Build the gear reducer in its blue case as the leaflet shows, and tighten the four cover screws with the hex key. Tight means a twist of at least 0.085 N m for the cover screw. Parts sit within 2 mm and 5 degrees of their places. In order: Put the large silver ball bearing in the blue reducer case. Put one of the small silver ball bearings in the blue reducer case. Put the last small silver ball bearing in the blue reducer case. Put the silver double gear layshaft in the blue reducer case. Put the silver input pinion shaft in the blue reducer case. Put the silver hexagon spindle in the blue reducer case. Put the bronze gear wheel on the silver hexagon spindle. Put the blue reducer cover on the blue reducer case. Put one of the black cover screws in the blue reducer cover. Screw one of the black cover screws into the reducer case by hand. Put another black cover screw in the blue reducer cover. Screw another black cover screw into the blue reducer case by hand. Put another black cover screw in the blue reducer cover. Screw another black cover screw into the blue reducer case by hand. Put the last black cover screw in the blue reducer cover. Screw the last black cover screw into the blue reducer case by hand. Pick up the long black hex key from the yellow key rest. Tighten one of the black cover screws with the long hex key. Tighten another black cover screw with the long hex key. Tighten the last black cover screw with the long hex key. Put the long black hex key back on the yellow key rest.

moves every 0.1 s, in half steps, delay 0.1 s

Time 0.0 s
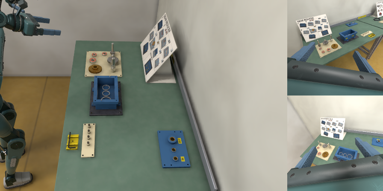C544 R419648501576536554559496419110e375679416 L356677605589529465457530415110e275729620

hold
B503498497
B510493489
B520486479
B529479468
B537472459
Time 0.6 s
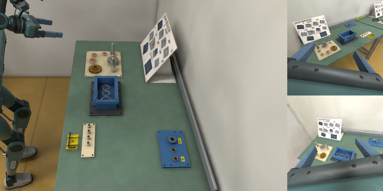C544 R425647495579535550555496417110e377678413 L366677602588529461453530417110e283729620

B542468453
B546465449
B548463446
B548463446
B545466449
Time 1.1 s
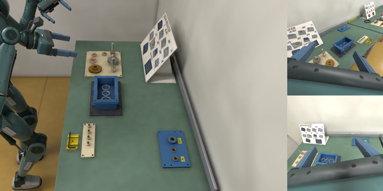C544 R448648464587536535539496408110e384679393 L410677580579529446439530427110e329729613

B541469455
B535474462
B527480470
B518487480
B508494490
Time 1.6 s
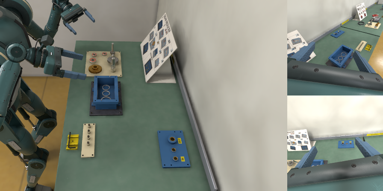C544 R461648436591536522525496403110e389679374 L441677556570529435429530437110e368729600

hold
hold
hold
hold
R503510493500502503500 L501508504502500503460
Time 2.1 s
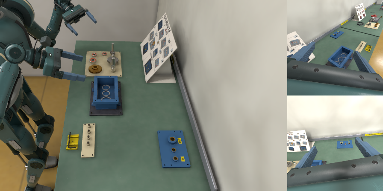C544 R461648435591536521524496403110e388679372 L442677555570529434428530437110e372729599

R504522485501502504500 L500516510507500507460
R506544474500504507500 L501530519512500513460
R509564461499508513500 L502542526516500518464
R508580453499510516500 L501552532521500522500
R503588449500510517500 L500558537523500525500
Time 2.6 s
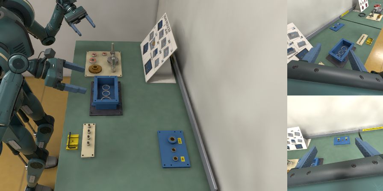C544 R463658428589542518520498402110e388689375 L442684560566543438425528440073e370727603

R497594448500512517500 L499560540524500527500
R493596449498512518500 L498560541524500527500e492476530
R487596451498512518500 L498560541526500526500e490470534
R482596454498512518500 L499560540526500526500e484454549
R478598459500512520500 L499560540524500527500e485452548
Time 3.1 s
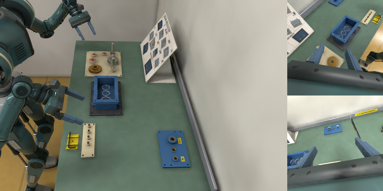C544 R461681416583555510512500401110e378710383 L442699569554567449419523446060e367720612

R473598463500512520500 L498558541524500527500e490450544
R470598465498512518500 L498556541526500526500e493448542
R467596467498512518500 L496556542526500526500e502458530
R468596466500512520500 L497556544523500525500e508464521
R471596467500512520500 L499556543524500527500e512458523
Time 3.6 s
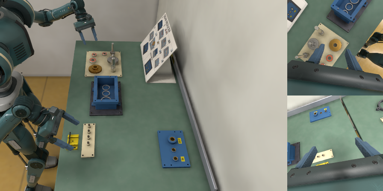C544 R453710405572569501500501400110e361722393 L442716581532590470414514451060e365707623

R477586468500510517500 L498554541526500526500
R482574468501508514500 L496554542525500524500e521474509
R490554475500506510500 L496556542523500525500e522480506
R494534485499504508500 L496556540522500524500e522482504
R498516494 L498566531518500519500e517490500
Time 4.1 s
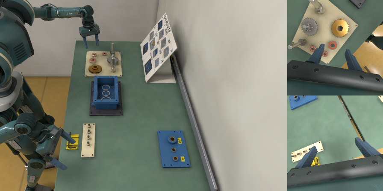C544 R448729397562578496493500400110e349725399 L441731592509599491412504453060e370699627

L498574524515500514500
L498576514509500509500
L499574506
R500500500 L498556501
L499536498
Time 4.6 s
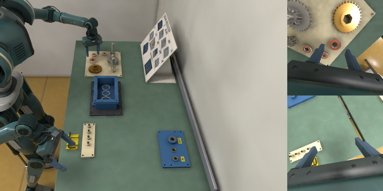C544 R448731397561579495492500400110e349725399 L441751597500600500412500453060e372701625

L500516500
hold
L500500500
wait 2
L500508500
L500518503
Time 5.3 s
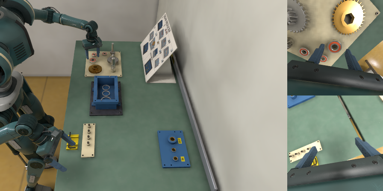C544 R448731397561579495492500400110e349725399 L441754597500600500412500453060e371702625

L499528506
L497532507501500502500
L498524504
L500514500
hold
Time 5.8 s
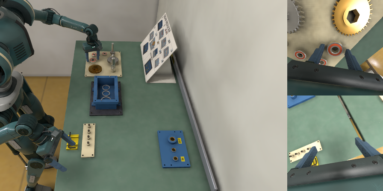C544 R448731397561579495492500400110e349725399 L441760598499600500412500453060e370704624

L500502500
L500500500500500500460
L500500500500500500460
L500500500500500500460
L500500500500500500460
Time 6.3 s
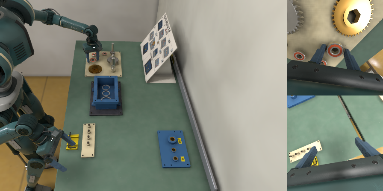C544 R448731397561579495492500400110e349725399 L441761598499600500412500453049e370704624

L500500500500500500490
L500500500500500500490
L500500500500500500490
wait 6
L498500501
hold
hold
hold
L500492500
L500482500
L501460502
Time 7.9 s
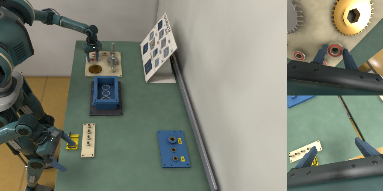C544 R448731397561579495492500400110e349725399 L441761598499600500412500453046e370704624

L500438500
L502416496
L505410489
L512422472500504500500
L516442451500506500500e544490493
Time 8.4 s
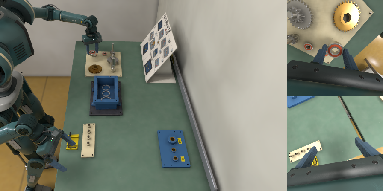C544 R448731397561579495492500400110e349725399 L441743597500600500412500453046e372698626

L525468425500510500500e559488487
L532486408498512501500e571486478
L535496398498512501500e577488469
L537498397499512498500e578490461
L536500395499512498500e576494452
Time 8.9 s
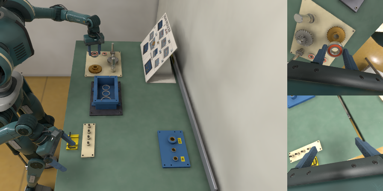C544 R448731397561579495492500400110e349725399 L448735577499600500408499461046e389696621

L536500395499512498500e576492445
L536500395499514498500e575494436
L534500397500514500500e568500431
L536500395500512500500
L536498395499512498500
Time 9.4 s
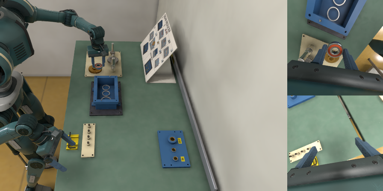C544 R448731397561579495492500400110e349725399 L457735549500600500404500473046e409694605

L536498395499514498500
L534500397499514498500
L534500397499512498500
L533504402499512498500
L529512417499510498500
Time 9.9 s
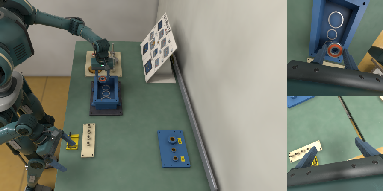C544 R448731397561579495492500400110e349725399 L466735521500600500401500484046e423693581

L523520436500508500500
L514522461
L504520482499502498500
L502514496
hold
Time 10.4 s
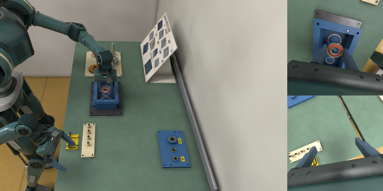C544 R448731397561579495492500400110e349725399 L471740506500600500400500490046e427692566

hold
hold
L500508500501500502500
L501518502
L501536502
L501548502
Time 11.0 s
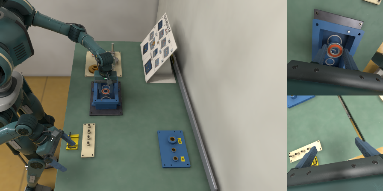C544 R448731397561579495492500400110e349725399 L471743506500600500400500491046e426693566

L500554503
L500550500
L500538500502500499500
L500526500
L500516500
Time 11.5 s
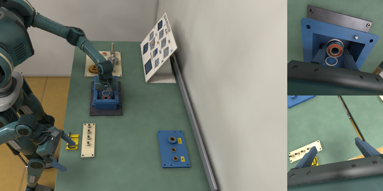C544 R448731397561579495492500400110e349725399 L472755506500600501400500490046e425698564

L500510500
hold
hold
L500500500
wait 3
L500500500500500500515
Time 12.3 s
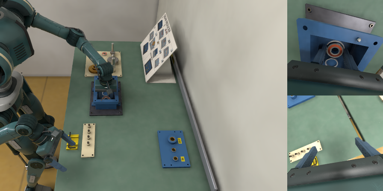C544 R448731397561579495492500400110e349725399 L472757506500600501400500491046e424699564

L500500500500500500507
hold
hold
hold
L500492500
L498478501
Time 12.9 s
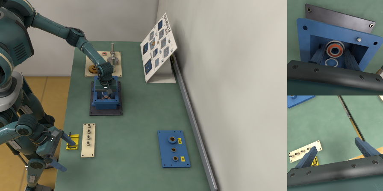C544 R448731397561579495492500400110e349725399 L472757506500600501400500491053e424699564

L498454501
L500432503
L498424514500498500500
L493428527500496503495
L486448552500494503500
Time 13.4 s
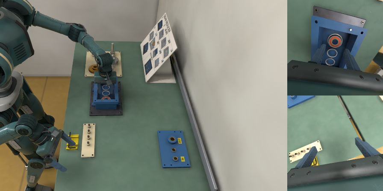C544 R448731397561579495492500400110e349725399 L471742508500600501401500490052e426693567

L479470574500492500500
L473490593500490500500
L469498601500490500500
L469500604501490502500e456512589
L471500603501490502500
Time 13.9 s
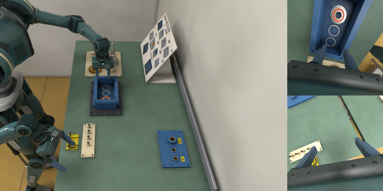C544 R448731397561579495492500400110e349725399 L464736531500600501402500482048e421692588

L471502603498488501500
L469500604498488501500
L469500604501490502500
L471500603501490502500
L471500603500488500500
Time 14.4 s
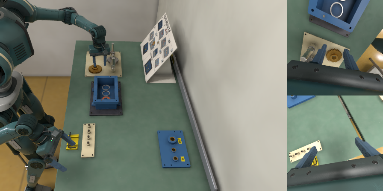C544 R448731397561579495492500400110e349725399 L457736558500600500404500472048e406692610

L471500603500488500500
L469500604500490500500
L469500604500490500500
L469500604501488502500
L471500603501488502500
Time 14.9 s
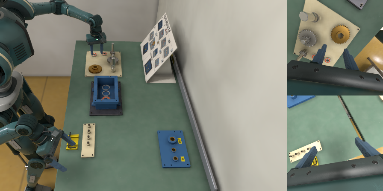C544 R448731397561579495492500400110e349725399 L449736586500600500407500462048e387686626

L472502602500490500500
L471506597500490500500
L475522582500492500500
L481540563500494500500
L488560538500496500500
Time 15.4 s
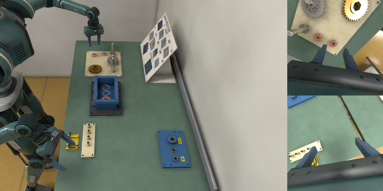C544 R448731397561579495492500400110e349725399 L442740611500600500411500454048e371680633

L494570519
L497562507
L498542501
L502520499
L502508499
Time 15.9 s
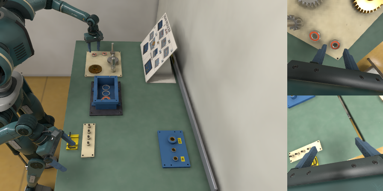C544 R448731397561579495492500400110e349725398 L441754615500600499412500453048e369682633

L500502500
hold
hold
L500506500
L500514500
L500524500
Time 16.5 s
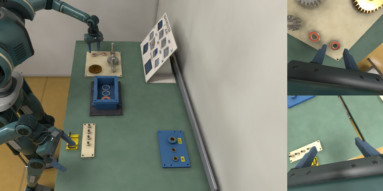C544 R448731397561579495492500400110e349725398 L441755615500600500412500453048e370683633

L498530501503500500500
L498528501
L500518500
L500508500
hold
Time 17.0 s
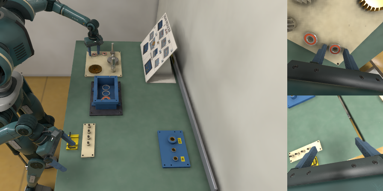C544 R448731397561579495492500400110e349725398 L441761615500600501412500453048e371685632

hold
L500500500500500500460
L500500500500500500460
L502500499500500500460
L502500499500500500464
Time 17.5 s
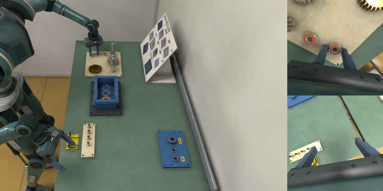C544 R448731397561579495492500400110e349725398 L441762615500600501412500453036e371685632

hold
hold
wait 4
L500492500
L502484499
L503464500
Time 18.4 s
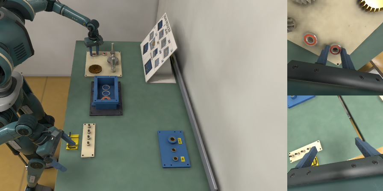C544 R448731397561579495492500400110e349725398 L441761615500600501412500453034e371685632

L500446500
L500426500
L502414496
L508420480498502501500
L511436465498504501500
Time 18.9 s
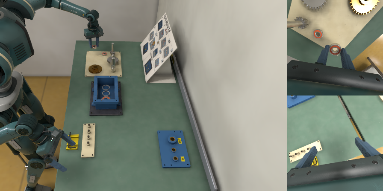C544 R448731397561579495492500400110e349725398 L441745614500600501412500453034e369680634

L519460442500506500500
L525478422500508500500
L529492407500510500500
L532498401500512500500
L532500401499512498500e569522465
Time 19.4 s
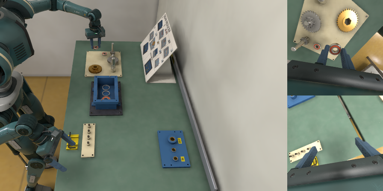C544 R448731397561579495492500400110e349725398 L447735595500600501409500459034e379683630

L532500401499512498500
L533500402500512500500
L532502401498512501500
L532500401499512498500
L532500401499512498500
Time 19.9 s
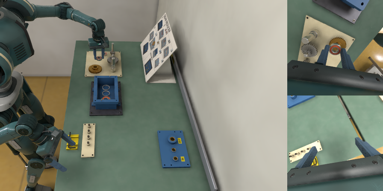C544 R448731397561579495492500400110e349725399 L455735568499600500405500470034e397689619

L532500401500512500500
L530500402500512500500
L532500401499512498500
L530500402499510498500
L531502403499510498500
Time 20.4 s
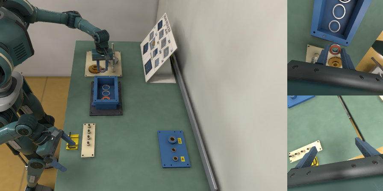C544 R448731397561579495492500400110e349725399 L464735541500600500402500481034e414692600

L529506410500510500500
L525512425500510500500
L518520443499508498500
L510522466
L504520485
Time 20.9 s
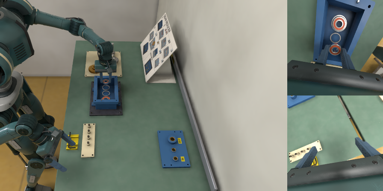C544 R448731397561579495492500400110e349725399 L470739521500600500401500489034e424692581

L502512496
L500504500
hold
hold
L498508501
L498520501501502502500
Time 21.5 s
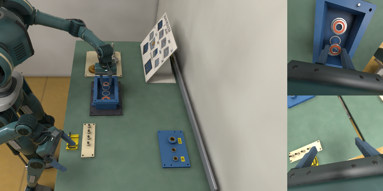C544 R448731397561579495492500400110e349725399 L470741520500600500401500489034e424693580

L498538501
L500550500
L498556501
L500552500
L500540500
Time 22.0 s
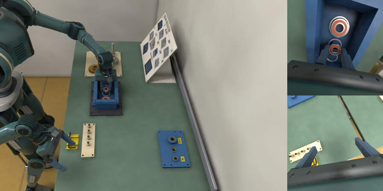C544 R448731397561579495492500400110e349725399 L470753520499600500401499489034e422697579

L500528500
L500516500
L500510500
hold
hold
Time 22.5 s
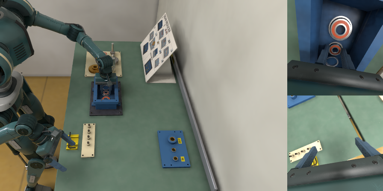C544 R448731397561579495492500400110e349725399 L470758520500600500401500490034e421700578

L500500500500500500500
hold
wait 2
L502500499500500500514
L502500499500500500507
hold
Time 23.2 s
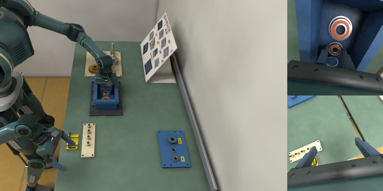C544 R448731397561579495492500400110e349725399 L470758520500600500401500490037e421700578

hold
hold
L498492501501500502500
L498480501
L500456500
L500430500
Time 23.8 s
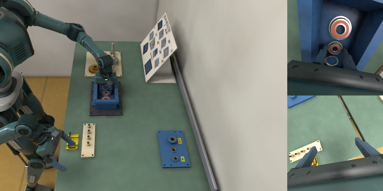C544 R448731397561579495492500400110e349725399 L470756520500600500401500490041e422699578

L501414504500498500500
L500408510500496500507
L497422530500492500500
L494444549501488502500
L489468574501482502500
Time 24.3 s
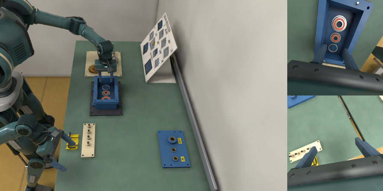C544 R448731397561579495492500400110e349725399 L470735523500600500401500487048e424690582

L488486593500478500500
L486498604500476500500
L486500607498474501500
L486500607501474502500e450504568
L486502607501474502500
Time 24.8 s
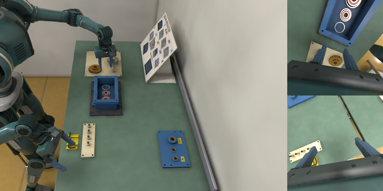C544 R448731397561579495492500400110e349725399 L467730548500600500406500467048e415688601

L484502605500474500500
L486500607500474500500
L486500607501476502500
L486500607501476502500
L486500607500474500500
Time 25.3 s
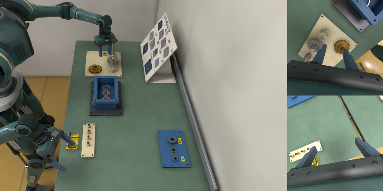C544 R448731397561579495492500400110e349725399 L463730576499600500416499446048e401687617

L484500605500474500500
L486500607501474502500
L487500605502476499500
L487510595502478499500
L486524584500480500500
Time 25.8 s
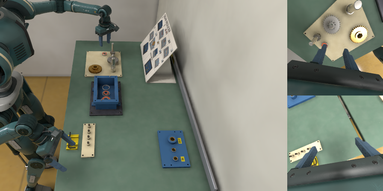C544 R448731397561579495492500400110e349725399 L460731605499600500431499427048e388683627

L490546561500484500500
L495568538501490502500
L497582517
L499582506
L498566501
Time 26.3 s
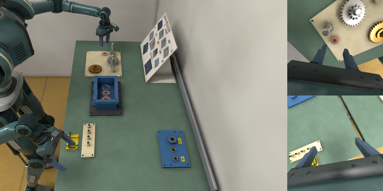C544 R448731397561579495492500400110e349725399 L458744619498600500441499419048e384686628

L500544500
L500522500
hold
hold
L500508500500500497500
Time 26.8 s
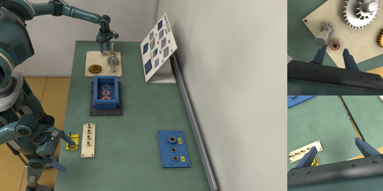C544 R448731397561579495492500400110e349725399 L457755619498600500441499419048e384689627

L500516500
L500526500
L500530500500500497500
L500524500
L500514500
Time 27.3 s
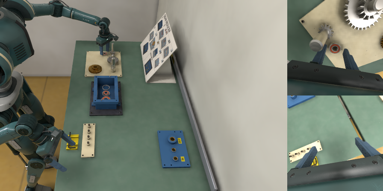C544 R448731397561579495492500400110e349725398 L458759619500600500441500419048e384691626

hold
L500502500
L500500500500500500460
L500500500500500500460
L500500500500500500460
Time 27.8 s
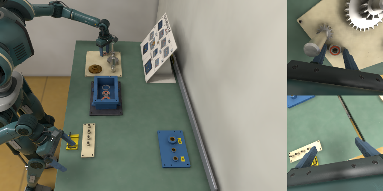C544 R448731397561579495492500400110e349725399 L458762619501600500441501419042e384691626

L500500500500500500466
hold
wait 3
L500492500
L500482500
L501464502
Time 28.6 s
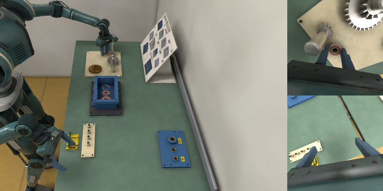C544 R448731397561579495492500400110e349725399 L458761619501600500441501419034e384691626

L500446500
L502424499
L502410499
L503406493498502501500
L503414483498504501500
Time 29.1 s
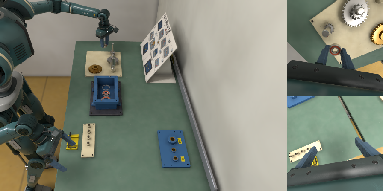C544 R448731397561579495492500400110e349725399 L458742619501600500441501420034e382686628

L506432464500510500500
L508454443500516500500
L510478419500522503500
L514492403500526503500
L515500398500528500500
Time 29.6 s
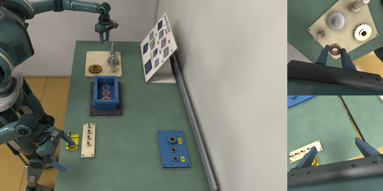C544 R448731397561579495492500400110e349725399 L459729605500600500430500429034e387683627

L516500395499528498500
L514500396500528500500
L514500396498528501500
L514500396498528501500
L515500398500528500500
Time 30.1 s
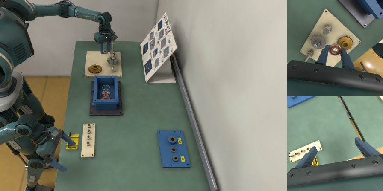C544 R448731397561579495492500400110e349725398 L463729577500600500414500449034e399687619

L514500396500530500500
L514500396498530501500
L516500395497528500500
L515502398499528498500
L512510407500524500500
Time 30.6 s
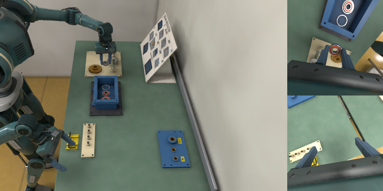C544 R448731397561579495492500400110e349725398 L467729549500600499403499474034e413689604

L510522421500522500500
L506536444500516500500
L504546465500510500500
L503542483
L499530496
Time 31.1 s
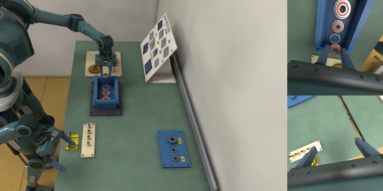C544 R448731397561579495492500400110e349725398 L469738533499600500401499489034e421691590

L500516500499500498500
hold
hold
hold
L500508500
L500520500
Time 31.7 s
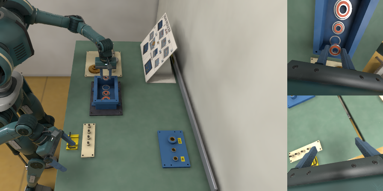C544 R448731397561579495492500400110e349725399 L469741533500600500401500489034e420693590

L500538500
L500552500500500497500
L498558501
L500552500
L500540500
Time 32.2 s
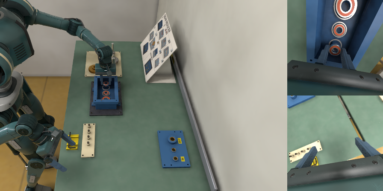C544 R448731397561579495492500400110e349725399 L469753533501600500401501489034e418697589

L500528500
L500516500
L500510500
hold
hold
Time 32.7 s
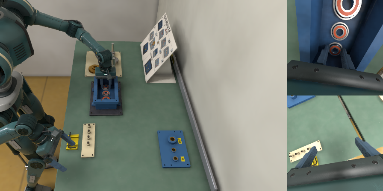C544 R448731397561579495492500400110e349725399 L469758532501600500401501489034e417700588

L500500500
hold
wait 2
L501500502500500500514
L500500500500500500507
hold
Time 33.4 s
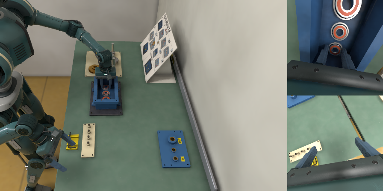C544 R448731397561579495492500400110e349725399 L469758532501600500401501489035e417700588

L500500500
L500498500
L500488500
L500468500
L500440500
L500420500
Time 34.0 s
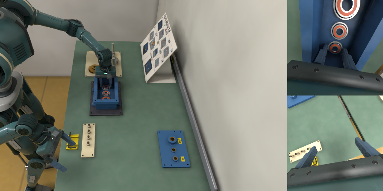C544 R448731397561579495492500400110e349725398 L469755533501600500401501489041e418698589

L502408503500498500500
L501412509497494500494
L501432519495488496500
L502456530493480493500
L503478542490474490500
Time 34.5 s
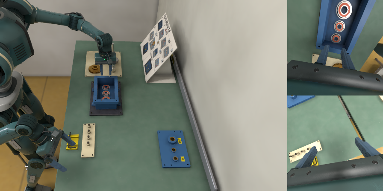C544 R448731397561579495492500400110e349725398 L469733535503600498401502485035e420690593

L505494551489470488500
L505502555488468487500
L506500553488468487500
L506500553486468488500
L505500555486466488500
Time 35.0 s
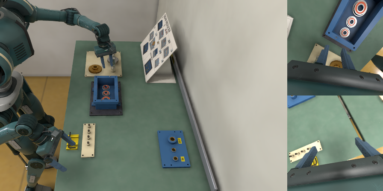C544 R448731397561579495492500400110e349725399 L470730548515598490410510458035e410691606

L505498555488466487500
L504498554488468487500
L505500555488468487500
L507500557488468487500
L505498555488468487500
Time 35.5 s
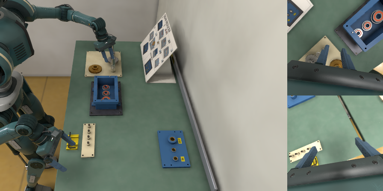C544 R448731397561579495492500400110e349725399 L472730562531594485429513431035e397692618

L505498555488466487500
L505498555488466487500
L504498556488468487500
L505498558488468487500
L505498558488468487500
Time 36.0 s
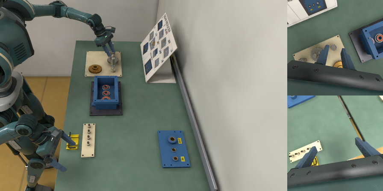C544 R448731397561579495492500400110e349725399 L473729577547587486455511412035e385691626

L505498558488468487500
L504502556489468488500
L503508552489470488500
L503518545490474490500
L502534533494482492500
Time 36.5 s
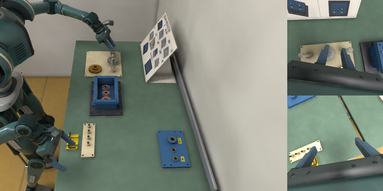C544 R448731397561579495492500400110e349725399 L475730592560580493484503401035e374689630

L501544522496488495500
L500540507
L500530500
hold
hold
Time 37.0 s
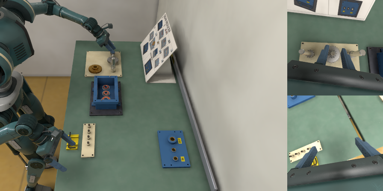C544 R448731397561579495492500400110e349725399 L475739597563577496493500400035e372691630

hold
hold
L498510501
L498522501500500497500
L498534501
L498538501
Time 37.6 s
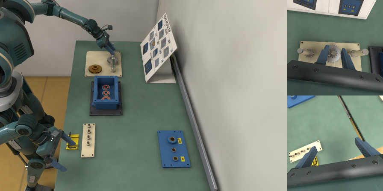C544 R448731397561579495492500400110e349725398 L475741597564577496493500400035e371692630

L500530500
L500520500
L500508500
hold
hold
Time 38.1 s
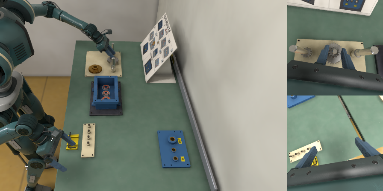C544 R448731397561579495492500400110e349725398 L475748598564577496493500400035e371694629

L500500500500500500465
hold
hold
hold
hold
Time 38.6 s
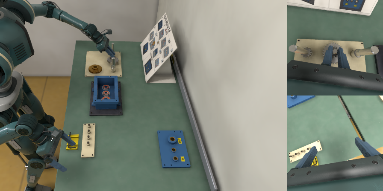C544 R448731397561579495492500400110e349725399 L475748598564577496493500400014e371694629

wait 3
L500494500
L500484500
L501460502
L501434502
L502414499
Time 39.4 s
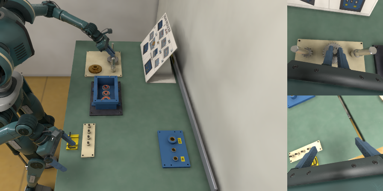C544 R448731397561579495492500400110e349725398 L475745598564577496493500400014e371693629

L500402497
L501398492
L500408480
L500432458499498498500
L499454437499496498500
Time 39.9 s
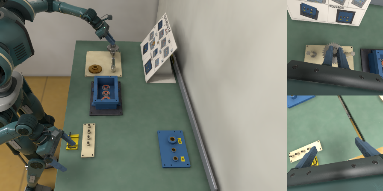C544 R448731397561579495492500400110e349725398 L475722596564577496493500400014e372686631

L500476414500496497500
L497490401499496498500
L497496394499496498500
L497496394499496498500
L496498395499496498500e569528445
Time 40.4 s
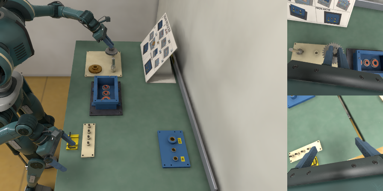C544 R448731397561579495492500400110e349725398 L474716573564577498497500400014e385693624

L494498393499496498500e570526440
L496496395499496498500e570524430
L496496395500496500500e568522424
L496496395500496500500e568504424
L496498395499496498500e568480431
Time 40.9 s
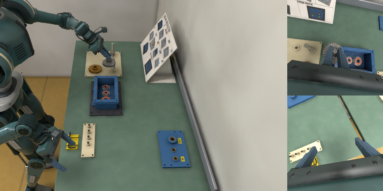C544 R448731397561579495492500400110e349725398 L473716545564576501502500400014e404701607

L495508405499496498500e561466441
L496520419e548466450
L496534444498498501500e533472467
L498542467e516490481
L498540487e501506492
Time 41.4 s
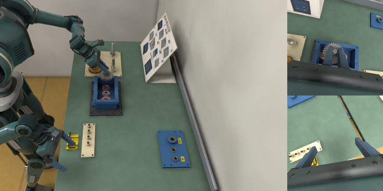C544 R448731397561579495492500400110e349725399 L472719523565576503505500400014e418694592

L498530497e496510498
L497514500
L498504501
hold
hold
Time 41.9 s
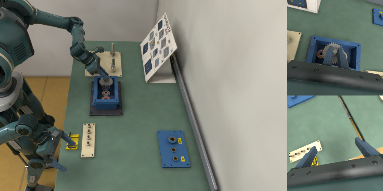C544 R448731397561579495492500400110e349725398 L472728520564577503505499400014e418696591

L497504500
L497516500
L497534500
L498546501
L498548501
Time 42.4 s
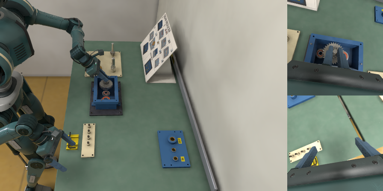C544 R448731397561579495492500400110e349725398 L472734520564577503505499400014e417698591

L497542500
L497530500
L497520500501502502500
L497514500
L499512498
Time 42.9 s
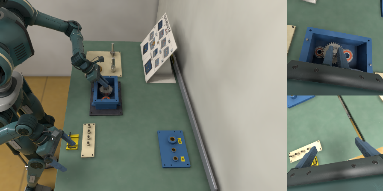C544 R448731397561579495492500400110e349725398 L472743521564577503505500400014e415702591

L500510500
L498504501
hold
hold
L500498500500500500500
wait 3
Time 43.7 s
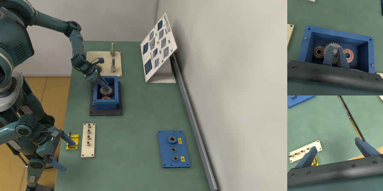C544 R448731397561579495492500400110e349725398 L472745520564577503505500400014e414703591

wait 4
L500498500500500500515
L500500500500500500509
hold
hold
hold
L498494501
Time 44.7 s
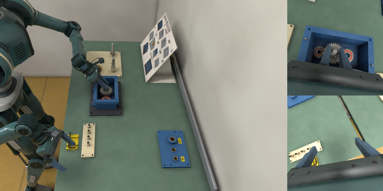C544 R448731397561579495492500400110e349725398 L472745520564577503505500400023e414703591

L498482501
L500462503
L500440507500498500512
L502432523
L502442548
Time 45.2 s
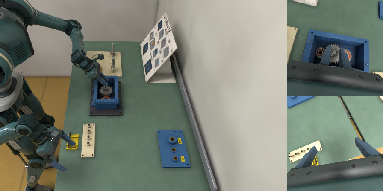C544 R448731397561579495492500400110e349725398 L471739521564577503505500400023e415700592

L502462575501498502500
L500482596
L500496606501498502500
L501500610
L502500612500498500500e432472574
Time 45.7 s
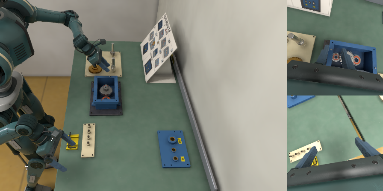C544 R448731397561579495492500400110e349725398 L472728542563577504506500400035e407694608

L500502613500496500500e430466568
L499502612
L500500613501498502500
L500500613500498503500
L500500613500496503500
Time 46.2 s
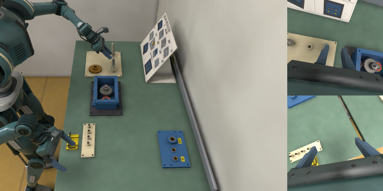C544 R448731397561579495492500400110e349725399 L472728572563578506508500400035e388686626

L500500613
L502500612
L501502610500498500500
L500504609501496502500
L499512594
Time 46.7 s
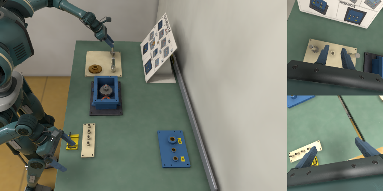C544 R448731397561579495492500400110e349725399 L473728602562578507511500401035e373678633

L499524574
L500530547
L499528523
L500520507
hold
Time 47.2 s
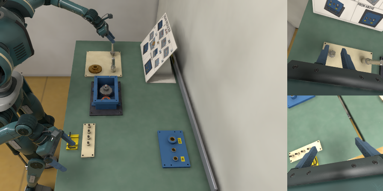C544 R448731397561579495492500400110e349725399 L473734619561579508512500401035e368677635

hold
L500502500
L500512500
L500524500
L499536498
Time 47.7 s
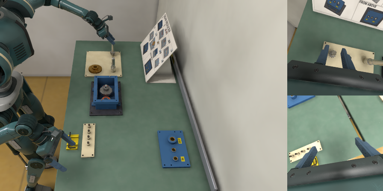C544 R448731397561579495492500400110e349725399 L473737619561579508512501401035e368678634

L497544500e506506498
L498536501
L501520502
L499510498
hold
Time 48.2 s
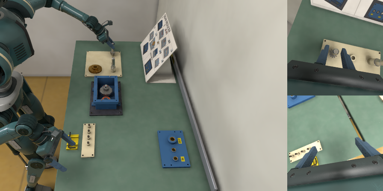C544 R448731397561579495492500400110e349725398 L473745619561579508512500401035e370679634

L500500500
L500500500499500498465
hold
hold
hold
hold
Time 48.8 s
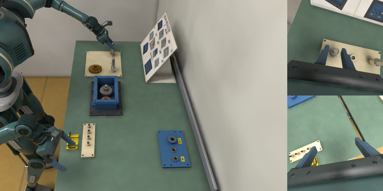C544 R448731397561579495492500400110e349725398 L473745619562578507512500401035e369680634

hold
hold
hold
hold
hold
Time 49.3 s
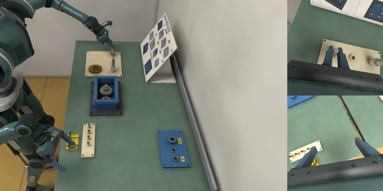C544 R448731397561579495492500400110e349725398 L473745619562578507512500401014e369680634

L501492502
L501480502
L503456500
L500434500
L502412499
L500400497500498500500
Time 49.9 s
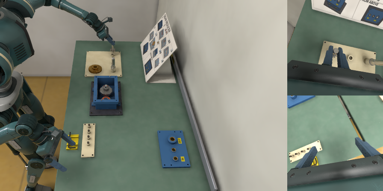C544 R448731397561579495492500400110e349725398 L473737619562578507512500401014e368677634

L501402487
L500416473
L502442444
L501466420
L500486401
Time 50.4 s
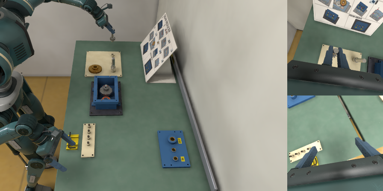C544 R448731397561579495492500400110e349725398 L473715613561579508513500401014e368673635

L499494392e551512485
L498500388e559516479
L498500388e567516474
L498500388498498501500
L498498388
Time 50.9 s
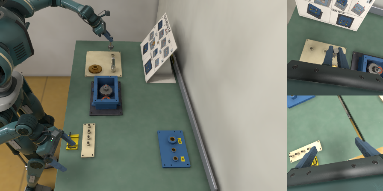C544 R448731397561579495492500400110e349725399 L472713585561579508513500401014e383677630

L497498386
L498500388
L498500388
L499500390
L498508398e568512424
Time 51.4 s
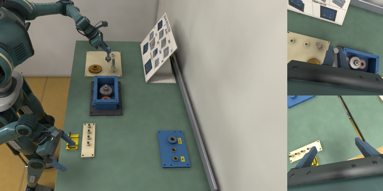C544 R448731397561579495492500400110e349725398 L471713555561579509514500401014e404683616

L496520409e554512431
L496534434
L500546458
L499546481
L498536494
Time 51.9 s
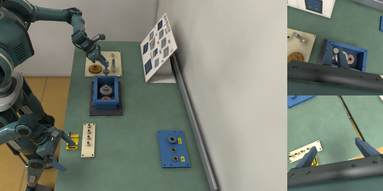C544 R448731397561579495492500400110e349725398 L471720534561579509514500401014e416688601

L497520500
hold
hold
L500498500
L500500500500498500500
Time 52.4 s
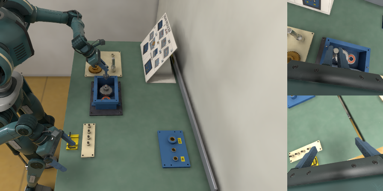C544 R448731397561579495492500400110e349725398 L471725533561579508514500401014e415691600

L500506500
L499518498
L499534498
L497548500499500498500
L497548500
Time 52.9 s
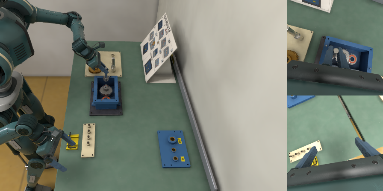C544 R448731397561579495492500400110e349725398 L471730533561579509515500401014e415693600

L497542500
L499532498
L500524500
L500516500
L500514500
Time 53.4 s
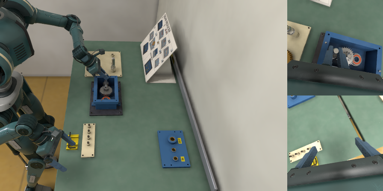C544 R448731397561579495492500400110e349725398 L470740533561579509515499401014e412697599

L500512500
L500508500
hold
hold
L500500500
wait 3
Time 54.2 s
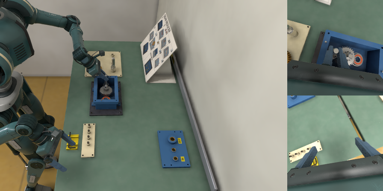C544 R448731397561579495492500400110e349725398 L470742533561579509515499401014e412698599

L500500500500500500514
L500500500500500500509
hold
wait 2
L500492500
L500480500
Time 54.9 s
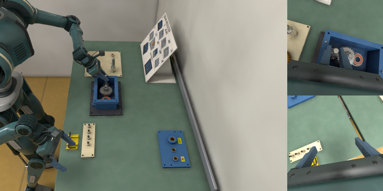C544 R448731397561579495492500400110e349725398 L470742533561579509515499401023e412698599

L501460504
L501442509500502500517
L504438526500506500500
L508448546500510500500
L512468571500514500500
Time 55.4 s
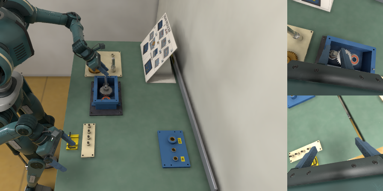C544 R448731397561579495492500400110e349725398 L471730535561579507513500401033e412693602

L513486587502518499500
L514496598502520499500
L514500601500522500500
L514504598499520498500e424464562
L512510592500518497500e434472545
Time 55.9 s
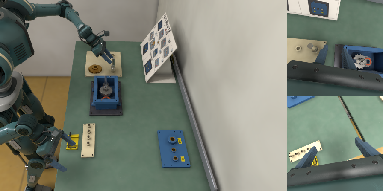C544 R448731397561579495492500400110e349725398 L474726558562578498496500400040e396686621

L511520576502516499500e449486529
L507530554500512500500e466494517
L503532532500506500500
L502528513500502500500
L501518504
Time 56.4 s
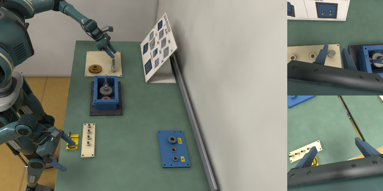C544 R448731397561579495492500400110e349725399 L477732576562577490483500401040e384682629

hold
hold
L499512498
L499524498
L500538500500500497500
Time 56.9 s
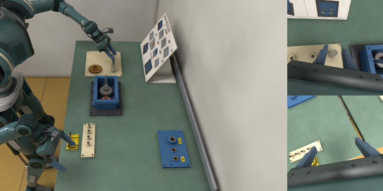C544 R448731397561579495492500400110e349725399 L477735576562577490483500401040e384683628

L500544500
L500536500
L502522499
hold
hold
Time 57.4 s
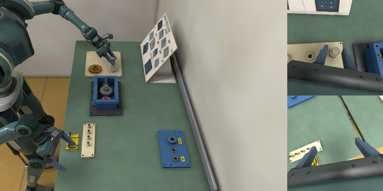C544 R448731397561579495492500400110e349725399 L477744576563577490483501401040e384687627

hold
L498500501499500498460
hold
L500500500
hold
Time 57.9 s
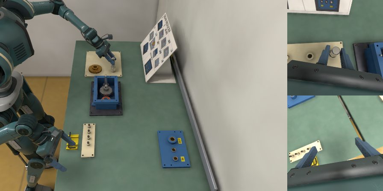C544 R448731397561579495492500400110e349725399 L477744576564576489483500401025e384687627

hold
hold
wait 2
L500492500
L500484500
L503462500500500500500
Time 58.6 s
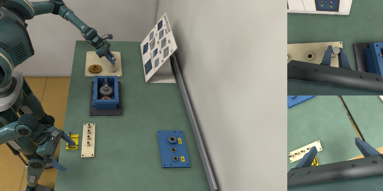C544 R448731397561579495492500400110e349725399 L477743576564576489483500401019e384687627

L502442499
L500420500
L500406500
L500402497e505462506
L502406489
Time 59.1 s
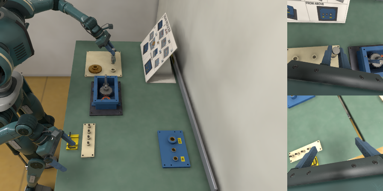C544 R448731397561579495492500400110e349725399 L477725576563577489483500401019e384681629

L500422473
L498444450
L496468426500498500500
L496484409
L497494401499496498500
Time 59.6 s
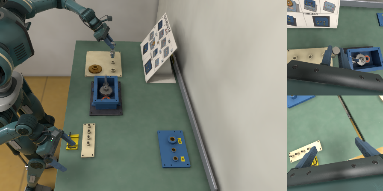C544 R448731397561579495492500400110e349725398 L476710564563577490484500401019e391677627

L495498397e572508446
L494498396e569506442
L494498396500498500500e569508435
L495498397e568508426
L495498397500498500500e563506420
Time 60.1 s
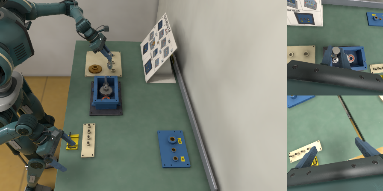C544 R448731397561579495492500400110e349725398 L475710536564577492486500401019e410679612

L493498399e556504417
L493502401497498500500e550504415
L494516413
L497530431500498500500
L497544455
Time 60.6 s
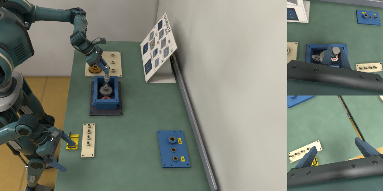C544 R448731397561579495492500400110e349725398 L474712511564577492488500401019e424681590

L497552475
L496546491
L497532500
L498514501
hold
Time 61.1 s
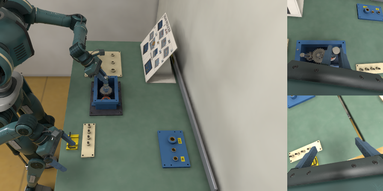C544 R448731397561579495492500400110e349725398 L473723506563577493489500401019e425687584

L500498500
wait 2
L497506500
L498518501499500498500
L498534501
L498546501
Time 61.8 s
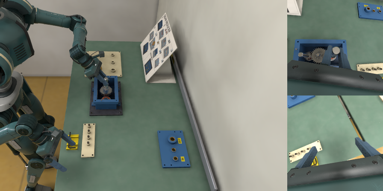C544 R448731397561579495492500400110e349725398 L473726506564577493489500401019e424689584

L497550500
L500544500
L498532501
L497522500
L497516500
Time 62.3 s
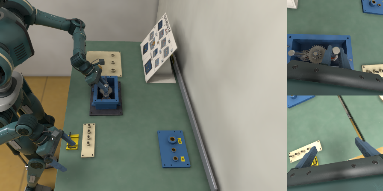C544 R448731397561579495492500400110e349725398 L473738506564577492489499401019e422695584

L500514500
L500510500
L500506500
hold
hold
L500504500500500500514
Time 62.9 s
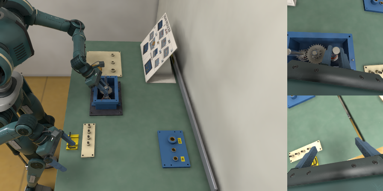C544 R448731397561579495492500400110e349725398 L473741506564576493489500401019e421696584

L500504500500500500509
hold
hold
L500492500
L500480500
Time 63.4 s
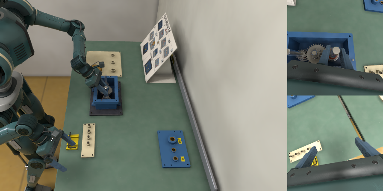C544 R448731397561579495492500400110e349725398 L473741506564576493489500401028e421697584

L500462503e508476504
L497444507
L494438519500498500528
L488446538500498503500
L478462562501496504500
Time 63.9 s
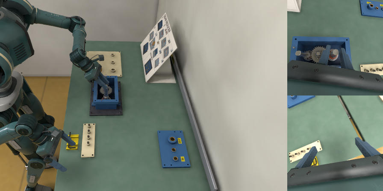C544 R448731397561579495492500400110e349725399 L473730508564576493489500401030e422691586

L472480584501494504500
L467494595501494504500
L467500601501494504500
L465502602500494507500e438480584
L464502600500494507500e431476582
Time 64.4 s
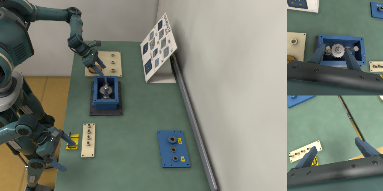C544 R448731397561579495492500400110e349725399 L465725530562579496494500400056e413687605

L465500602502494506500e423476578
L465502602501494504500e415476571
L465502602499494506500
L464502600500494507500
L468508592502496506500
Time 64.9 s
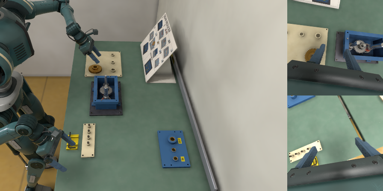C544 R448731397561579495492500400110e349725398 L456725558558582499499499400056e391681626

L471522580501496504500
L478544562
L486568539501498502500
L494580519501498502500
L497584507
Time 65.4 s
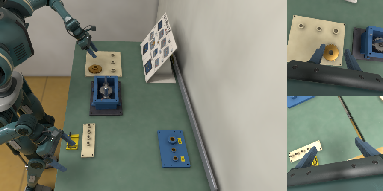C544 R448731397561579495492500400110e349725398 L449732576555584501502499400056e372677634

L498572501
L499550498e509512496
L499526498
L500510500
hold
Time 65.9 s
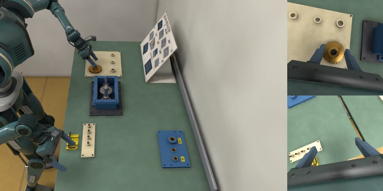C544 R448731397561579495492500400110e349725398 L449750577554584501503500400056e374682632

hold
hold
L500508500
L499518498
L499528498500500497500
L500532500
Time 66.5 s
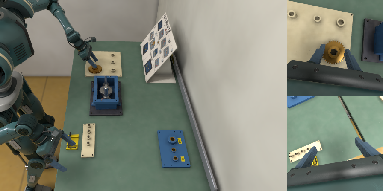C544 R448731397561579495492500400110e349725398 L449752577554584501503500400056e374683632

L500526500
L500516497
L500508500
hold
hold
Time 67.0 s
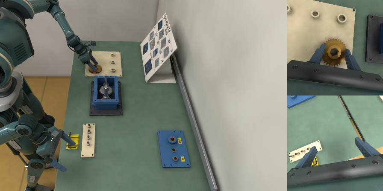C544 R448731397561579495492500400110e349725398 L449758577556583502503500400056e375686631

L500500500500500500460
L500500500500500500460
L500500500500500500460
L500500500500500500460
L500500500500500500462
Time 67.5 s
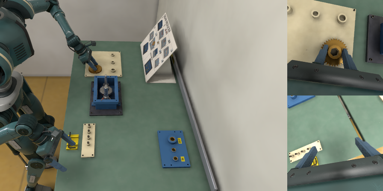C544 R448731397561579495492500400110e349725398 L449758577556583502503500400038e374686631

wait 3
L500492500
L500482500
L502458499
L502436499
L502410499
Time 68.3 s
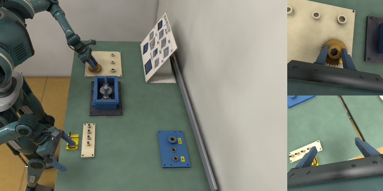C544 R448731397561579495492500400110e349725398 L449755577555584502503500400037e374684632

L502398499
L504394495
L506400488
L511416470500504497500e525478497
L518438450500506497500
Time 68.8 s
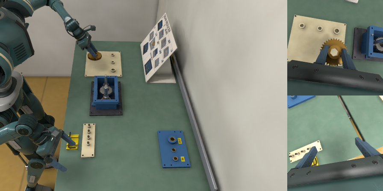C544 R448731397561579495492500400110e349725398 L449730576555584502503500400037e372676634

L528464426499508498500
L535484408500510500500
L537494397500514500500
L536496395499514498500
L534496397499512498500e588516434
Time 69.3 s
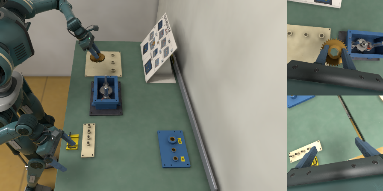C544 R448731397561579495492500400110e349725398 L456722556555583497494500400037e393679625

L534496397499512498500e583510428
L534496397499512498500e575508426
L534496397499514498500e567508422
L534496397499514498500e561506417
L532498401499512498500e552506418
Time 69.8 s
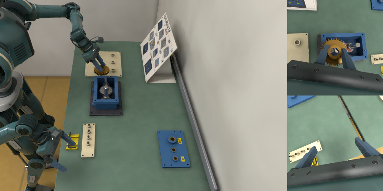C544 R448731397561579495492500400110e349725398 L466722528555583490483500402037e414683605

L528502413500510500500e541506426
L524508431500510500500e528506440
L514510455e516504464
L506510478499504498500e505506484
L503504493e501504494
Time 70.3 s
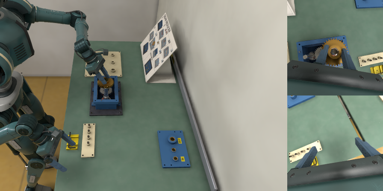C544 R448731397561579495492500400110e349725398 L473724507553583486474500403037e424685588

Le500500497
hold
hold
L498506501
L498516501
L497534502500498500500
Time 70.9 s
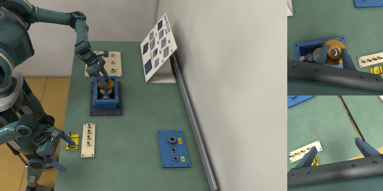C544 R448731397561579495492500400110e349725398 L473726506554583485473500404037e424686587

L498544501
L497552500
L497548500
L497536500
L497524500
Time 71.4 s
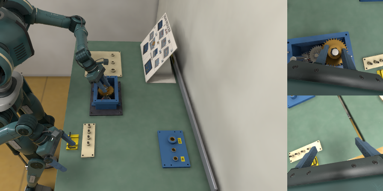C544 R448731397561579495492500400110e349725398 L473738506554583485474500403037e422692586

L500516500
L497516500
L497514500
L498512501
L498508501
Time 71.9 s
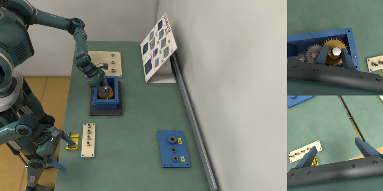C544 R448731397561579495492500400110e349725398 L473744506554583485474500403037e421695586

L498504501
hold
hold
R509500506500500500460 L500504500500500500514
R524502512500500500460 L500502500500500500509
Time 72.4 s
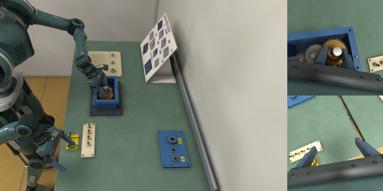C544 R448731397561579495492500400110e349725398 L473746506554583485474500403037e421696586

R545504522500498500460 L500490500e506488501
R561506530500496497466 L500474500
R577506538500496497500 L500450500
R588506543502496499500 L498430504
R592508545502496499500e592502508 L495424516
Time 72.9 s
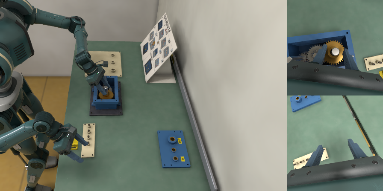C544 R463732405562578497495500400067e362725396 L473738506554583485474500404046e422692586

R592508545500496497500e588504520 L489430533
R591508548500496497500e589502527 L483444554
R591508548502496499500e587500531 L475462575
R591510548502496499500e584498538 L471476590
R591510548499496498500e579496541 L467482595
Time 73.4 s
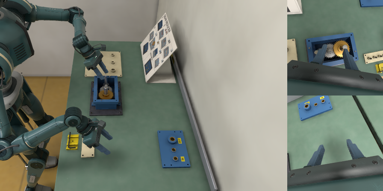C544 R488735417562578499498500400064e386725401 L468723520554583485474500404046e419684598

R591512548500494497500e576490541 L465482599
R592514549e573476529 L465484599
R592516549502496499500e572464522 L467484598
R591516548500496497500e572460525 L467484598
R591516548500494497500e573456529 L465484599
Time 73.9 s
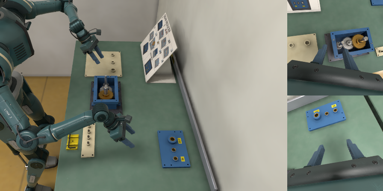C544 R513738429563578501502500400064e407720409 L459718546554583485474500404046e400679620

R590516549e572452535 L465484599
R586520547502496499500e567452545 L465484599
R578526543502496499500e560454553 L467484598
R562534534502496499500e547460548 L467484598
R542538524 L465484599
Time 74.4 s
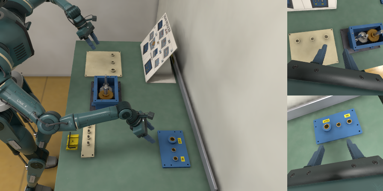C544 R535744440564577504506500400064e426708420 L450714573554583485474500404046e371671635

R522536514 L465486599
R509528509 L467490598500500497500
R501516504 L467494598499500496500
R500506503 L465498599498500494500
L470500591498500494500
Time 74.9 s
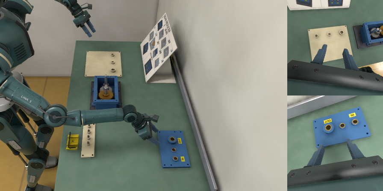C544 R540750443564577504507500400064e431704427 L442711597556582485474500404046e343663636

L473498579499500496500
L481500556500500497500
L489500535e481502494
L496500518
hold
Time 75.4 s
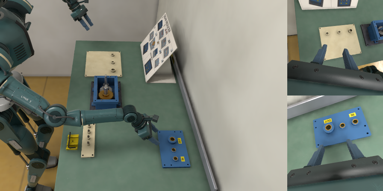C544 R540751443564577504507500400064e431704427 L436711615559579484474500403046e330659632

hold
hold
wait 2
B504500500
B517501500
R502502499 B532502500
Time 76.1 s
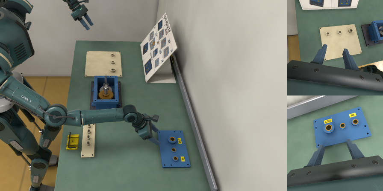C544 R541750443564577504507500400064e431704427 L437711616559579484474500403046e330659632

L506504501500500500500 B543502500
L506504501 B544502500
B535502500
B518501500
hold
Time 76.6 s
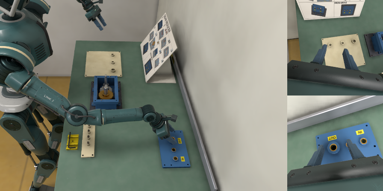C544 R561751446564577504507500400064e450704430 L458711619559579484474500403046e349659635

hold
hold
hold
hold
hold
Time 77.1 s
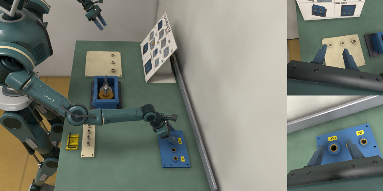C544 R560751446564577504507500400064e451704430 L457711619559579484474500403046e350659635

R501506504500500500492
R503518508500498500500
R504530512500496500500
R505536514
R504536509500498500500
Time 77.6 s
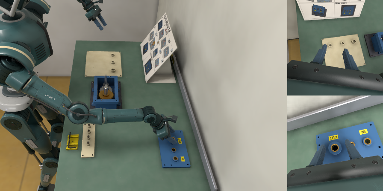C544 R561755448564577505508500400056e452704433 L457711619559579484474500403046e350659635

R502532506
R500522500
R498512501
R500506500
hold
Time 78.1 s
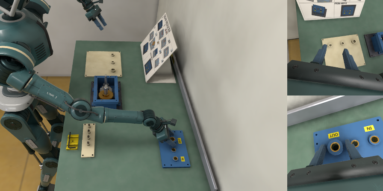C544 R561762449564577506509500400056e453703437 L457711619559579484474500403046e350659635

hold
R500500500500500500460
R500500500500500500460
R499500498500500500460
R500500500500500500460
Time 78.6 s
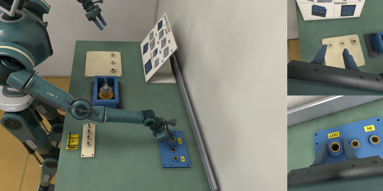C544 R562762449564577506509500400044e453703438 L457711619559579484474500403046e350659635

R500500500500500500490
R500500500500500500490
R500500500500500500490
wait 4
R500494500
R498486501
R495468504500498500500
R490446507499496498500
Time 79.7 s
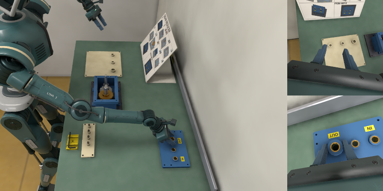C544 R561762449564577506509500400044e453703437 L457711618559579484474500403046e350659635

R480426517498490497500
R466410525498486497500
R458400530499484498500
R455402533500482497500
R453418534499476496500
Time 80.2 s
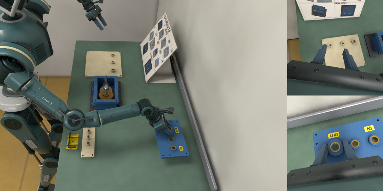C544 R554744454562578511517501401044e448706425 L457711618559579484474500403046e350659635

R451436535498472497500e485506472
R450454536499468498500e484506477
R451466538499464498500
R451474535498462497500
R450476536499462496500
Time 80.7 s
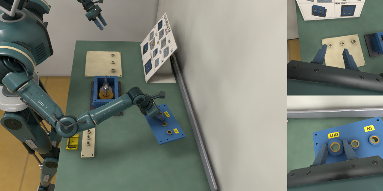C544 R541731463557577528542501409044e443707417 L457711619559579484474500403046e350659635

R448476537499462496500
R450476536499462496500
R449478535498462497500
R449478535499464498500
R449480535500464497500
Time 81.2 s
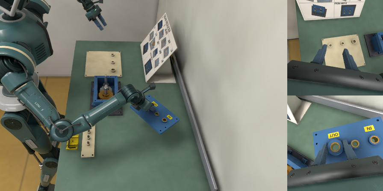C544 R527727473544577546571501430044e440708412 L457711619559579484474500403046e350659635

R450482533499462496500
R455484530499462496500
R460486526500464497500
R463490524500464497500
R463492524500464497500
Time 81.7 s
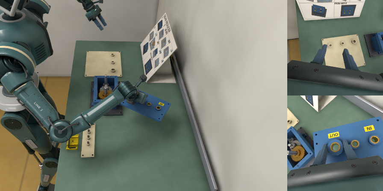C544 R514724481526577558591501458044e440707411 L457711619559579484474500403046e350659635

R465494523500464497500
R465496523499464498500
R465496523499464498500
R466494522500464497500
R466494522502464496500
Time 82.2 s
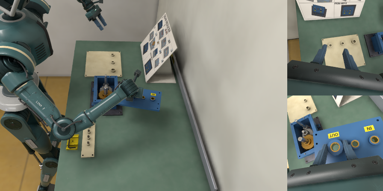C544 R505724488504577564600501492044e442706413 L457711618559579484474500403046e350659635

R465496520500464497500
R465494520500464497500
R467494519500464497500
R465496520502464496500e512504526
R465494520502464496500e512502526
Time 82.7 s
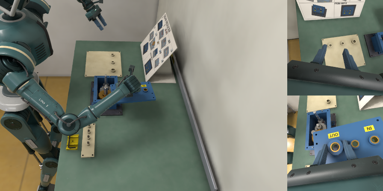C544 R496724493483577561597501526044e446705418 L457711619559579484474500403046e350659635

R467496519500464497500
R470494517500464497500
R472498515502464499500
R476496515503464498500e518484522
R476496515503464498500e520476518
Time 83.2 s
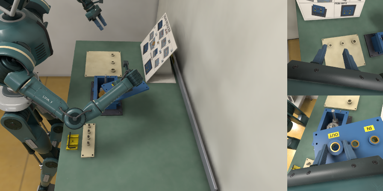C544 R487724498463577552582500557044e450704425 L457711619559579484474500403046e350659635

R476494515502464499500e522470516
R478496514502464499500e521470519
R477496512502464499500e520472520
R477496512503464498500e520470520
R479496512503464498500e519470523
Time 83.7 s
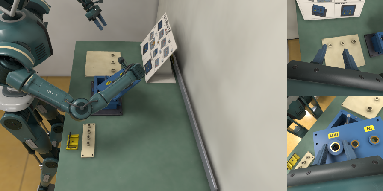C544 R481724502447577536557501582044e455697431 L457711619559579484474500403046e350659635

R479496512502464499500e517470527
R479496512502464499500e517470530
R479496512502464499500e514470529
R479496512502464499500e512472531
R481498511502464499500e511474532
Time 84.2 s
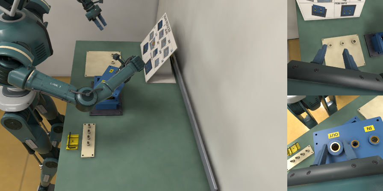C544 R475725505438577516526501597044e460689439 L457711619559579484474500403046e350659635

R483500510503464500500e511470532
R487502509503468500500e509474533
R490502507503472500500e507478530
R495504504502480499500e504482519
R498502501502488499500e504486512
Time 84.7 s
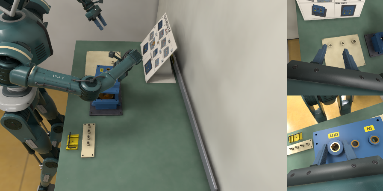C544 R471726507436577497497501600044e462682448 L457711619559579484474500403046e350659635

R500498500503494500500
R500496500
R500496500504500502500
hold
hold
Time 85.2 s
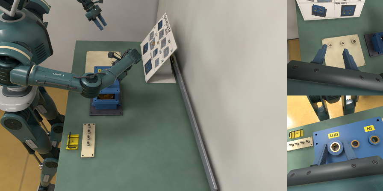C544 R470727507437577492488500599044e462680449 L457711619559579484474500403046e350659635

hold
hold
hold
R498494501
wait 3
R500498500e503492500
R499500498e503490498
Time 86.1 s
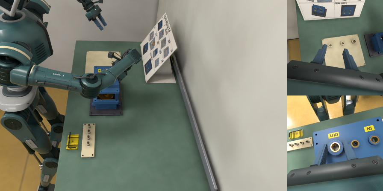C544 R470727507437577492488500599044e462681449 L457711619559579484474500403046e350659635

R499502498501500502500e503492500
R499504498e502492499
R497508500e503492500
R497510500e502496499
R500512500e501496502
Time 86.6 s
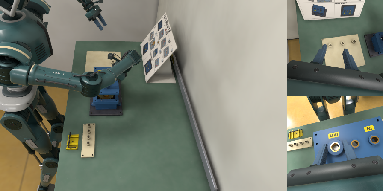C544 R470729507436577492488500599044e463678449 L457711619559579484474500403046e350659635

R500516500e501496502
R500518500
R500522500
R500522500
R500522500
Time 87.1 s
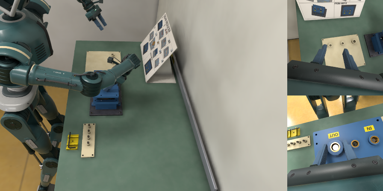C544 R470735507436577492488500599044e463679450 L457711619559579484474500403046e350659635

R500518500
R500514500
R501510502
R498508501
R500506500
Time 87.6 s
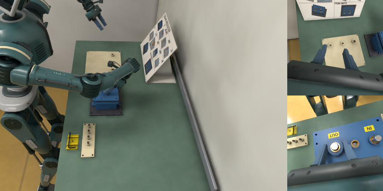C544 R470741507436577492488500599044e462682451 L457711619559579484474500403046e350659635

R500504500
hold
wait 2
R502496499
hold
hold
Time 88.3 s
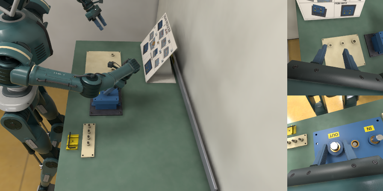C544 R470741507436577492488501599044e462682451 L457711619559579484474500403046e350659635

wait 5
R500500500500500500514
R500500500500500500511
hold
hold
R499498498
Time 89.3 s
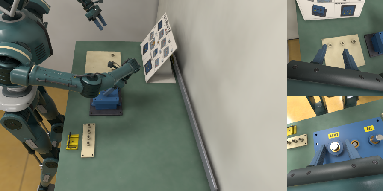C544 R470741507436577492488501599055e462682451 L457711619559579484474500403046e350659635

R499490498
R497476500
R498456497499502498500
R497442492499506496469
R493448480499512491500
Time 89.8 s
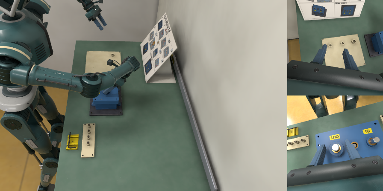C544 R469736506437577492489501599055e463680449 L457711619559579484474500403046e350659635

R489466471495518486500
R486486461493524483500
R484500455492528481500
R482508451492528479500
R482508451492528479500
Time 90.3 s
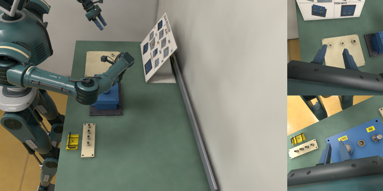C544 R466729498447585499508506600024e462674432 L457711619559579484474500403046e350659635

R482508451492530479500
R482508451492530479500
R484508450492528479500e472482437
R484506450492530479500e469480441
R484506450492530479500
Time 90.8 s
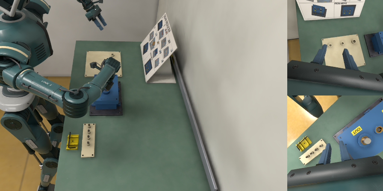C544 R461731485466594504535509593024e455670412 L457711619559579484474500403046e350659635

R483508448492528479500
R483508448492528479500
R485508449492530479500
R485510449493528480500
R486516453492526481500
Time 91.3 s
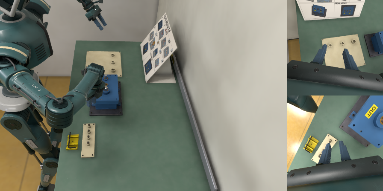C544 R457733471487599504561505579024e445667397 L457711619559579484474500403046e350659635

R489536464494520485500
R491556474496514491500
R495570486496508495500
R498574494e504528505
R499560498e507520510
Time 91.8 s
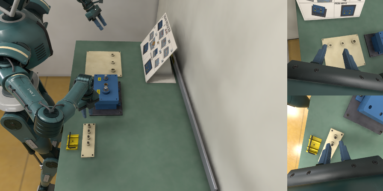C544 R454745462500600500574500568024e439671391 L457711619559579484474500403046e350659635

R500536500
R500516500
hold
hold
hold
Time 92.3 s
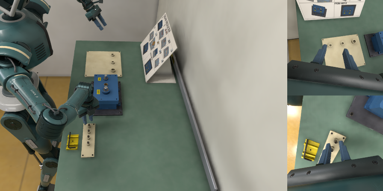C544 R454754462500600500574500568024e440675392 L457711619559579484474500403046e350659635

hold
hold
R503500500
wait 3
R502504499
R502510499
R502518499
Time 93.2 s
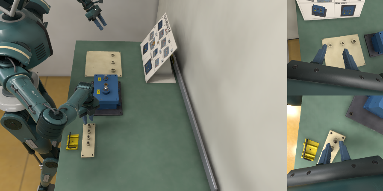C544 R454754462500600500574500568024e440675392 L457711619559579484474500403046e350659635

R502524499502502499500
R502524499
R503520498
R503512500
R501508502
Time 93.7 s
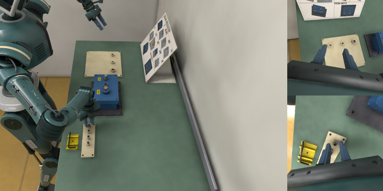C544 R455759462500600500574499567024e440677393 L457711619559579484474500403046e350659635

hold
hold
R500500500500500500483
hold
hold
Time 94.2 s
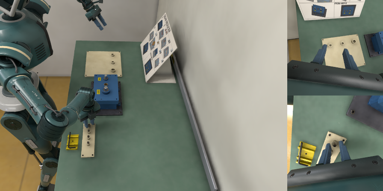C544 R455760462500600500574500567021e440678393 L457711619559579484474500403046e350659635

hold
hold
hold
R500500500500500500497
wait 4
R500494500
R499486498
R499472498
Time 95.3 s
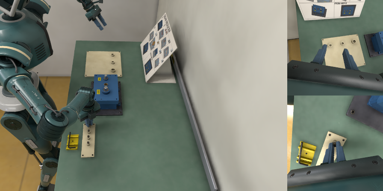C544 R455760462500600500574500567008e440677393 L457711619559579484474500403046e350659635

R500456500
R501434502500504500500
R498420501498506501500
R505416506498506501500e502460496
R515422514500508500500e510462507
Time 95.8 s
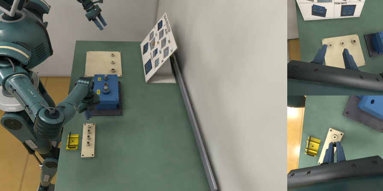C544 R455744462500600500576500565008e438672391 L457711619559579484474500403046e350659635

R529442531501510502500
R543462546500512503500
R557482562498514501500
R565494569500516500500
R570500573502516499500
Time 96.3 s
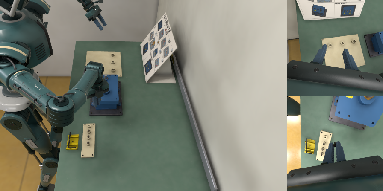C544 R466732473500600499583501556008e447666399 L457711619559579484474500403046e350659635

R570500573502516499500
R565504569500514500500
R560508563500514500500
R548512549502512499500
R533516533502510499500
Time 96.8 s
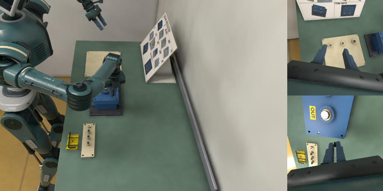C544 R483733491499600500590501544008e458667419 L457711619559579484474500403046e350659635

R519516516502508499500
R507514507
hold
hold
hold
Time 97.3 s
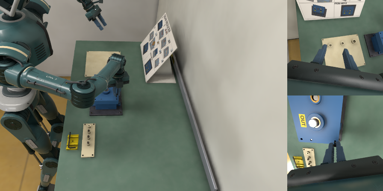C544 R486736495500600500592500540008e460670425 L457711619559579484474500403046e350659635

R500502497
R500506497497500500500
R499510498e503494508
R500512500e503494508
R502510499e500500500
R502512499499500498500e501510504
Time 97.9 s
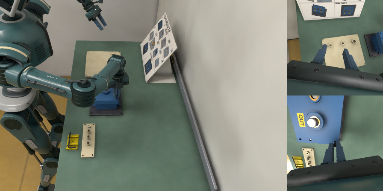C544 R487738494500600499592500540008e461669425 L457711619559579484474500403046e350660635

R502514499e501510504
R500512500
R499512498
R499512498
R500510500
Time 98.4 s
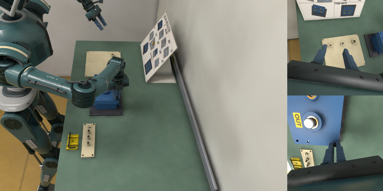C544 R487741494501600498591500540008e461671426 L457711619559579484474500403046e350659635

R500506500
R500506500
hold
hold
R500506500501546502500
R500506500501590502500
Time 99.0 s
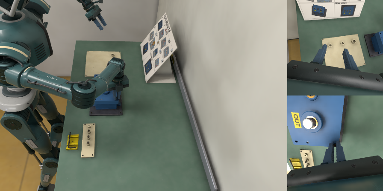C544 R487742494501600499592500540008e460671426 L457711619559579484474500403046e350659635

R500506500500606500500
R500506500500608500500
R502506499500610500500
R503504500502610499500
R503504500502610499500e500502500
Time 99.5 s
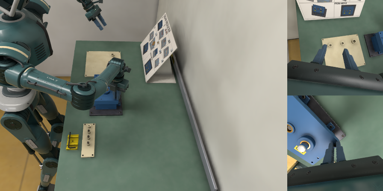C544 R486742494500600499588499452008e460673426 L457711619559579484474500403046e350659635

R503504500502610499500
R503504500500608500500
R504504499502608499500
R504504499502610499500
R503504498502610499500
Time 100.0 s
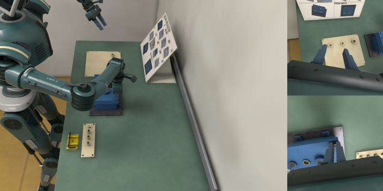C544 R486742494501600499508499400008e460674425 L457711619559579484474500403046e350659635

R503504498500610500500
R503504498500610500500e499502498
R503504498500610500500
R505504496500610500500
R504504495500608500500
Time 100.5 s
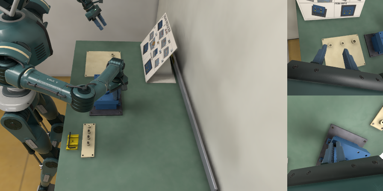C544 R486742495501600499420500440008e460676425 L457711619559579484474500403046e350659635

R504504495500602500500
R502504496499566498500
R502504496499526498500
hold
hold
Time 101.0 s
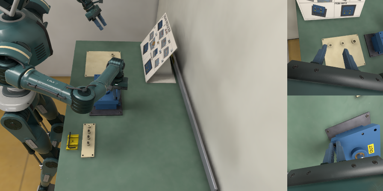C544 R486742495501600499400502504008e459678425 L457711619559579484474500403046e350659635

R500500500500500500500
hold
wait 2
R500500500500500500506
hold
R500500500500496500500
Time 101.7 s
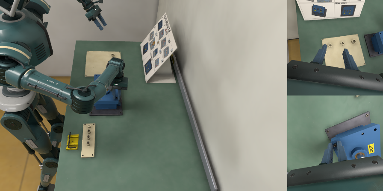C544 R486742495501600499400501504014e459678425 L457711619559579484474500403046e350659635

R502502499500464500500
R502502496497420500500
R502502496497394500500
R500500500500388500500
R500500500500390500500
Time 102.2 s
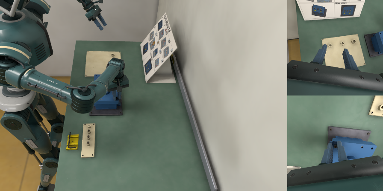C544 R487743494502600499415501448014e460677425 L457711619559579484474500403046e350659635

R500500500498388501500
R498500501498388501500
R498500501500388500500
R500500500500388500500e502484499
R502500499500388500500
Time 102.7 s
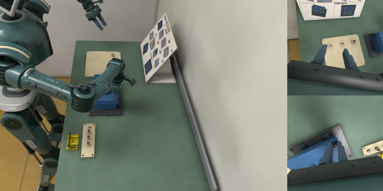C544 R487743494501600499491499400014e460675425 L457711619559579484474500403046e350659635

R500500500500388500500
R500500500500388500500
R500500500500388500500
R500500500499390498500
R500500500497388500500
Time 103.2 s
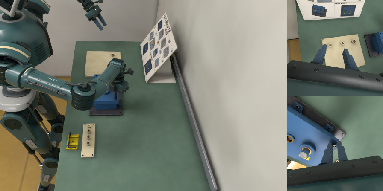C544 R487743494500600499587500450014e460673425 L457711619559579484474500403046e350659635

R500500500498388501500
R500500500498388501500
R500500500500388500500
R498500501500388500500
R500500500498390501500
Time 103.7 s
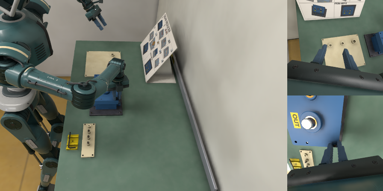C544 R487743494500600498587500549014e460672426 L457711619559579484474500403046e350659635

R500500500498388501500e501488502
R500500500500388500500
R500500500500388500500
R500500500498390501500
R500500500498388501500
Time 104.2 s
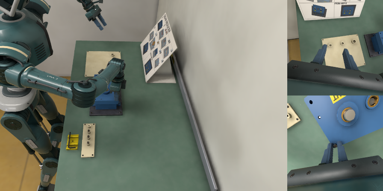C544 R487743494501600498502502600014e461670426 L457711619559579484474500403046e350659635

R500500500500388500500
R500500500500388500500
R500500500500392500500
R500500500500426500500
R500500500500470500500
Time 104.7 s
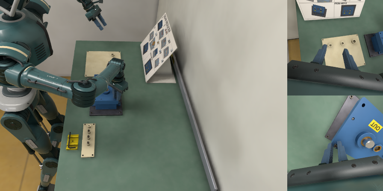C544 R487743494501600499417502556014e461670426 L457711619559579484474500403046e350659635

hold
R500500500499500498493
hold
hold
hold
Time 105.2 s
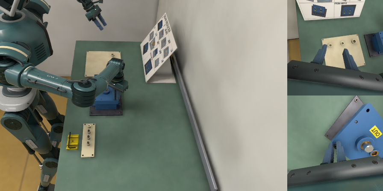C544 R486743494502600498414502551009e461670426 L457711619559579484474500403046e350659635

R502500499500504500500
R502500499500538500497
R502500499500580500500e500498500
R502500499500606500500
R502500499502612499500
R502500499502612499500
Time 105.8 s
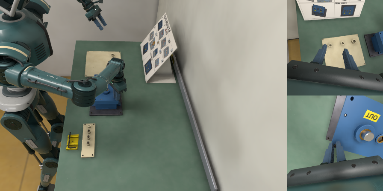C544 R486743494501600498448502585009e461670427 L457711619559579484474500403046e350659635

R502500499502614499500
R502500499500614500500e500500500
R502500499500614500500
R502500499502614499500
R502500499502612499500
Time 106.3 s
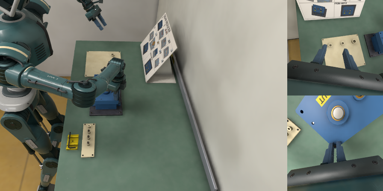C544 R486743494500600498547502588009e461671427 L457711619559579484474500403046e350659635

R502500499502612499500
R502500499500612500500
R502500499500612500500
R500500497502612499500e500500500
R500500497502612499500
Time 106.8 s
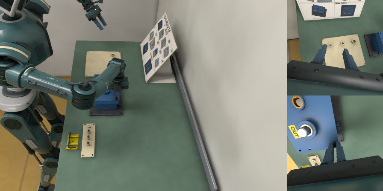C544 R486743494500600498599500515009e460673426 L457711619559579484474500403046e350659635

R500500497500612500500
R500500497500612500500
R502500499500612500500
R502500499500612500500
R502500499500612500500
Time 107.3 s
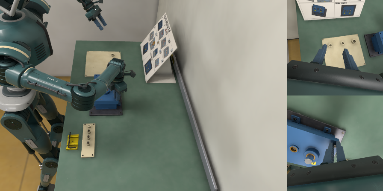C544 R487743494500600499555499416009e460674425 L457711619559579484474500403046e350659635

R500500497500612500500e500502500
R500500497502612499500
R502500499502610499500
R502500499500612500500
R502500499500612500500
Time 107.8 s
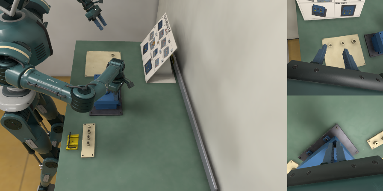C544 R487743494501600500456500410009e460676425 L457711619559579484474500403046e350659635

R502500499500612500500
R502500499500612500500e500502500
R502500499500608500500
R502500499500574500500
R502500499500532500500
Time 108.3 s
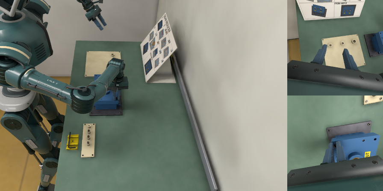C544 R486743494501600499400501491009e460678425 L457711619559579484474500403046e350659635

hold
hold
R503500498500498500506
hold
hold
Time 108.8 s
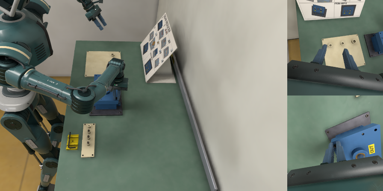C544 R487743494501600498400501505012e459678425 L457711619559579484474500403046e350659635

R498500501
R498500501500496500500
R498500501500462500500
R500500500500420500500
R500500500500394500500
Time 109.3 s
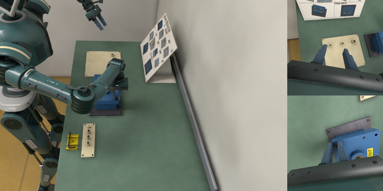C544 R487743494501600499401501486015e459678425 L457711619559579484474500403046e350659635

R500500500500388500500
R498500501500388500500
R498500501499388498500e502486499
R500500500499388498500
R501500502500388500500
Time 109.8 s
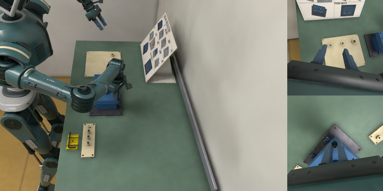C544 R487743494501600499452500412015e460676425 L457711619559579484474500403046e350659635

R500500500498390501500
R500500500498390501500
R500500500500388500500
R500500500500388500500
R500500500500388500500
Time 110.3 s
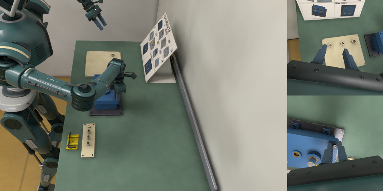C544 R487743494500600499559499420015e460674425 L457711619559579484474500403046e350659635

R500500500500388500500
R500500500500388500500e502486503
R500500500499390498500
R500500500499388498500
R500500500498388501500
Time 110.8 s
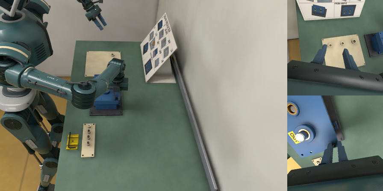C544 R487743494501600499600499510015e460672426 L457711619559579484474500403046e350659635

R500498500498388501500
R500500500500390500500
R500500500500388500500
R500500500498388501500
R500500500498388501500
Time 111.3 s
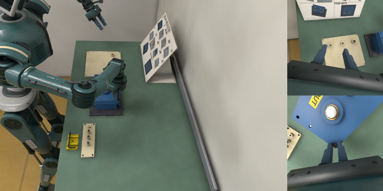C544 R487743494500600498542501591015e461671426 L457711619559579484474500403046e350659635

R500500500500388500500
R500500500500388500500
R500500500499390498500e501490502
R500500500499388498500
R500500500498392501500
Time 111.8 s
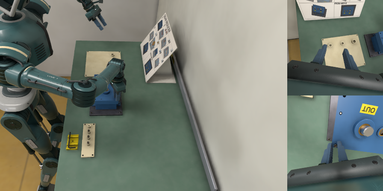C544 R487743494502600498444502583015e461670426 L457711619559579484474500403046e350659635

R500500500498426501500
R500500500500470500500
R500500500500494500500
R500500500500500500492
hold
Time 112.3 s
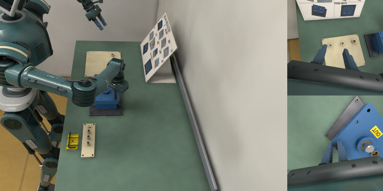C544 R487743494501600498414502551015e461669426 L457711619559579484474500403046e350659635

hold
hold
R502500499500504500500
R502500499500538500500
R502500499500580500500
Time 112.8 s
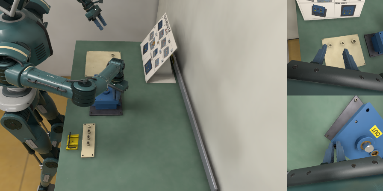C544 R486743494501600498416502554009e461670426 L457711619559579484474500403046e350659635

R502500499500604500500
R502500499500612500500
R502500499502614499500
R502500499502612499500e500500500
R502500499500612500500
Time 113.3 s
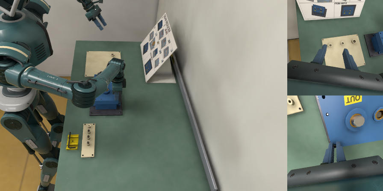C544 R486743494501600498497502600009e461671426 L457711619559579484474500403046e350659635

R502500499500614500500
R502500499500612500500
R502500499500612500500
R502500499499612498500
R502500499499612498500
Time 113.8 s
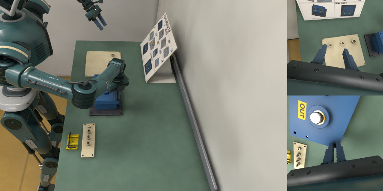C544 R486743494500600499584501554009e461672426 L457711619559579484474500403046e350659635

R502500499502612499500e499496496
R500500497502612499500
R500500497500612500500
R500500497500612500500
R500500497500612500500
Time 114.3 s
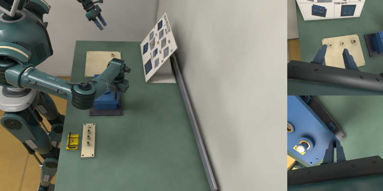C544 R487743494500600499589500455009e460672426 L457711619559579484474500403046e350659635

R502500499500610500500
R502500499500610500500
R502500499500612500500
R500500497500612500500
R502500499500612500500
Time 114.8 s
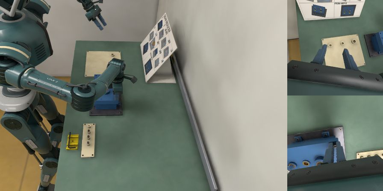C544 R487743494500600499507499400009e460675425 L457711619559579484474500403046e350659635

R502500499500612500500
R502500499500612500500
R502500499500612500500e499502498
R502500499499612498500
R502500499499612498500
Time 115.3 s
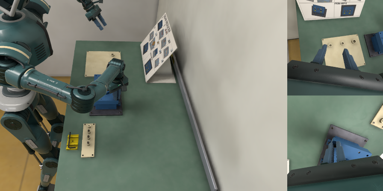C544 R487743494501600499418500443009e460677425 L457711619559579484474500403046e350659635

R502500499502608499500
R502500499502574499500
R502500499500532500500
hold
hold
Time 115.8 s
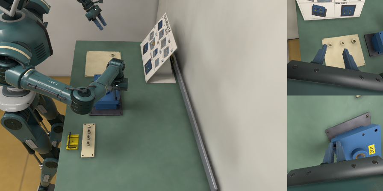C544 R486743494501600499400501505009e459678425 L457711619559579484474500403046e350659635

R502500499499498498506
hold
hold
R500500500
R500500500500496500500
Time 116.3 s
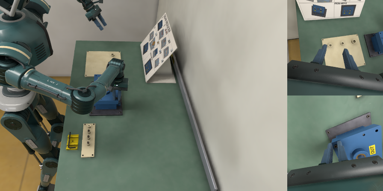C544 R487743494502600498400502504015e459678425 L457711618559579484474500403046e350659635

R500500500500462500500
R500500500500420500500
R498500501500396500500
R498500501498390501500
R500500500498388501500e503484500
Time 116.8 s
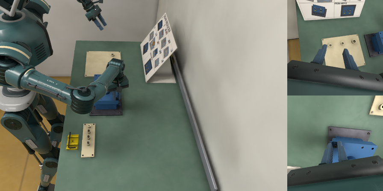C544 R487743494502600499415501448015e459677425 L457711619559579484474500403046e350659635

R501500502500386500500
R501500502500388500500
R500500500498388501500
R500500500498388501500
R500500500500388500500
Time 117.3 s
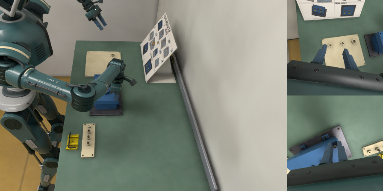C544 R487743494501600499502499400015e460675425 L457711619559579484474500403046e350659635

R500500500500388500500
R499500498500388500500
R498500501500388500500
R500500500500390500500
R500500500500388500500e502486503
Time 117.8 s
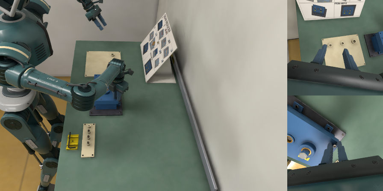C544 R487743494500600499587499450015e460674425 L457711619559579484474500403046e350659635

R500500500500388500500
R500498500500388500500
R500500500497388500500
R500500500497388500500
R500500500500388500500
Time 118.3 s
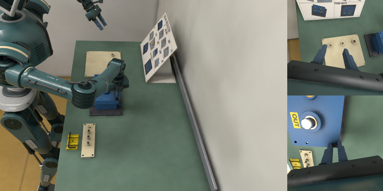C544 R487743494500600498587501549015e461672426 L457711619559579484474500403046e350659635

R500500500500388500500
R500500500500390500500
R500500500498390501500
R500500500498388501500
R500500500498388501500
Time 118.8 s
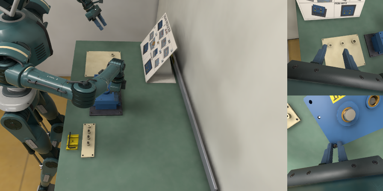C544 R487743494501600498503502600015e461671426 L457711619559579484474500403046e350659635

R500500500500388500500e501490502
R500500500500388500500
R500500500500392500500
R500500500500426500500
R500500500500470500500
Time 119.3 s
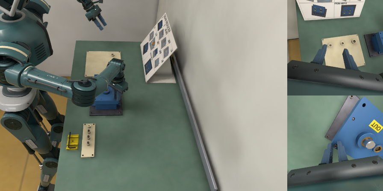C544 R487743494501600499417502556015e461669426 L457711619559579484474500403046e350659635

hold
R500500500499500498493
hold
R500500500500500500500
hold
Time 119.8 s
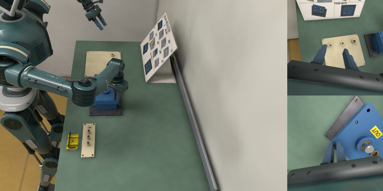C544 R486743494501600498414502551009e461669426 L457711619559579484474500403046e350659635

R502500499500504500500
R502500499500538500497
R502500499500580500500
R502500499500606500500
R502500499500612500500
R502500499500614500500
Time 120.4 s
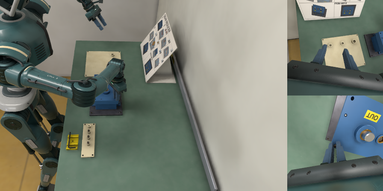C544 R486743494501600498448502585009e461670427 L457711619559579484474500403046e350659635

R502500499502614499500e501496502
R502500499502614499500
R502500499500612500500
R502500499500614500500
R502500499500614500500
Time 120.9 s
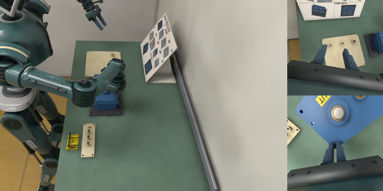C544 R486743494500600498546501589009e461671427 L457711619559579484474500403046e350659635

R502500499502614499500
R502500499502612499500
R502500499500612500500
R500500497500612500500
R500500497500612500500
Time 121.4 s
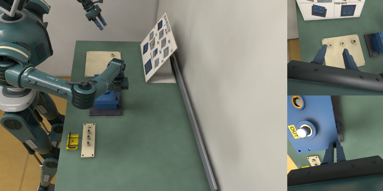C544 R486743494500600499600500505009e460672426 L457711619559579484474500403046e350659635

R500500497500612500500
R500500497500612500500
R500500497500612500500
R500500497500612500500
R500500497500612500500e500500500
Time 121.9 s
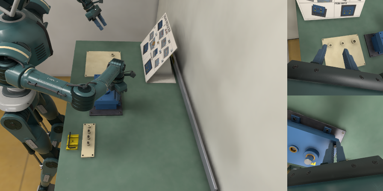C544 R487743494500600500555500417009e460674425 L457711619559579484474500403046e350659635

R502500499500612500500
R502500499500612500500
R502500499500610500500
R502500499500610500500
R502500499500612500500
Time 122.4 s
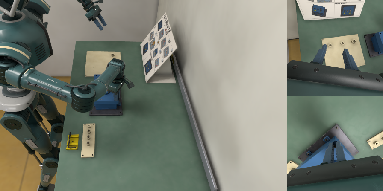C544 R487743494501600499456500410009e460676425 L457711619559579484474500403046e350659635

R502500499502612499500
R502500499502612499500
R502500499500608500500e499502498
R502500499500574500500
R502500499500532500500
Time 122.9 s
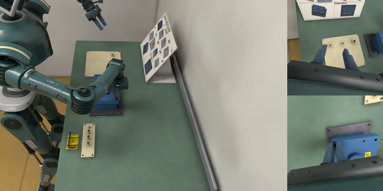C544 R486743494501600499400501491009e459678425 L457711619559579484474500403046e350659635

hold
hold
R502500499499498498506
hold
R500500500500496500500
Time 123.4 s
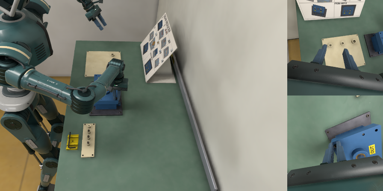C544 R487743494501600499400502505014e459678425 L457711619559579484474500403046e350659635

R500500500500462500500
R500500500500418500500
R500500500498394501500
R500500500498388501500
R498500501500390500500
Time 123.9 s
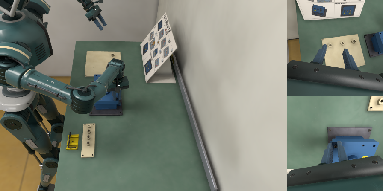C544 R487743494501600499410501456015e459677425 L457711619559579484474500403046e350659635

R498500501500388500500
R500500500500388500500
R501500502500388500500e504486505
R500500500499388498500
R500498500499388498500
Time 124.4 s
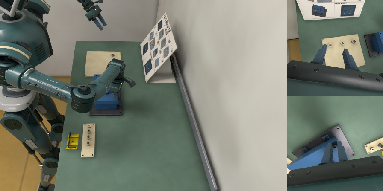C544 R487743494501600500491500400015e460675425 L457711619559579484474500403046e350659635

R500500500498388501500
R500500500498390501500
R500500500500388500500
R500500500500388500500
R500500500500390500500
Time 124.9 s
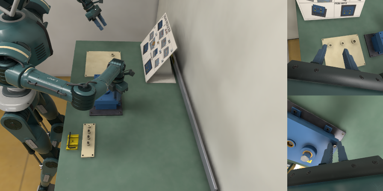C544 R487743494500600499581499442015e460673426 L457711619559579484474500403046e350659635

R500500500500388500500
R500500500498388501500
R499500498498388501500e501490502
R500500500500388500500
R500500500500388500500
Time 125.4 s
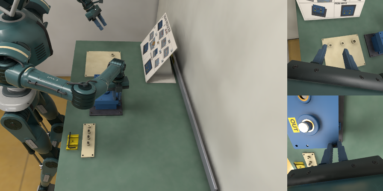C544 R487743494500600498592501540015e461672426 L457711619559579484474500403046e350659635

R500500500500388500500
R500500500500388500500
R500500500499388498500
R500500500499388498500
R500500500498388501500
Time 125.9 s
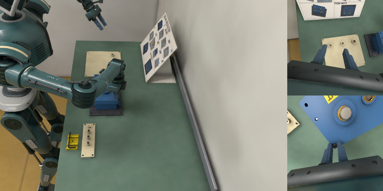C544 R487743494501600498513502599015e461671426 L457711619559579484474500403046e350659635

R500500500498388501500e501490502
R500500500500388500500
R498500501500392500500
R500500500500426500500
R501500502500468500500
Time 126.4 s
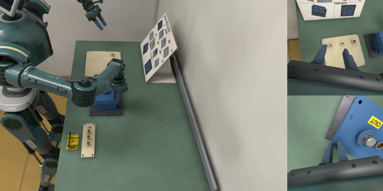C544 R487743494501600499422502562015e461670426 L457711619559579484474500403046e350659635

hold
R500500500500500500492
hold
hold
hold
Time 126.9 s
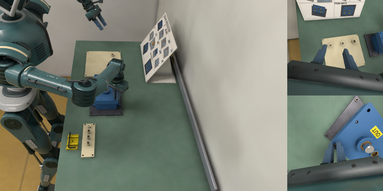C544 R487743494501600499413501550009e461670426 L457711619559579484474500403046e350659635

R502500499499504498500
R502500499499538498500
R502500499500582500500
R502500499500606500500
R502500499500612500500
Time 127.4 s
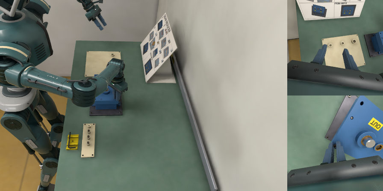C544 R487743494501600498431502573009e461670426 L457711619559579484474500403046e350659635

R502500499500612500500e500498500
R502500499502612499500
R502500499502612499500
R502500499500612500500
R502500499500614500500
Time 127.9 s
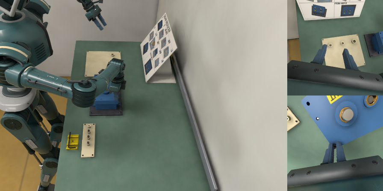C544 R487743494501600498527501596009e461671426 L457711619559579484474500403046e350659635

R502500499500612500500
R502500499502612499500
R502500499502612499500
R502500499500612500500e500500500
R502500499500612500500
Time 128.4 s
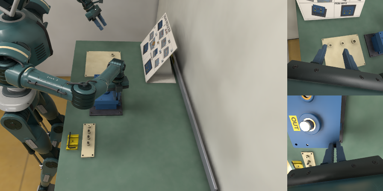C544 R486743494500600499597500525009e460673426 L457711619559579484474500403046e350659635

R502500499500612500500
R502500499500610497500
R502500499500612497500
R502500499500612500500
R502500499500612500500
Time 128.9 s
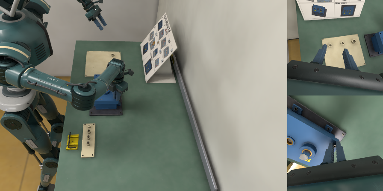C544 R486743494501600499571499430009e460674426 L457711619559579484474500403046e350659635

R502500499500612500500
R502500499502612499500e500500500
R502500499502612499500
R503500498500612500500
R503500498500612500500
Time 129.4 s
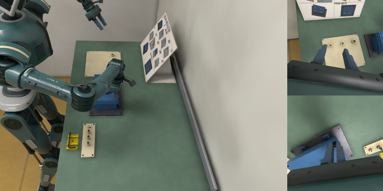C544 R486743494501600499476500403009e460675425 L457711619559579484474500403046e350659635

R503500498500612500500
R503500498500612500500
R503500498499612498500
R503500498499610498500
R503500498502576499500
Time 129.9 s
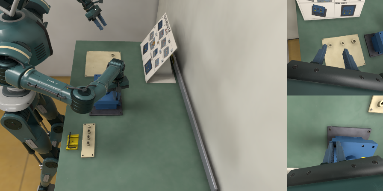C544 R486743494501600499404500471009e459678425 L457711619559579484474500403046e350659635

R503500498502532499500
hold
hold
R500500500500500500500
hold
hold
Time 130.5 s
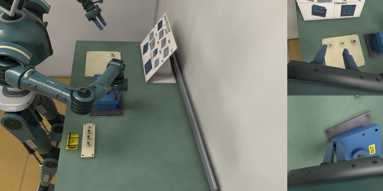C544 R486743494501600499400501506009e459679425 L457711619559579484474500403046e350659635

hold
R500500500500498500506
hold
hold
R502500499499472498500
R502500499499426498500
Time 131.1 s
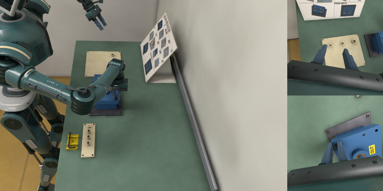C544 R486743494501600499400501505015e459679425 L457711619559579484474500403046e350659635

R502500499497398500500
R500500500498390501500
R500500500500388500500
R500500500500388500500
R500500500500388500500
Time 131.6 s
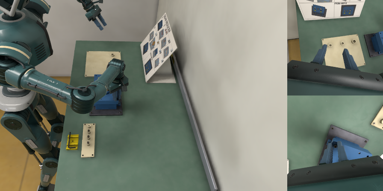C544 R487743494501600499424500435015e459677425 L457711619559579484474500403046e350659635

R498500501500388500500
R500500500499388498500e504488505
R500500500499388498500
R500500500500388500500
R500500500498388501500
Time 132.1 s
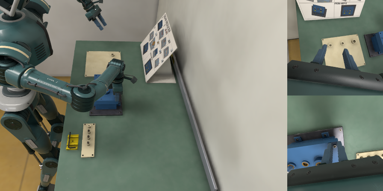C544 R487743494501600499528499404015e460675425 L457711619559579484474500403046e350659635

R500500500498388501500
R498500501500388500500
R500500500500390500500
R502500499500388500500
R500500500500388500500e502488503
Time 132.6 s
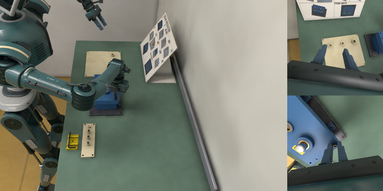C544 R487743494500600499597500475015e460674426 L457711619559579484474500403046e350659635

R500500500500388500500
R500500500498390501500
R500500500498388501500
R500500500500388500500
R500500500500390500500
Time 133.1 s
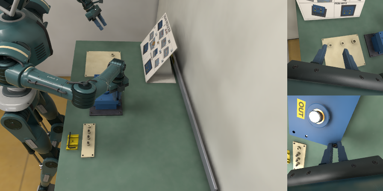C544 R487743494500600498571502570015e461672426 L457711619559579484474500403046e350659635

R500500500499388498500
R498500501500388500500
R500500500500388500500
R502500499498390501500
R500500500497390500500e501488502
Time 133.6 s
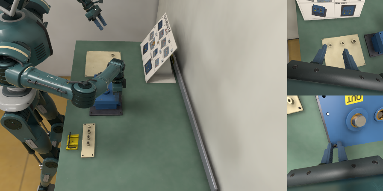C544 R487743494501600498486502599015e461671426 L457711619559579484474500403046e350659635

R500500500500390500500
R500500500500416500500
R500500500500462500500
hold
R500500500500500500493
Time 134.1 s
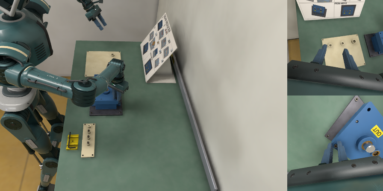C544 R487743494501600499414502552015e461670426 L457711618559579484474500403046e350659635

hold
hold
hold
R502500499500500500497
R502500499500528500500
R502500499500570500500
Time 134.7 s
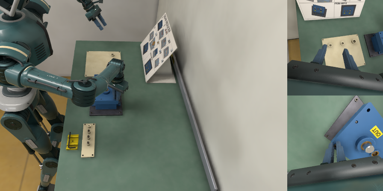C544 R486743494501600499415502553009e461670426 L457711619559579484474500403046e350659635

R502500499500598500500
R502500499500608500500
R502500499500608500500
R502500499500608500500
R502500499500610500500
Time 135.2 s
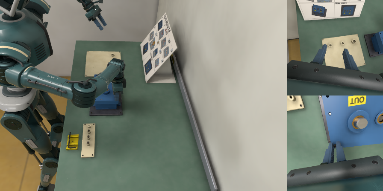C544 R486743494500600498489502599009e461671426 L457711619559579484474500403046e350659635

R502500499500610500500e500498500
R502500499499608498500
R502500499499608498500
R502502499502608499500
R503502498502608499500
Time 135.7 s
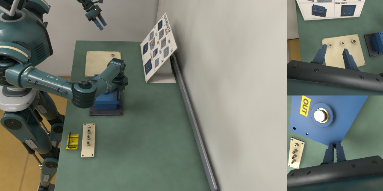C544 R486743494500600498578501563009e461672427 L457711619559579484474500403046e350659635

R502502499500608500500
R500502497500608500500
R500502497500608500500
R500502497500608500500
R500502497500608500500e500502500
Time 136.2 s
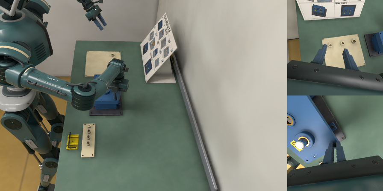C544 R487743495500600499595500469009e460674426 L457711619559579484474500403046e350659635

R500502497500608500500
R500502497500608500500
R500502497500608500500
R500502497500608500500
R500502497500606500500
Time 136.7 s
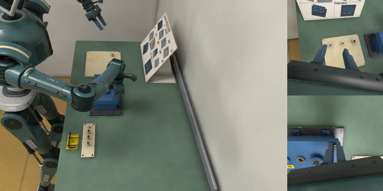C544 R487743494501600499525499403009e460675425 L457711619559579484474500403046e350659635

R500502497500580500500
R500502497500538500500
hold
hold
R502502499500498500509
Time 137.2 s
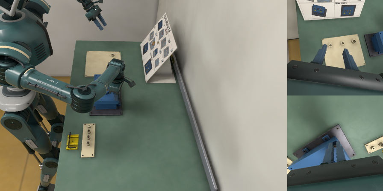C544 R487743494501600499479500402009e460676425 L457711619559579484474500403046e350659635

hold
hold
hold
R500500500
R500492500500494500500
R500480500500490500500
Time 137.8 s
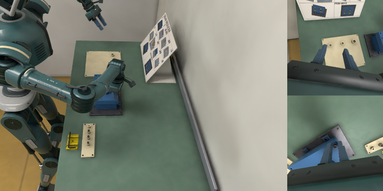C544 R487743494501600499479499402018e460676425 L457711619559579484474500403046e350659635

R498462501500482500500e502474496
R496450498500474500500
R494452492500468500500
R491462487502464499506
R486478481500464500500
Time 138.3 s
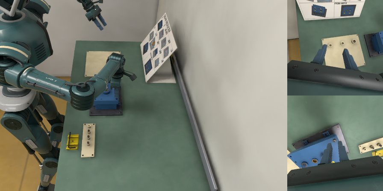C544 R486734494501600499498500400018e460671423 L457711619559579484474500403046e350659635

R482492476500464500500
R481502474500464500500
R480504472500464500500
R479504471500464500500
R480504472500464500500
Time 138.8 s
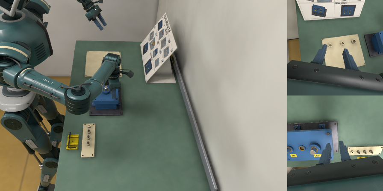C544 R482731487501600500532500405024e457669416 L457711619559579484474500403046e350659635

R480504472499464498500
R480504472497464500500
R480504472498464501500
R480504472500464500500
R477504472500464500500
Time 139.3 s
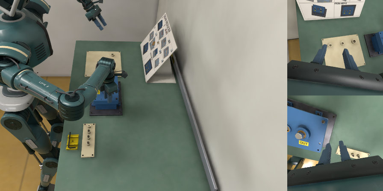C544 R477732481501600500559499419024e453669408 L457711619559579484474500403046e350659635

R480502472500464500500
R480502472500464500500e482492476
R480504472500464500500
R480504472500464500500
R480504472500464500500
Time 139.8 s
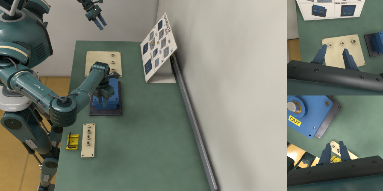C544 R470733472501600501585499447024e448668401 L457711619559579484474500403046e350659635

R480504472498464501500
R479504471498464501500
R479504471500464500500
R479504471500464500500
R480504472499464498500
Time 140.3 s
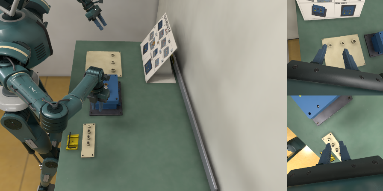C544 R465734465500600501598500478024e441668393 L457711619559579484474500403046e350659635

R480504472499464498500
R480502472500464500500
R480504472498466501500
R480508472498466501500
R482516476500468500500
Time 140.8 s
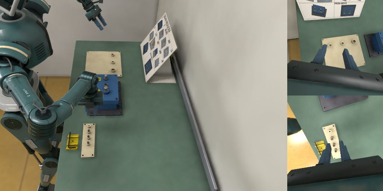C544 R459735457501600500599499511024e434668387 L457711619559579484474500403046e350659635

R486534481500474500500
R489552485500482500500e491510494
R495566494
R500568497500498500500
R500556500
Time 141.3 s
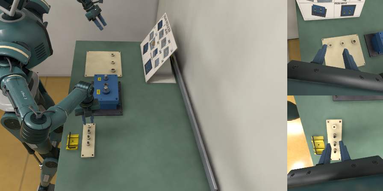C544 R456746453500600501595500531024e430671384 L457711619559579484474500403046e350659635

R500536500
R500516500
hold
hold
R500500500
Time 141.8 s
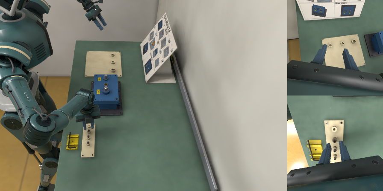C544 R456754453500600501595500532024e431674386 L457711619559579484474500403046e350659635

R500506500
R498514501
R498522501
R498528501
R500522500497500500500
R500512500
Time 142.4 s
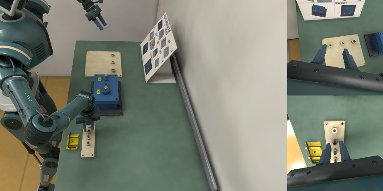C544 R456759453500600501595500532024e432676386 L457711619559579484474500403046e350659635

hold
hold
R500500500502500499483
hold
hold
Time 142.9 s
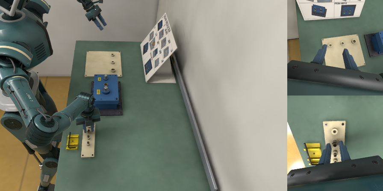C544 R456760453500600500595500532019e433677387 L457711619559579484474500403046e350659635

hold
hold
hold
R500494500500498500497
R500486500
R500468500500494500500
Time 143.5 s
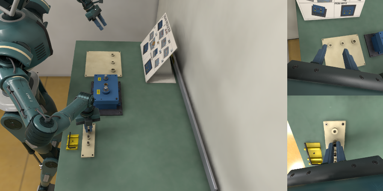C544 R456760453501600500595500533009e432677387 L457711619559579484474500403046e350659635

R498450501498490501500
R498430501498482501500
R500418503500474500500e494462492
R500420517501470502500
R499432536500468503500
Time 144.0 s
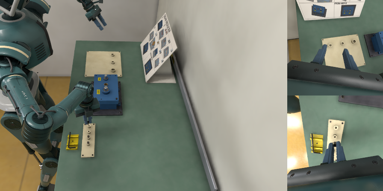C544 R456743453501600500588500547009e431671385 L457711619559579484474500403046e350659635

R497456561498466501500
R497476581500468500500
R497490596500468500500
R498498603500468500500e578498594
R497500608500468500500
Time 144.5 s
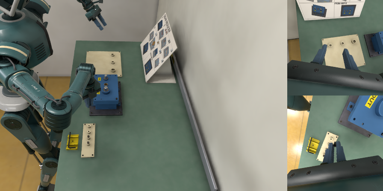C544 R455734470500600499572501569009e445667397 L457711619559579484474500403046e350659635

R497500606501468502500
R497500606503468500500
R497500606502468499500
R496500607502468499500
R496500607500468500500
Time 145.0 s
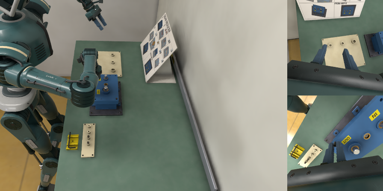C544 R455734502500600499546501589009e460668425 L457711618559579484474500403046e350659635

R497500606500468500500
R498500603503470500500
R497502598503470500500
R498504590502468499500
R498510573502470499500
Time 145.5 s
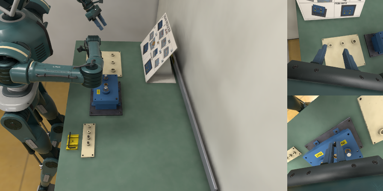C544 R454735529499600499518501598009e464670453 L457711619559579484474500403046e350659635

R499516550502474499500
R500516524502480499500
R501514509502488499500
R501508502500494500500
hold
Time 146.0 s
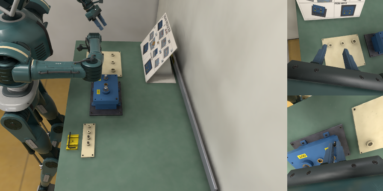C544 R454738539500600499499501600009e462672465 L457711618559579484474500403046e350659635

hold
R502502499
hold
R503506500
R503508500
R503510500
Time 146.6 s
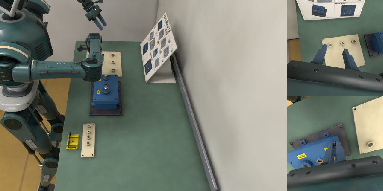C544 R454739539500600499499501600009e462673465 L457711619559579484474500403046e350659635

R500512500
R500512500
R500510500
R500508500
R500506500
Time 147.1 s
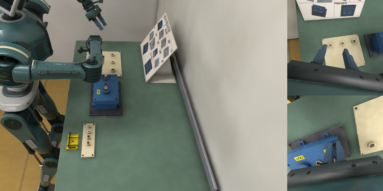C544 R454742539500600499499501600009e462674465 L457711619559579484474500403046e350659635

hold
hold
R499504498499544498500
R499504498499588498500
R500504500498606501500
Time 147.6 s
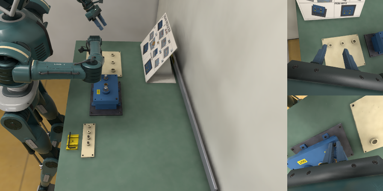C544 R454742539501600499520501598009e462674465 L457711619559579484474500403046e350659635

R500504500500606503500
R500502500500606500500
R500502500500608500500
R500502500498608501500
R500502500498606501500
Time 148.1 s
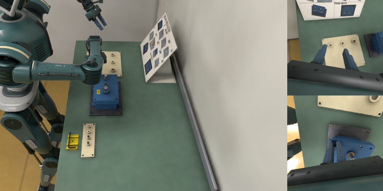C544 R454742539500600499592500538009e461677465 L457711619559579484474500403046e350659635

R503502500500606500500
R503502500500606500500
R503502500500608500500
R503502500500608500500
R503502500500608500500
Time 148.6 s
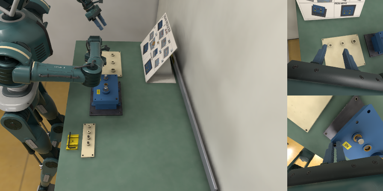C544 R454742539499600499588500453009e461679464 L457711618559579484474500403046e350659635

R504502499498608501500
R504502499498606501500
R504502499499608498500
R504502499499608498500
R506502498498608501500
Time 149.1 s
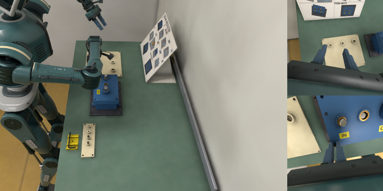C544 R454742539500600500500500400009e460682464 L457711619559579484474500403046e350659635

R506502498498608501500
R505502496497608500500
R505502496499606498500
R505502496497600500500
R505502496497564500500
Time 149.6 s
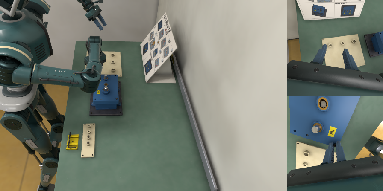C544 R454742539500600501417500443009e459686464 L457711619559579484474500403046e350659635

R505502496499524498500
hold
hold
R500500500500500500500
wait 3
R500500500500500500506
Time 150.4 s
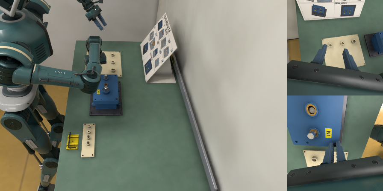C544 R454742539500600500408500460009e459688464 L457711618559579484474500403046e350659635

hold
R502500499500498500500
R503500498500464500500
R503502498500420500500
R502502499500394500500
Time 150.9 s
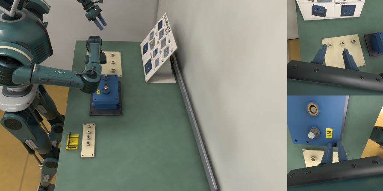C544 R454742539500600500413500451015e459687464 L457711619559579484474500403046e350659635

R500500500502388499500
R500498500502390499500
R500498500502390499500
R500500500500390500500
R500500500500388500500
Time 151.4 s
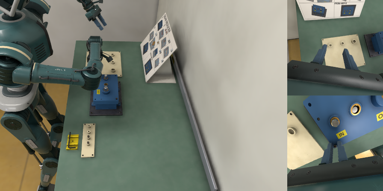C544 R454742539499600500494500400015e460683464 L457711619559579484474500403046e350659635

R500500500502388499500
R499500498502388499500
R499500498502390499500
R500500500502390499500
R500500500500390500500
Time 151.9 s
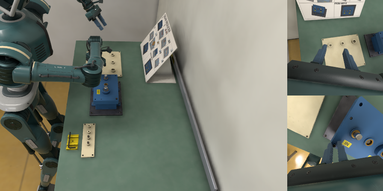C544 R454742539500600499583500444015e461679464 L457711619559579484474500403046e350659635

R500500500500388500500
R501500502502388499500
R500500500502390499500
R500500500500390500500
R500500500500390500500
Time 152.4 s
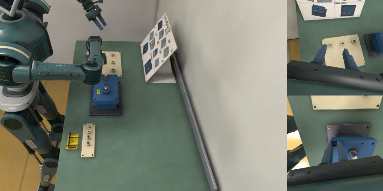C544 R454742539500600499591500542015e461676465 L457711619559579484474500403046e350659635

R498500501500388500500
R498500501502388499500
R500500500502390499500
R502500499500390500500
R500500500500388500500
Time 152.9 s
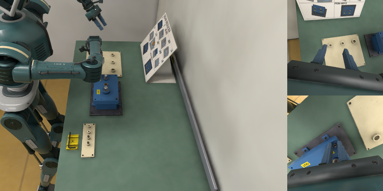C544 R454742539501600499511501599015e462674465 L457711619559579484474500403046e350659635

R500500503500388500500
R500500500500390500500
R500500500500390500500
R500500500502388499500
R500500500502392499500
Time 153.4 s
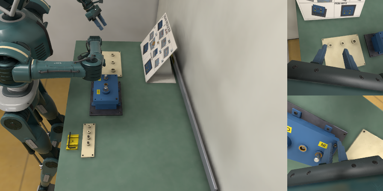C544 R454742539500600499428501569015e462672466 L457711619559579484474500403046e350659635

R502500499500426500500
hold
R500500500500494500500
R498500501500500500493
hold
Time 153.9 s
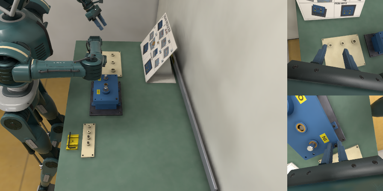C544 R455742539500600500401500511015e462672465 L457711619559579484474500403046e350659635

hold
hold
R503500500500504500500
R503500500500536500497
R503500500500580500500
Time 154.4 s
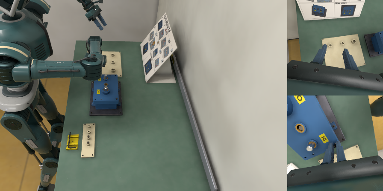C544 R454742539500600499401500515009e462672466 L457711619559579484474500403046e350659635

R503500500500606500500
R502500499500614500500
R502500499500614500500
R502500499498614501500
R502500499498612501500
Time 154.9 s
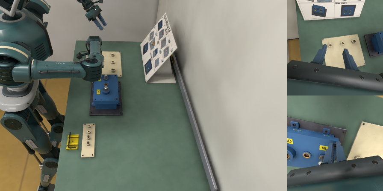C544 R454742539500600500457500590009e462673465 L457711619559579484474500403046e350659635

R502500499498612501500
R502500499498612501500
R502500499497612500500
R502500499497612500500
R503500498500612500500
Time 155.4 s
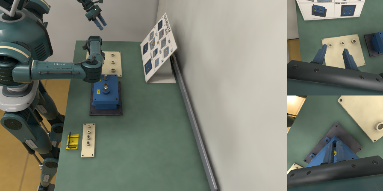C544 R454742539500600499556501583009e461674465 L457711619559579484474500403046e350659635

R503500498500612500500
R502500499497612500500
R502500499497612500500
R502500499500612500500
R502500499500610500500
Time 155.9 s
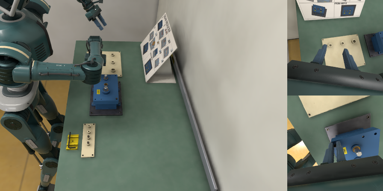C544 R454742539500600499600500494009e461677465 L457711619559579484474500403046e350659635

R502500499498610501500e498518497
R503500498498612501500
R503500498498612501500
R503500498497612500500
R502500499497612500500
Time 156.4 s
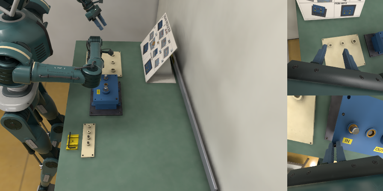C544 R454743539499600500547500412009e461680464 L457711619559579484474500403046e350659635

R503500498500612500500
R503500498500612500500
R503500498497612500500
R503500498497612500500
R503500498498612501500
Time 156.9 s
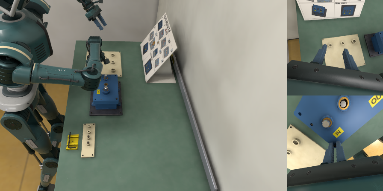C544 R454743539500600500447500415009e460684464 L457711619559579484474500403046e350659635

R503500498498608501500
R503500498497574500500
R503500498499532498500
hold
hold
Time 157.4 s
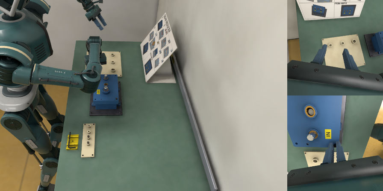C544 R454743539500600500407500464008e459687464 L457711619559579484474500403046e350659635

R500500500500500500500
hold
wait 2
R500500500500500500506
hold
hold
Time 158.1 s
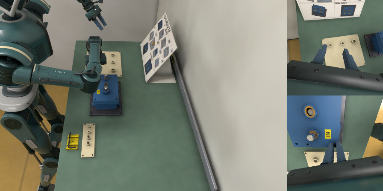C544 R454743539500600500406500465014e459687463 L457711619559579484474500403046e350659635

R500500500
R500500500500498500500
R502500499500470500500
R502500499500426500500
R502500499500396500500
R500500500502388499500
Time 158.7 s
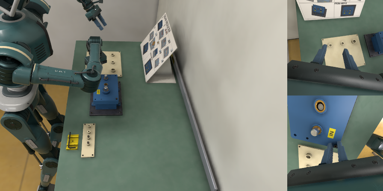C544 R454743539499600500425500434014e460686463 L457711619559579484474500403046e350659635

R500500500502388499500
R500500500502388499500
R500500500502388499500
R498498501502388499500
R500500500500388500500
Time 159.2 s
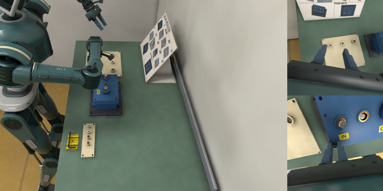C544 R454743539499600500519500402014e461682464 L457711619559579484474500403046e350659635

R500500500500388500500
R500500500502388499500
R498500501502388499500
R500500500502388499500
R500498500502390499500
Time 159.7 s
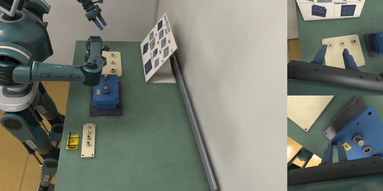C544 R454743539500600499594500466014e461678465 L457711619559579484474500403046e350659635

R500500500500388500500
R500500500500388500500
R500500500500388500500
R500500500502388499500
R500500500502388499500
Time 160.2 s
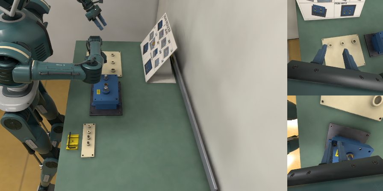C544 R454743539500600499577501564014e461676465 L457711619559579484474500403046e350659635

R500500500500388500500
R500500500500388500500
R500500500500390500500
R500500500502388499500
R500500500502388499500
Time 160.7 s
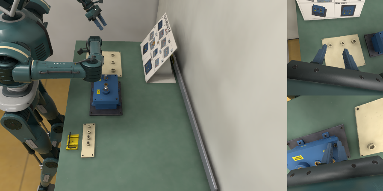C544 R454743539501600499485501599014e462673465 L457711619559579484474500403046e350659635

R500500500500388500500
R500500500500390500500
R501500502500388500500
R500500500500388500500
R500500500502416499500
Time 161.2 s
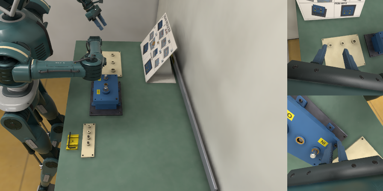C544 R455743539500600499407500537014e462672465 L457711619559579484474500403046e350659635

R500500500502462499500
R500500500500492500500
R500500500500500500493
hold
hold
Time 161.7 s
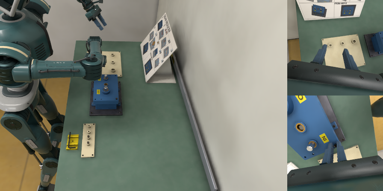C544 R454743539500600500401500511009e462671465 L457711619559579484474500403046e350659635

hold
hold
R503500500498528501497
R503500500498574501500
R503500500500604500500
R503500500499612498500
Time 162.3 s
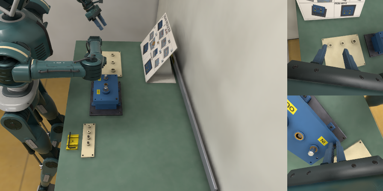C544 R454743539500600500410500544009e462672466 L457711619559579484474500403046e350659635

R503500500499612498500
R503500500500614500500
R503500500500614500500
R502500499498614501500
R502500499498614501500
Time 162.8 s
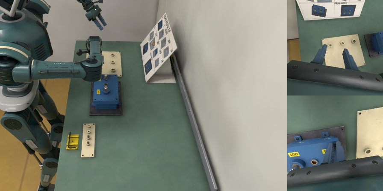C544 R454743539500600499491501600009e462673466 L457711619559579484474500403046e350659635

R503500498500614500500
R503500498499612498500
R503500498497612500500
R503500498498612501500
R503500498500612500500
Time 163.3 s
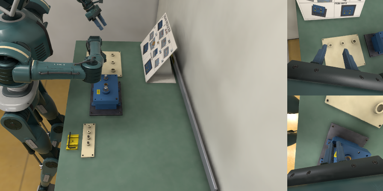C544 R454743539500600499582501558009e461675465 L457711619559579484474500403046e350659635

R503500498499612498500
R503500498497612500500
R503500498498612501500
R503500498498612501500
R503500498497612500500
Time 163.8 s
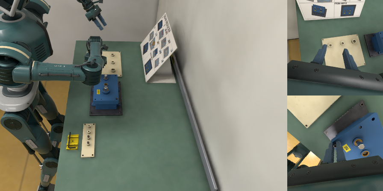C544 R454743539499600500591501459009e461677465 L457711619559579484474500403046e350659635

R503500498497612500500
R502500499499612498500
R502500499500612500500e496522495
R502500499498612501500
R503500498498610501500
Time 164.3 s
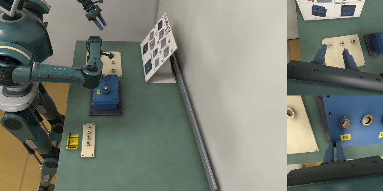C544 R454743539499600500511500401009e461681464 L457711619559579484474500403046e350659635

R503500498497610500500
R503500498497612500500
R503500498498614501500
R503500498500612500500
R503500498499584498500
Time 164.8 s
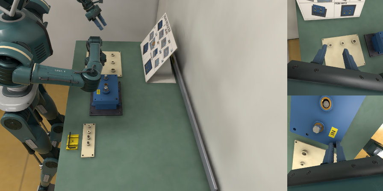C544 R454743539499600500421500439009e460686464 L457711619559579484474500403046e350659635

R503500498497540500500
hold
hold
R500500500500500500500
hold
hold
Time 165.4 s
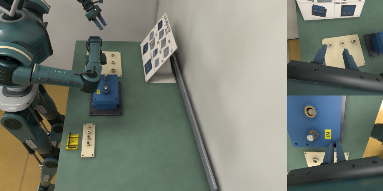C544 R454743539500600500407500464009e459687464 L457711619559579484474500403046e350659635

hold
R502500499500498500506
hold
R500500500500500500500
hold
R498500501500494500500
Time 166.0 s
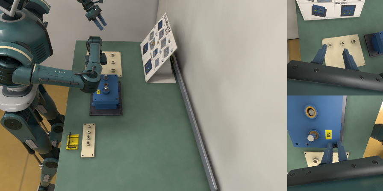C544 R454743539500600500407500464015e459687463 L457711618559579484474500403046e350659635

R502500499500458500500
R502500499502416499500
R502500499502392499500
R500500500502388499500
R501498502500388500500
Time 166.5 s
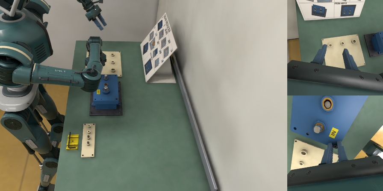C544 R454743539500600500437500422015e460685463 L457711619559579484474500403046e350659635

R500500500500388500500
R500500500502388499500
R500500500502388499500
R499500498502388499500
R498500501502388499500
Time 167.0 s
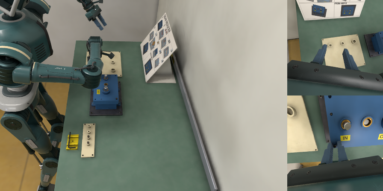C544 R454743539500600499535500406015e461681464 L457711619559579484474500403046e350659635

R500500500500388500500
R500500500500390500500
R500500500502388499500
R500500500502388499500
R500500500500388500500
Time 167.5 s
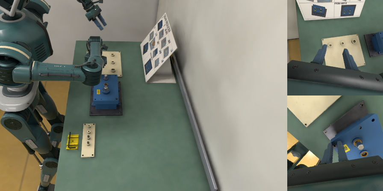C544 R454743539500600499598500482015e461677465 L457711619559579484474500403046e350659635

R500500500500388500500
R500500500500388500500
R500500500502390499500
R498500501502388499500
R500500500500388500500
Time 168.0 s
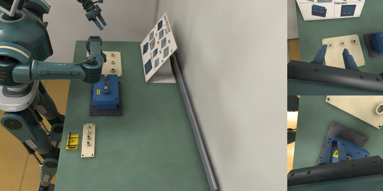C544 R454743539500600499566501575015e461675465 L457711619559579484474500403046e350659635

R500498500500388500500
R501498502500388500500
R500500500500388500500
R500502500500388500500
R500500500502388499500
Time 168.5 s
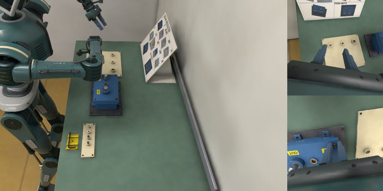C544 R454743539501600499469501595015e462673466 L457711619559579484474500403046e350659635

R500500500502388499500
R500500500500390500500
R500500500500394500500
R500500500500430500500
R500500500500472500500
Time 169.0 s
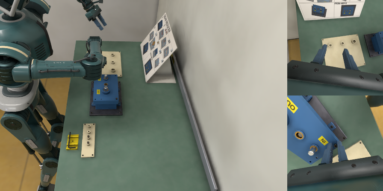C544 R454743539500600500403500523015e462671466 L457711619559579484474500403046e350659635

hold
R500500500500500500493
hold
R500500500
hold
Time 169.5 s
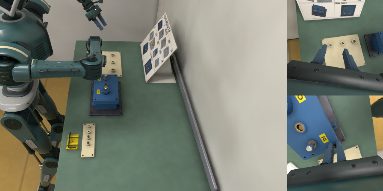C544 R454743539500600500401500511009e462671466 L457711619559579484474500403046e350659635

R503500500500506500500
R503500500500542500497
R503500500500584500500
R503500500500608500500
R503500500500614500500
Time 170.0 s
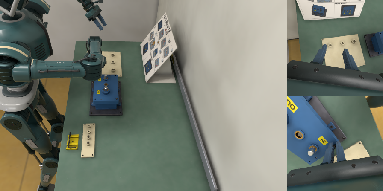C544 R454743539500600500408500540009e462672466 L457711619559579484474500403046e350659635

R503500500498614501500
R502500499498612501500
R502500499499612498500
R502500499499614498500
R502500499498612501500
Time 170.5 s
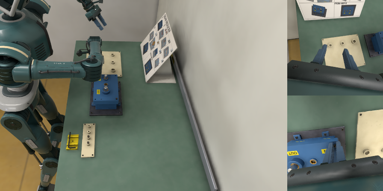C544 R454743539500600499488501599009e462673466 L457711619559579484474500403046e350659635

R502500499498612501500
R502500499500612500500
R503500498500612500500
R503500498498612501500
R502500499497612500500
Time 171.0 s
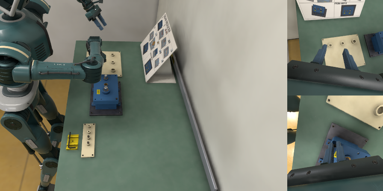C544 R454743539500600500579501561009e461675465 L457711619559579484474500403046e350659635

R502500499497612500500
R502500499500610500500
R502500499500610500500
R502500499498612501500
R502500499498612501500
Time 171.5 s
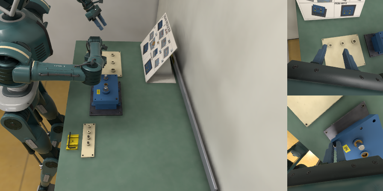C544 R454743539499600500593500463009e461677465 L457711619559579484474500403046e350659635

R503500498497612500500
R503500498497612500500e496520495
R503500498498612501500
R503500498500612500500
R503500498497612500500
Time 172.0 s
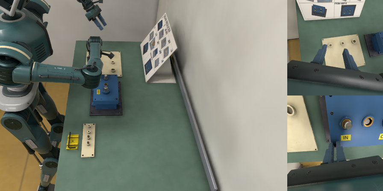C544 R454743539499600500516500401009e460682464 L457711619559579484474500403046e350659635

R503500498497612500500
R503500498498612501500
R503500498500612500500
R503500498497606500500
R503500498497572500500
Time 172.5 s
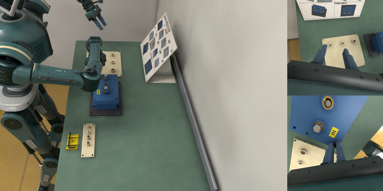C544 R454743539499600500423500436009e460686463 L457711619559579484474500403046e350659635

hold
hold
hold
R500500500500500500500
hold
hold
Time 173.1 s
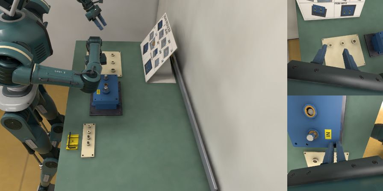C544 R454743539500600500407500464009e459687464 L457711619559579484474500403046e350659635

hold
R500500500500498500506
hold
R500500500500500500500
hold
R500500500500486500500
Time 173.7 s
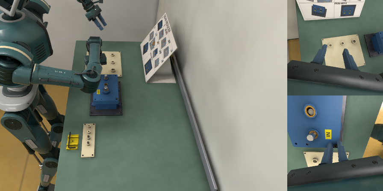C544 R454743539500600500407500463015e459687464 L457711619559579484474500403046e350659635

R502500499500444500500
R502500499502408499500
R502500499502392499500
R500500500502388499500
R500498500502388499500
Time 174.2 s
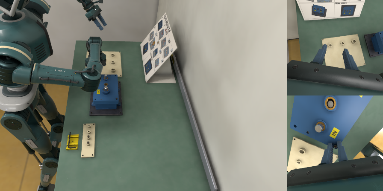C544 R454743539500600500442500419015e460685463 L457711619559579484474500403046e350659635

R500500500500388500500
R500500500500388500500
R500500500502388499500
R498500501502388499500
R500500500502390499500
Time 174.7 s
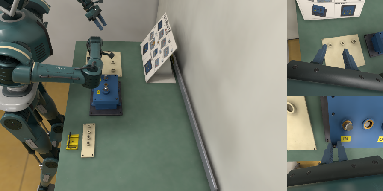C544 R454743539499600499541500409015e461681464 L457711619559579484474500403046e350659635

R500500500502390499500
R500500500500388500500
R500500500500388500500
R500500500502388499500
R500500500502388499500
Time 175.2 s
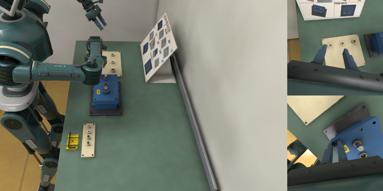C544 R454743539500600499599500488015e461677465 L457711619559579484474500403046e350659635

R500500500500388500500
R500498500500390500500
R500500500500388500500
R500500500502388499500
R500500500502388499500
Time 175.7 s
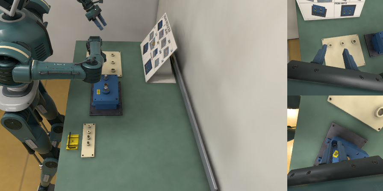C544 R454743539500600499569501572015e461675465 L457711619559579484474500403046e350659635

R500500500500388500500
R500500500500388500500
R498500501500388500500
R500500500500390500500
R500500500500390500500
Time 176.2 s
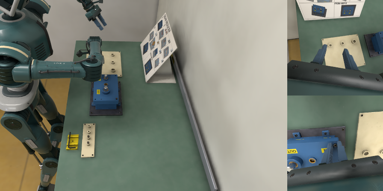C544 R454743539501600499463501593015e462673465 L457711619559579484474500403046e350659635

R500500500502388499500
R500500500502388499500
R501500502500402500500
R501500502500442500500
hold
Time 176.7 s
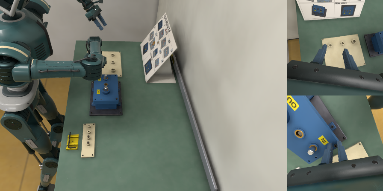C544 R454743539500600500402500520015e462671466 L457711619559579484474500403046e350659635

hold
R499500498500502500493
hold
hold
hold
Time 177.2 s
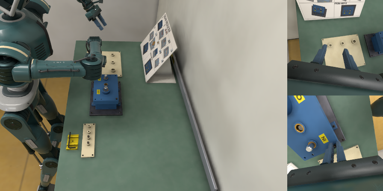C544 R454743539500600500401500512009e462671466 L457711619559579484474500403046e350659635

R502500499500514500497
R502500499500554500500
R502500499498592501500
R502500499498608501500
R502500499498612501500
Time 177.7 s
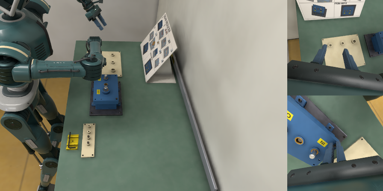C544 R454743539500600500417500555009e462672465 L457711619559579484474500403046e350659635

R502500499500612500500
R502500499498612501500
R502500499498612501500
R502500499497612500500
R502500499497612500500
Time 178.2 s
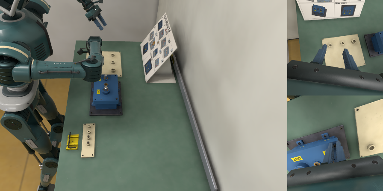C544 R454743539500600499505501600009e462673465 L457711619559579484474500403046e350659635

R502500499500612500500
R502500499500612500500
R502500499498612501500
R502500499498612501500
R502500499497612500500
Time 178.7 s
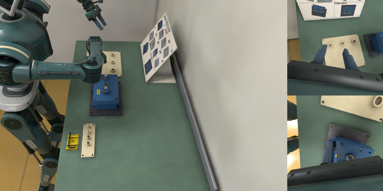C544 R454743539499600499589501546009e461675465 L457711619559579484474500403046e350659635

R502500499497612500500
R502500499500612500500
R502500499500612500500
R502500499498612501500
R502500499497612500500
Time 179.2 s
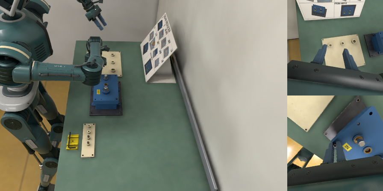C544 R454743539499600500585500448009e461678465 L457711619559579484474500403046e350659635

R502500499497612500500
R503500498500612500500e498518497
R503500498500612500500
R503500498498612501500
R503500498498610501500
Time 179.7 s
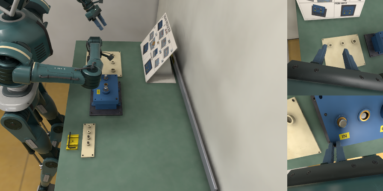C544 R454743539499600500498500400009e461682464 L457711619559579484474500403046e350659635

R503500498497612500500
R503500498497612500500
R503500498497612500500
R503500498500598500500
R503500498500556500500
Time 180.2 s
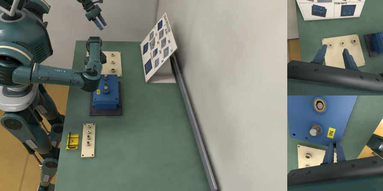C544 R454743539500600500419500442009e460686464 L457711619559579484474500403046e350659635

hold
R503500498497502500500
hold
hold
R500500500500500500500
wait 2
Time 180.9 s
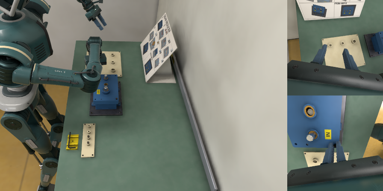C544 R454743539500600500407500464009e459687464 L457711619559579484474500403046e350659635

hold
R500500500500500500506
hold
hold
R500500500
R500500500500492500500
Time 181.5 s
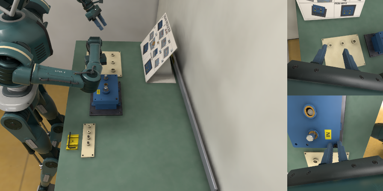C544 R454743539500600500407500464015e459687464 L457711619559579484474500403046e350659635

R502500499499452498500
R502500499500412497500
R502500499502392499500
R500500500501388502500
R500500500500388500500
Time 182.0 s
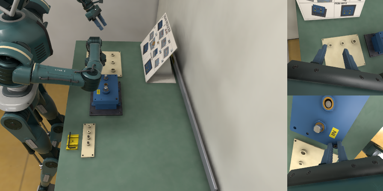C544 R454743539500600500438500421015e460684464 L457711619559579484474500403046e350659635

R498500501502388499500
R500498500502388499500
R500500500500388500500
R500500500500390500500
R500500500502390499500
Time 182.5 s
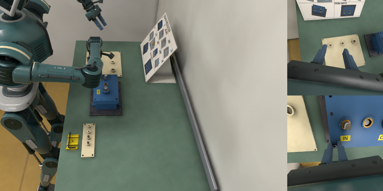C544 R454743539500600499527500404015e461680464 L457711619559579484474500403046e350659635

R500500500502388499500
R500500500500388500500
R500500500500388500500
R500500500502388499500
R500500500503388500500
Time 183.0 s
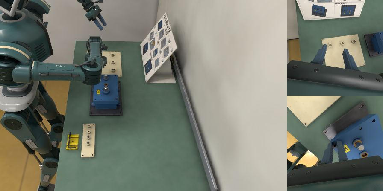C544 R454743539500600499599500484015e461677465 L457711619559579484474500403046e350659635

R500498500500388500500
R500498500500390500500
R498500501500388500500
R500502500502388499500
R500500500502388499500
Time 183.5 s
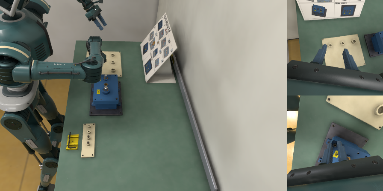C544 R454743539500600499564501576015e461675465 L457711619559579484474500403046e350659635

R500500500500388500500
R501500502500388500500
R501500502500388500500
R500500500500390500500
R499500498502388499500
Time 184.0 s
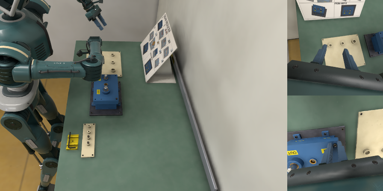C544 R455743539500600499467501594015e462673466 L457711619559579484474500403046e350659635

R500500500502388499500
R500500500500388500500
R500500500500396500500
R500500500500434500500
R500500500500476500500
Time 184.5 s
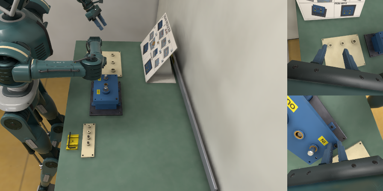C544 R454743539500600500402500522015e462671466 L457711619559579484474500403046e350659635

hold
R500500500500500500493
hold
hold
hold
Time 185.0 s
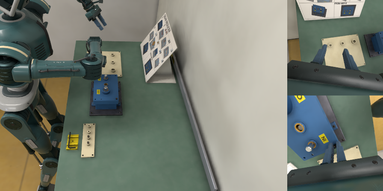C544 R454743539500600500401500511009e462671466 L457711619559579484474500403046e350659635

R503500500500508500500
R503500500500546500497
R502500499500584500500
R502500499500604500500
R502500499498608501500
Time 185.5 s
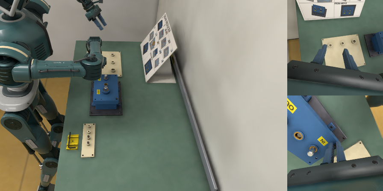C544 R454743539500600500409500541009e462672466 L457711619559579484474500403046e350659635

R503500500498608501500
R503500500499608498500
R502500499499608498500
R502500499500608500500
R502500499498608501500
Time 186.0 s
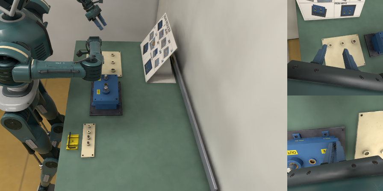C544 R454743539501600499484501599009e462673466 L457711619559579484474500403046e350659635

R502500499498606501500
R502500499500606500500
R502500499500608500500
R502500499498608501500
R502500499498606501500
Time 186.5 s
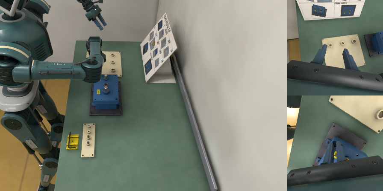C544 R454743539500600499574501567009e461675465 L457711619559579484474500403046e350659635

R502500499497606500500
R502500499497606500500
R502500499499606498500
R502500499500600500500
R502500499500564500500
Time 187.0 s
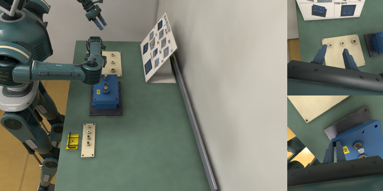C544 R454743539500600499597500476009e461677465 L457711619559579484474500403046e350659635

hold
hold
hold
R502500499500500500509
hold
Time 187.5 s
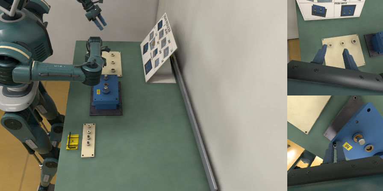C544 R454743539499600499586500449009e461678465 L457711619559579484474500403046e350659635

hold
hold
R500492500
R500480500500498500500
R501464494500496500500
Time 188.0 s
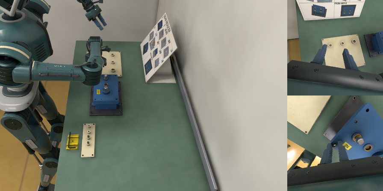C544 R454742539499600499586500449018e461677464 L457711619559579484474500403046e350659635

R501450487500492500500
R501446470499490498506
R501458447499490498500
R502476424500490500500
R504492406500488500500
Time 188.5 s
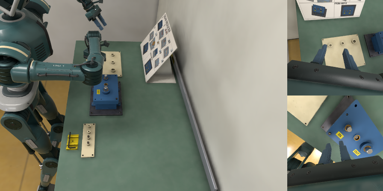C544 R455731530500600499590499456024e463671458 L457711619559579484474500403046e350659635

R504502396500486500500
R503506394500486500500
R503508392498488501500
R503508392498488501500
R503508392498488501500
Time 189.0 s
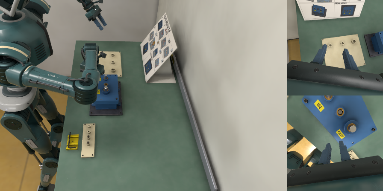C544 R455731502500600500594500467024e462670430 L457711619559579484474500403046e350659635

R503508392500486500500
R504506393499486498500
R503506392497488500500
R504506393498488501500
R504506393500488500500
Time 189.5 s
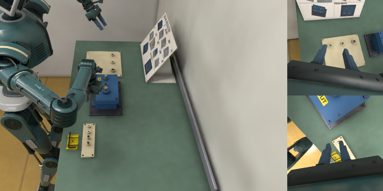C544 R456733473500600500598500478024e448669402 L457711619559579484474500403046e350659635

R503508394499488498500
R502512400499488498500
R502526414498490501500
R502546434498492501500
R502564459e475508486
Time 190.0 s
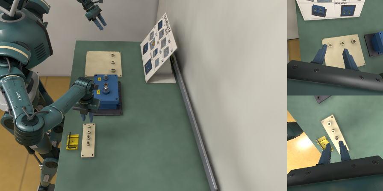C544 R456737448500600500599500489024e426669381 L457711618559579484474500403046e350659635

R503574480499498498500
R501566494
R500548500500500500500
R500528500
hold
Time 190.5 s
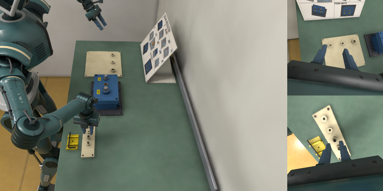C544 R457753444500600500600500490024e424673381 L457711619559579484474500403046e350659635

hold
hold
R501508502
R501516502
R500526500
R500528500
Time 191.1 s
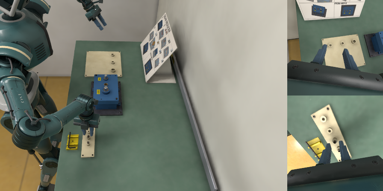C544 R457756444500600500600500490024e425674381 L457711619559579484474500403046e350659635

R498522501
R501512502
hold
R500502500
R500500500500500500483
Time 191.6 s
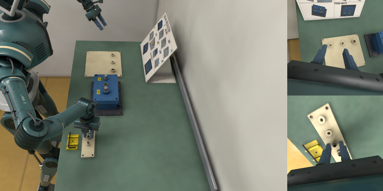C544 R457760444500600500600500490024e426676382 L457711619559579484474500403046e350659635

hold
hold
hold
R500500500
hold
R500500500500500500497
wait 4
R500494500
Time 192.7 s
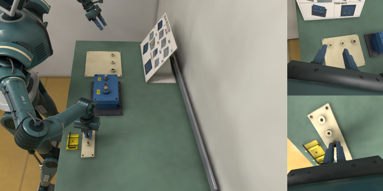C544 R457760444500600500600500490009e426676382 L457711619559579484474500403046e350659635

R500486500
R497468500500496500500
R498448501500490500500
R500426500500484500500
R500412500500480500500
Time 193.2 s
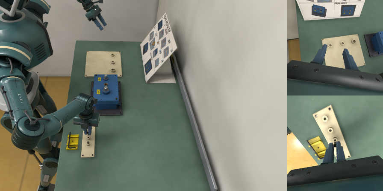C544 R456752444500600500600500495009e424674381 L457711619559579484474500403046e350659635

R500404503500476500500e490466493
R501406512500474503500e503464498
R507424530500474503500e527476513
R513446552500472500500
R519470575500472500500
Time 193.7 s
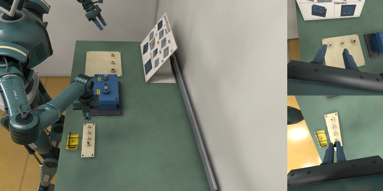C544 R457729448500600500598500518009e424666380 L457711619559579484474500403046e350659635

R524488591500472500500
R525498603500472500500
R526500604500472500500
R526500604500472500500e574498589
R526500604501472502500e565496594
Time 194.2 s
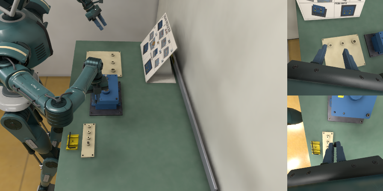C544 R464726474500600499590500543009e446665398 L457711619559579484474500403046e350659635

R524500606503472500500e556498598
R523500604502472499500
R525500603502472499500
R528500603502472499500
R526500604502472499500
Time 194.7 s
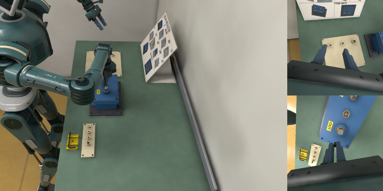C544 R471726502499600500576501565009e460665425 L457711619559579484474500403046e350659635

R525500603502472499500
R527500602502472499500
R527500602502472499500
R525504596502472499500
R522510585502474499500
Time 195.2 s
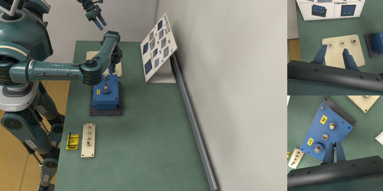C544 R478726529499600500556501583009e464666453 L457711619559579484474500403046e350659635

R518520563502478499500
R513532542500480497500
R508540519500484497500
R504540505500488500500
R502530499500492500500
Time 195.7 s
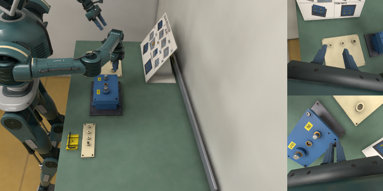C544 R481734542500600500540500592009e461670470 L457711619559579484474500403046e350659635

R503518500
R500508500502498499500
R500504500
hold
hold
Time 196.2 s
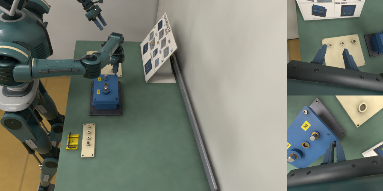C544 R482737542500600500537500593009e460673470 L457711619559579484474500403046e350659635

R500502500
R500504500497500500500
R502508499
R502512499
R500514497
R500512500
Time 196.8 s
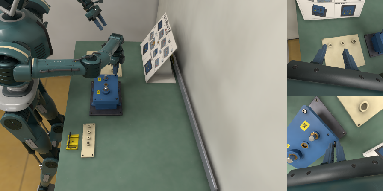C544 R482738542500600499537501593009e460673471 L457711619559579484474500403046e350659635

R500512500
R500512500
R500510500
R500508500
hold
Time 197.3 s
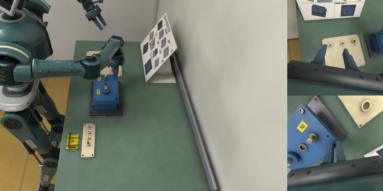C544 R482742542500600499537501593009e460675471 L457711619559579484474500403046e350659635

hold
hold
R502504499498544501500
R502504499498588501500
R502504499500604500500
R502504499499606498500
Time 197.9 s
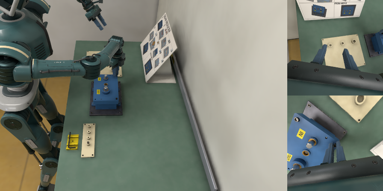C544 R482742542500600499563501577009e460675472 L457711619559579484474500403046e350659635

R502504499500608500500
R502504499500608500500
R502504499500608500500
R502502499498608501500
R502502499498608501500
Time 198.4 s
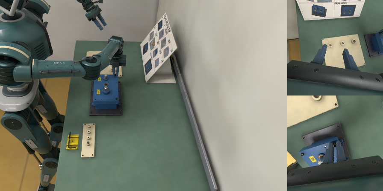C544 R481742542500600499600500491009e460676471 L457711619559579484474500403046e350659635

R502502499500606500500
R503502500500606500500
R503502500500606500500
R503502500500608500500
R503502500500606500500
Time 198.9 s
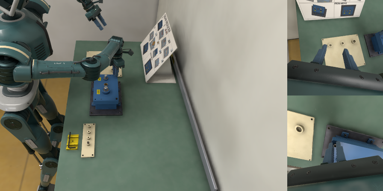C544 R481742542500600500547500412009e460677471 L457711618559579484474500403046e350659635

R502502499498606501500
R502502499498606501500
R502502499500606500500
R503502498499606498500
R503502498498606501500
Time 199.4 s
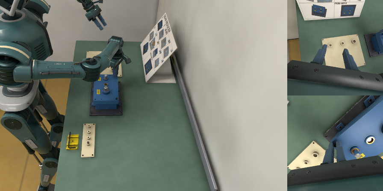C544 R481742542500600500453500412009e460677470 L457711619559579484474500403046e350659635

R503502498498606501500
R503502498500606500500
R503502498499600498500
R503502498497562500500
R503502498498524501500
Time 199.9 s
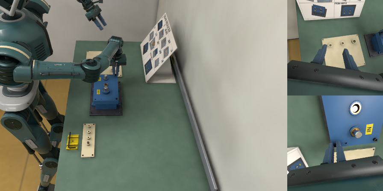C544 R481742542501600500401501488008e459678470 L457711619559579484474500403046e350659635

R503502498500504500500
hold
hold
R500500500500500500500
hold
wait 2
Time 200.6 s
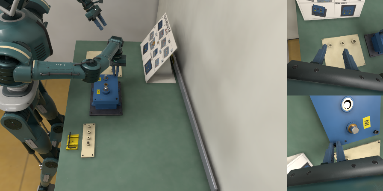C544 R481742542501600500400501499008e459679470 L457711619559579484474500403046e350659635

R500500500500500500506
hold
hold
hold
R500500500500496500500
R502500499499460498500
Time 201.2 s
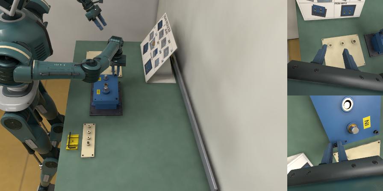C544 R481742542501600500400501500014e459679470 L457711619559579484474500403046e350659635

R502502499499418498500
R500500500500394500500
R500500500500390500500
R502500499500388500500
R500500500500388500500
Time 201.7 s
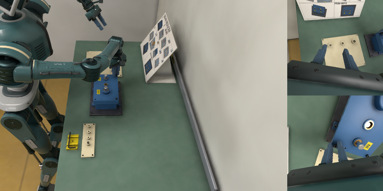C544 R482742542501600499431500427014e460678471 L457711619559579484474500403046e350659635

R500500500500388500500
R500500500500388500500
R500500500500388500500
R498500501502388499500
R500500500502390499500
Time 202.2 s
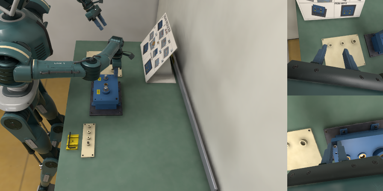C544 R482742542500600499528499404014e460676471 L457711619559579484474500403046e350659635

R502500499500388500500
R500500500500388500500
R500500500500388500500
R500500500500388500500
R500500500500388500500
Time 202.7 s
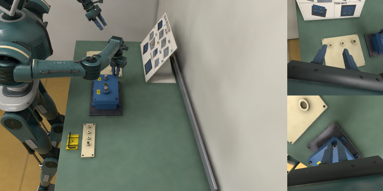C544 R482742542500600499597500475014e460676471 L457711619559579484474500403046e350659635

R500500500500388500500
R500500500500388500500
R500500500500388500500
R500500500500388500500
R500500500500388500500
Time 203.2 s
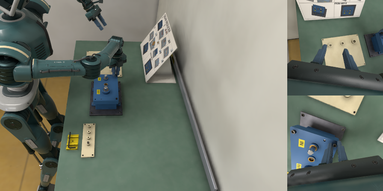C544 R482742542500600498578501563014e460675472 L457711619559579484474500403046e350659635

R500500500500388500500
R500500500500388500500
R500500500500388500500
R500500500500390500500
R500500500500388500500
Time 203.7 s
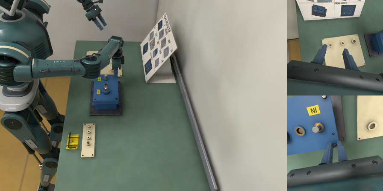C544 R482742542501600499475502597014e460674471 L457711619559579484474500403046e350659635

R500500500500388500500
R500500500500392500500
R500500500500426500500
R500500500500470500500
R500500500500494500500
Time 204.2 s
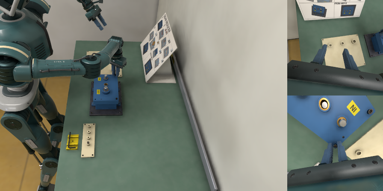C544 R482742542501600499411501546014e460674471 L457711619559579484474500403046e350659635

R500500500500500500493
hold
hold
hold
R503500500500504500500
R503500500500538500497
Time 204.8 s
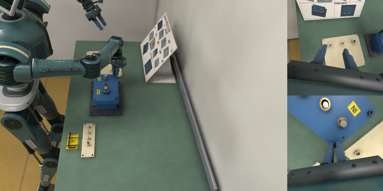C544 R481742542501600499411501545009e460674471 L457711619559579484474500403046e350659635

R502500499500580500500
R502500499500606500500
R502500499500612500500
R502500499500612500500
R502500499500612500500
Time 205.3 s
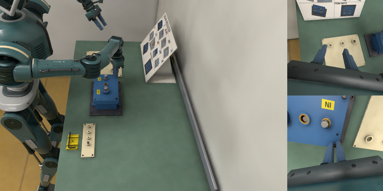C544 R481742542501600499461501592009e460674471 L457711619559579484474500403046e350659635

R502500499498612501500
R502500499498612501500
R502500499500612500500
R502500499499612498500
R502500499499612498500
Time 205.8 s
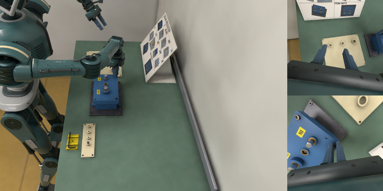C544 R481743542500600499559501581009e460675472 L457711619559579484474500403046e350659635

R502500499500612500500
R502500499500612500500
R502500499500612500500
R502500499498612501500
R502500499498612501500
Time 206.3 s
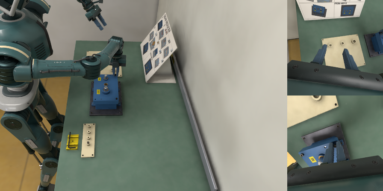C544 R481743542500600499600500490009e460675471 L457711619559579484474500403046e350659635

R502500499500610500500
R502500499499610498500
R502500499500612500500
R502500499500612500500
R502500499498612501500
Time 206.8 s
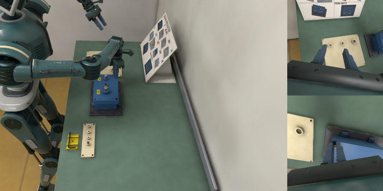C544 R482743542500600500543500410009e460676471 L457711619559579484474500403046e350659635

R502500499498612501500e498510501
R502500499500612500500
R502500499499612498500
R502500499498612501500
R502500499498612501500
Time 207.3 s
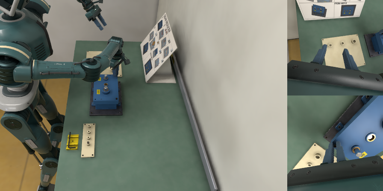C544 R482743542500600500453500412009e460677470 L457711619559579484474500403046e350659635

R502500499500612500500
R502500499499608498500
R502500499500574500500
R502500499500532500500
hold
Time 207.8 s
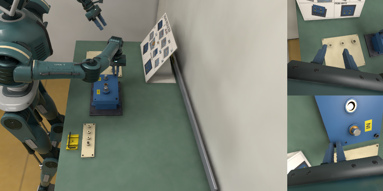C544 R481743542501600500400501495009e459678470 L457711619559579484474500403046e350659635

hold
R502500499500498500506
hold
hold
hold
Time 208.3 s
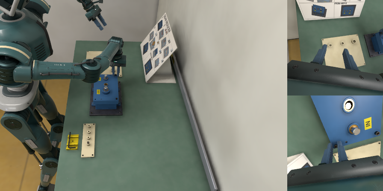C544 R482743541501600500400501499015e460679470 L457711619559579484474500403046e350659635

R500500503499496498500
R500500503499462498500
R500500500500418500500
R500500500500394500500
R500500500500390500500
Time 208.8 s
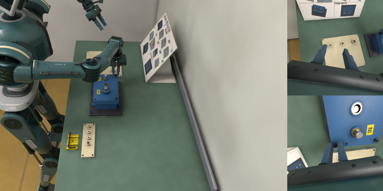C544 R482743542501600500405501470015e459678471 L457711619559579484474500403046e350659635

R500500500500388500500
R500500500500388500500
R500500500500388500500
R500500500500388500500
R500500500500388500500
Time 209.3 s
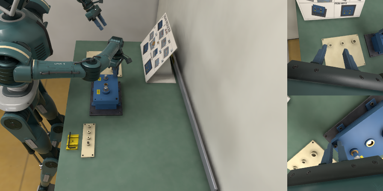C544 R482743542500600500467500405015e460677471 L457711619559579484474500403046e350659635

R500500500500388500500
R500500500502388499500
R500500500502390499500
R499500498500390500500
R500500500500388500500
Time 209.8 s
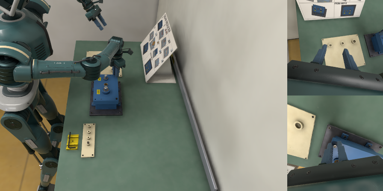C544 R482743542500600499572500431015e460676471 L457711619559579484474500403046e350659635

R500498500500388500500
R500498500500388500500
R500500500500388500500
R500502500500388500500
R500500500500388500500
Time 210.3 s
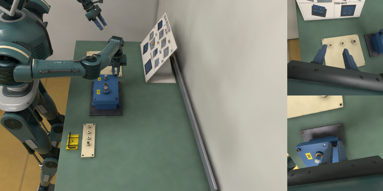C544 R482743542500600498596500527015e460675472 L457711619559579484474500403046e350659635

R500500500500388500500
R500500500500388500500
R500500500500390500500
R500500500500388500500
R500500500500388500500
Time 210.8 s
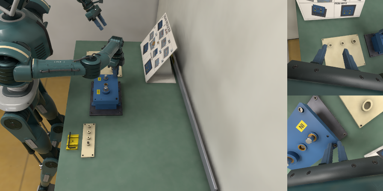C544 R482743542501600498526502596015e460674472 L457711619559579484474500403046e350659635

R500500500500388500500
R500500500500388500500
R500500500500388500500
R500500500500392500500
R500500500500426500500
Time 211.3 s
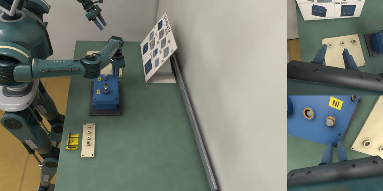C544 R482743542501600499430502572015e460674471 L457711619559579484474500403046e350659635

R500500500500468500500
hold
R500500500500500500493
hold
hold
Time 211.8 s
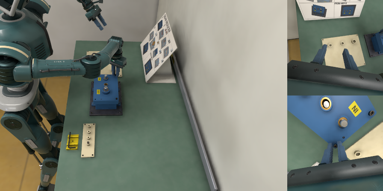C544 R482743542501600499410502544012e460674471 L457711619559579484474500403046e350659635

hold
R502500499500504500500
R502500499500538500497
R502500499500582500500
R502500499500606500500
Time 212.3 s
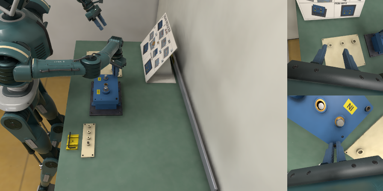C544 R481743542501600499421501561009e460674471 L457711619559579484474500403046e350659635

R502500499500612500500
R502500499500612500500
R502500499500612500500
R502500499498612501500
R502500499498612501500
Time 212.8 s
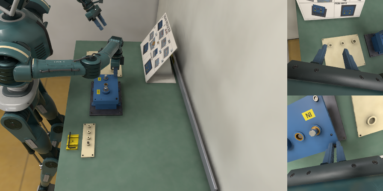C544 R481743542501600499511501599009e460674471 L457711619559579484474500403046e350659635

R502500499500612500500
R502500499500614500500
R502500499500612500500
R502500499499612498500
R502500499499612498500
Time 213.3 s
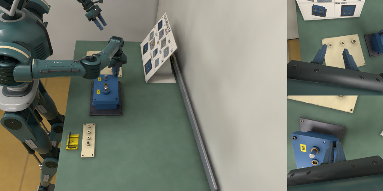C544 R481743542500600499591501542009e460675471 L457711619559579484474500403046e350659635

R502500499498612501500
R502500499500612500500
R502500499500612500500
R502500499500612500500
R502500499498612501500
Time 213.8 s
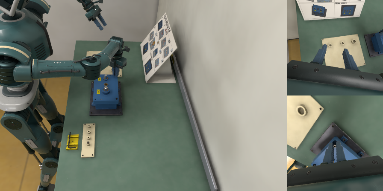C544 R481743542500600500582500443009e460675471 L457711619559579484474500403046e350659635

R502500499498612501500
R502500499500612500500
R502500499499612498500
R502500499498612501500e498510501
R502500499498612501500
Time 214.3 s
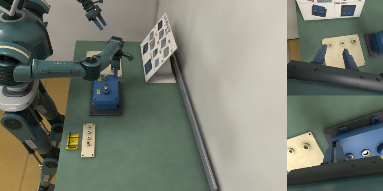C544 R481743542500600500503500400009e460676471 L457711619559579484474500403046e350659635

R502500499500612500500
R502500499499610498500
R502500499498612501500
R502500499498612501500
R502500499500610500500
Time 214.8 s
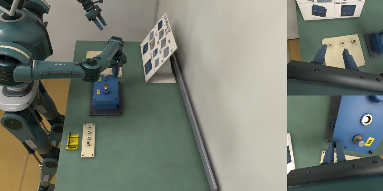C544 R481743542500600500410500455009e459678471 L457711619559579484474500403046e350659635

R502500499499574498500
R502500499499530498500
hold
hold
R502500499500498500506
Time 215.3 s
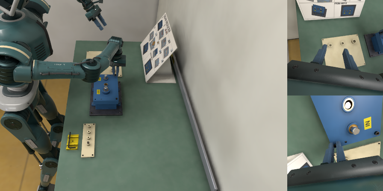C544 R481743542501600499400501498009e459679471 L457711619559579484474500403046e350659635

hold
hold
hold
R498500501500496500500
R500500500500462500500
R500500500500420500500
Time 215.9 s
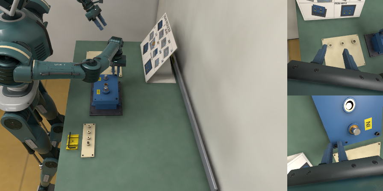C544 R482743542501600499400501496015e459678470 L457711619559579484474500403046e350659635

R501500502500396500500
R500500500500388500500
R498500501500388500500
R500500500500388500500
R500500500500388500500
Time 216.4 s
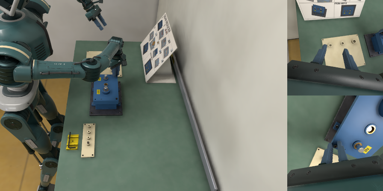C544 R482743542500600499441500420015e460677471 L457711619559579484474500403046e350659635

R500500500502388499500
R500500500502390499500
R500500500500390500500
R500500500500388500500
R500500500500388500500
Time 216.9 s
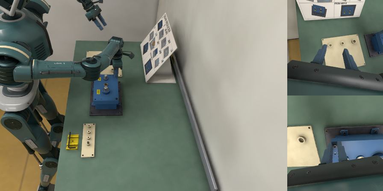C544 R482743542500600499538499408015e460676471 L457711619559579484474500403046e350659635

R500500500500388500500
R500500500500388500500
R500500500502388499500
R500498500502388499500
R500498500500388500500
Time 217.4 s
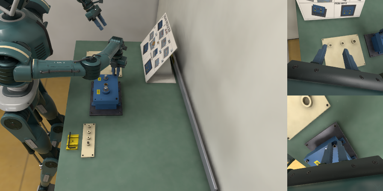C544 R482743542500600499599500486015e460676471 L457711619559579484474500403046e350659635

R500500500500388500500
R500502500500388500500
R500500500500390500500
R500500500500388500500
R500500500500388500500
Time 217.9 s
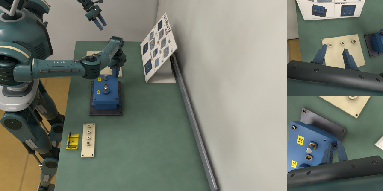C544 R482743542500600499563501578015e460675472 L457711619559579484474500403046e350659635

R500500500500388500500
R500500500500388500500
R500500500500388500500
R500500500500390500500
R500500500500390500500
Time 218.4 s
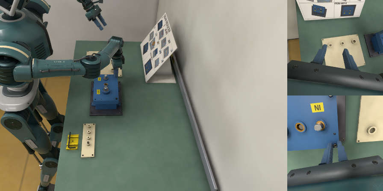C544 R482743542501600498465502594015e460674472 L457711619559579484474500403046e350659635

R500500500500390500500
R500500500500424500500
R500500500500470500500
hold
R500500500500500500493
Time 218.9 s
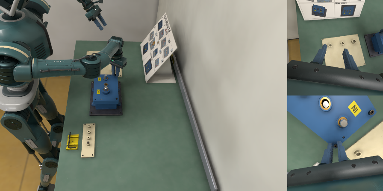C544 R482743542501600499411501545015e460674472 L457711619559579484474500403046e350659635

hold
hold
hold
R502500499500504500500
R502500499500538500497
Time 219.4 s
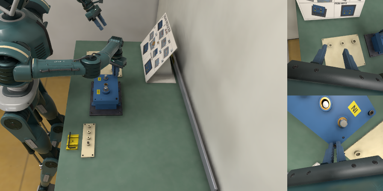C544 R482743542501600499411501545009e460674472 L457711619559579484474500403046e350659635

R502500499500582500500
R502500499500606500500
R502500499500610500500
R502500499500610500500
R502500499500612500500
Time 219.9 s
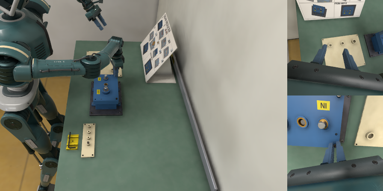C544 R482743542500600499470501595009e460674472 L457711619559579484474500403046e350659635

R502500499500612500500
R502500499498612501500
R502500499498612501500
R502500499499612498500
R502500499499612498500
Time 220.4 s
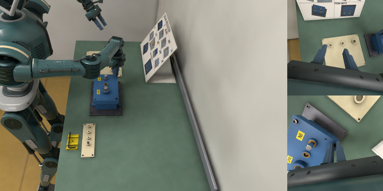C544 R482743542500600499567501574009e460675472 L457711619559579484474500403046e350659635

R502500499500612500500
R502500499500612500500
R502500499500612500500
R502500499500612500500
R502500499498612501500
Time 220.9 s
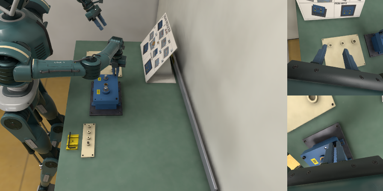C544 R481743542500600499598500481009e460675471 L457711619559579484474500403046e350659635

R502500499498612501500
R502500499500612500500
R502500499499610498500
R502500499500610500500
R502500499500612500500
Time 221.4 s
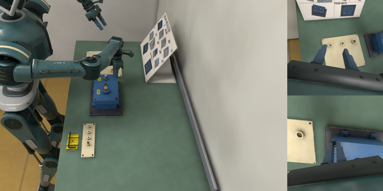C544 R481743542500600500543500410009e460676471 L457711619559579484474500403046e350659635

R502500499498614501500
R502500499498612501500e498510501
R502500499500612500500
R502500499500612500500
R502500499498612501500
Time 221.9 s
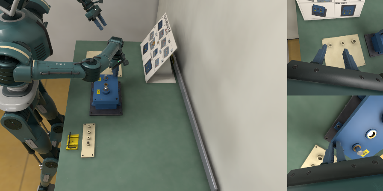C544 R481743542501600500436500423009e460678470 L457711619559579484474500403046e350659635

R502500499498610501500
R502500499497608500500
R502500499499576498500
R502500499500532500500
hold
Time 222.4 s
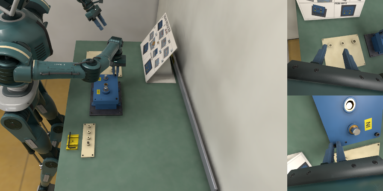C544 R481743542501600499400501497009e459678471 L457711619559579484474500403046e350659635

hold
R502500499499498498506
hold
hold
R500500500
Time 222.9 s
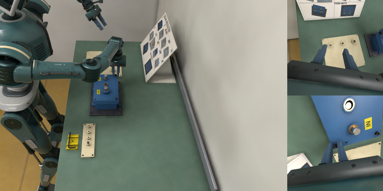C544 R482743542501600499400501498015e459678471 L457711619559579484474500403046e350659635

R500500500500482500500
R500500500500440500500
R500500500500404500500
R498500501500392500500
R498500501500388500500
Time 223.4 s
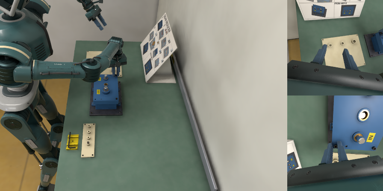C544 R482743542501600499413501451015e460678471 L457711619559579484474500403046e350659635

R498500501500388500500
R500500500500388500500
R500500500500388500500
R500500500500388500500
R500500500500390500500
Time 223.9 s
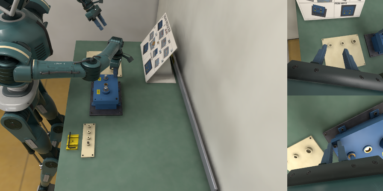C544 R482743542500600499498499400015e460677471 L457711619559579484474500403046e350659635

R500500500500388500500
R500500500500388500500
R500500500500390500500
R500500500500390500500
R500500500501388502500
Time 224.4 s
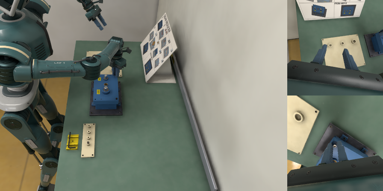C544 R482743542500600499585499447015e460676471 L457711619559579484474500403046e350659635

R500500500501388502500
R500500500502388499500
R500500500502388499500
R500500500500388500500
R500500500500390500500
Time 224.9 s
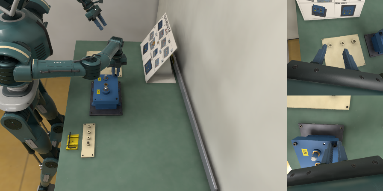C544 R482743542500600499589500546015e460675471 L457711619559579484474500403046e350659635

R500500500500388500500
R500500500500388500500
R500500500500388500500
R500500500500388500500
R500500500500388500500
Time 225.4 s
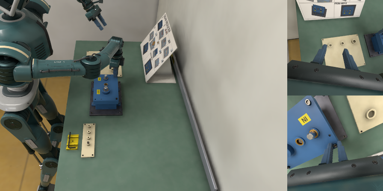C544 R482743542500600498506502600015e460675472 L457711619559579484474500403046e350659635

R500500500500388500500
R500500500500390500500
R500500500500390500500
R500500500500406500500
R500500500500448500500
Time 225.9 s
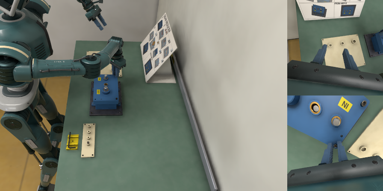C544 R482743542501600499418502557015e460674472 L457711619559579484474500403046e350659635

hold
R500500500500498500500
R500500500500500500493
hold
hold
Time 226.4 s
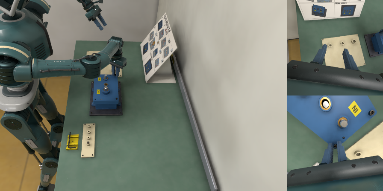C544 R481743542501600499411501545010e460674472 L457711619559579484474500403046e350659635

hold
R503500500500518500500
R503500500500560500497
R502500499500596500500
R502500499500610500500
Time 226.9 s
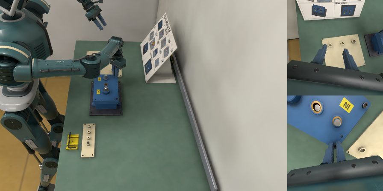C544 R481743542501600498427501568009e460674472 L457711619559579484474500403046e350659635

R502500499500612500500
R502500499500614500500
R502500499500614500500
R502500499499612498500
R502500499499612498500
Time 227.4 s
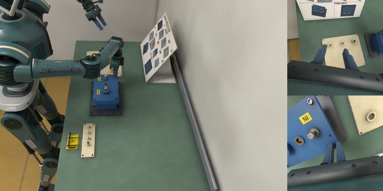C544 R481743542500600499511501599009e460675472 L457711619559579484474500403046e350659635

R502500499500612500500
R502500499500612500500
R502500499500612500500
R502500499498612501500
R502500499498612501500
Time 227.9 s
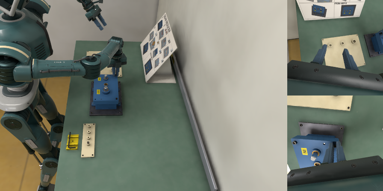C544 R481743542500600499595500531009e460675472 L457711619559579484474500403046e350659635

R502500499500610500500
R502500499500612500500
R502500499500612500500
R502500499499612498500
R502500499497610500500
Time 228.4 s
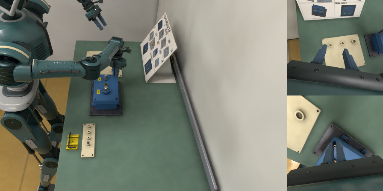C544 R481743542500600500575500434009e460676471 L457711619559579484474500403046e350659635

R502500499498610501500
R502500499500612500500
R502500499500612500500
R502500499500612500500
R502500499500612500500
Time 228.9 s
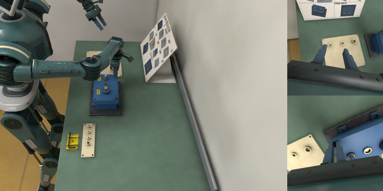C544 R482743542500600500482500402009e460676471 L457711619559579484474500403046e350659635

R502500499500612500500e499512498
R502500499498612501500
R502500499498612501500
R502500499500612500500
R502500499500594500500
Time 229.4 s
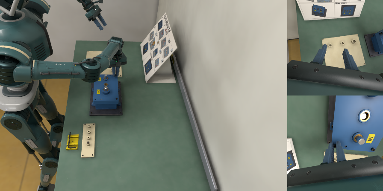C544 R481743542501600499406500465009e459678471 L457711619559579484474500403046e350658635

R502500499500552500500
hold
R503500500499502498500
hold
hold
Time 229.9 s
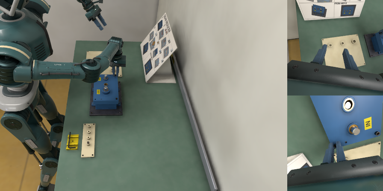C544 R481743542501600499400501498009e459679471 L457711619559579484474500403046e350658635

R502500499500498500506
hold
hold
hold
R500500503500482500500
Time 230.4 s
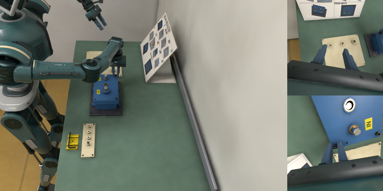C544 R482743542501600499400501498015e459679471 L457711618559579484474500403046e350658635

R500500503500440500500
R500500500500406500500
R500500500500392500500
R500500500500388500500
R500500500500388500500
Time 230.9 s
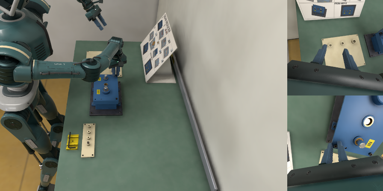C544 R482743542501600499425500434015e459678471 L457711619559579484474500403046e350658635

R500500500500388500500
R500500500502388499500
R500500500502388499500
R500500500500388500500
R500500500500388500500
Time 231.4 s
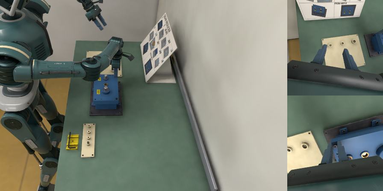C544 R482743542501600500518500402015e460677471 L457711619559579484474500403046e350658635

R500500500500390500500
R500500500500390500500
R500500500500388500500
R500500500500388500500
R500500500500388500500
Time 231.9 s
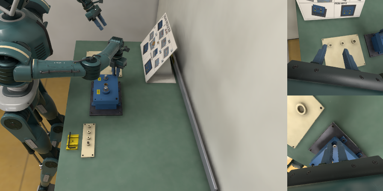C544 R482743542500600499594500466015e460676471 L457711619559579484474500403046e350658635

R500500500500388500500
R500500500500388500500
R500500500500388500500
R500500500501388502500
R500500500501388502500
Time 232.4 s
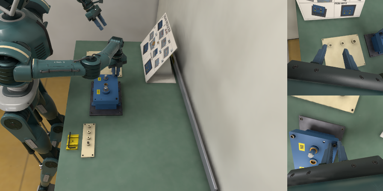C544 R482743542500600498577501563015e460675472 L457711619559579484474500403046e350658635

R500500500500390500500
R500500500500388500500
R500500500500388500500
R500500500502390499500
R500500500502388499500
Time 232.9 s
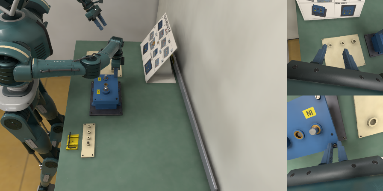C544 R482743542500600498496502600015e460675472 L457711619559579484474500403046e350658635

R500500500500388500500
R500500500500388500500
R500500500500404500500
R500500500500448500500
R500500500500484500500
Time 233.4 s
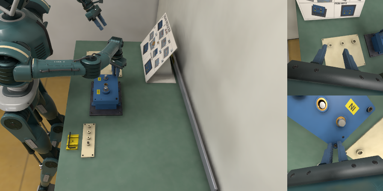C544 R482743542501600499412501547015e460674471 L457711619559579484474500403046e350658635

hold
R500500500500500500493
hold
hold
hold
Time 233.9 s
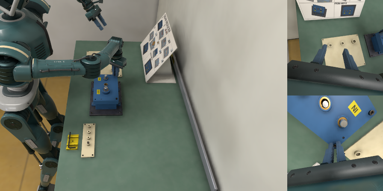C544 R482743542501600499411501545009e460674471 L457711619559579484474500403046e350658635

R502500499500518500500
R502500499500560500497
R502500499500596500500
R502500499498610501500
R502500499498612501500
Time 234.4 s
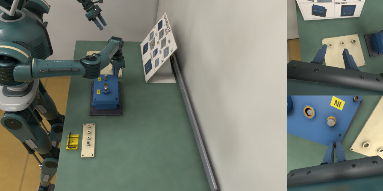C544 R482743542501600499434501576009e460674471 L457711619559579484474500403046e350658635

R502500499499614498500
R502500499499612498500
R502500499500612500500
R502500499500612500500
R502500499500612500500
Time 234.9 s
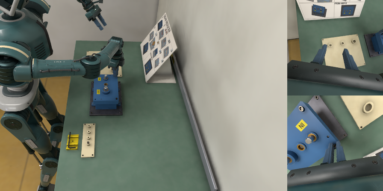C544 R482743542500600499542501591009e460675472 L457711619559579484474500403046e350658635

R502500499500612500500
R502500499500612500500
R502500499498610501500
R502500499498612501500
R502500499500612500500
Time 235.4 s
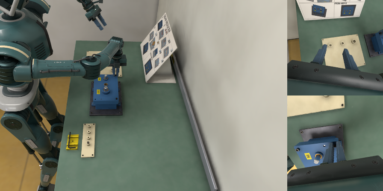C544 R481743542499600499599501511009e460675471 L457711619559579484474500403046e350658635

R502500499499612498500
R502500499500612500500
R502502499500612500500
R502502499498596501500
R502502499498554501500
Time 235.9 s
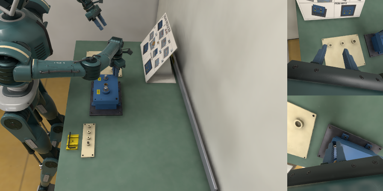C544 R481743542500600500568500426009e460676471 L457711619559579484474500403046e350658635

hold
hold
R502502499500498500509
hold
hold
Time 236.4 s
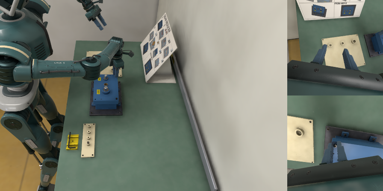C544 R482743542500600500548500412017e460676471 L457711619559579484474500403046e350658635

hold
R502500499
R502490499500498500500
R500476500500494500500
R496458495500486500500
R496446484502480499506
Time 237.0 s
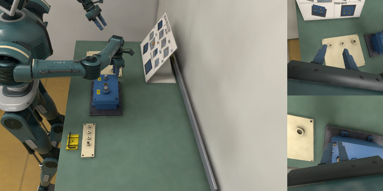C544 R482740542500600499551500414018e460675471 L457711619559579484474500403046e350659635

R491450460502476499500
R487462438500472500500
R482480417500470500500
R477496400500470500500
R476504394500470500500
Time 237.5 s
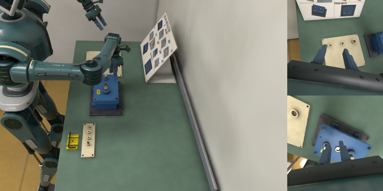C544 R478730526501600500571500429024e464668455 L457711619559579484474500403046e350658635

R477506393498468501500
R477508393498468501500
R477506393500468500500
R476506392500470500500
R476508392498470501500
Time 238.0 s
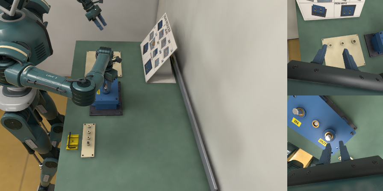C544 R472731498501600501588500452024e461668426 L457711619559579484474500403046e350658635

R476508392497468500500
R477506393497468500500
R477506393498470501500
R477506393500470500500
R477506393500470500500
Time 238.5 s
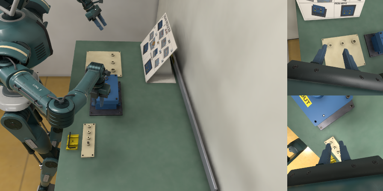C544 R465733469500600500598500479024e447668399 L457711619559579484474500403046e350658635

R477506393498470501500
R477508396497470500500
R479514402499470498500
R482530417500476500500
R487550441498482501500
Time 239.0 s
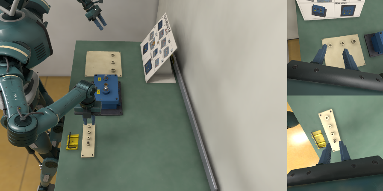C544 R460735444501600501600499505024e422667379 L457711619559579484474500403046e350658635

R494568465
R498576484498496501500
R499564496500498500500
R500544500e512508506
R500522500e512498506
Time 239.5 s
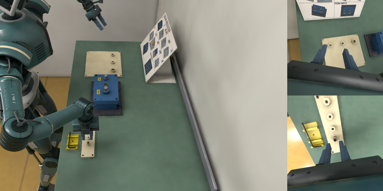C544 R457753435500600500599500514024e417671377 L457711619559579484474500403046e350658635

Re504498502
hold
R500500500
hold
R500506500
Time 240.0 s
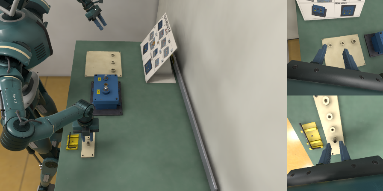C544 R457754435500600501599500514024e418671377 L457711618559579484474500403046e350659635

R500512500
R500520500
R501526502
R500522503
R498512501
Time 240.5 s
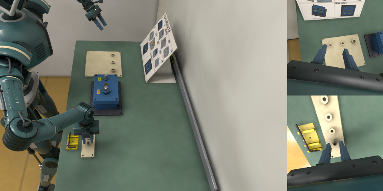C544 R458759435500600501599500513024e419672378 L457711619559579484474500403046e350659635

R500504500
hold
hold
R500500500498500501483
hold
hold
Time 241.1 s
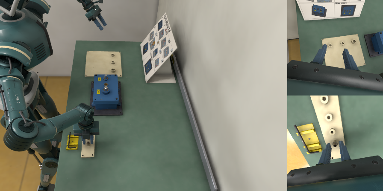C544 R457760435500600500599500514021e420673379 L457711619559579484474500403046e350659635

hold
hold
hold
R500500500500500500497
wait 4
R500494500
R500486500
R500466500502494499500
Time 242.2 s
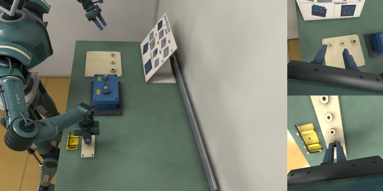C544 R457760435500600500599500513009e420673379 L457711619559579484474500403046e350659635

R499448498502488499500
R500426500500480500500
R500412503499474498500
R501416514499468498500
R500430527500464500500
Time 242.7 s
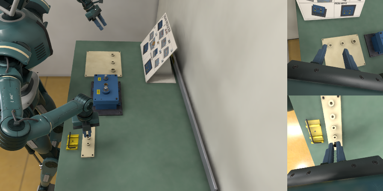C544 R458746435500600500597500524009e415669376 L457711619559579484474500403046e350659635

R501456546500464503500
R503478562498464501500e559492527
R504492574500464500500e571490537
R505498578500462500500e573494543
R503500579500462500500
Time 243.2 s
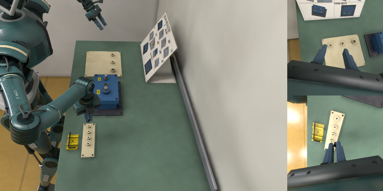C544 R458733446500600500584500554009e426666381 L457711619559579484474500403046e350658635

R503498579500464500500
R500500579501464502500
R501500580503462500500
R503500579502462499500
R503500576502464499500
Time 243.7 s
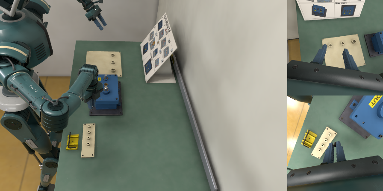C544 R459733470500600500557500582009e444666397 L457711619559579484474500403046e350659635

R502502575500464500500
R502504570500464500500
R503510555500466500500
R501516539502470499500
R501516522502478499500
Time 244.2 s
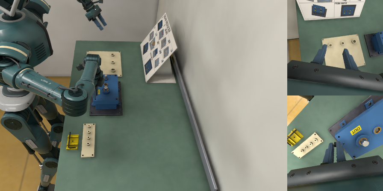C544 R460734488500600500527500596009e456668414 L457711619559579484474500403046e350659635

R500514507502486499500
hold
R500502500500498500500
R500500500
hold
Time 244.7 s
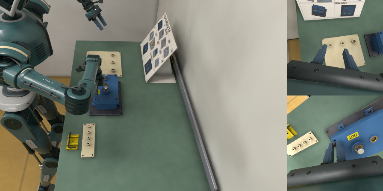C544 R460737491500600501515499599009e457669417 L457711618559579484474500403046e350659635

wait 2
R500502500
R500506500498500501500
R497510500e503494508
R497512500497500500500e503498508
R498512501
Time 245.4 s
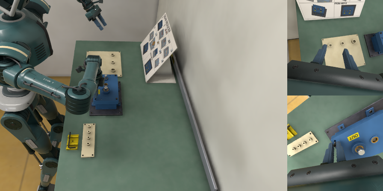C544 R460738491500600500515500599009e457669417 L457711619559579484474500403046e350659635

R500514500
R500516500
R500520500
R500524500
R499526498
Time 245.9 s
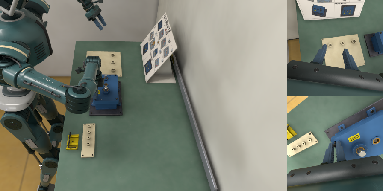C544 R459739491501600499515501599009e458670418 L457711618559579484474500403046e350658635

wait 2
R499524498
R499520498
R499514498
R499506498
R499500498
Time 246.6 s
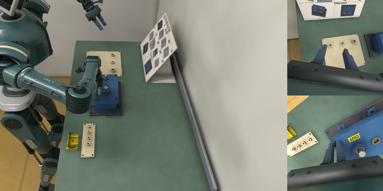C544 R459739491501600499515501599009e458670418 L457711619559579484474500403046e350659635

R499492498
R500490500
R500490500
hold
hold
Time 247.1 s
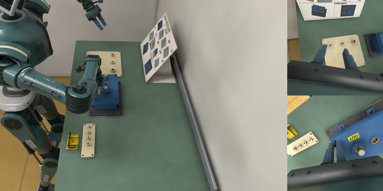C544 R459737491500600499515501599009e458669418 L457711619559579484474500403046e350659635

hold
R500502500
R500506500
R500508500
R501510502
R500512500
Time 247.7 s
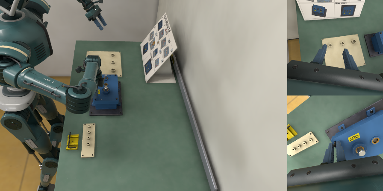C544 R459738491500600499515501599009e458669418 L457711619559579484474500403046e350658635

R498514501
R498516501
R500520500
R500522500
R499524498
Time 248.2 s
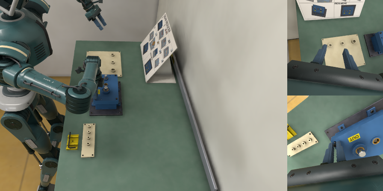C544 R459739491501600499515501599009e458670418 L457711618559579484474500403046e350658635

hold
hold
R500520500
R500516500
R500510500
R500504500
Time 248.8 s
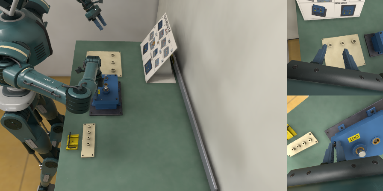C544 R459739491501600499515501599009e458670418 L457711618559579484474500403046e350659635

R498502501
R498500501
hold
hold
hold
R497500500
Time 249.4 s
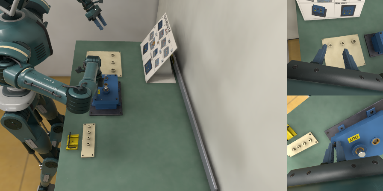C544 R459739491500600499515501599009e458670418 L457711619559579484474500403046e350659635

hold
R497502500
hold
R500504500
R500508500
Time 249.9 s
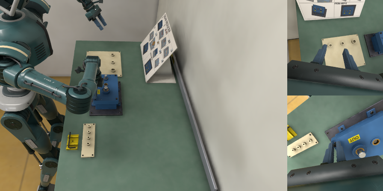C544 R459739491500600499515501599009e458670418 L457711619559579484474500403046e350658635

R500510500
R500510500
R500510500
R500510500
hold
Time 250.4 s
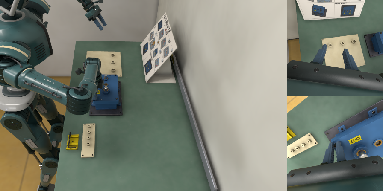C544 R459742491500600499515501599009e458671418 L457711619559579484474500403046e350658635

hold
hold
R498506501500544500500
R500506500500586500500
R500506500501604502500e498512497
R500506500501606502500
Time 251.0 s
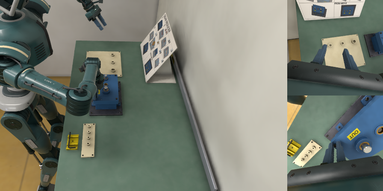C544 R459742491501600499552501585009e457673418 L457711619559579484474500403046e350658635

R499506498500606500500
R499506498500604500500
R499506498501606502500
R499506498501606502500
R499506498500606500500
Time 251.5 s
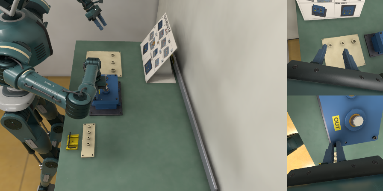C544 R459742492500600500600500505009e457676417 L457711619559579484474500403046e350659635

R499506498500606500500e497512500
R497506500500606500500
R496504498501606502500
R496504498501606502500
R496504498501604502500
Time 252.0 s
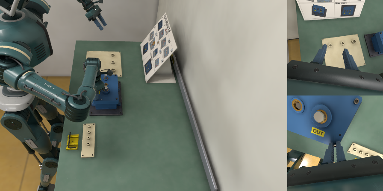C544 R459742492501600500560499420009e456680417 L457711619559579484474500403046e350659635

R496504498501604502500
R497504500501606502500e496514498
R497504500500606503500
R497504500500606503500
R497504500501606502500
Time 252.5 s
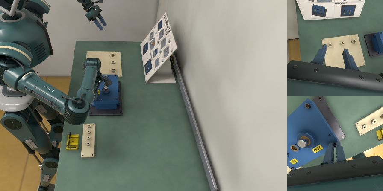C544 R459742491501600499469500405009e455684417 L457711619559579484474500403046e350659635

R497504500501606502500
R497504500501606502500
R497504500500598500500e496514501
R497504500500562500500
hold
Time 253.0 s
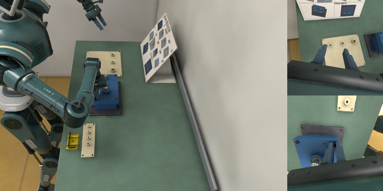C544 R459742491501600499406501466009e453689417 L457711619559579484474500403046e350659635

R498504501501504502500
hold
R500500500500500500500
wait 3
R500500500500500500506
hold
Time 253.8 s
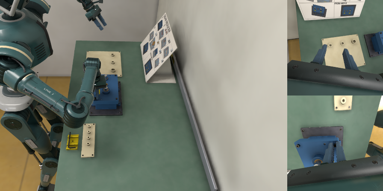C544 R459742491501600499404501470009e453689417 L457711619559579484474500403046e350659635

R500500500500496500500
R500502500500464500500
R498504501500422500500
R498502501498396501500
R500500500498390501500
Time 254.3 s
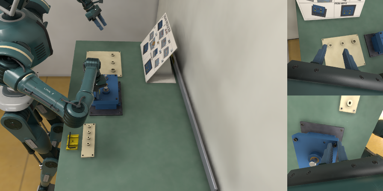C544 R459742491501600499416500445015e453688417 L457711619559579484474500403046e350659635

R500500500500390500500
R500500500500390500500e506478498
R500500500500390500500
R500500500500390500500
R500500500500390500500
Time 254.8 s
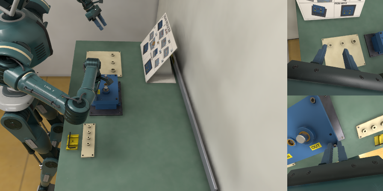C544 R459742492501600499503499400015e455683417 L457711619559579484474500403046e350659635

R500500500500390500500
R500500500500390500500e505480504
R500500500500388500500
R498500501500390500500
R500500500500390500500
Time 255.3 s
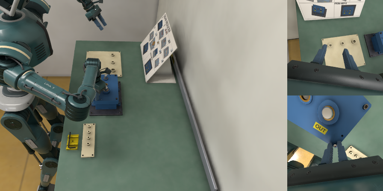C544 R459742491500600499587500451015e456678417 L457711619559579484474500403046e350659635

R500500500500390500500
R500500500500390500500
R498500501499390498500e505480504
R498500501499390498500
R501498502500390500500
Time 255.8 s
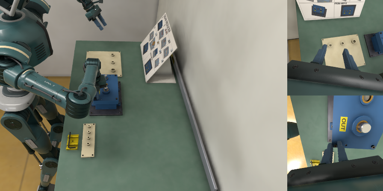C544 R459742491500600499587500549015e457675418 L457711619559579484474500403046e350659635

R500500500498390501500
R500500500500390500500
R500500500500388500500
R500500500500390500500e502484503
R500500500500390500500
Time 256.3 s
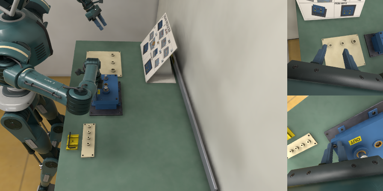C544 R459742491500600499504501600015e458671418 L457711619559579484474500403046e350659635

R500500500499390498500
R500500500499390498500
R500500500497390500500
R500500500498392501500
R500500500500426500500
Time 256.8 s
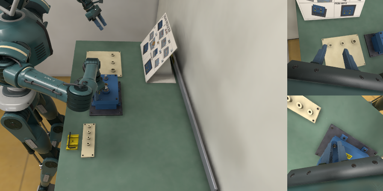C544 R459742491501600499417501555015e458668419 L457711619559579484474500403046e350658635

R500500500500470500500
R500500500500494500500
R500500500500500500493
hold
hold
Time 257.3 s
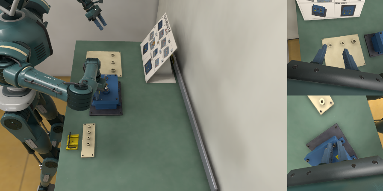C544 R459742492501600499403501525015e458667419 L457711619559579484474500403046e350658635

hold
R497500500500502500500
R497500500500538500497e500500500
R497500500501582502500
R497500500501606502500
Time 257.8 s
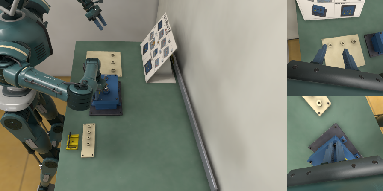C544 R459742491501600499406502535008e458667419 L457711619559579484474500403046e350658635

R496500501501612502500
R496500501501614502500e500508503
R496500501501614502500
R496500501501612502500
R496500501501612502500
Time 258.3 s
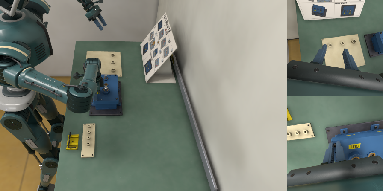C544 R459742491501600499489502599008e458670419 L457711619559579484474500403046e350659635

R496500501501614502500
R496500501501614502500
R496500501503614500500
R497500502503614500500e498508497
R497500502501614502500
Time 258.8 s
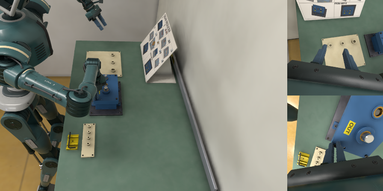C544 R459742491501600499580500560008e457674418 L457711619559579484474500403046e350659635

R497500502501614502500
R498500501503614500500
R498500501503612500500
R498500501500612500500
R498500501500614500500
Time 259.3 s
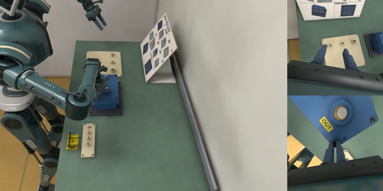C544 R459742491501600499592499462008e456677417 L457711619559579484474500403046e350659635

R498500501501612502500
R498500501503612500500
R498500501500612500500e497512500
R500500500500612500500
R500500500500610500500
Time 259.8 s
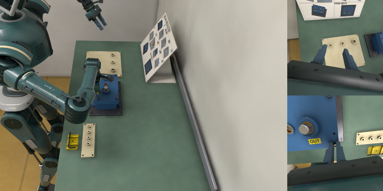C544 R459742491501600499513499401008e455682417 L457711619559579484474500403046e350658635

R500500500500612500500
R499500498500612500500
R499500498502612499500e494516499
R499500498502612499500
R499500498501608502500
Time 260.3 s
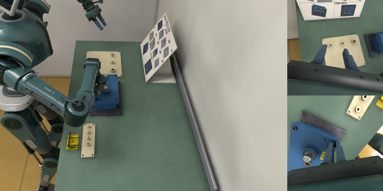C544 R459742492501600499422501438008e454687417 L457711619559579484474500403046e350659635

R499500498501574502500
R499500498500532500500
hold
hold
R499500498498498501506
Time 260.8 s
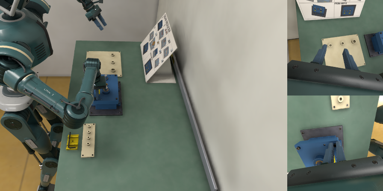C544 R459742492501600499403501478008e453690417 L457711619559579484474500403046e350659635

hold
R499500498
hold
R500500500500496500500
R500500500500462500500
R500500500500418500500
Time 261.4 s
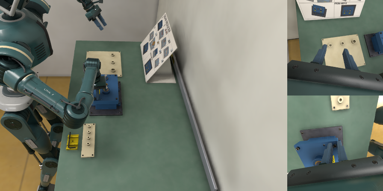C544 R459742491501600499403500476014e453690417 L457711619559579484474500403046e350659635

R500500500500394500500e508474497
R500500500500390500500
R500500500500388500500
R500500500500388500500
R500500500500388500500
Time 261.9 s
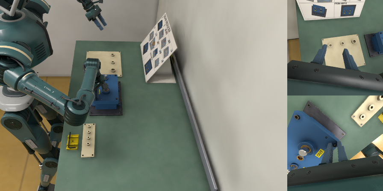C544 R459743491501600499459500409014e454685417 L457711619559579484474500403046e350659635

R501498502500388500500
R500500500499388498500
R500500500499388498500e507476503
R500500500500388500500
R501500502500388500500
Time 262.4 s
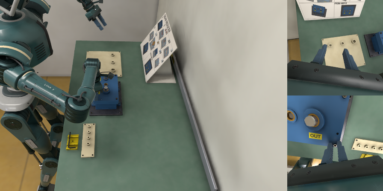C544 R459743491501600499557499418014e456680417 L457711619559579484474500403046e350659635

R500500500500388500500
R500500500500388500500
R498500501498390501500
R500500500500388500500
R500500500500388500500e504480502
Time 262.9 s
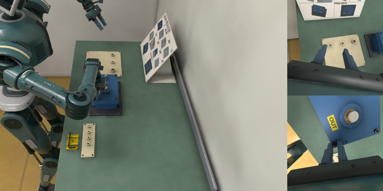C544 R459743491500600499600500507014e457676417 L457711619559579484474500403046e350659635

R500500500500388500500
R500498500499388498500
R500500500499388498500
R500500500500388500500
R500500500498388501500
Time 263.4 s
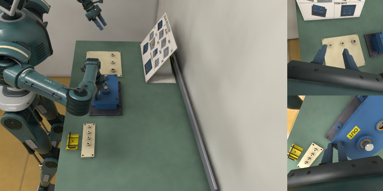C544 R459743491501600499544500590014e458672418 L457711619559579484474500403046e350659635

R500500500498388501500
R498500501500388500500e504480505
R500500500500388500500
R500500500499388498500
R500500500500388500500
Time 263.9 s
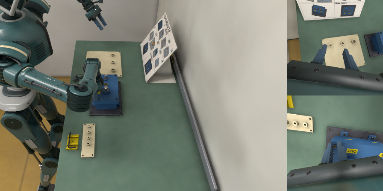C544 R459743491500600499455501589014e458668419 L457711619559579484474500403046e350658635

R500498500500392500500
R500500500500426500500
R500500500500468500500
hold
R500500500500500500493
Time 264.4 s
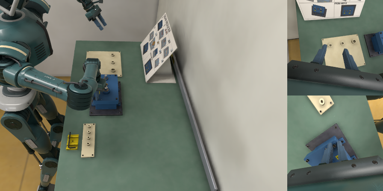C544 R459743491500600499403501524014e458667419 L457711619559579484474500403046e350658635

R500500500
hold
hold
R496500501500504500500
R496500501500538500497
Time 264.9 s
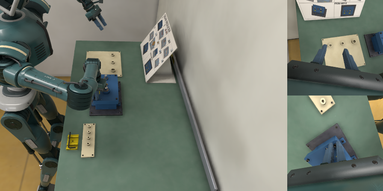C544 R459743491501600499403501524009e458667419 L457711619559579484474500403046e350658635

R497500500500580500500
R497500500501606502500
R497500500501612502500e499508498
R496500501501614502500
R496500501501614502500
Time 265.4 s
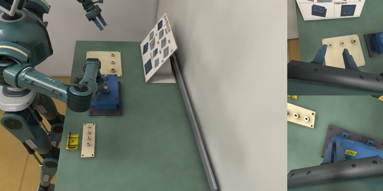C544 R459743491501600499449502586009e458669419 L457711619559579484474500403046e350659635

R496500501501614502500
R496500501501612502500
R496500501501614502500
R496500501501614502500
R497500500501612502500e496512495
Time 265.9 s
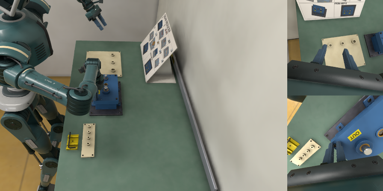C544 R459743491501600498549501587009e458672418 L457711619559579484474500403046e350659635

R497500500503612500500
R498500501502614499500
R498500501501614502500
R498500501501612502500e498510497
R498500501500612500500
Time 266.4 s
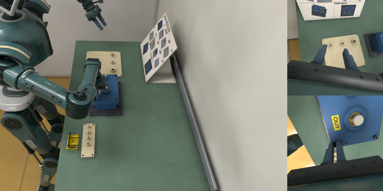C544 R459743491500600499600500502009e457676417 L457711618559579484474500403046e350659635

R498500501500612500500
R498500501503612500500
R498500501502612499500
R497500500500612500500
R497500500501612502500
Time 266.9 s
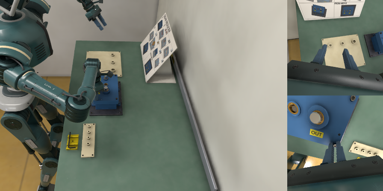C544 R459743491501600499553499415009e456680417 L457711618559579484474500403046e350659635

R497500500501610502500e496512498
R499500498501612502500
R499500498500612500500
R499500498500612500500
R499500498500612500500
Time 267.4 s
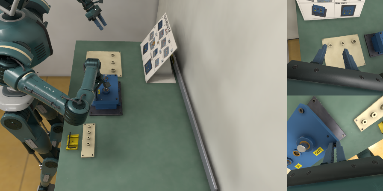C544 R459743492501600499454500411009e454685417 L457711619559579484474500403046e350658635

R499500498501612502500
R499500498501608502500e494516499
R499500498500574500500
R499500498500530500500
R499500498500506500500
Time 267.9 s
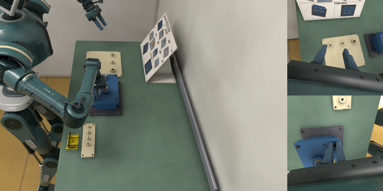C544 R459743492501600499404501473009e453689417 L457711619559579484474500403046e350659635

hold
R499500498498500501506
hold
R499500498500498500500
hold
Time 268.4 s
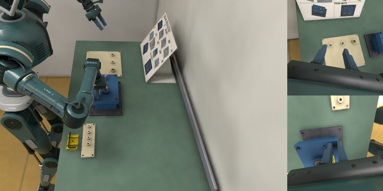C544 R459743491501600499403500477015e453690417 L457711619559579484474500403046e350659635

R500500500500496500500
R500500500500462500500
R501500502500420500500
R501500502500396500500
R500500500499390498500
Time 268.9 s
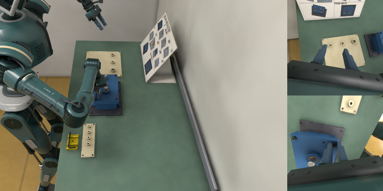C544 R459743492501600499419500441015e453688417 L457711619559579484474500403046e350659635

R500500500499388498500e507476500
R500500500500388500500
R500500500498388501500
R500500500500388500500
R500500500500388500500
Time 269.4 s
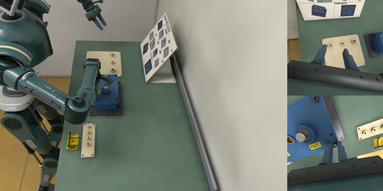C544 R459743491501600499510499400015e455683417 L457711619559579484474500403046e350659635

R500500500500388500500
R500500500500388500500e506478501
R500498500500388500500
R498498501499388498500
R498500501499390498500
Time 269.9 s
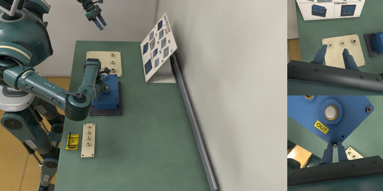C544 R459743491500600499591499458015e456678417 L457711619559579484474500403046e350659635

R500500500500390500500
R502500499500388500500
R500500500498388501500e505480504
R498500501498388501500
R501500502500388500500
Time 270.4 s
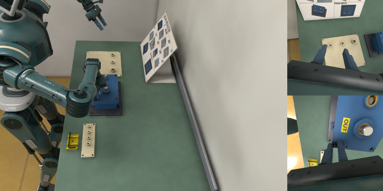C544 R459743491500600499583500556015e457674418 L457711618559579484474500403046e350659635

R500500500500388500500
R500500500500388500500
R500500500500388500500
R500500500500388500500e502484503
R500500500499388498500
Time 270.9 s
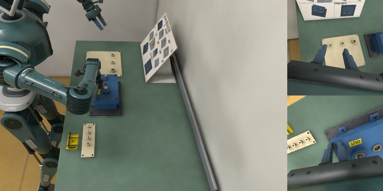C544 R459743491500600499494501600015e458671418 L457711619559579484474500403046e350659635

R500500500499390498500
R500500500498390501500
R500500500498388501500
R500500500500390500500
R498500501500426500500e502486503
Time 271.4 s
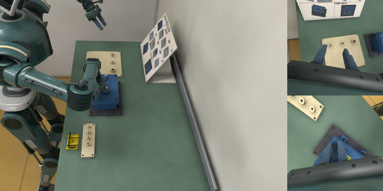C544 R459743491500600499411501546015e458668419 L457711619559579484474500403046e350658635

R500500500500470500500
hold
R500500500500500500492
hold
hold
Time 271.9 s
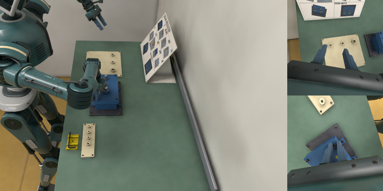C544 R459743491501600499403501525009e459666420 L457711619559579484474500403046e350659635

hold
R497500500500504500500
R497500500500538500500
R497500500501580502500
R497500500501606502500
R496500501500612500500
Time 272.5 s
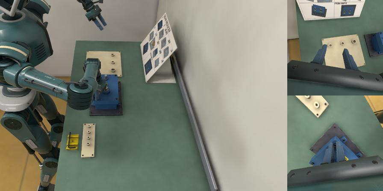C544 R459743491501600499414501551009e458667419 L457711619559579484474500403046e350659635

R496500501500614500500
R496500501501612502500
R496500501501612502500
R496500501501614502500e499506498
R496500501503614500500
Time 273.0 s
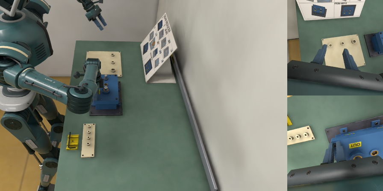C544 R459743491501600498499502600009e458671419 L457711619559579484474500403046e350659635

R496500501503614500500
R496500501501612502500
R496500501501612502500
R497500502501614502500
R498500501501614502500
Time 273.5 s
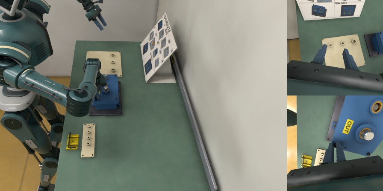C544 R459743491501600499586500552009e457674418 L457711619559579484474500403046e350659635

R498500501503612500500
R498500501503614500500
R498500501501612502500e497510500
R498500501500612500500
R498500501500610500500
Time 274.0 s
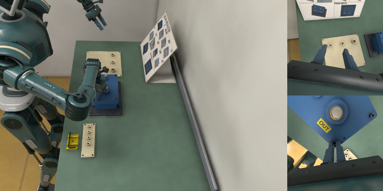C544 R459743491500600499588499452009e456678417 L457711618559579484474500403046e350658635

R498500501500612500500
R498500501503612500500
R498500501502612499500
R499500498500610500500e497512500
R499500498501612502500
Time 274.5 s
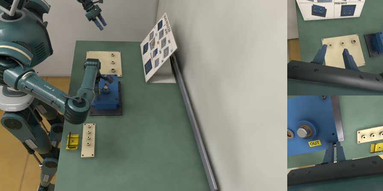C544 R459743492501600499504499400009e455683417 L457711618559579484474500403046e350658635

R499500498501612502500
R499500498500612500500
R499500498500612500500
R499500498500608500500
R499500498500574500500
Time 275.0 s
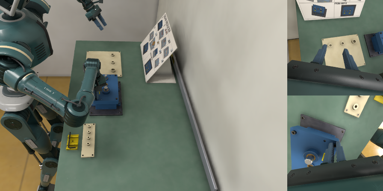C544 R459743492501600499416500446009e453688417 L457711619559579484474500403046e350659635

R499500498500530500500
hold
hold
R499500498498500501506
hold
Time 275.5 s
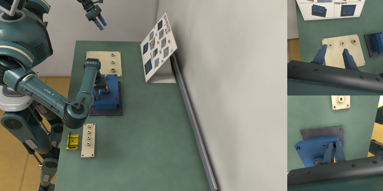C544 R459743492501600499403501477009e453690417 L457711619559579484474500403046e350659635

hold
hold
R500500500500482500500
R500500500500440500500e505482496
R500500500500404500500
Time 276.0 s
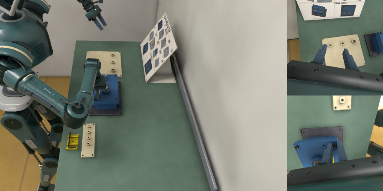C544 R459743491501600499406500467015e453690417 L457711619559579484474500403046e350659635

R500500500500390500500
R500500500500388500500
R500500500500388500500
R500500500498388501500
R500500500500388500500
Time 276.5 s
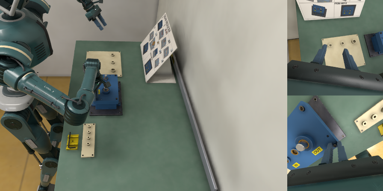C544 R459743491501600499478499402015e454685417 L457711619559579484474500403046e350658635

R501500502500388500500e507478503
R500500500500388500500
R500498500500390500500
R500498500500390500500
R498500501500388500500
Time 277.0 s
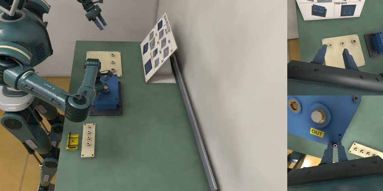C544 R459743491500600499573499431015e456680417 L457711619559579484474500403046e350659635

R498500501500388500500e505480504
R500500500499388498500
R500500500499388498500
R500500500500388500500
R500500500500388500500
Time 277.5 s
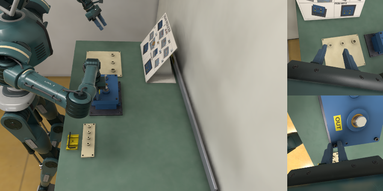C544 R459743491501600499596500528015e457675418 L457711619559579484474500403046e350659635

R500500500498390501500
R500500500498388501500
R500500500500388500500e504480505
R500500500500388500500
R500500500500388500500
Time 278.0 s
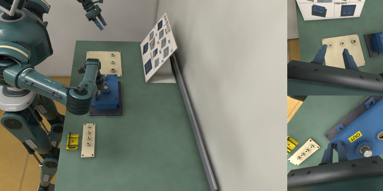C544 R459743491500600499525501597015e458672418 L457711619559579484474500403046e350658635

R500500500500390500500
R500500500500390500500
R500500500499388498500
R500500500499388498500
R500498500500388500500
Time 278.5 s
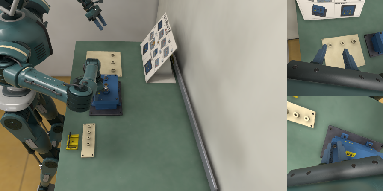C544 R459743491501600499430501571015e458669419 L457711619559579484474500403046e350658635

R500500500500406500500e502482503
R500500500500448500500
R500500503500484500500
R500500500
R502500499500500500493
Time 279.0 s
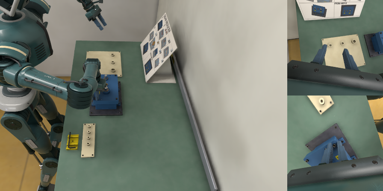C544 R459743492501600499403501525015e459666420 L457711619559579484474500403046e350659635

hold
R500500500
hold
R496500501498518501500
R496500501498560501497
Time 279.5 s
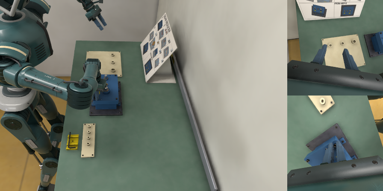C544 R459743491501600499403501526009e459666420 L457711619559579484474500403046e350659635

R496500501500596500500
R496500501503610500500
R496500501501612502500
R496500501501612502500
R496500501501614502500
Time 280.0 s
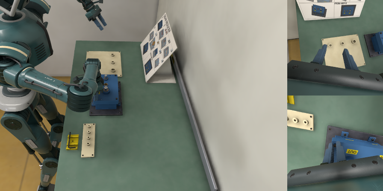C544 R459743491501600499459502591009e458669419 L457711619559579484474500403046e350659635

R496500501501614502500
R496500501501614502500
R496500501501614502500e498510497
R496500501501612502500
R496500501503612500500
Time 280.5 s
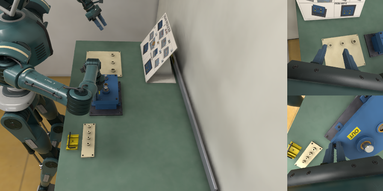C544 R459743491501600498558501582009e458672418 L457711619559579484474500403046e350659635

R498500501503614500500
R498500501501614502500
R498500501501614502500
R498500501501612502500e498508497
R498500501500610500500
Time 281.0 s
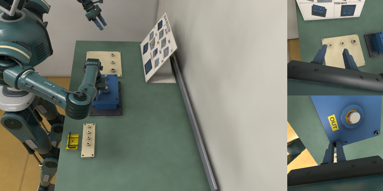C544 R459743491500600499600499491009e457677417 L457711619559579484474500403046e350659635

R498500501500610500500
R498500501502612499500
R498500501503612500500
R498500501501612502500
R497500500500612500500
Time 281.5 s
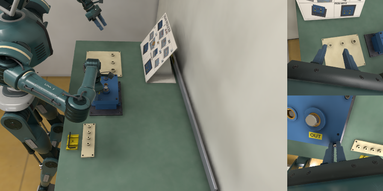C544 R459743491501600499544499410009e456680417 L457711618559579484474500403046e350659635

R499500498500612500500
R499500498501612502500e495514496
R499500498501612502500
R499500498500612500500
R499500498500612500500
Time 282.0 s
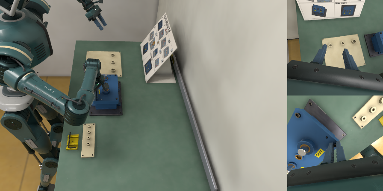C544 R459743492501600499445500417009e454685417 L457711619559579484474500403046e350659635

R499500498500612500500
R499500498500594500500
R499500498500552500500
hold
hold
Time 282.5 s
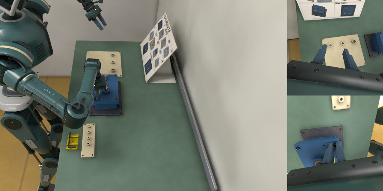C544 R459743492501600499403501477009e453690417 L457711619559579484474500403046e350659635

R499500498500498500506
hold
hold
hold
R500500500500496500500
R500500500500464500500e504486499
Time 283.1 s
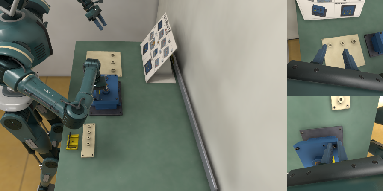C544 R459743491501600499403501476015e453690417 L457711619559579484474500403046e350659635

R500500500498420501500
R500500500498394501500
R501500502500390500500
R500500500500388500500
R500500500500388500500
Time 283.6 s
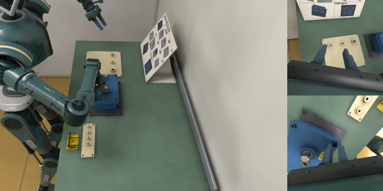C544 R459743492501600499441500419015e454686417 L457711619559579484474500403046e350659635

R500500500500388500500e506476498
R500500500500388500500
R500500500500388500500
R498500501500388500500
R500498500500388500500
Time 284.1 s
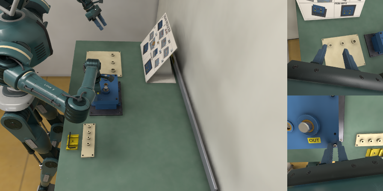C544 R459743491500600499530499405015e455681417 L457711619559579484474500403046e350658635

R500500500500388500500
R500500500500390500500e505480504
R500500500499390498500
R500498500499388498500
R498500501500388500500
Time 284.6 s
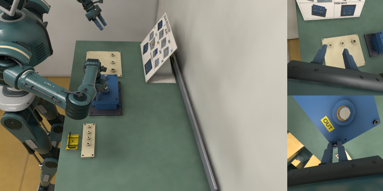C544 R459743491501600499599499486015e457676417 L457711619559579484474500403046e350659635

R500500503500388500500
R500500500500388500500
R500500500498388501500
R500500500498388501500e505482506
R500500500500388500500
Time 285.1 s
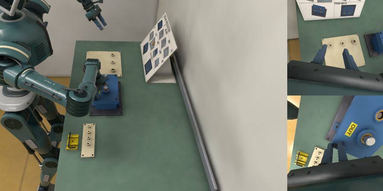C544 R459743491500600499562501578015e457673418 L457711619559579484474500403046e350659635

R500500500500390500500
R500500500500388500500
R500500500500388500500
R500500500499388498500e504480505
R500500500499388498500
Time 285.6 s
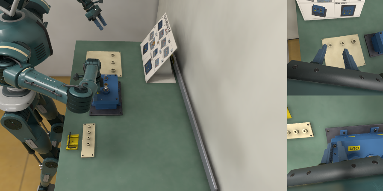C544 R459743491500600499464501593015e458670419 L457711619559579484474500403046e350659635

R501498502500388500500
R500500500498392501500
R500500500500426500500
R500500500500470500500
hold
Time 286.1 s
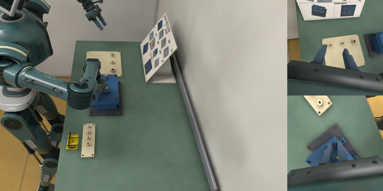C544 R459743491500600499405501531015e459667420 L457711619559579484474500403046e350659635

R500500500500500500492
hold
hold
hold
R496500501500502500500
R496500501500536500500
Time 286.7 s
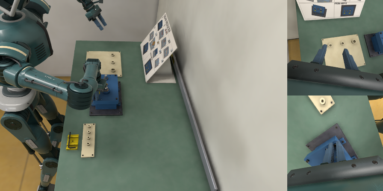C544 R459743491501600499403501525009e459666420 L457711619559579484474500403046e350659635

R496500501500580500500
R496500501501604502500
R496500501501608502500e499508498
R496500501501610502500
R496500501501612502500
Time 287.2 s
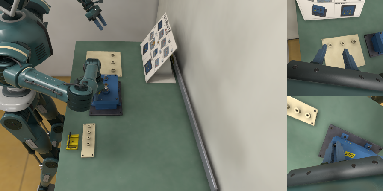C544 R459743491501600499439502580009e458668419 L457711619559579484474500403046e350659635

R496500501501612502500
R496500501501610502500
R496500501501610502500
R496500501503610500500e496512495
R496500501503610500500
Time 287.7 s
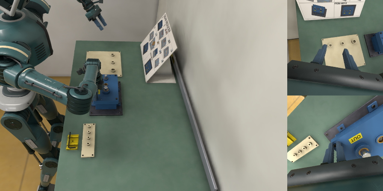C544 R459743491501600498535501593009e458672419 L457711619559579484474500403046e350659635

R497500502501612502500
R497500500501610502500
R498500501501610502500
R498500501501612502500e498510497
R498500501501610502500
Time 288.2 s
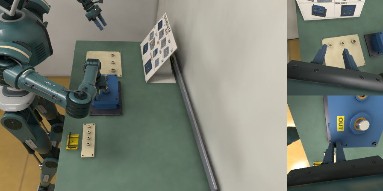C544 R459743491501600499598500520009e457676418 L457711619559579484474500403046e350659635

R498500501502608499500
R498500501502606499500
R498500501500574500500
hold
hold
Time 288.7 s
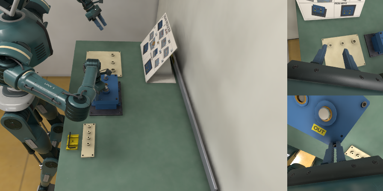C544 R459743491501600499575499434009e456679417 L457711618559579484474500403046e350659635

R498500501501500502500
hold
R498500501500500500510
hold
hold
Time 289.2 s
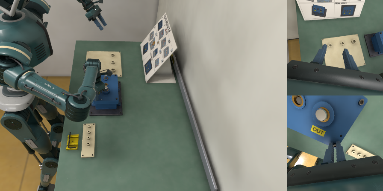C544 R459743492500600499574499432012e456679417 L457711618559579484474500403046e350659635

hold
hold
R500490500
R499476498
R499458496502498499500
R499448491506496498512
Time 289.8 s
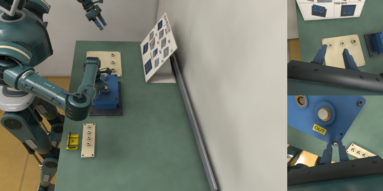C544 R459740491501600499574499433019e456678417 L457711619559579484474500403046e350659635

R493454480512490496500
R491468470516486496500
R488486459523482494500
R486502453526480491500
R484508450527478490500
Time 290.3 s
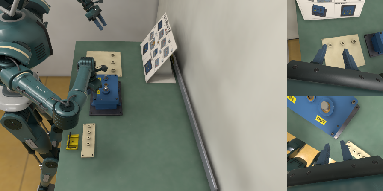C544 R456731484504599515582505442031e449674403 L457711619559579484474500403046e350659635

R482508451527478490500
R482508451527478490500
R482508451529478492500
R482508451529476492500
R482508451529476492500
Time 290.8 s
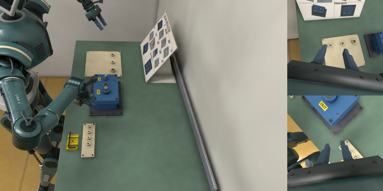C544 R451733471507591541592510462031e423674380 L457711619559579484474500403046e350659635

R481508450527476490500
R481506450527478490500
R481506450527478490500
R481506450527476490500
R480506448527476490500
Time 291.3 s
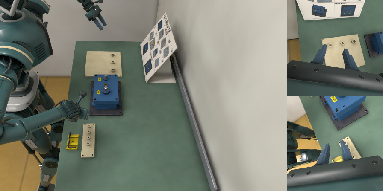C544 R446735458503576564598509485031e398667371 L457711619559579484474500403046e350659635

R481506450530476491500
R478510449529476492500
R478514449526478491500
R479528446519484492500
R478544442514488495500
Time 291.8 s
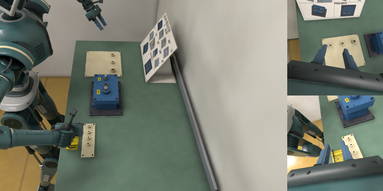C544 R441737445494559580600503505031e389663370 L457711619559579484474500403046e350659635

R479556441508494497500
R482562444
R485552459
R490534473
R495518486
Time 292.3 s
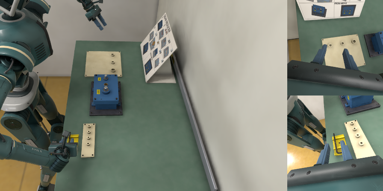C544 R436752430492554584600500509031e392665371 L457711618559579484474500403046e350659635

hold
hold
hold
R501504504500498500485
R499510513
R496518522
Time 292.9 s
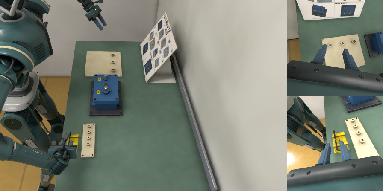C544 R435754430491554584599500510022e393666371 L457711619559579484474500403046e350659635

R495524531500498500500
R495526531
R497526527
R498522518
R498518511
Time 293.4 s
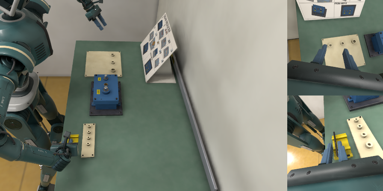C544 R434760436490554584599500511016e398670371 L457711619559579484474500403046e350659635

R497512507
R499508506
hold
hold
R500502500498500501485
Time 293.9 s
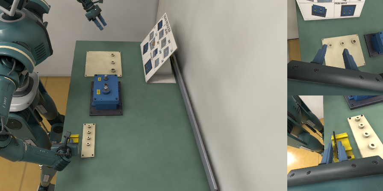C544 R434762438490554584599500511016e400671372 L457711619559579484474500403046e350659635

hold
hold
hold
hold
hold
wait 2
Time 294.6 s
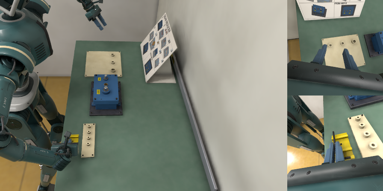C544 R434762438490554583599501511005e400672372 L457711619559579484474500403046e350659635

R502494499
R502486499499498498500
R501476502498494497500
R499466506493490497500
R501458509490484497500
R504454509486478495500
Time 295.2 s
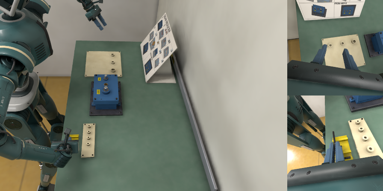C544 R434758439488557581599499515005e397669371 L457711619559579484474500403046e350659635

R506456508481474494500
R506458508480470492500
R507458510480470492500
R508458511480470492500
R511460512481470491500
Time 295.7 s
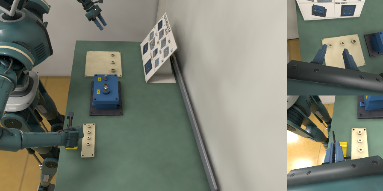C544 R435746441474570566592498539005e396667371 L457711619559579484474500403046e350659635

R515464514482470488500
R517470517483472487500
R520474520484472485500e546504509
R522476524486470483500e550500511
R525476524486470483500
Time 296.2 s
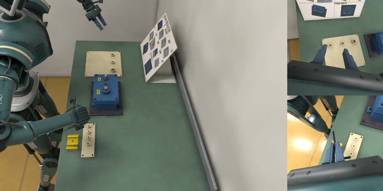C544 R440737445467583544578497563005e404668373 L457711619559579484474500403046e350658635

R525476524486472483500
R525476524486472483500
R525476524486470483500
R525476524487470482500
R525476524487470482500
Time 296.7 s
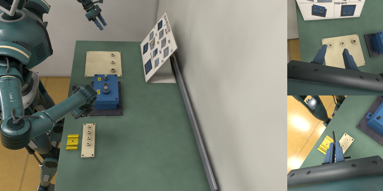C544 R446731451471592526559496580005e419668378 L457711619559579484474500403046e350659635

R526478526487472482500
R530482528490472483500
R532488531492470481500
R535494534495470479500
R534498537498472477500
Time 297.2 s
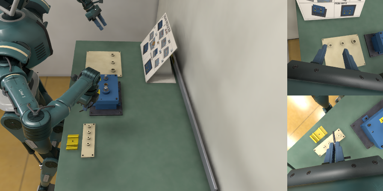C544 R454725458484598507532498595005e433667386 L457711619559579484474500403046e350659635

R537500537501472477500
R537500537499470478500
R537500537498470477500e531492529
R535498539498470477500
R535498539501472477500
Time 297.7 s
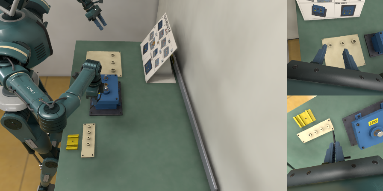C544 R463725467501600504507496600005e442666394 L457711619559579484474500403046e350659635

R536498540501472477500
R536500540501470477500
R535500539501470477500
R533500535504470478500
R530500535505472479500
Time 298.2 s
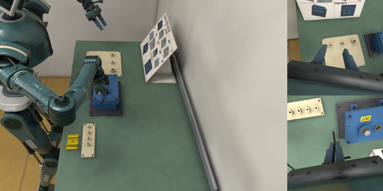C544 R474725479522597507476499597005e448666401 L457711619559579484474500403046e350659635

R529502533508472480500
R527502535509470479500
R526502533510470480500
R526500533510472480500
R524502530509474481500
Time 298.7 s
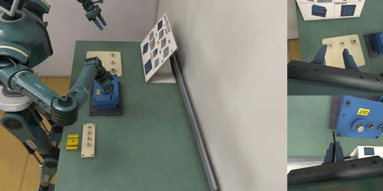C544 R482725488536591522450499587005e449669402 L457711619559579484474500403046e350659635

R519506526508478484500
R513506518505484489500
R507506510503490493500
hold
hold
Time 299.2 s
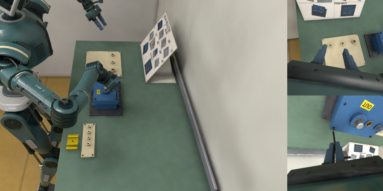C544 R486727494542584534435502576005e449671402 L457711619559579484474500403046e350659635

hold
R500502500501504502500
R500506500501510502500
R501508502500514500500
R500510503500514500500
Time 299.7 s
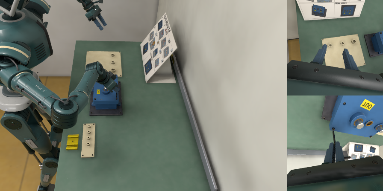C544 R486727494543584533438501578005e449672402 L457711619559579484474500403046e350659635

R498512501501510502500
R498512501501506502500
R500510500
R500506500
R500504500500504500500
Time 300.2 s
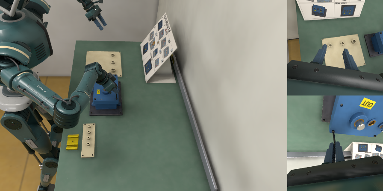C544 R486730495545584530444500583005e450674404 L457711618559579484474500403046e350659635

R500504500500508500500
R500504500500514500500
R500504500500520500500
R500504500500518500500
R500504500500512500500
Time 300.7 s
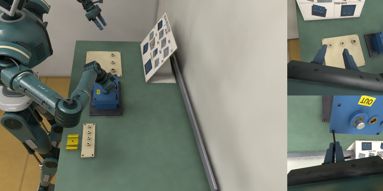C544 R486730495548584526451501587005e451675406 L457711619559579484474500403046e350659635

hold
hold
R501504502500516503500
R501504502500530503500
R498504501500534500500
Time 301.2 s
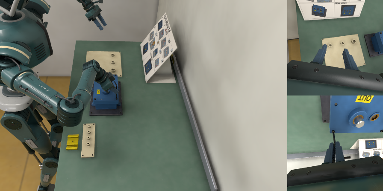C544 R486730495551584520462501592005e452676409 L457711618559579484474500403046e350659635

R500504500501534502500
R500506500501536502500
R500506500501536502500
R500506500501534502500
R500506500501534502500
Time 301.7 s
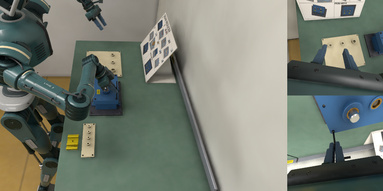C544 R486730495555584503493501600005e457678418 L457711619559579484474500403046e350659635

R501506502500536503500
R498506501500536503500
R498506501501536502500
R498506501501536502500e510496535
R498506501501534502500e512480533
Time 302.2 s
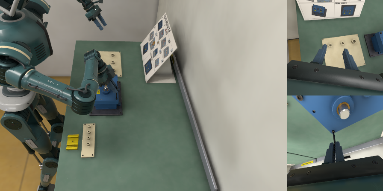C544 R486730495554583487522501598004e460680427 L457711619559579484474500403046e350659635

R500508503501534502500e512476533
R500506500502536503500e510476535
R500508500502536503500e508482531
R498508501501534502500e507480530
R498508501501534502500e506478533
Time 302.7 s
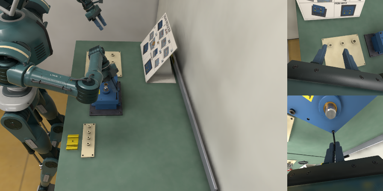C544 R486730495546584470555500584004e463674437 L457711619559579484474500403046e350659635

R498508501502536503500e505478531
R498508501502536503500e504480529
R498508501501536502500e502486530
R498508501501534502500e502486526
R500500500500498500500e500500500
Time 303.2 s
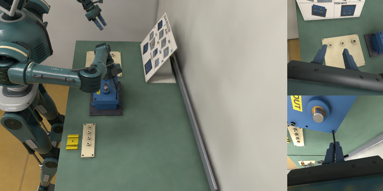C544 R486730495535583456578500562004e464668445 L457711619559579484474500403046e350658635

hold
hold
hold
hold
R500500500500488500500e500484497
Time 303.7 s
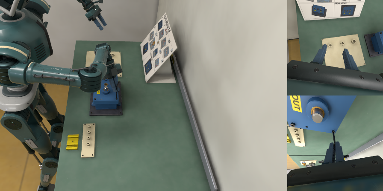C544 R486730495535583457578500563004e464668445 L457711619559579484474500403046e350659635

R501500502500480500500e501470492
R500498500500484500500
hold
R500494500
R500488500
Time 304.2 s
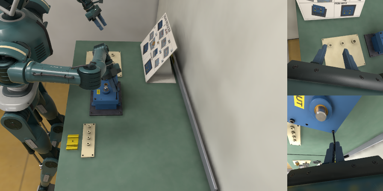C544 R486730495539583460571500571004e464664444 L457711619559579484474500403046e350658635

R500486503
R498486504500498500500
R494482509500492500500
R488478514500484500500
R482474523500476500500
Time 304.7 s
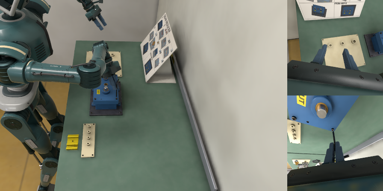C544 R486726496540583461569501572004e464662444 L457711619559579484474500403046e350658635

R478474531498470501500
R476480535500466503500
R476486535500464503500
R473492534500464500500
R473496537500464500500
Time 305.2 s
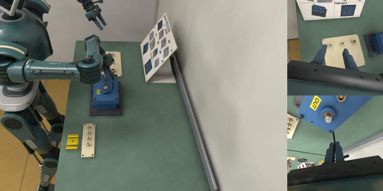C544 R480720504548584473546502589004e464658445 L457711619559579484474500403046e350658635

R473500534500464500500
R474500536500464500500
R471500535500464500500
R471500535500462500500
R473500537500462500500
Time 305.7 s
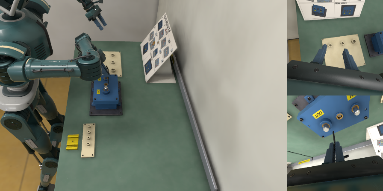C544 R473720513554584490514502599004e464656448 L457711619559579484474500403046e350658635

R474500536500464500500
R476500535501464502500
R473500534501464502500
R473498534502464499500
R471500535502464499500
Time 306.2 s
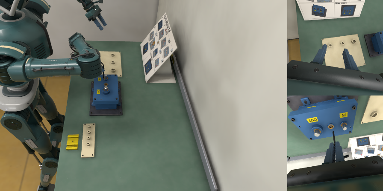C544 R466720523553584509480502598004e463655450 L457711619559579484474500403046e350658635

R471502535500464500500
R473506534500464500500
R473512537500462500500
R473520534500464500500
R476526532500468500500
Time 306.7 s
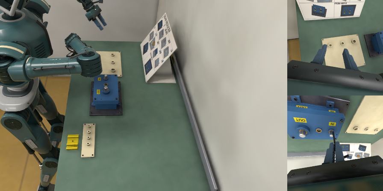C544 R458721533547584527448502585004e463655452 L457711619559579484474500403046e350658635

R480528527501472502500
R486522518501480502500
R491514511500488500500
R496508505
hold
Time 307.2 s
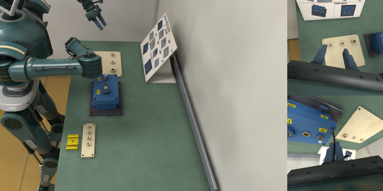C544 R454727539540584537430502572004e464659454 L457711619559579484474500403046e350658635

hold
hold
hold
R500504497502502499500
R503508498503504500500
R503508498501506502500
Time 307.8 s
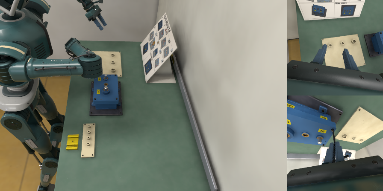C544 R453728539540584537430502572004e464659454 L457711619559579484474500403046e350658635

R503508500
R500510500
R500508500
hold
R500502500500508500500
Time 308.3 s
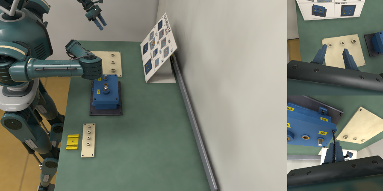C544 R454730538541584536432501574004e464661454 L457711619559579484474500403046e350658635

R500502500500516500500
R500504500500526500500
R500504500500534500500
R499504498500538500500
R500504500498536501500
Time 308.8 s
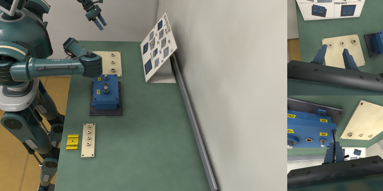C544 R454730539548583527449501586004e463663459 L457711619559579484474500403046e350658635

R500504500498530501500
R499504498500522500500
R499504498501512502500
hold
hold
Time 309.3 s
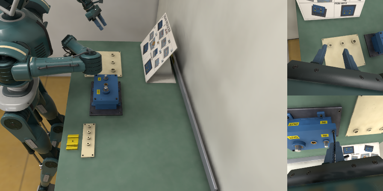C544 R454730539553583518468501595004e462665466 L457711619559579484474500403046e350658635

R500504500498516501500
R500504500498532501500
R500504500498538501500
R500504500500538503500
R500504500500538503500
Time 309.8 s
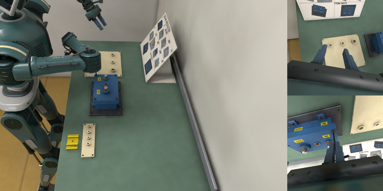C544 R454730539555583507486501599004e460666471 L457711619559579484474500403046e350658635

R498506501498538501500
R499506498500538500500
R499506498501538502500
R500506500500538503500
R500506500500540503500e487494529
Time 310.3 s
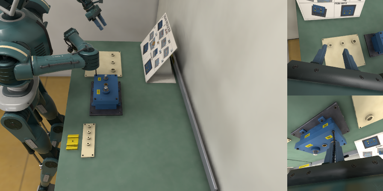C544 R454730539554583487523501597004e457670479 L457711619559579484474500403046e350658635

R500506500500540503500
R499506498500536503500e487496527
R499506498500524503500
R500500500500492500500e502502496
Re504506492
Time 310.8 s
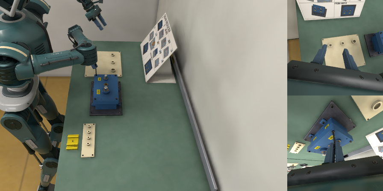C544 R454730539549583473547501588004e454668486 L457711619559579484474500403046e350659635

hold
hold
hold
R500500500500490500500
R502500499501482502500
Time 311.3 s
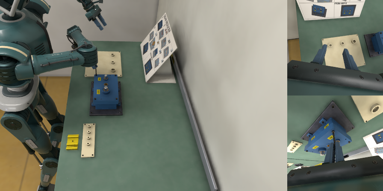C544 R454730539551583476541501591004e455669484 L457711619559579484474500403046e350659635

R502500499501480502500
R500500500500484500500
R500498500499490498500
R500496500
R500492500
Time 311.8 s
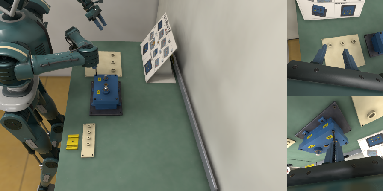C544 R454730539553583484528501596004e456667482 L457711619559579484474500403046e350659635

R500490500
R500488500
R503488500500498500500
R508490501500490500500
R514494502500484500500
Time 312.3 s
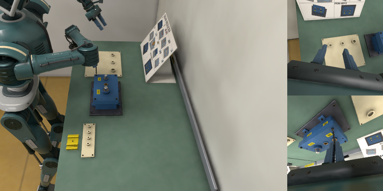C544 R454727539554583485527501596004e457666481 L457711619559579484474500403046e350659635

R523496501500476500500
R531498502501470502500
R534500503501466502500
R534500503500464500500
R534500505500462500500
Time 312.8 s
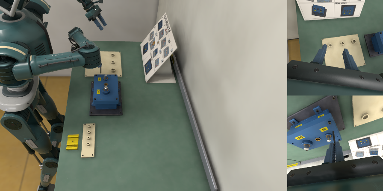C544 R462726540555584499501501600004e459662474 L457711619559579484474500403046e350659635

R532500504500462500500
R534500503500464500500
R534500503502464499500
R535498504502464499500
R534498503500464500500
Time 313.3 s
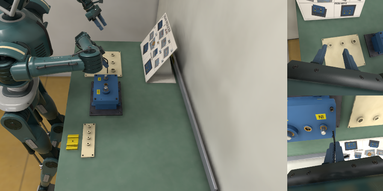C544 R471726541552584517467501594004e462660463 L457711619559579484474500403046e350659635

R534498503500464500500
R534498503500464500500
R531500502500466500500
R527502503500472500500
R518502502500480500500
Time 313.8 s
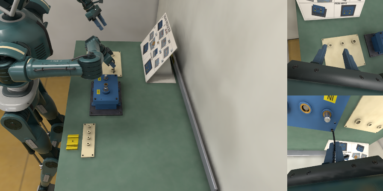C544 R479726541543584533438501579004e464659452 L457711619559579484474500403046e350659635

R510504500500488500500
hold
R501502502
hold
R500500500
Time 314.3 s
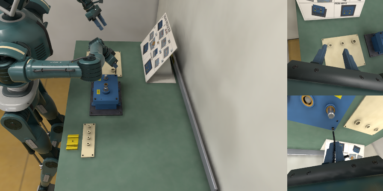C544 R481727542541584536432501574004e464659450 L457711619559579484474500403046e350659635

hold
R500502500
R499504498502504499500
R499508498502506499500
R499512498502506499500
R500512500
R498510501500502500500
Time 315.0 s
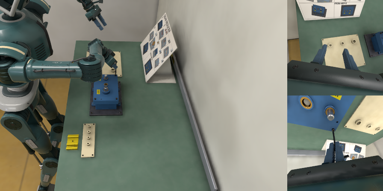C544 R481728541543583535435501576004e464660450 L457711619559579484474500403046e350659635

R498508501
R500506500
R500504500500508500500
R500502500500516500500
R500502500500526500500
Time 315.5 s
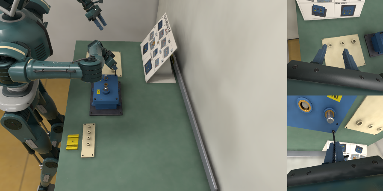C544 R481730541543583535436501577004e464662451 L457711619559579484474500403046e350659635

R501502502498532501500
R501502502498530501500
R500502500500522500500
hold
R502502499501504502500
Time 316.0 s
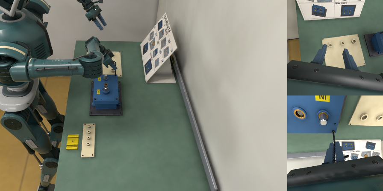C544 R481730542551583522458502591004e463663458 L457711619559579484474500403046e350659635

hold
R500502500500500500500
hold
hold
R500502500498516501500
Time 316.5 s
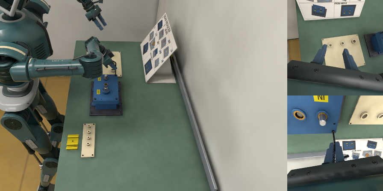C544 R481730542551583522459501591004e463663458 L457711619559579484474500403046e350659635

R500504500498530501500
R501504502498538501500
R500504500501538502500
R500504500501538502500
R500504500501536502500
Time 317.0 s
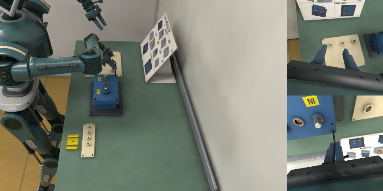C544 R481730542555583508483501599004e462664466 L457711619559579484474500403046e350659635

R500504500498538501500
R500506500498538501500
R500506500501538502500
R500506500501538502500
R500506500500540503500
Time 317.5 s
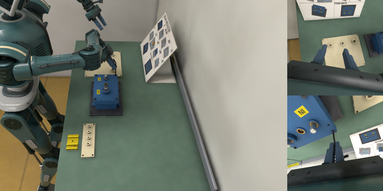C544 R481730542556583491514501599004e459666475 L457711619559579484474500403046e350659635

R500506500500538503500
R500506500500524503500
R500500500500486500500
R500500500500480500500
hold
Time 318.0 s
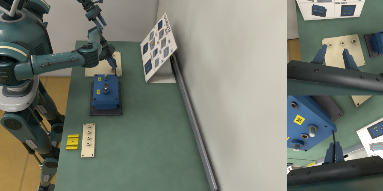C544 R481730542553582480534501594004e457667480 L457711619559579484474500403046e350659635

hold
hold
R500500500500484500500
R500500500500472500500
R500498500500480500500
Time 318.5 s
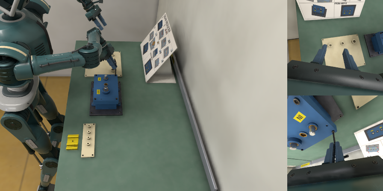C544 R481730542554582484527501596004e458666478 L457711619559579484474500403046e350659635

R500496500500492500500
R500492500
R500490500
R500486497
R499484496500498500500
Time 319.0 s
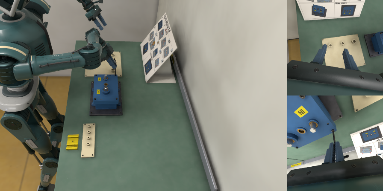C544 R481728542556582489518501598004e459665475 L457711619559579484474500403046e350659635

R496476484501492502500
R487470468501484502500
R479468451500476500500
R474472437500470500500
R472480431498466501500
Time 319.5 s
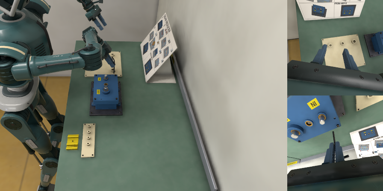C544 R478722536556583496506501600004e462660466 L457711619559579484474500403046e350659635

R470490428498464501500
R472498427498464501500
R469500423500464500500
R468502425500464500500
R469502426500464500500
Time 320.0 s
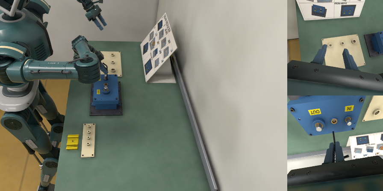C544 R470719516554583514473501596004e463655439 L457711619559579484474500403046e350659635

R472508427498464501500
R470514428497466500500
R472524434499468498500
R476530443500474500500
R482528461500482500500
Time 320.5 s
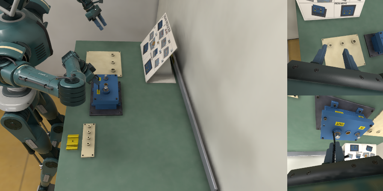C544 R462722497547583530444501583004e453656410 L457711619559579484474500403046e350659635

R491520477498488501500
R496512491
hold
hold
hold
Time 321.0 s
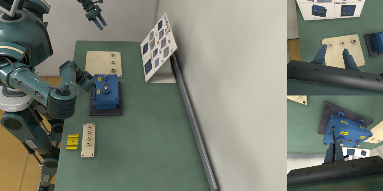C544 R459727491543584534436501577004e448658401 L457711619559579484474500403046e350659635

R502502499502500499500
R500506500502498499500
R497510500502498499500
R497512500502498499500
R497512500502498499500
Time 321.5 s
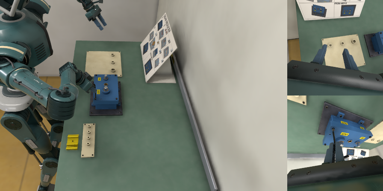C544 R459728491543583536435501576004e448660401 L457711619559579484474500403046e350659635

R497510500
R497508500
R500508500
R500504500500506500500
R501502502500512500500
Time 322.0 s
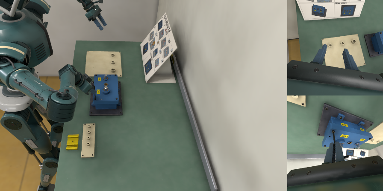C544 R459730491543582536435501576004e447662400 L457711619559579484474500403046e350659635

R501502502500522500500
R504502502501530502500
R501504502501532502500
R498504501500532500500
R497504500500526500500
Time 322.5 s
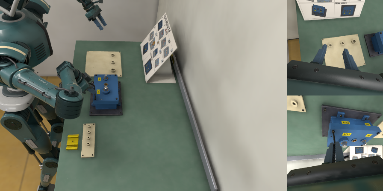C544 R459730491551582526454501589004e452665407 L457711619559579484474500403046e350659635

R499502498500516503500
R499502498500508503500
hold
hold
R497504500498516501500
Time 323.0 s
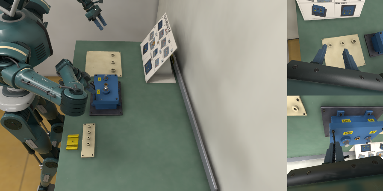C544 R459730491553582520464501593004e455667412 L457711619559579484474500403046e350659635

R498504501498532501500
R498504501500538503500
R497504500501538502500
R497504500501538502500
R498504501500538503500
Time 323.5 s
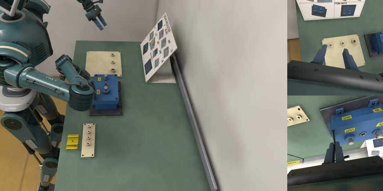C544 R459730491557582504492501600004e459670421 L457711619559579484474500403046e350659635

R498504501500538503500e514500547
R498504501500538503500e513484549
R498504501500538503500e511484546
R498506501501538502500e509484540
R498506501501538502500e508478539
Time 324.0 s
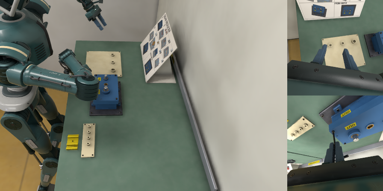C544 R459730492555582484526501597004e463670434 L457711619559579484474500403046e350659635

R498506501501536502500e506480535
R497506502500524503500
hold
R500500500500496500500
hold
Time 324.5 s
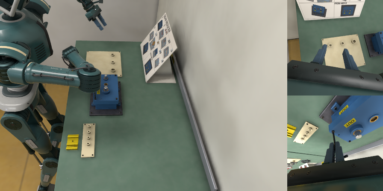C544 R459730492552581474544501590004e464666442 L457711618559579484474500403046e350659635

hold
hold
hold
R498500501500488500500e501482494
R498500501500474500500e499464491
R498500501500472500500
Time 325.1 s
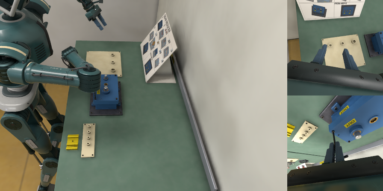C544 R459730492553581476539501592004e464664441 L457711619559579484474500403046e350659635

R500500500501480502500
R502498499501490502500
R500496500500496500500
R500492500
R500488500
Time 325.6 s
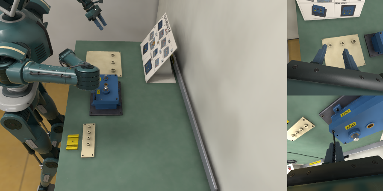C544 R459730492555582485525501597004e463660438 L457711619559579484474500403046e350659635

R500488500
R498488497501502502500
R496490491503506508500
R494494482506510515500
R487498475508514521500
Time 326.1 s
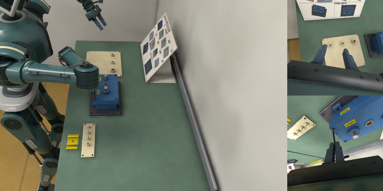C544 R458727491553583485526500596004e463658436 L457711619559579484474500403046e350659635

R482502468510516525500
R481502464514518527500
R482502461515522528500
R481502460516522525500
R481504460518522524500
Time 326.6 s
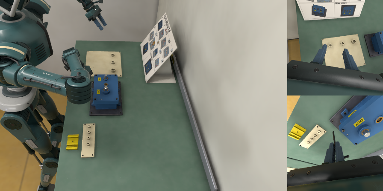C544 R454727482531594488542498591004e458660418 L457711619559579484474500403046e350659635

R484502460518522524500
R486500461518522524500
R484500460518522524500
R481502460518522524500
R478500459518522524500
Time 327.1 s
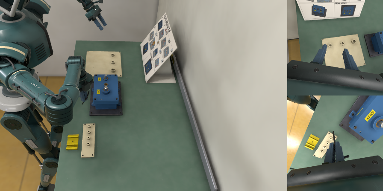C544 R449727472507600501561495579004e444663396 L457711619559579484474500403046e350659635

R477500458518522524500
R477500458518522524500
R477502458519522523500
R479508461521522522500
R481516464522522521500
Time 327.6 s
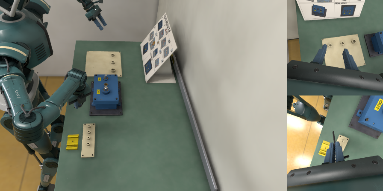C544 R443727462489598517575497566004e424666380 L457711619559579484474500403046e350659635

R484524465524522517500
R485528466525522514500
R485530466525522514500
R487530468525522514500
R488530467527522513500
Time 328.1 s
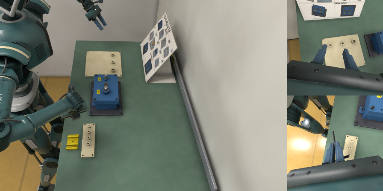C544 R438733451478587544588498547004e402667372 L457711619559579484474500403046e350659635

R488532467527522513500
R489540468527522513500
R492550471528522512500
R492562476527524507500
R494568477525522507500
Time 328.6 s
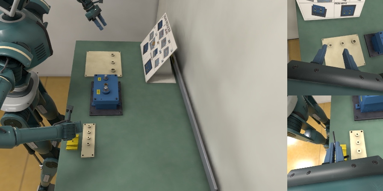C544 R435744443481570569596500527004e391666371 L457711619559579484474500403046e350659635

R496566481519518506500
R499558486514514502500
R500544493507508500500
R498528497503504500500
R500516500
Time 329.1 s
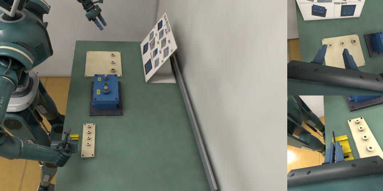C544 R434760439490557582599501512004e398670371 L457711619559579484474500403046e350659635

hold
R500502500
hold
hold
R500500500502498499514
R500500500502500499505
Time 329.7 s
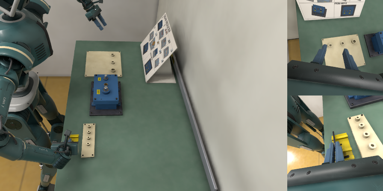C544 R434762438490557582599501511004e399671372 L457711619559579484474500403046e350659635

R500500500500500500510
R500498500
R501494502
R500488500
R500474500500502500500
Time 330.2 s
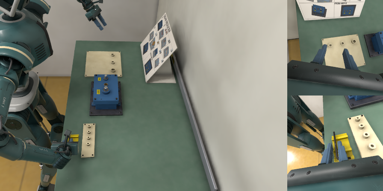C544 R434762439490556582599501511016e399670372 L457711619559579484474500403046e350659635

R500460500498504501500
R502446499493508500534
R503432498488516501500
R503420498486524501500e407470501
R505414496483528500500
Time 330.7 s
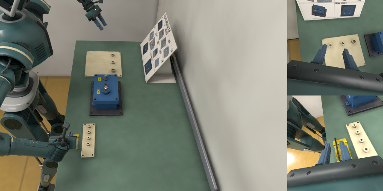C544 R434749438496560580600501505031e387665370 L457711619559579484474500403046e350659635

R505416496480528500500
R502424496481526501500
R503440498487522502500
R502458499491516501500
R502476499496508501500
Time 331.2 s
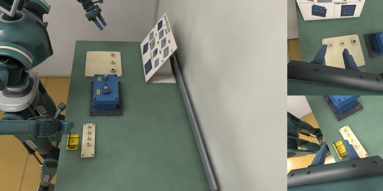C544 R435730437512572568598500482050e366655374 L457711619559579484474500403046e350659635

hold
hold
hold
hold
hold
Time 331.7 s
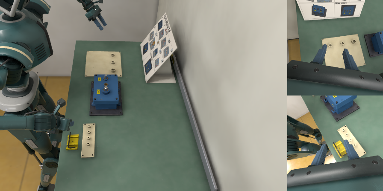C544 R436726437515574565597500477050e364654375 L457711619559579484474500403046e350659635

hold
hold
hold
hold
hold
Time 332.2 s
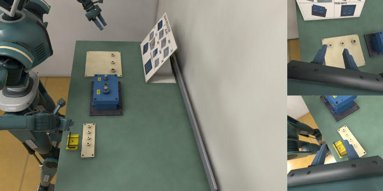C544 R436726437515574565597500477050e364654375 L457711619559579484474500403046e350659635

done
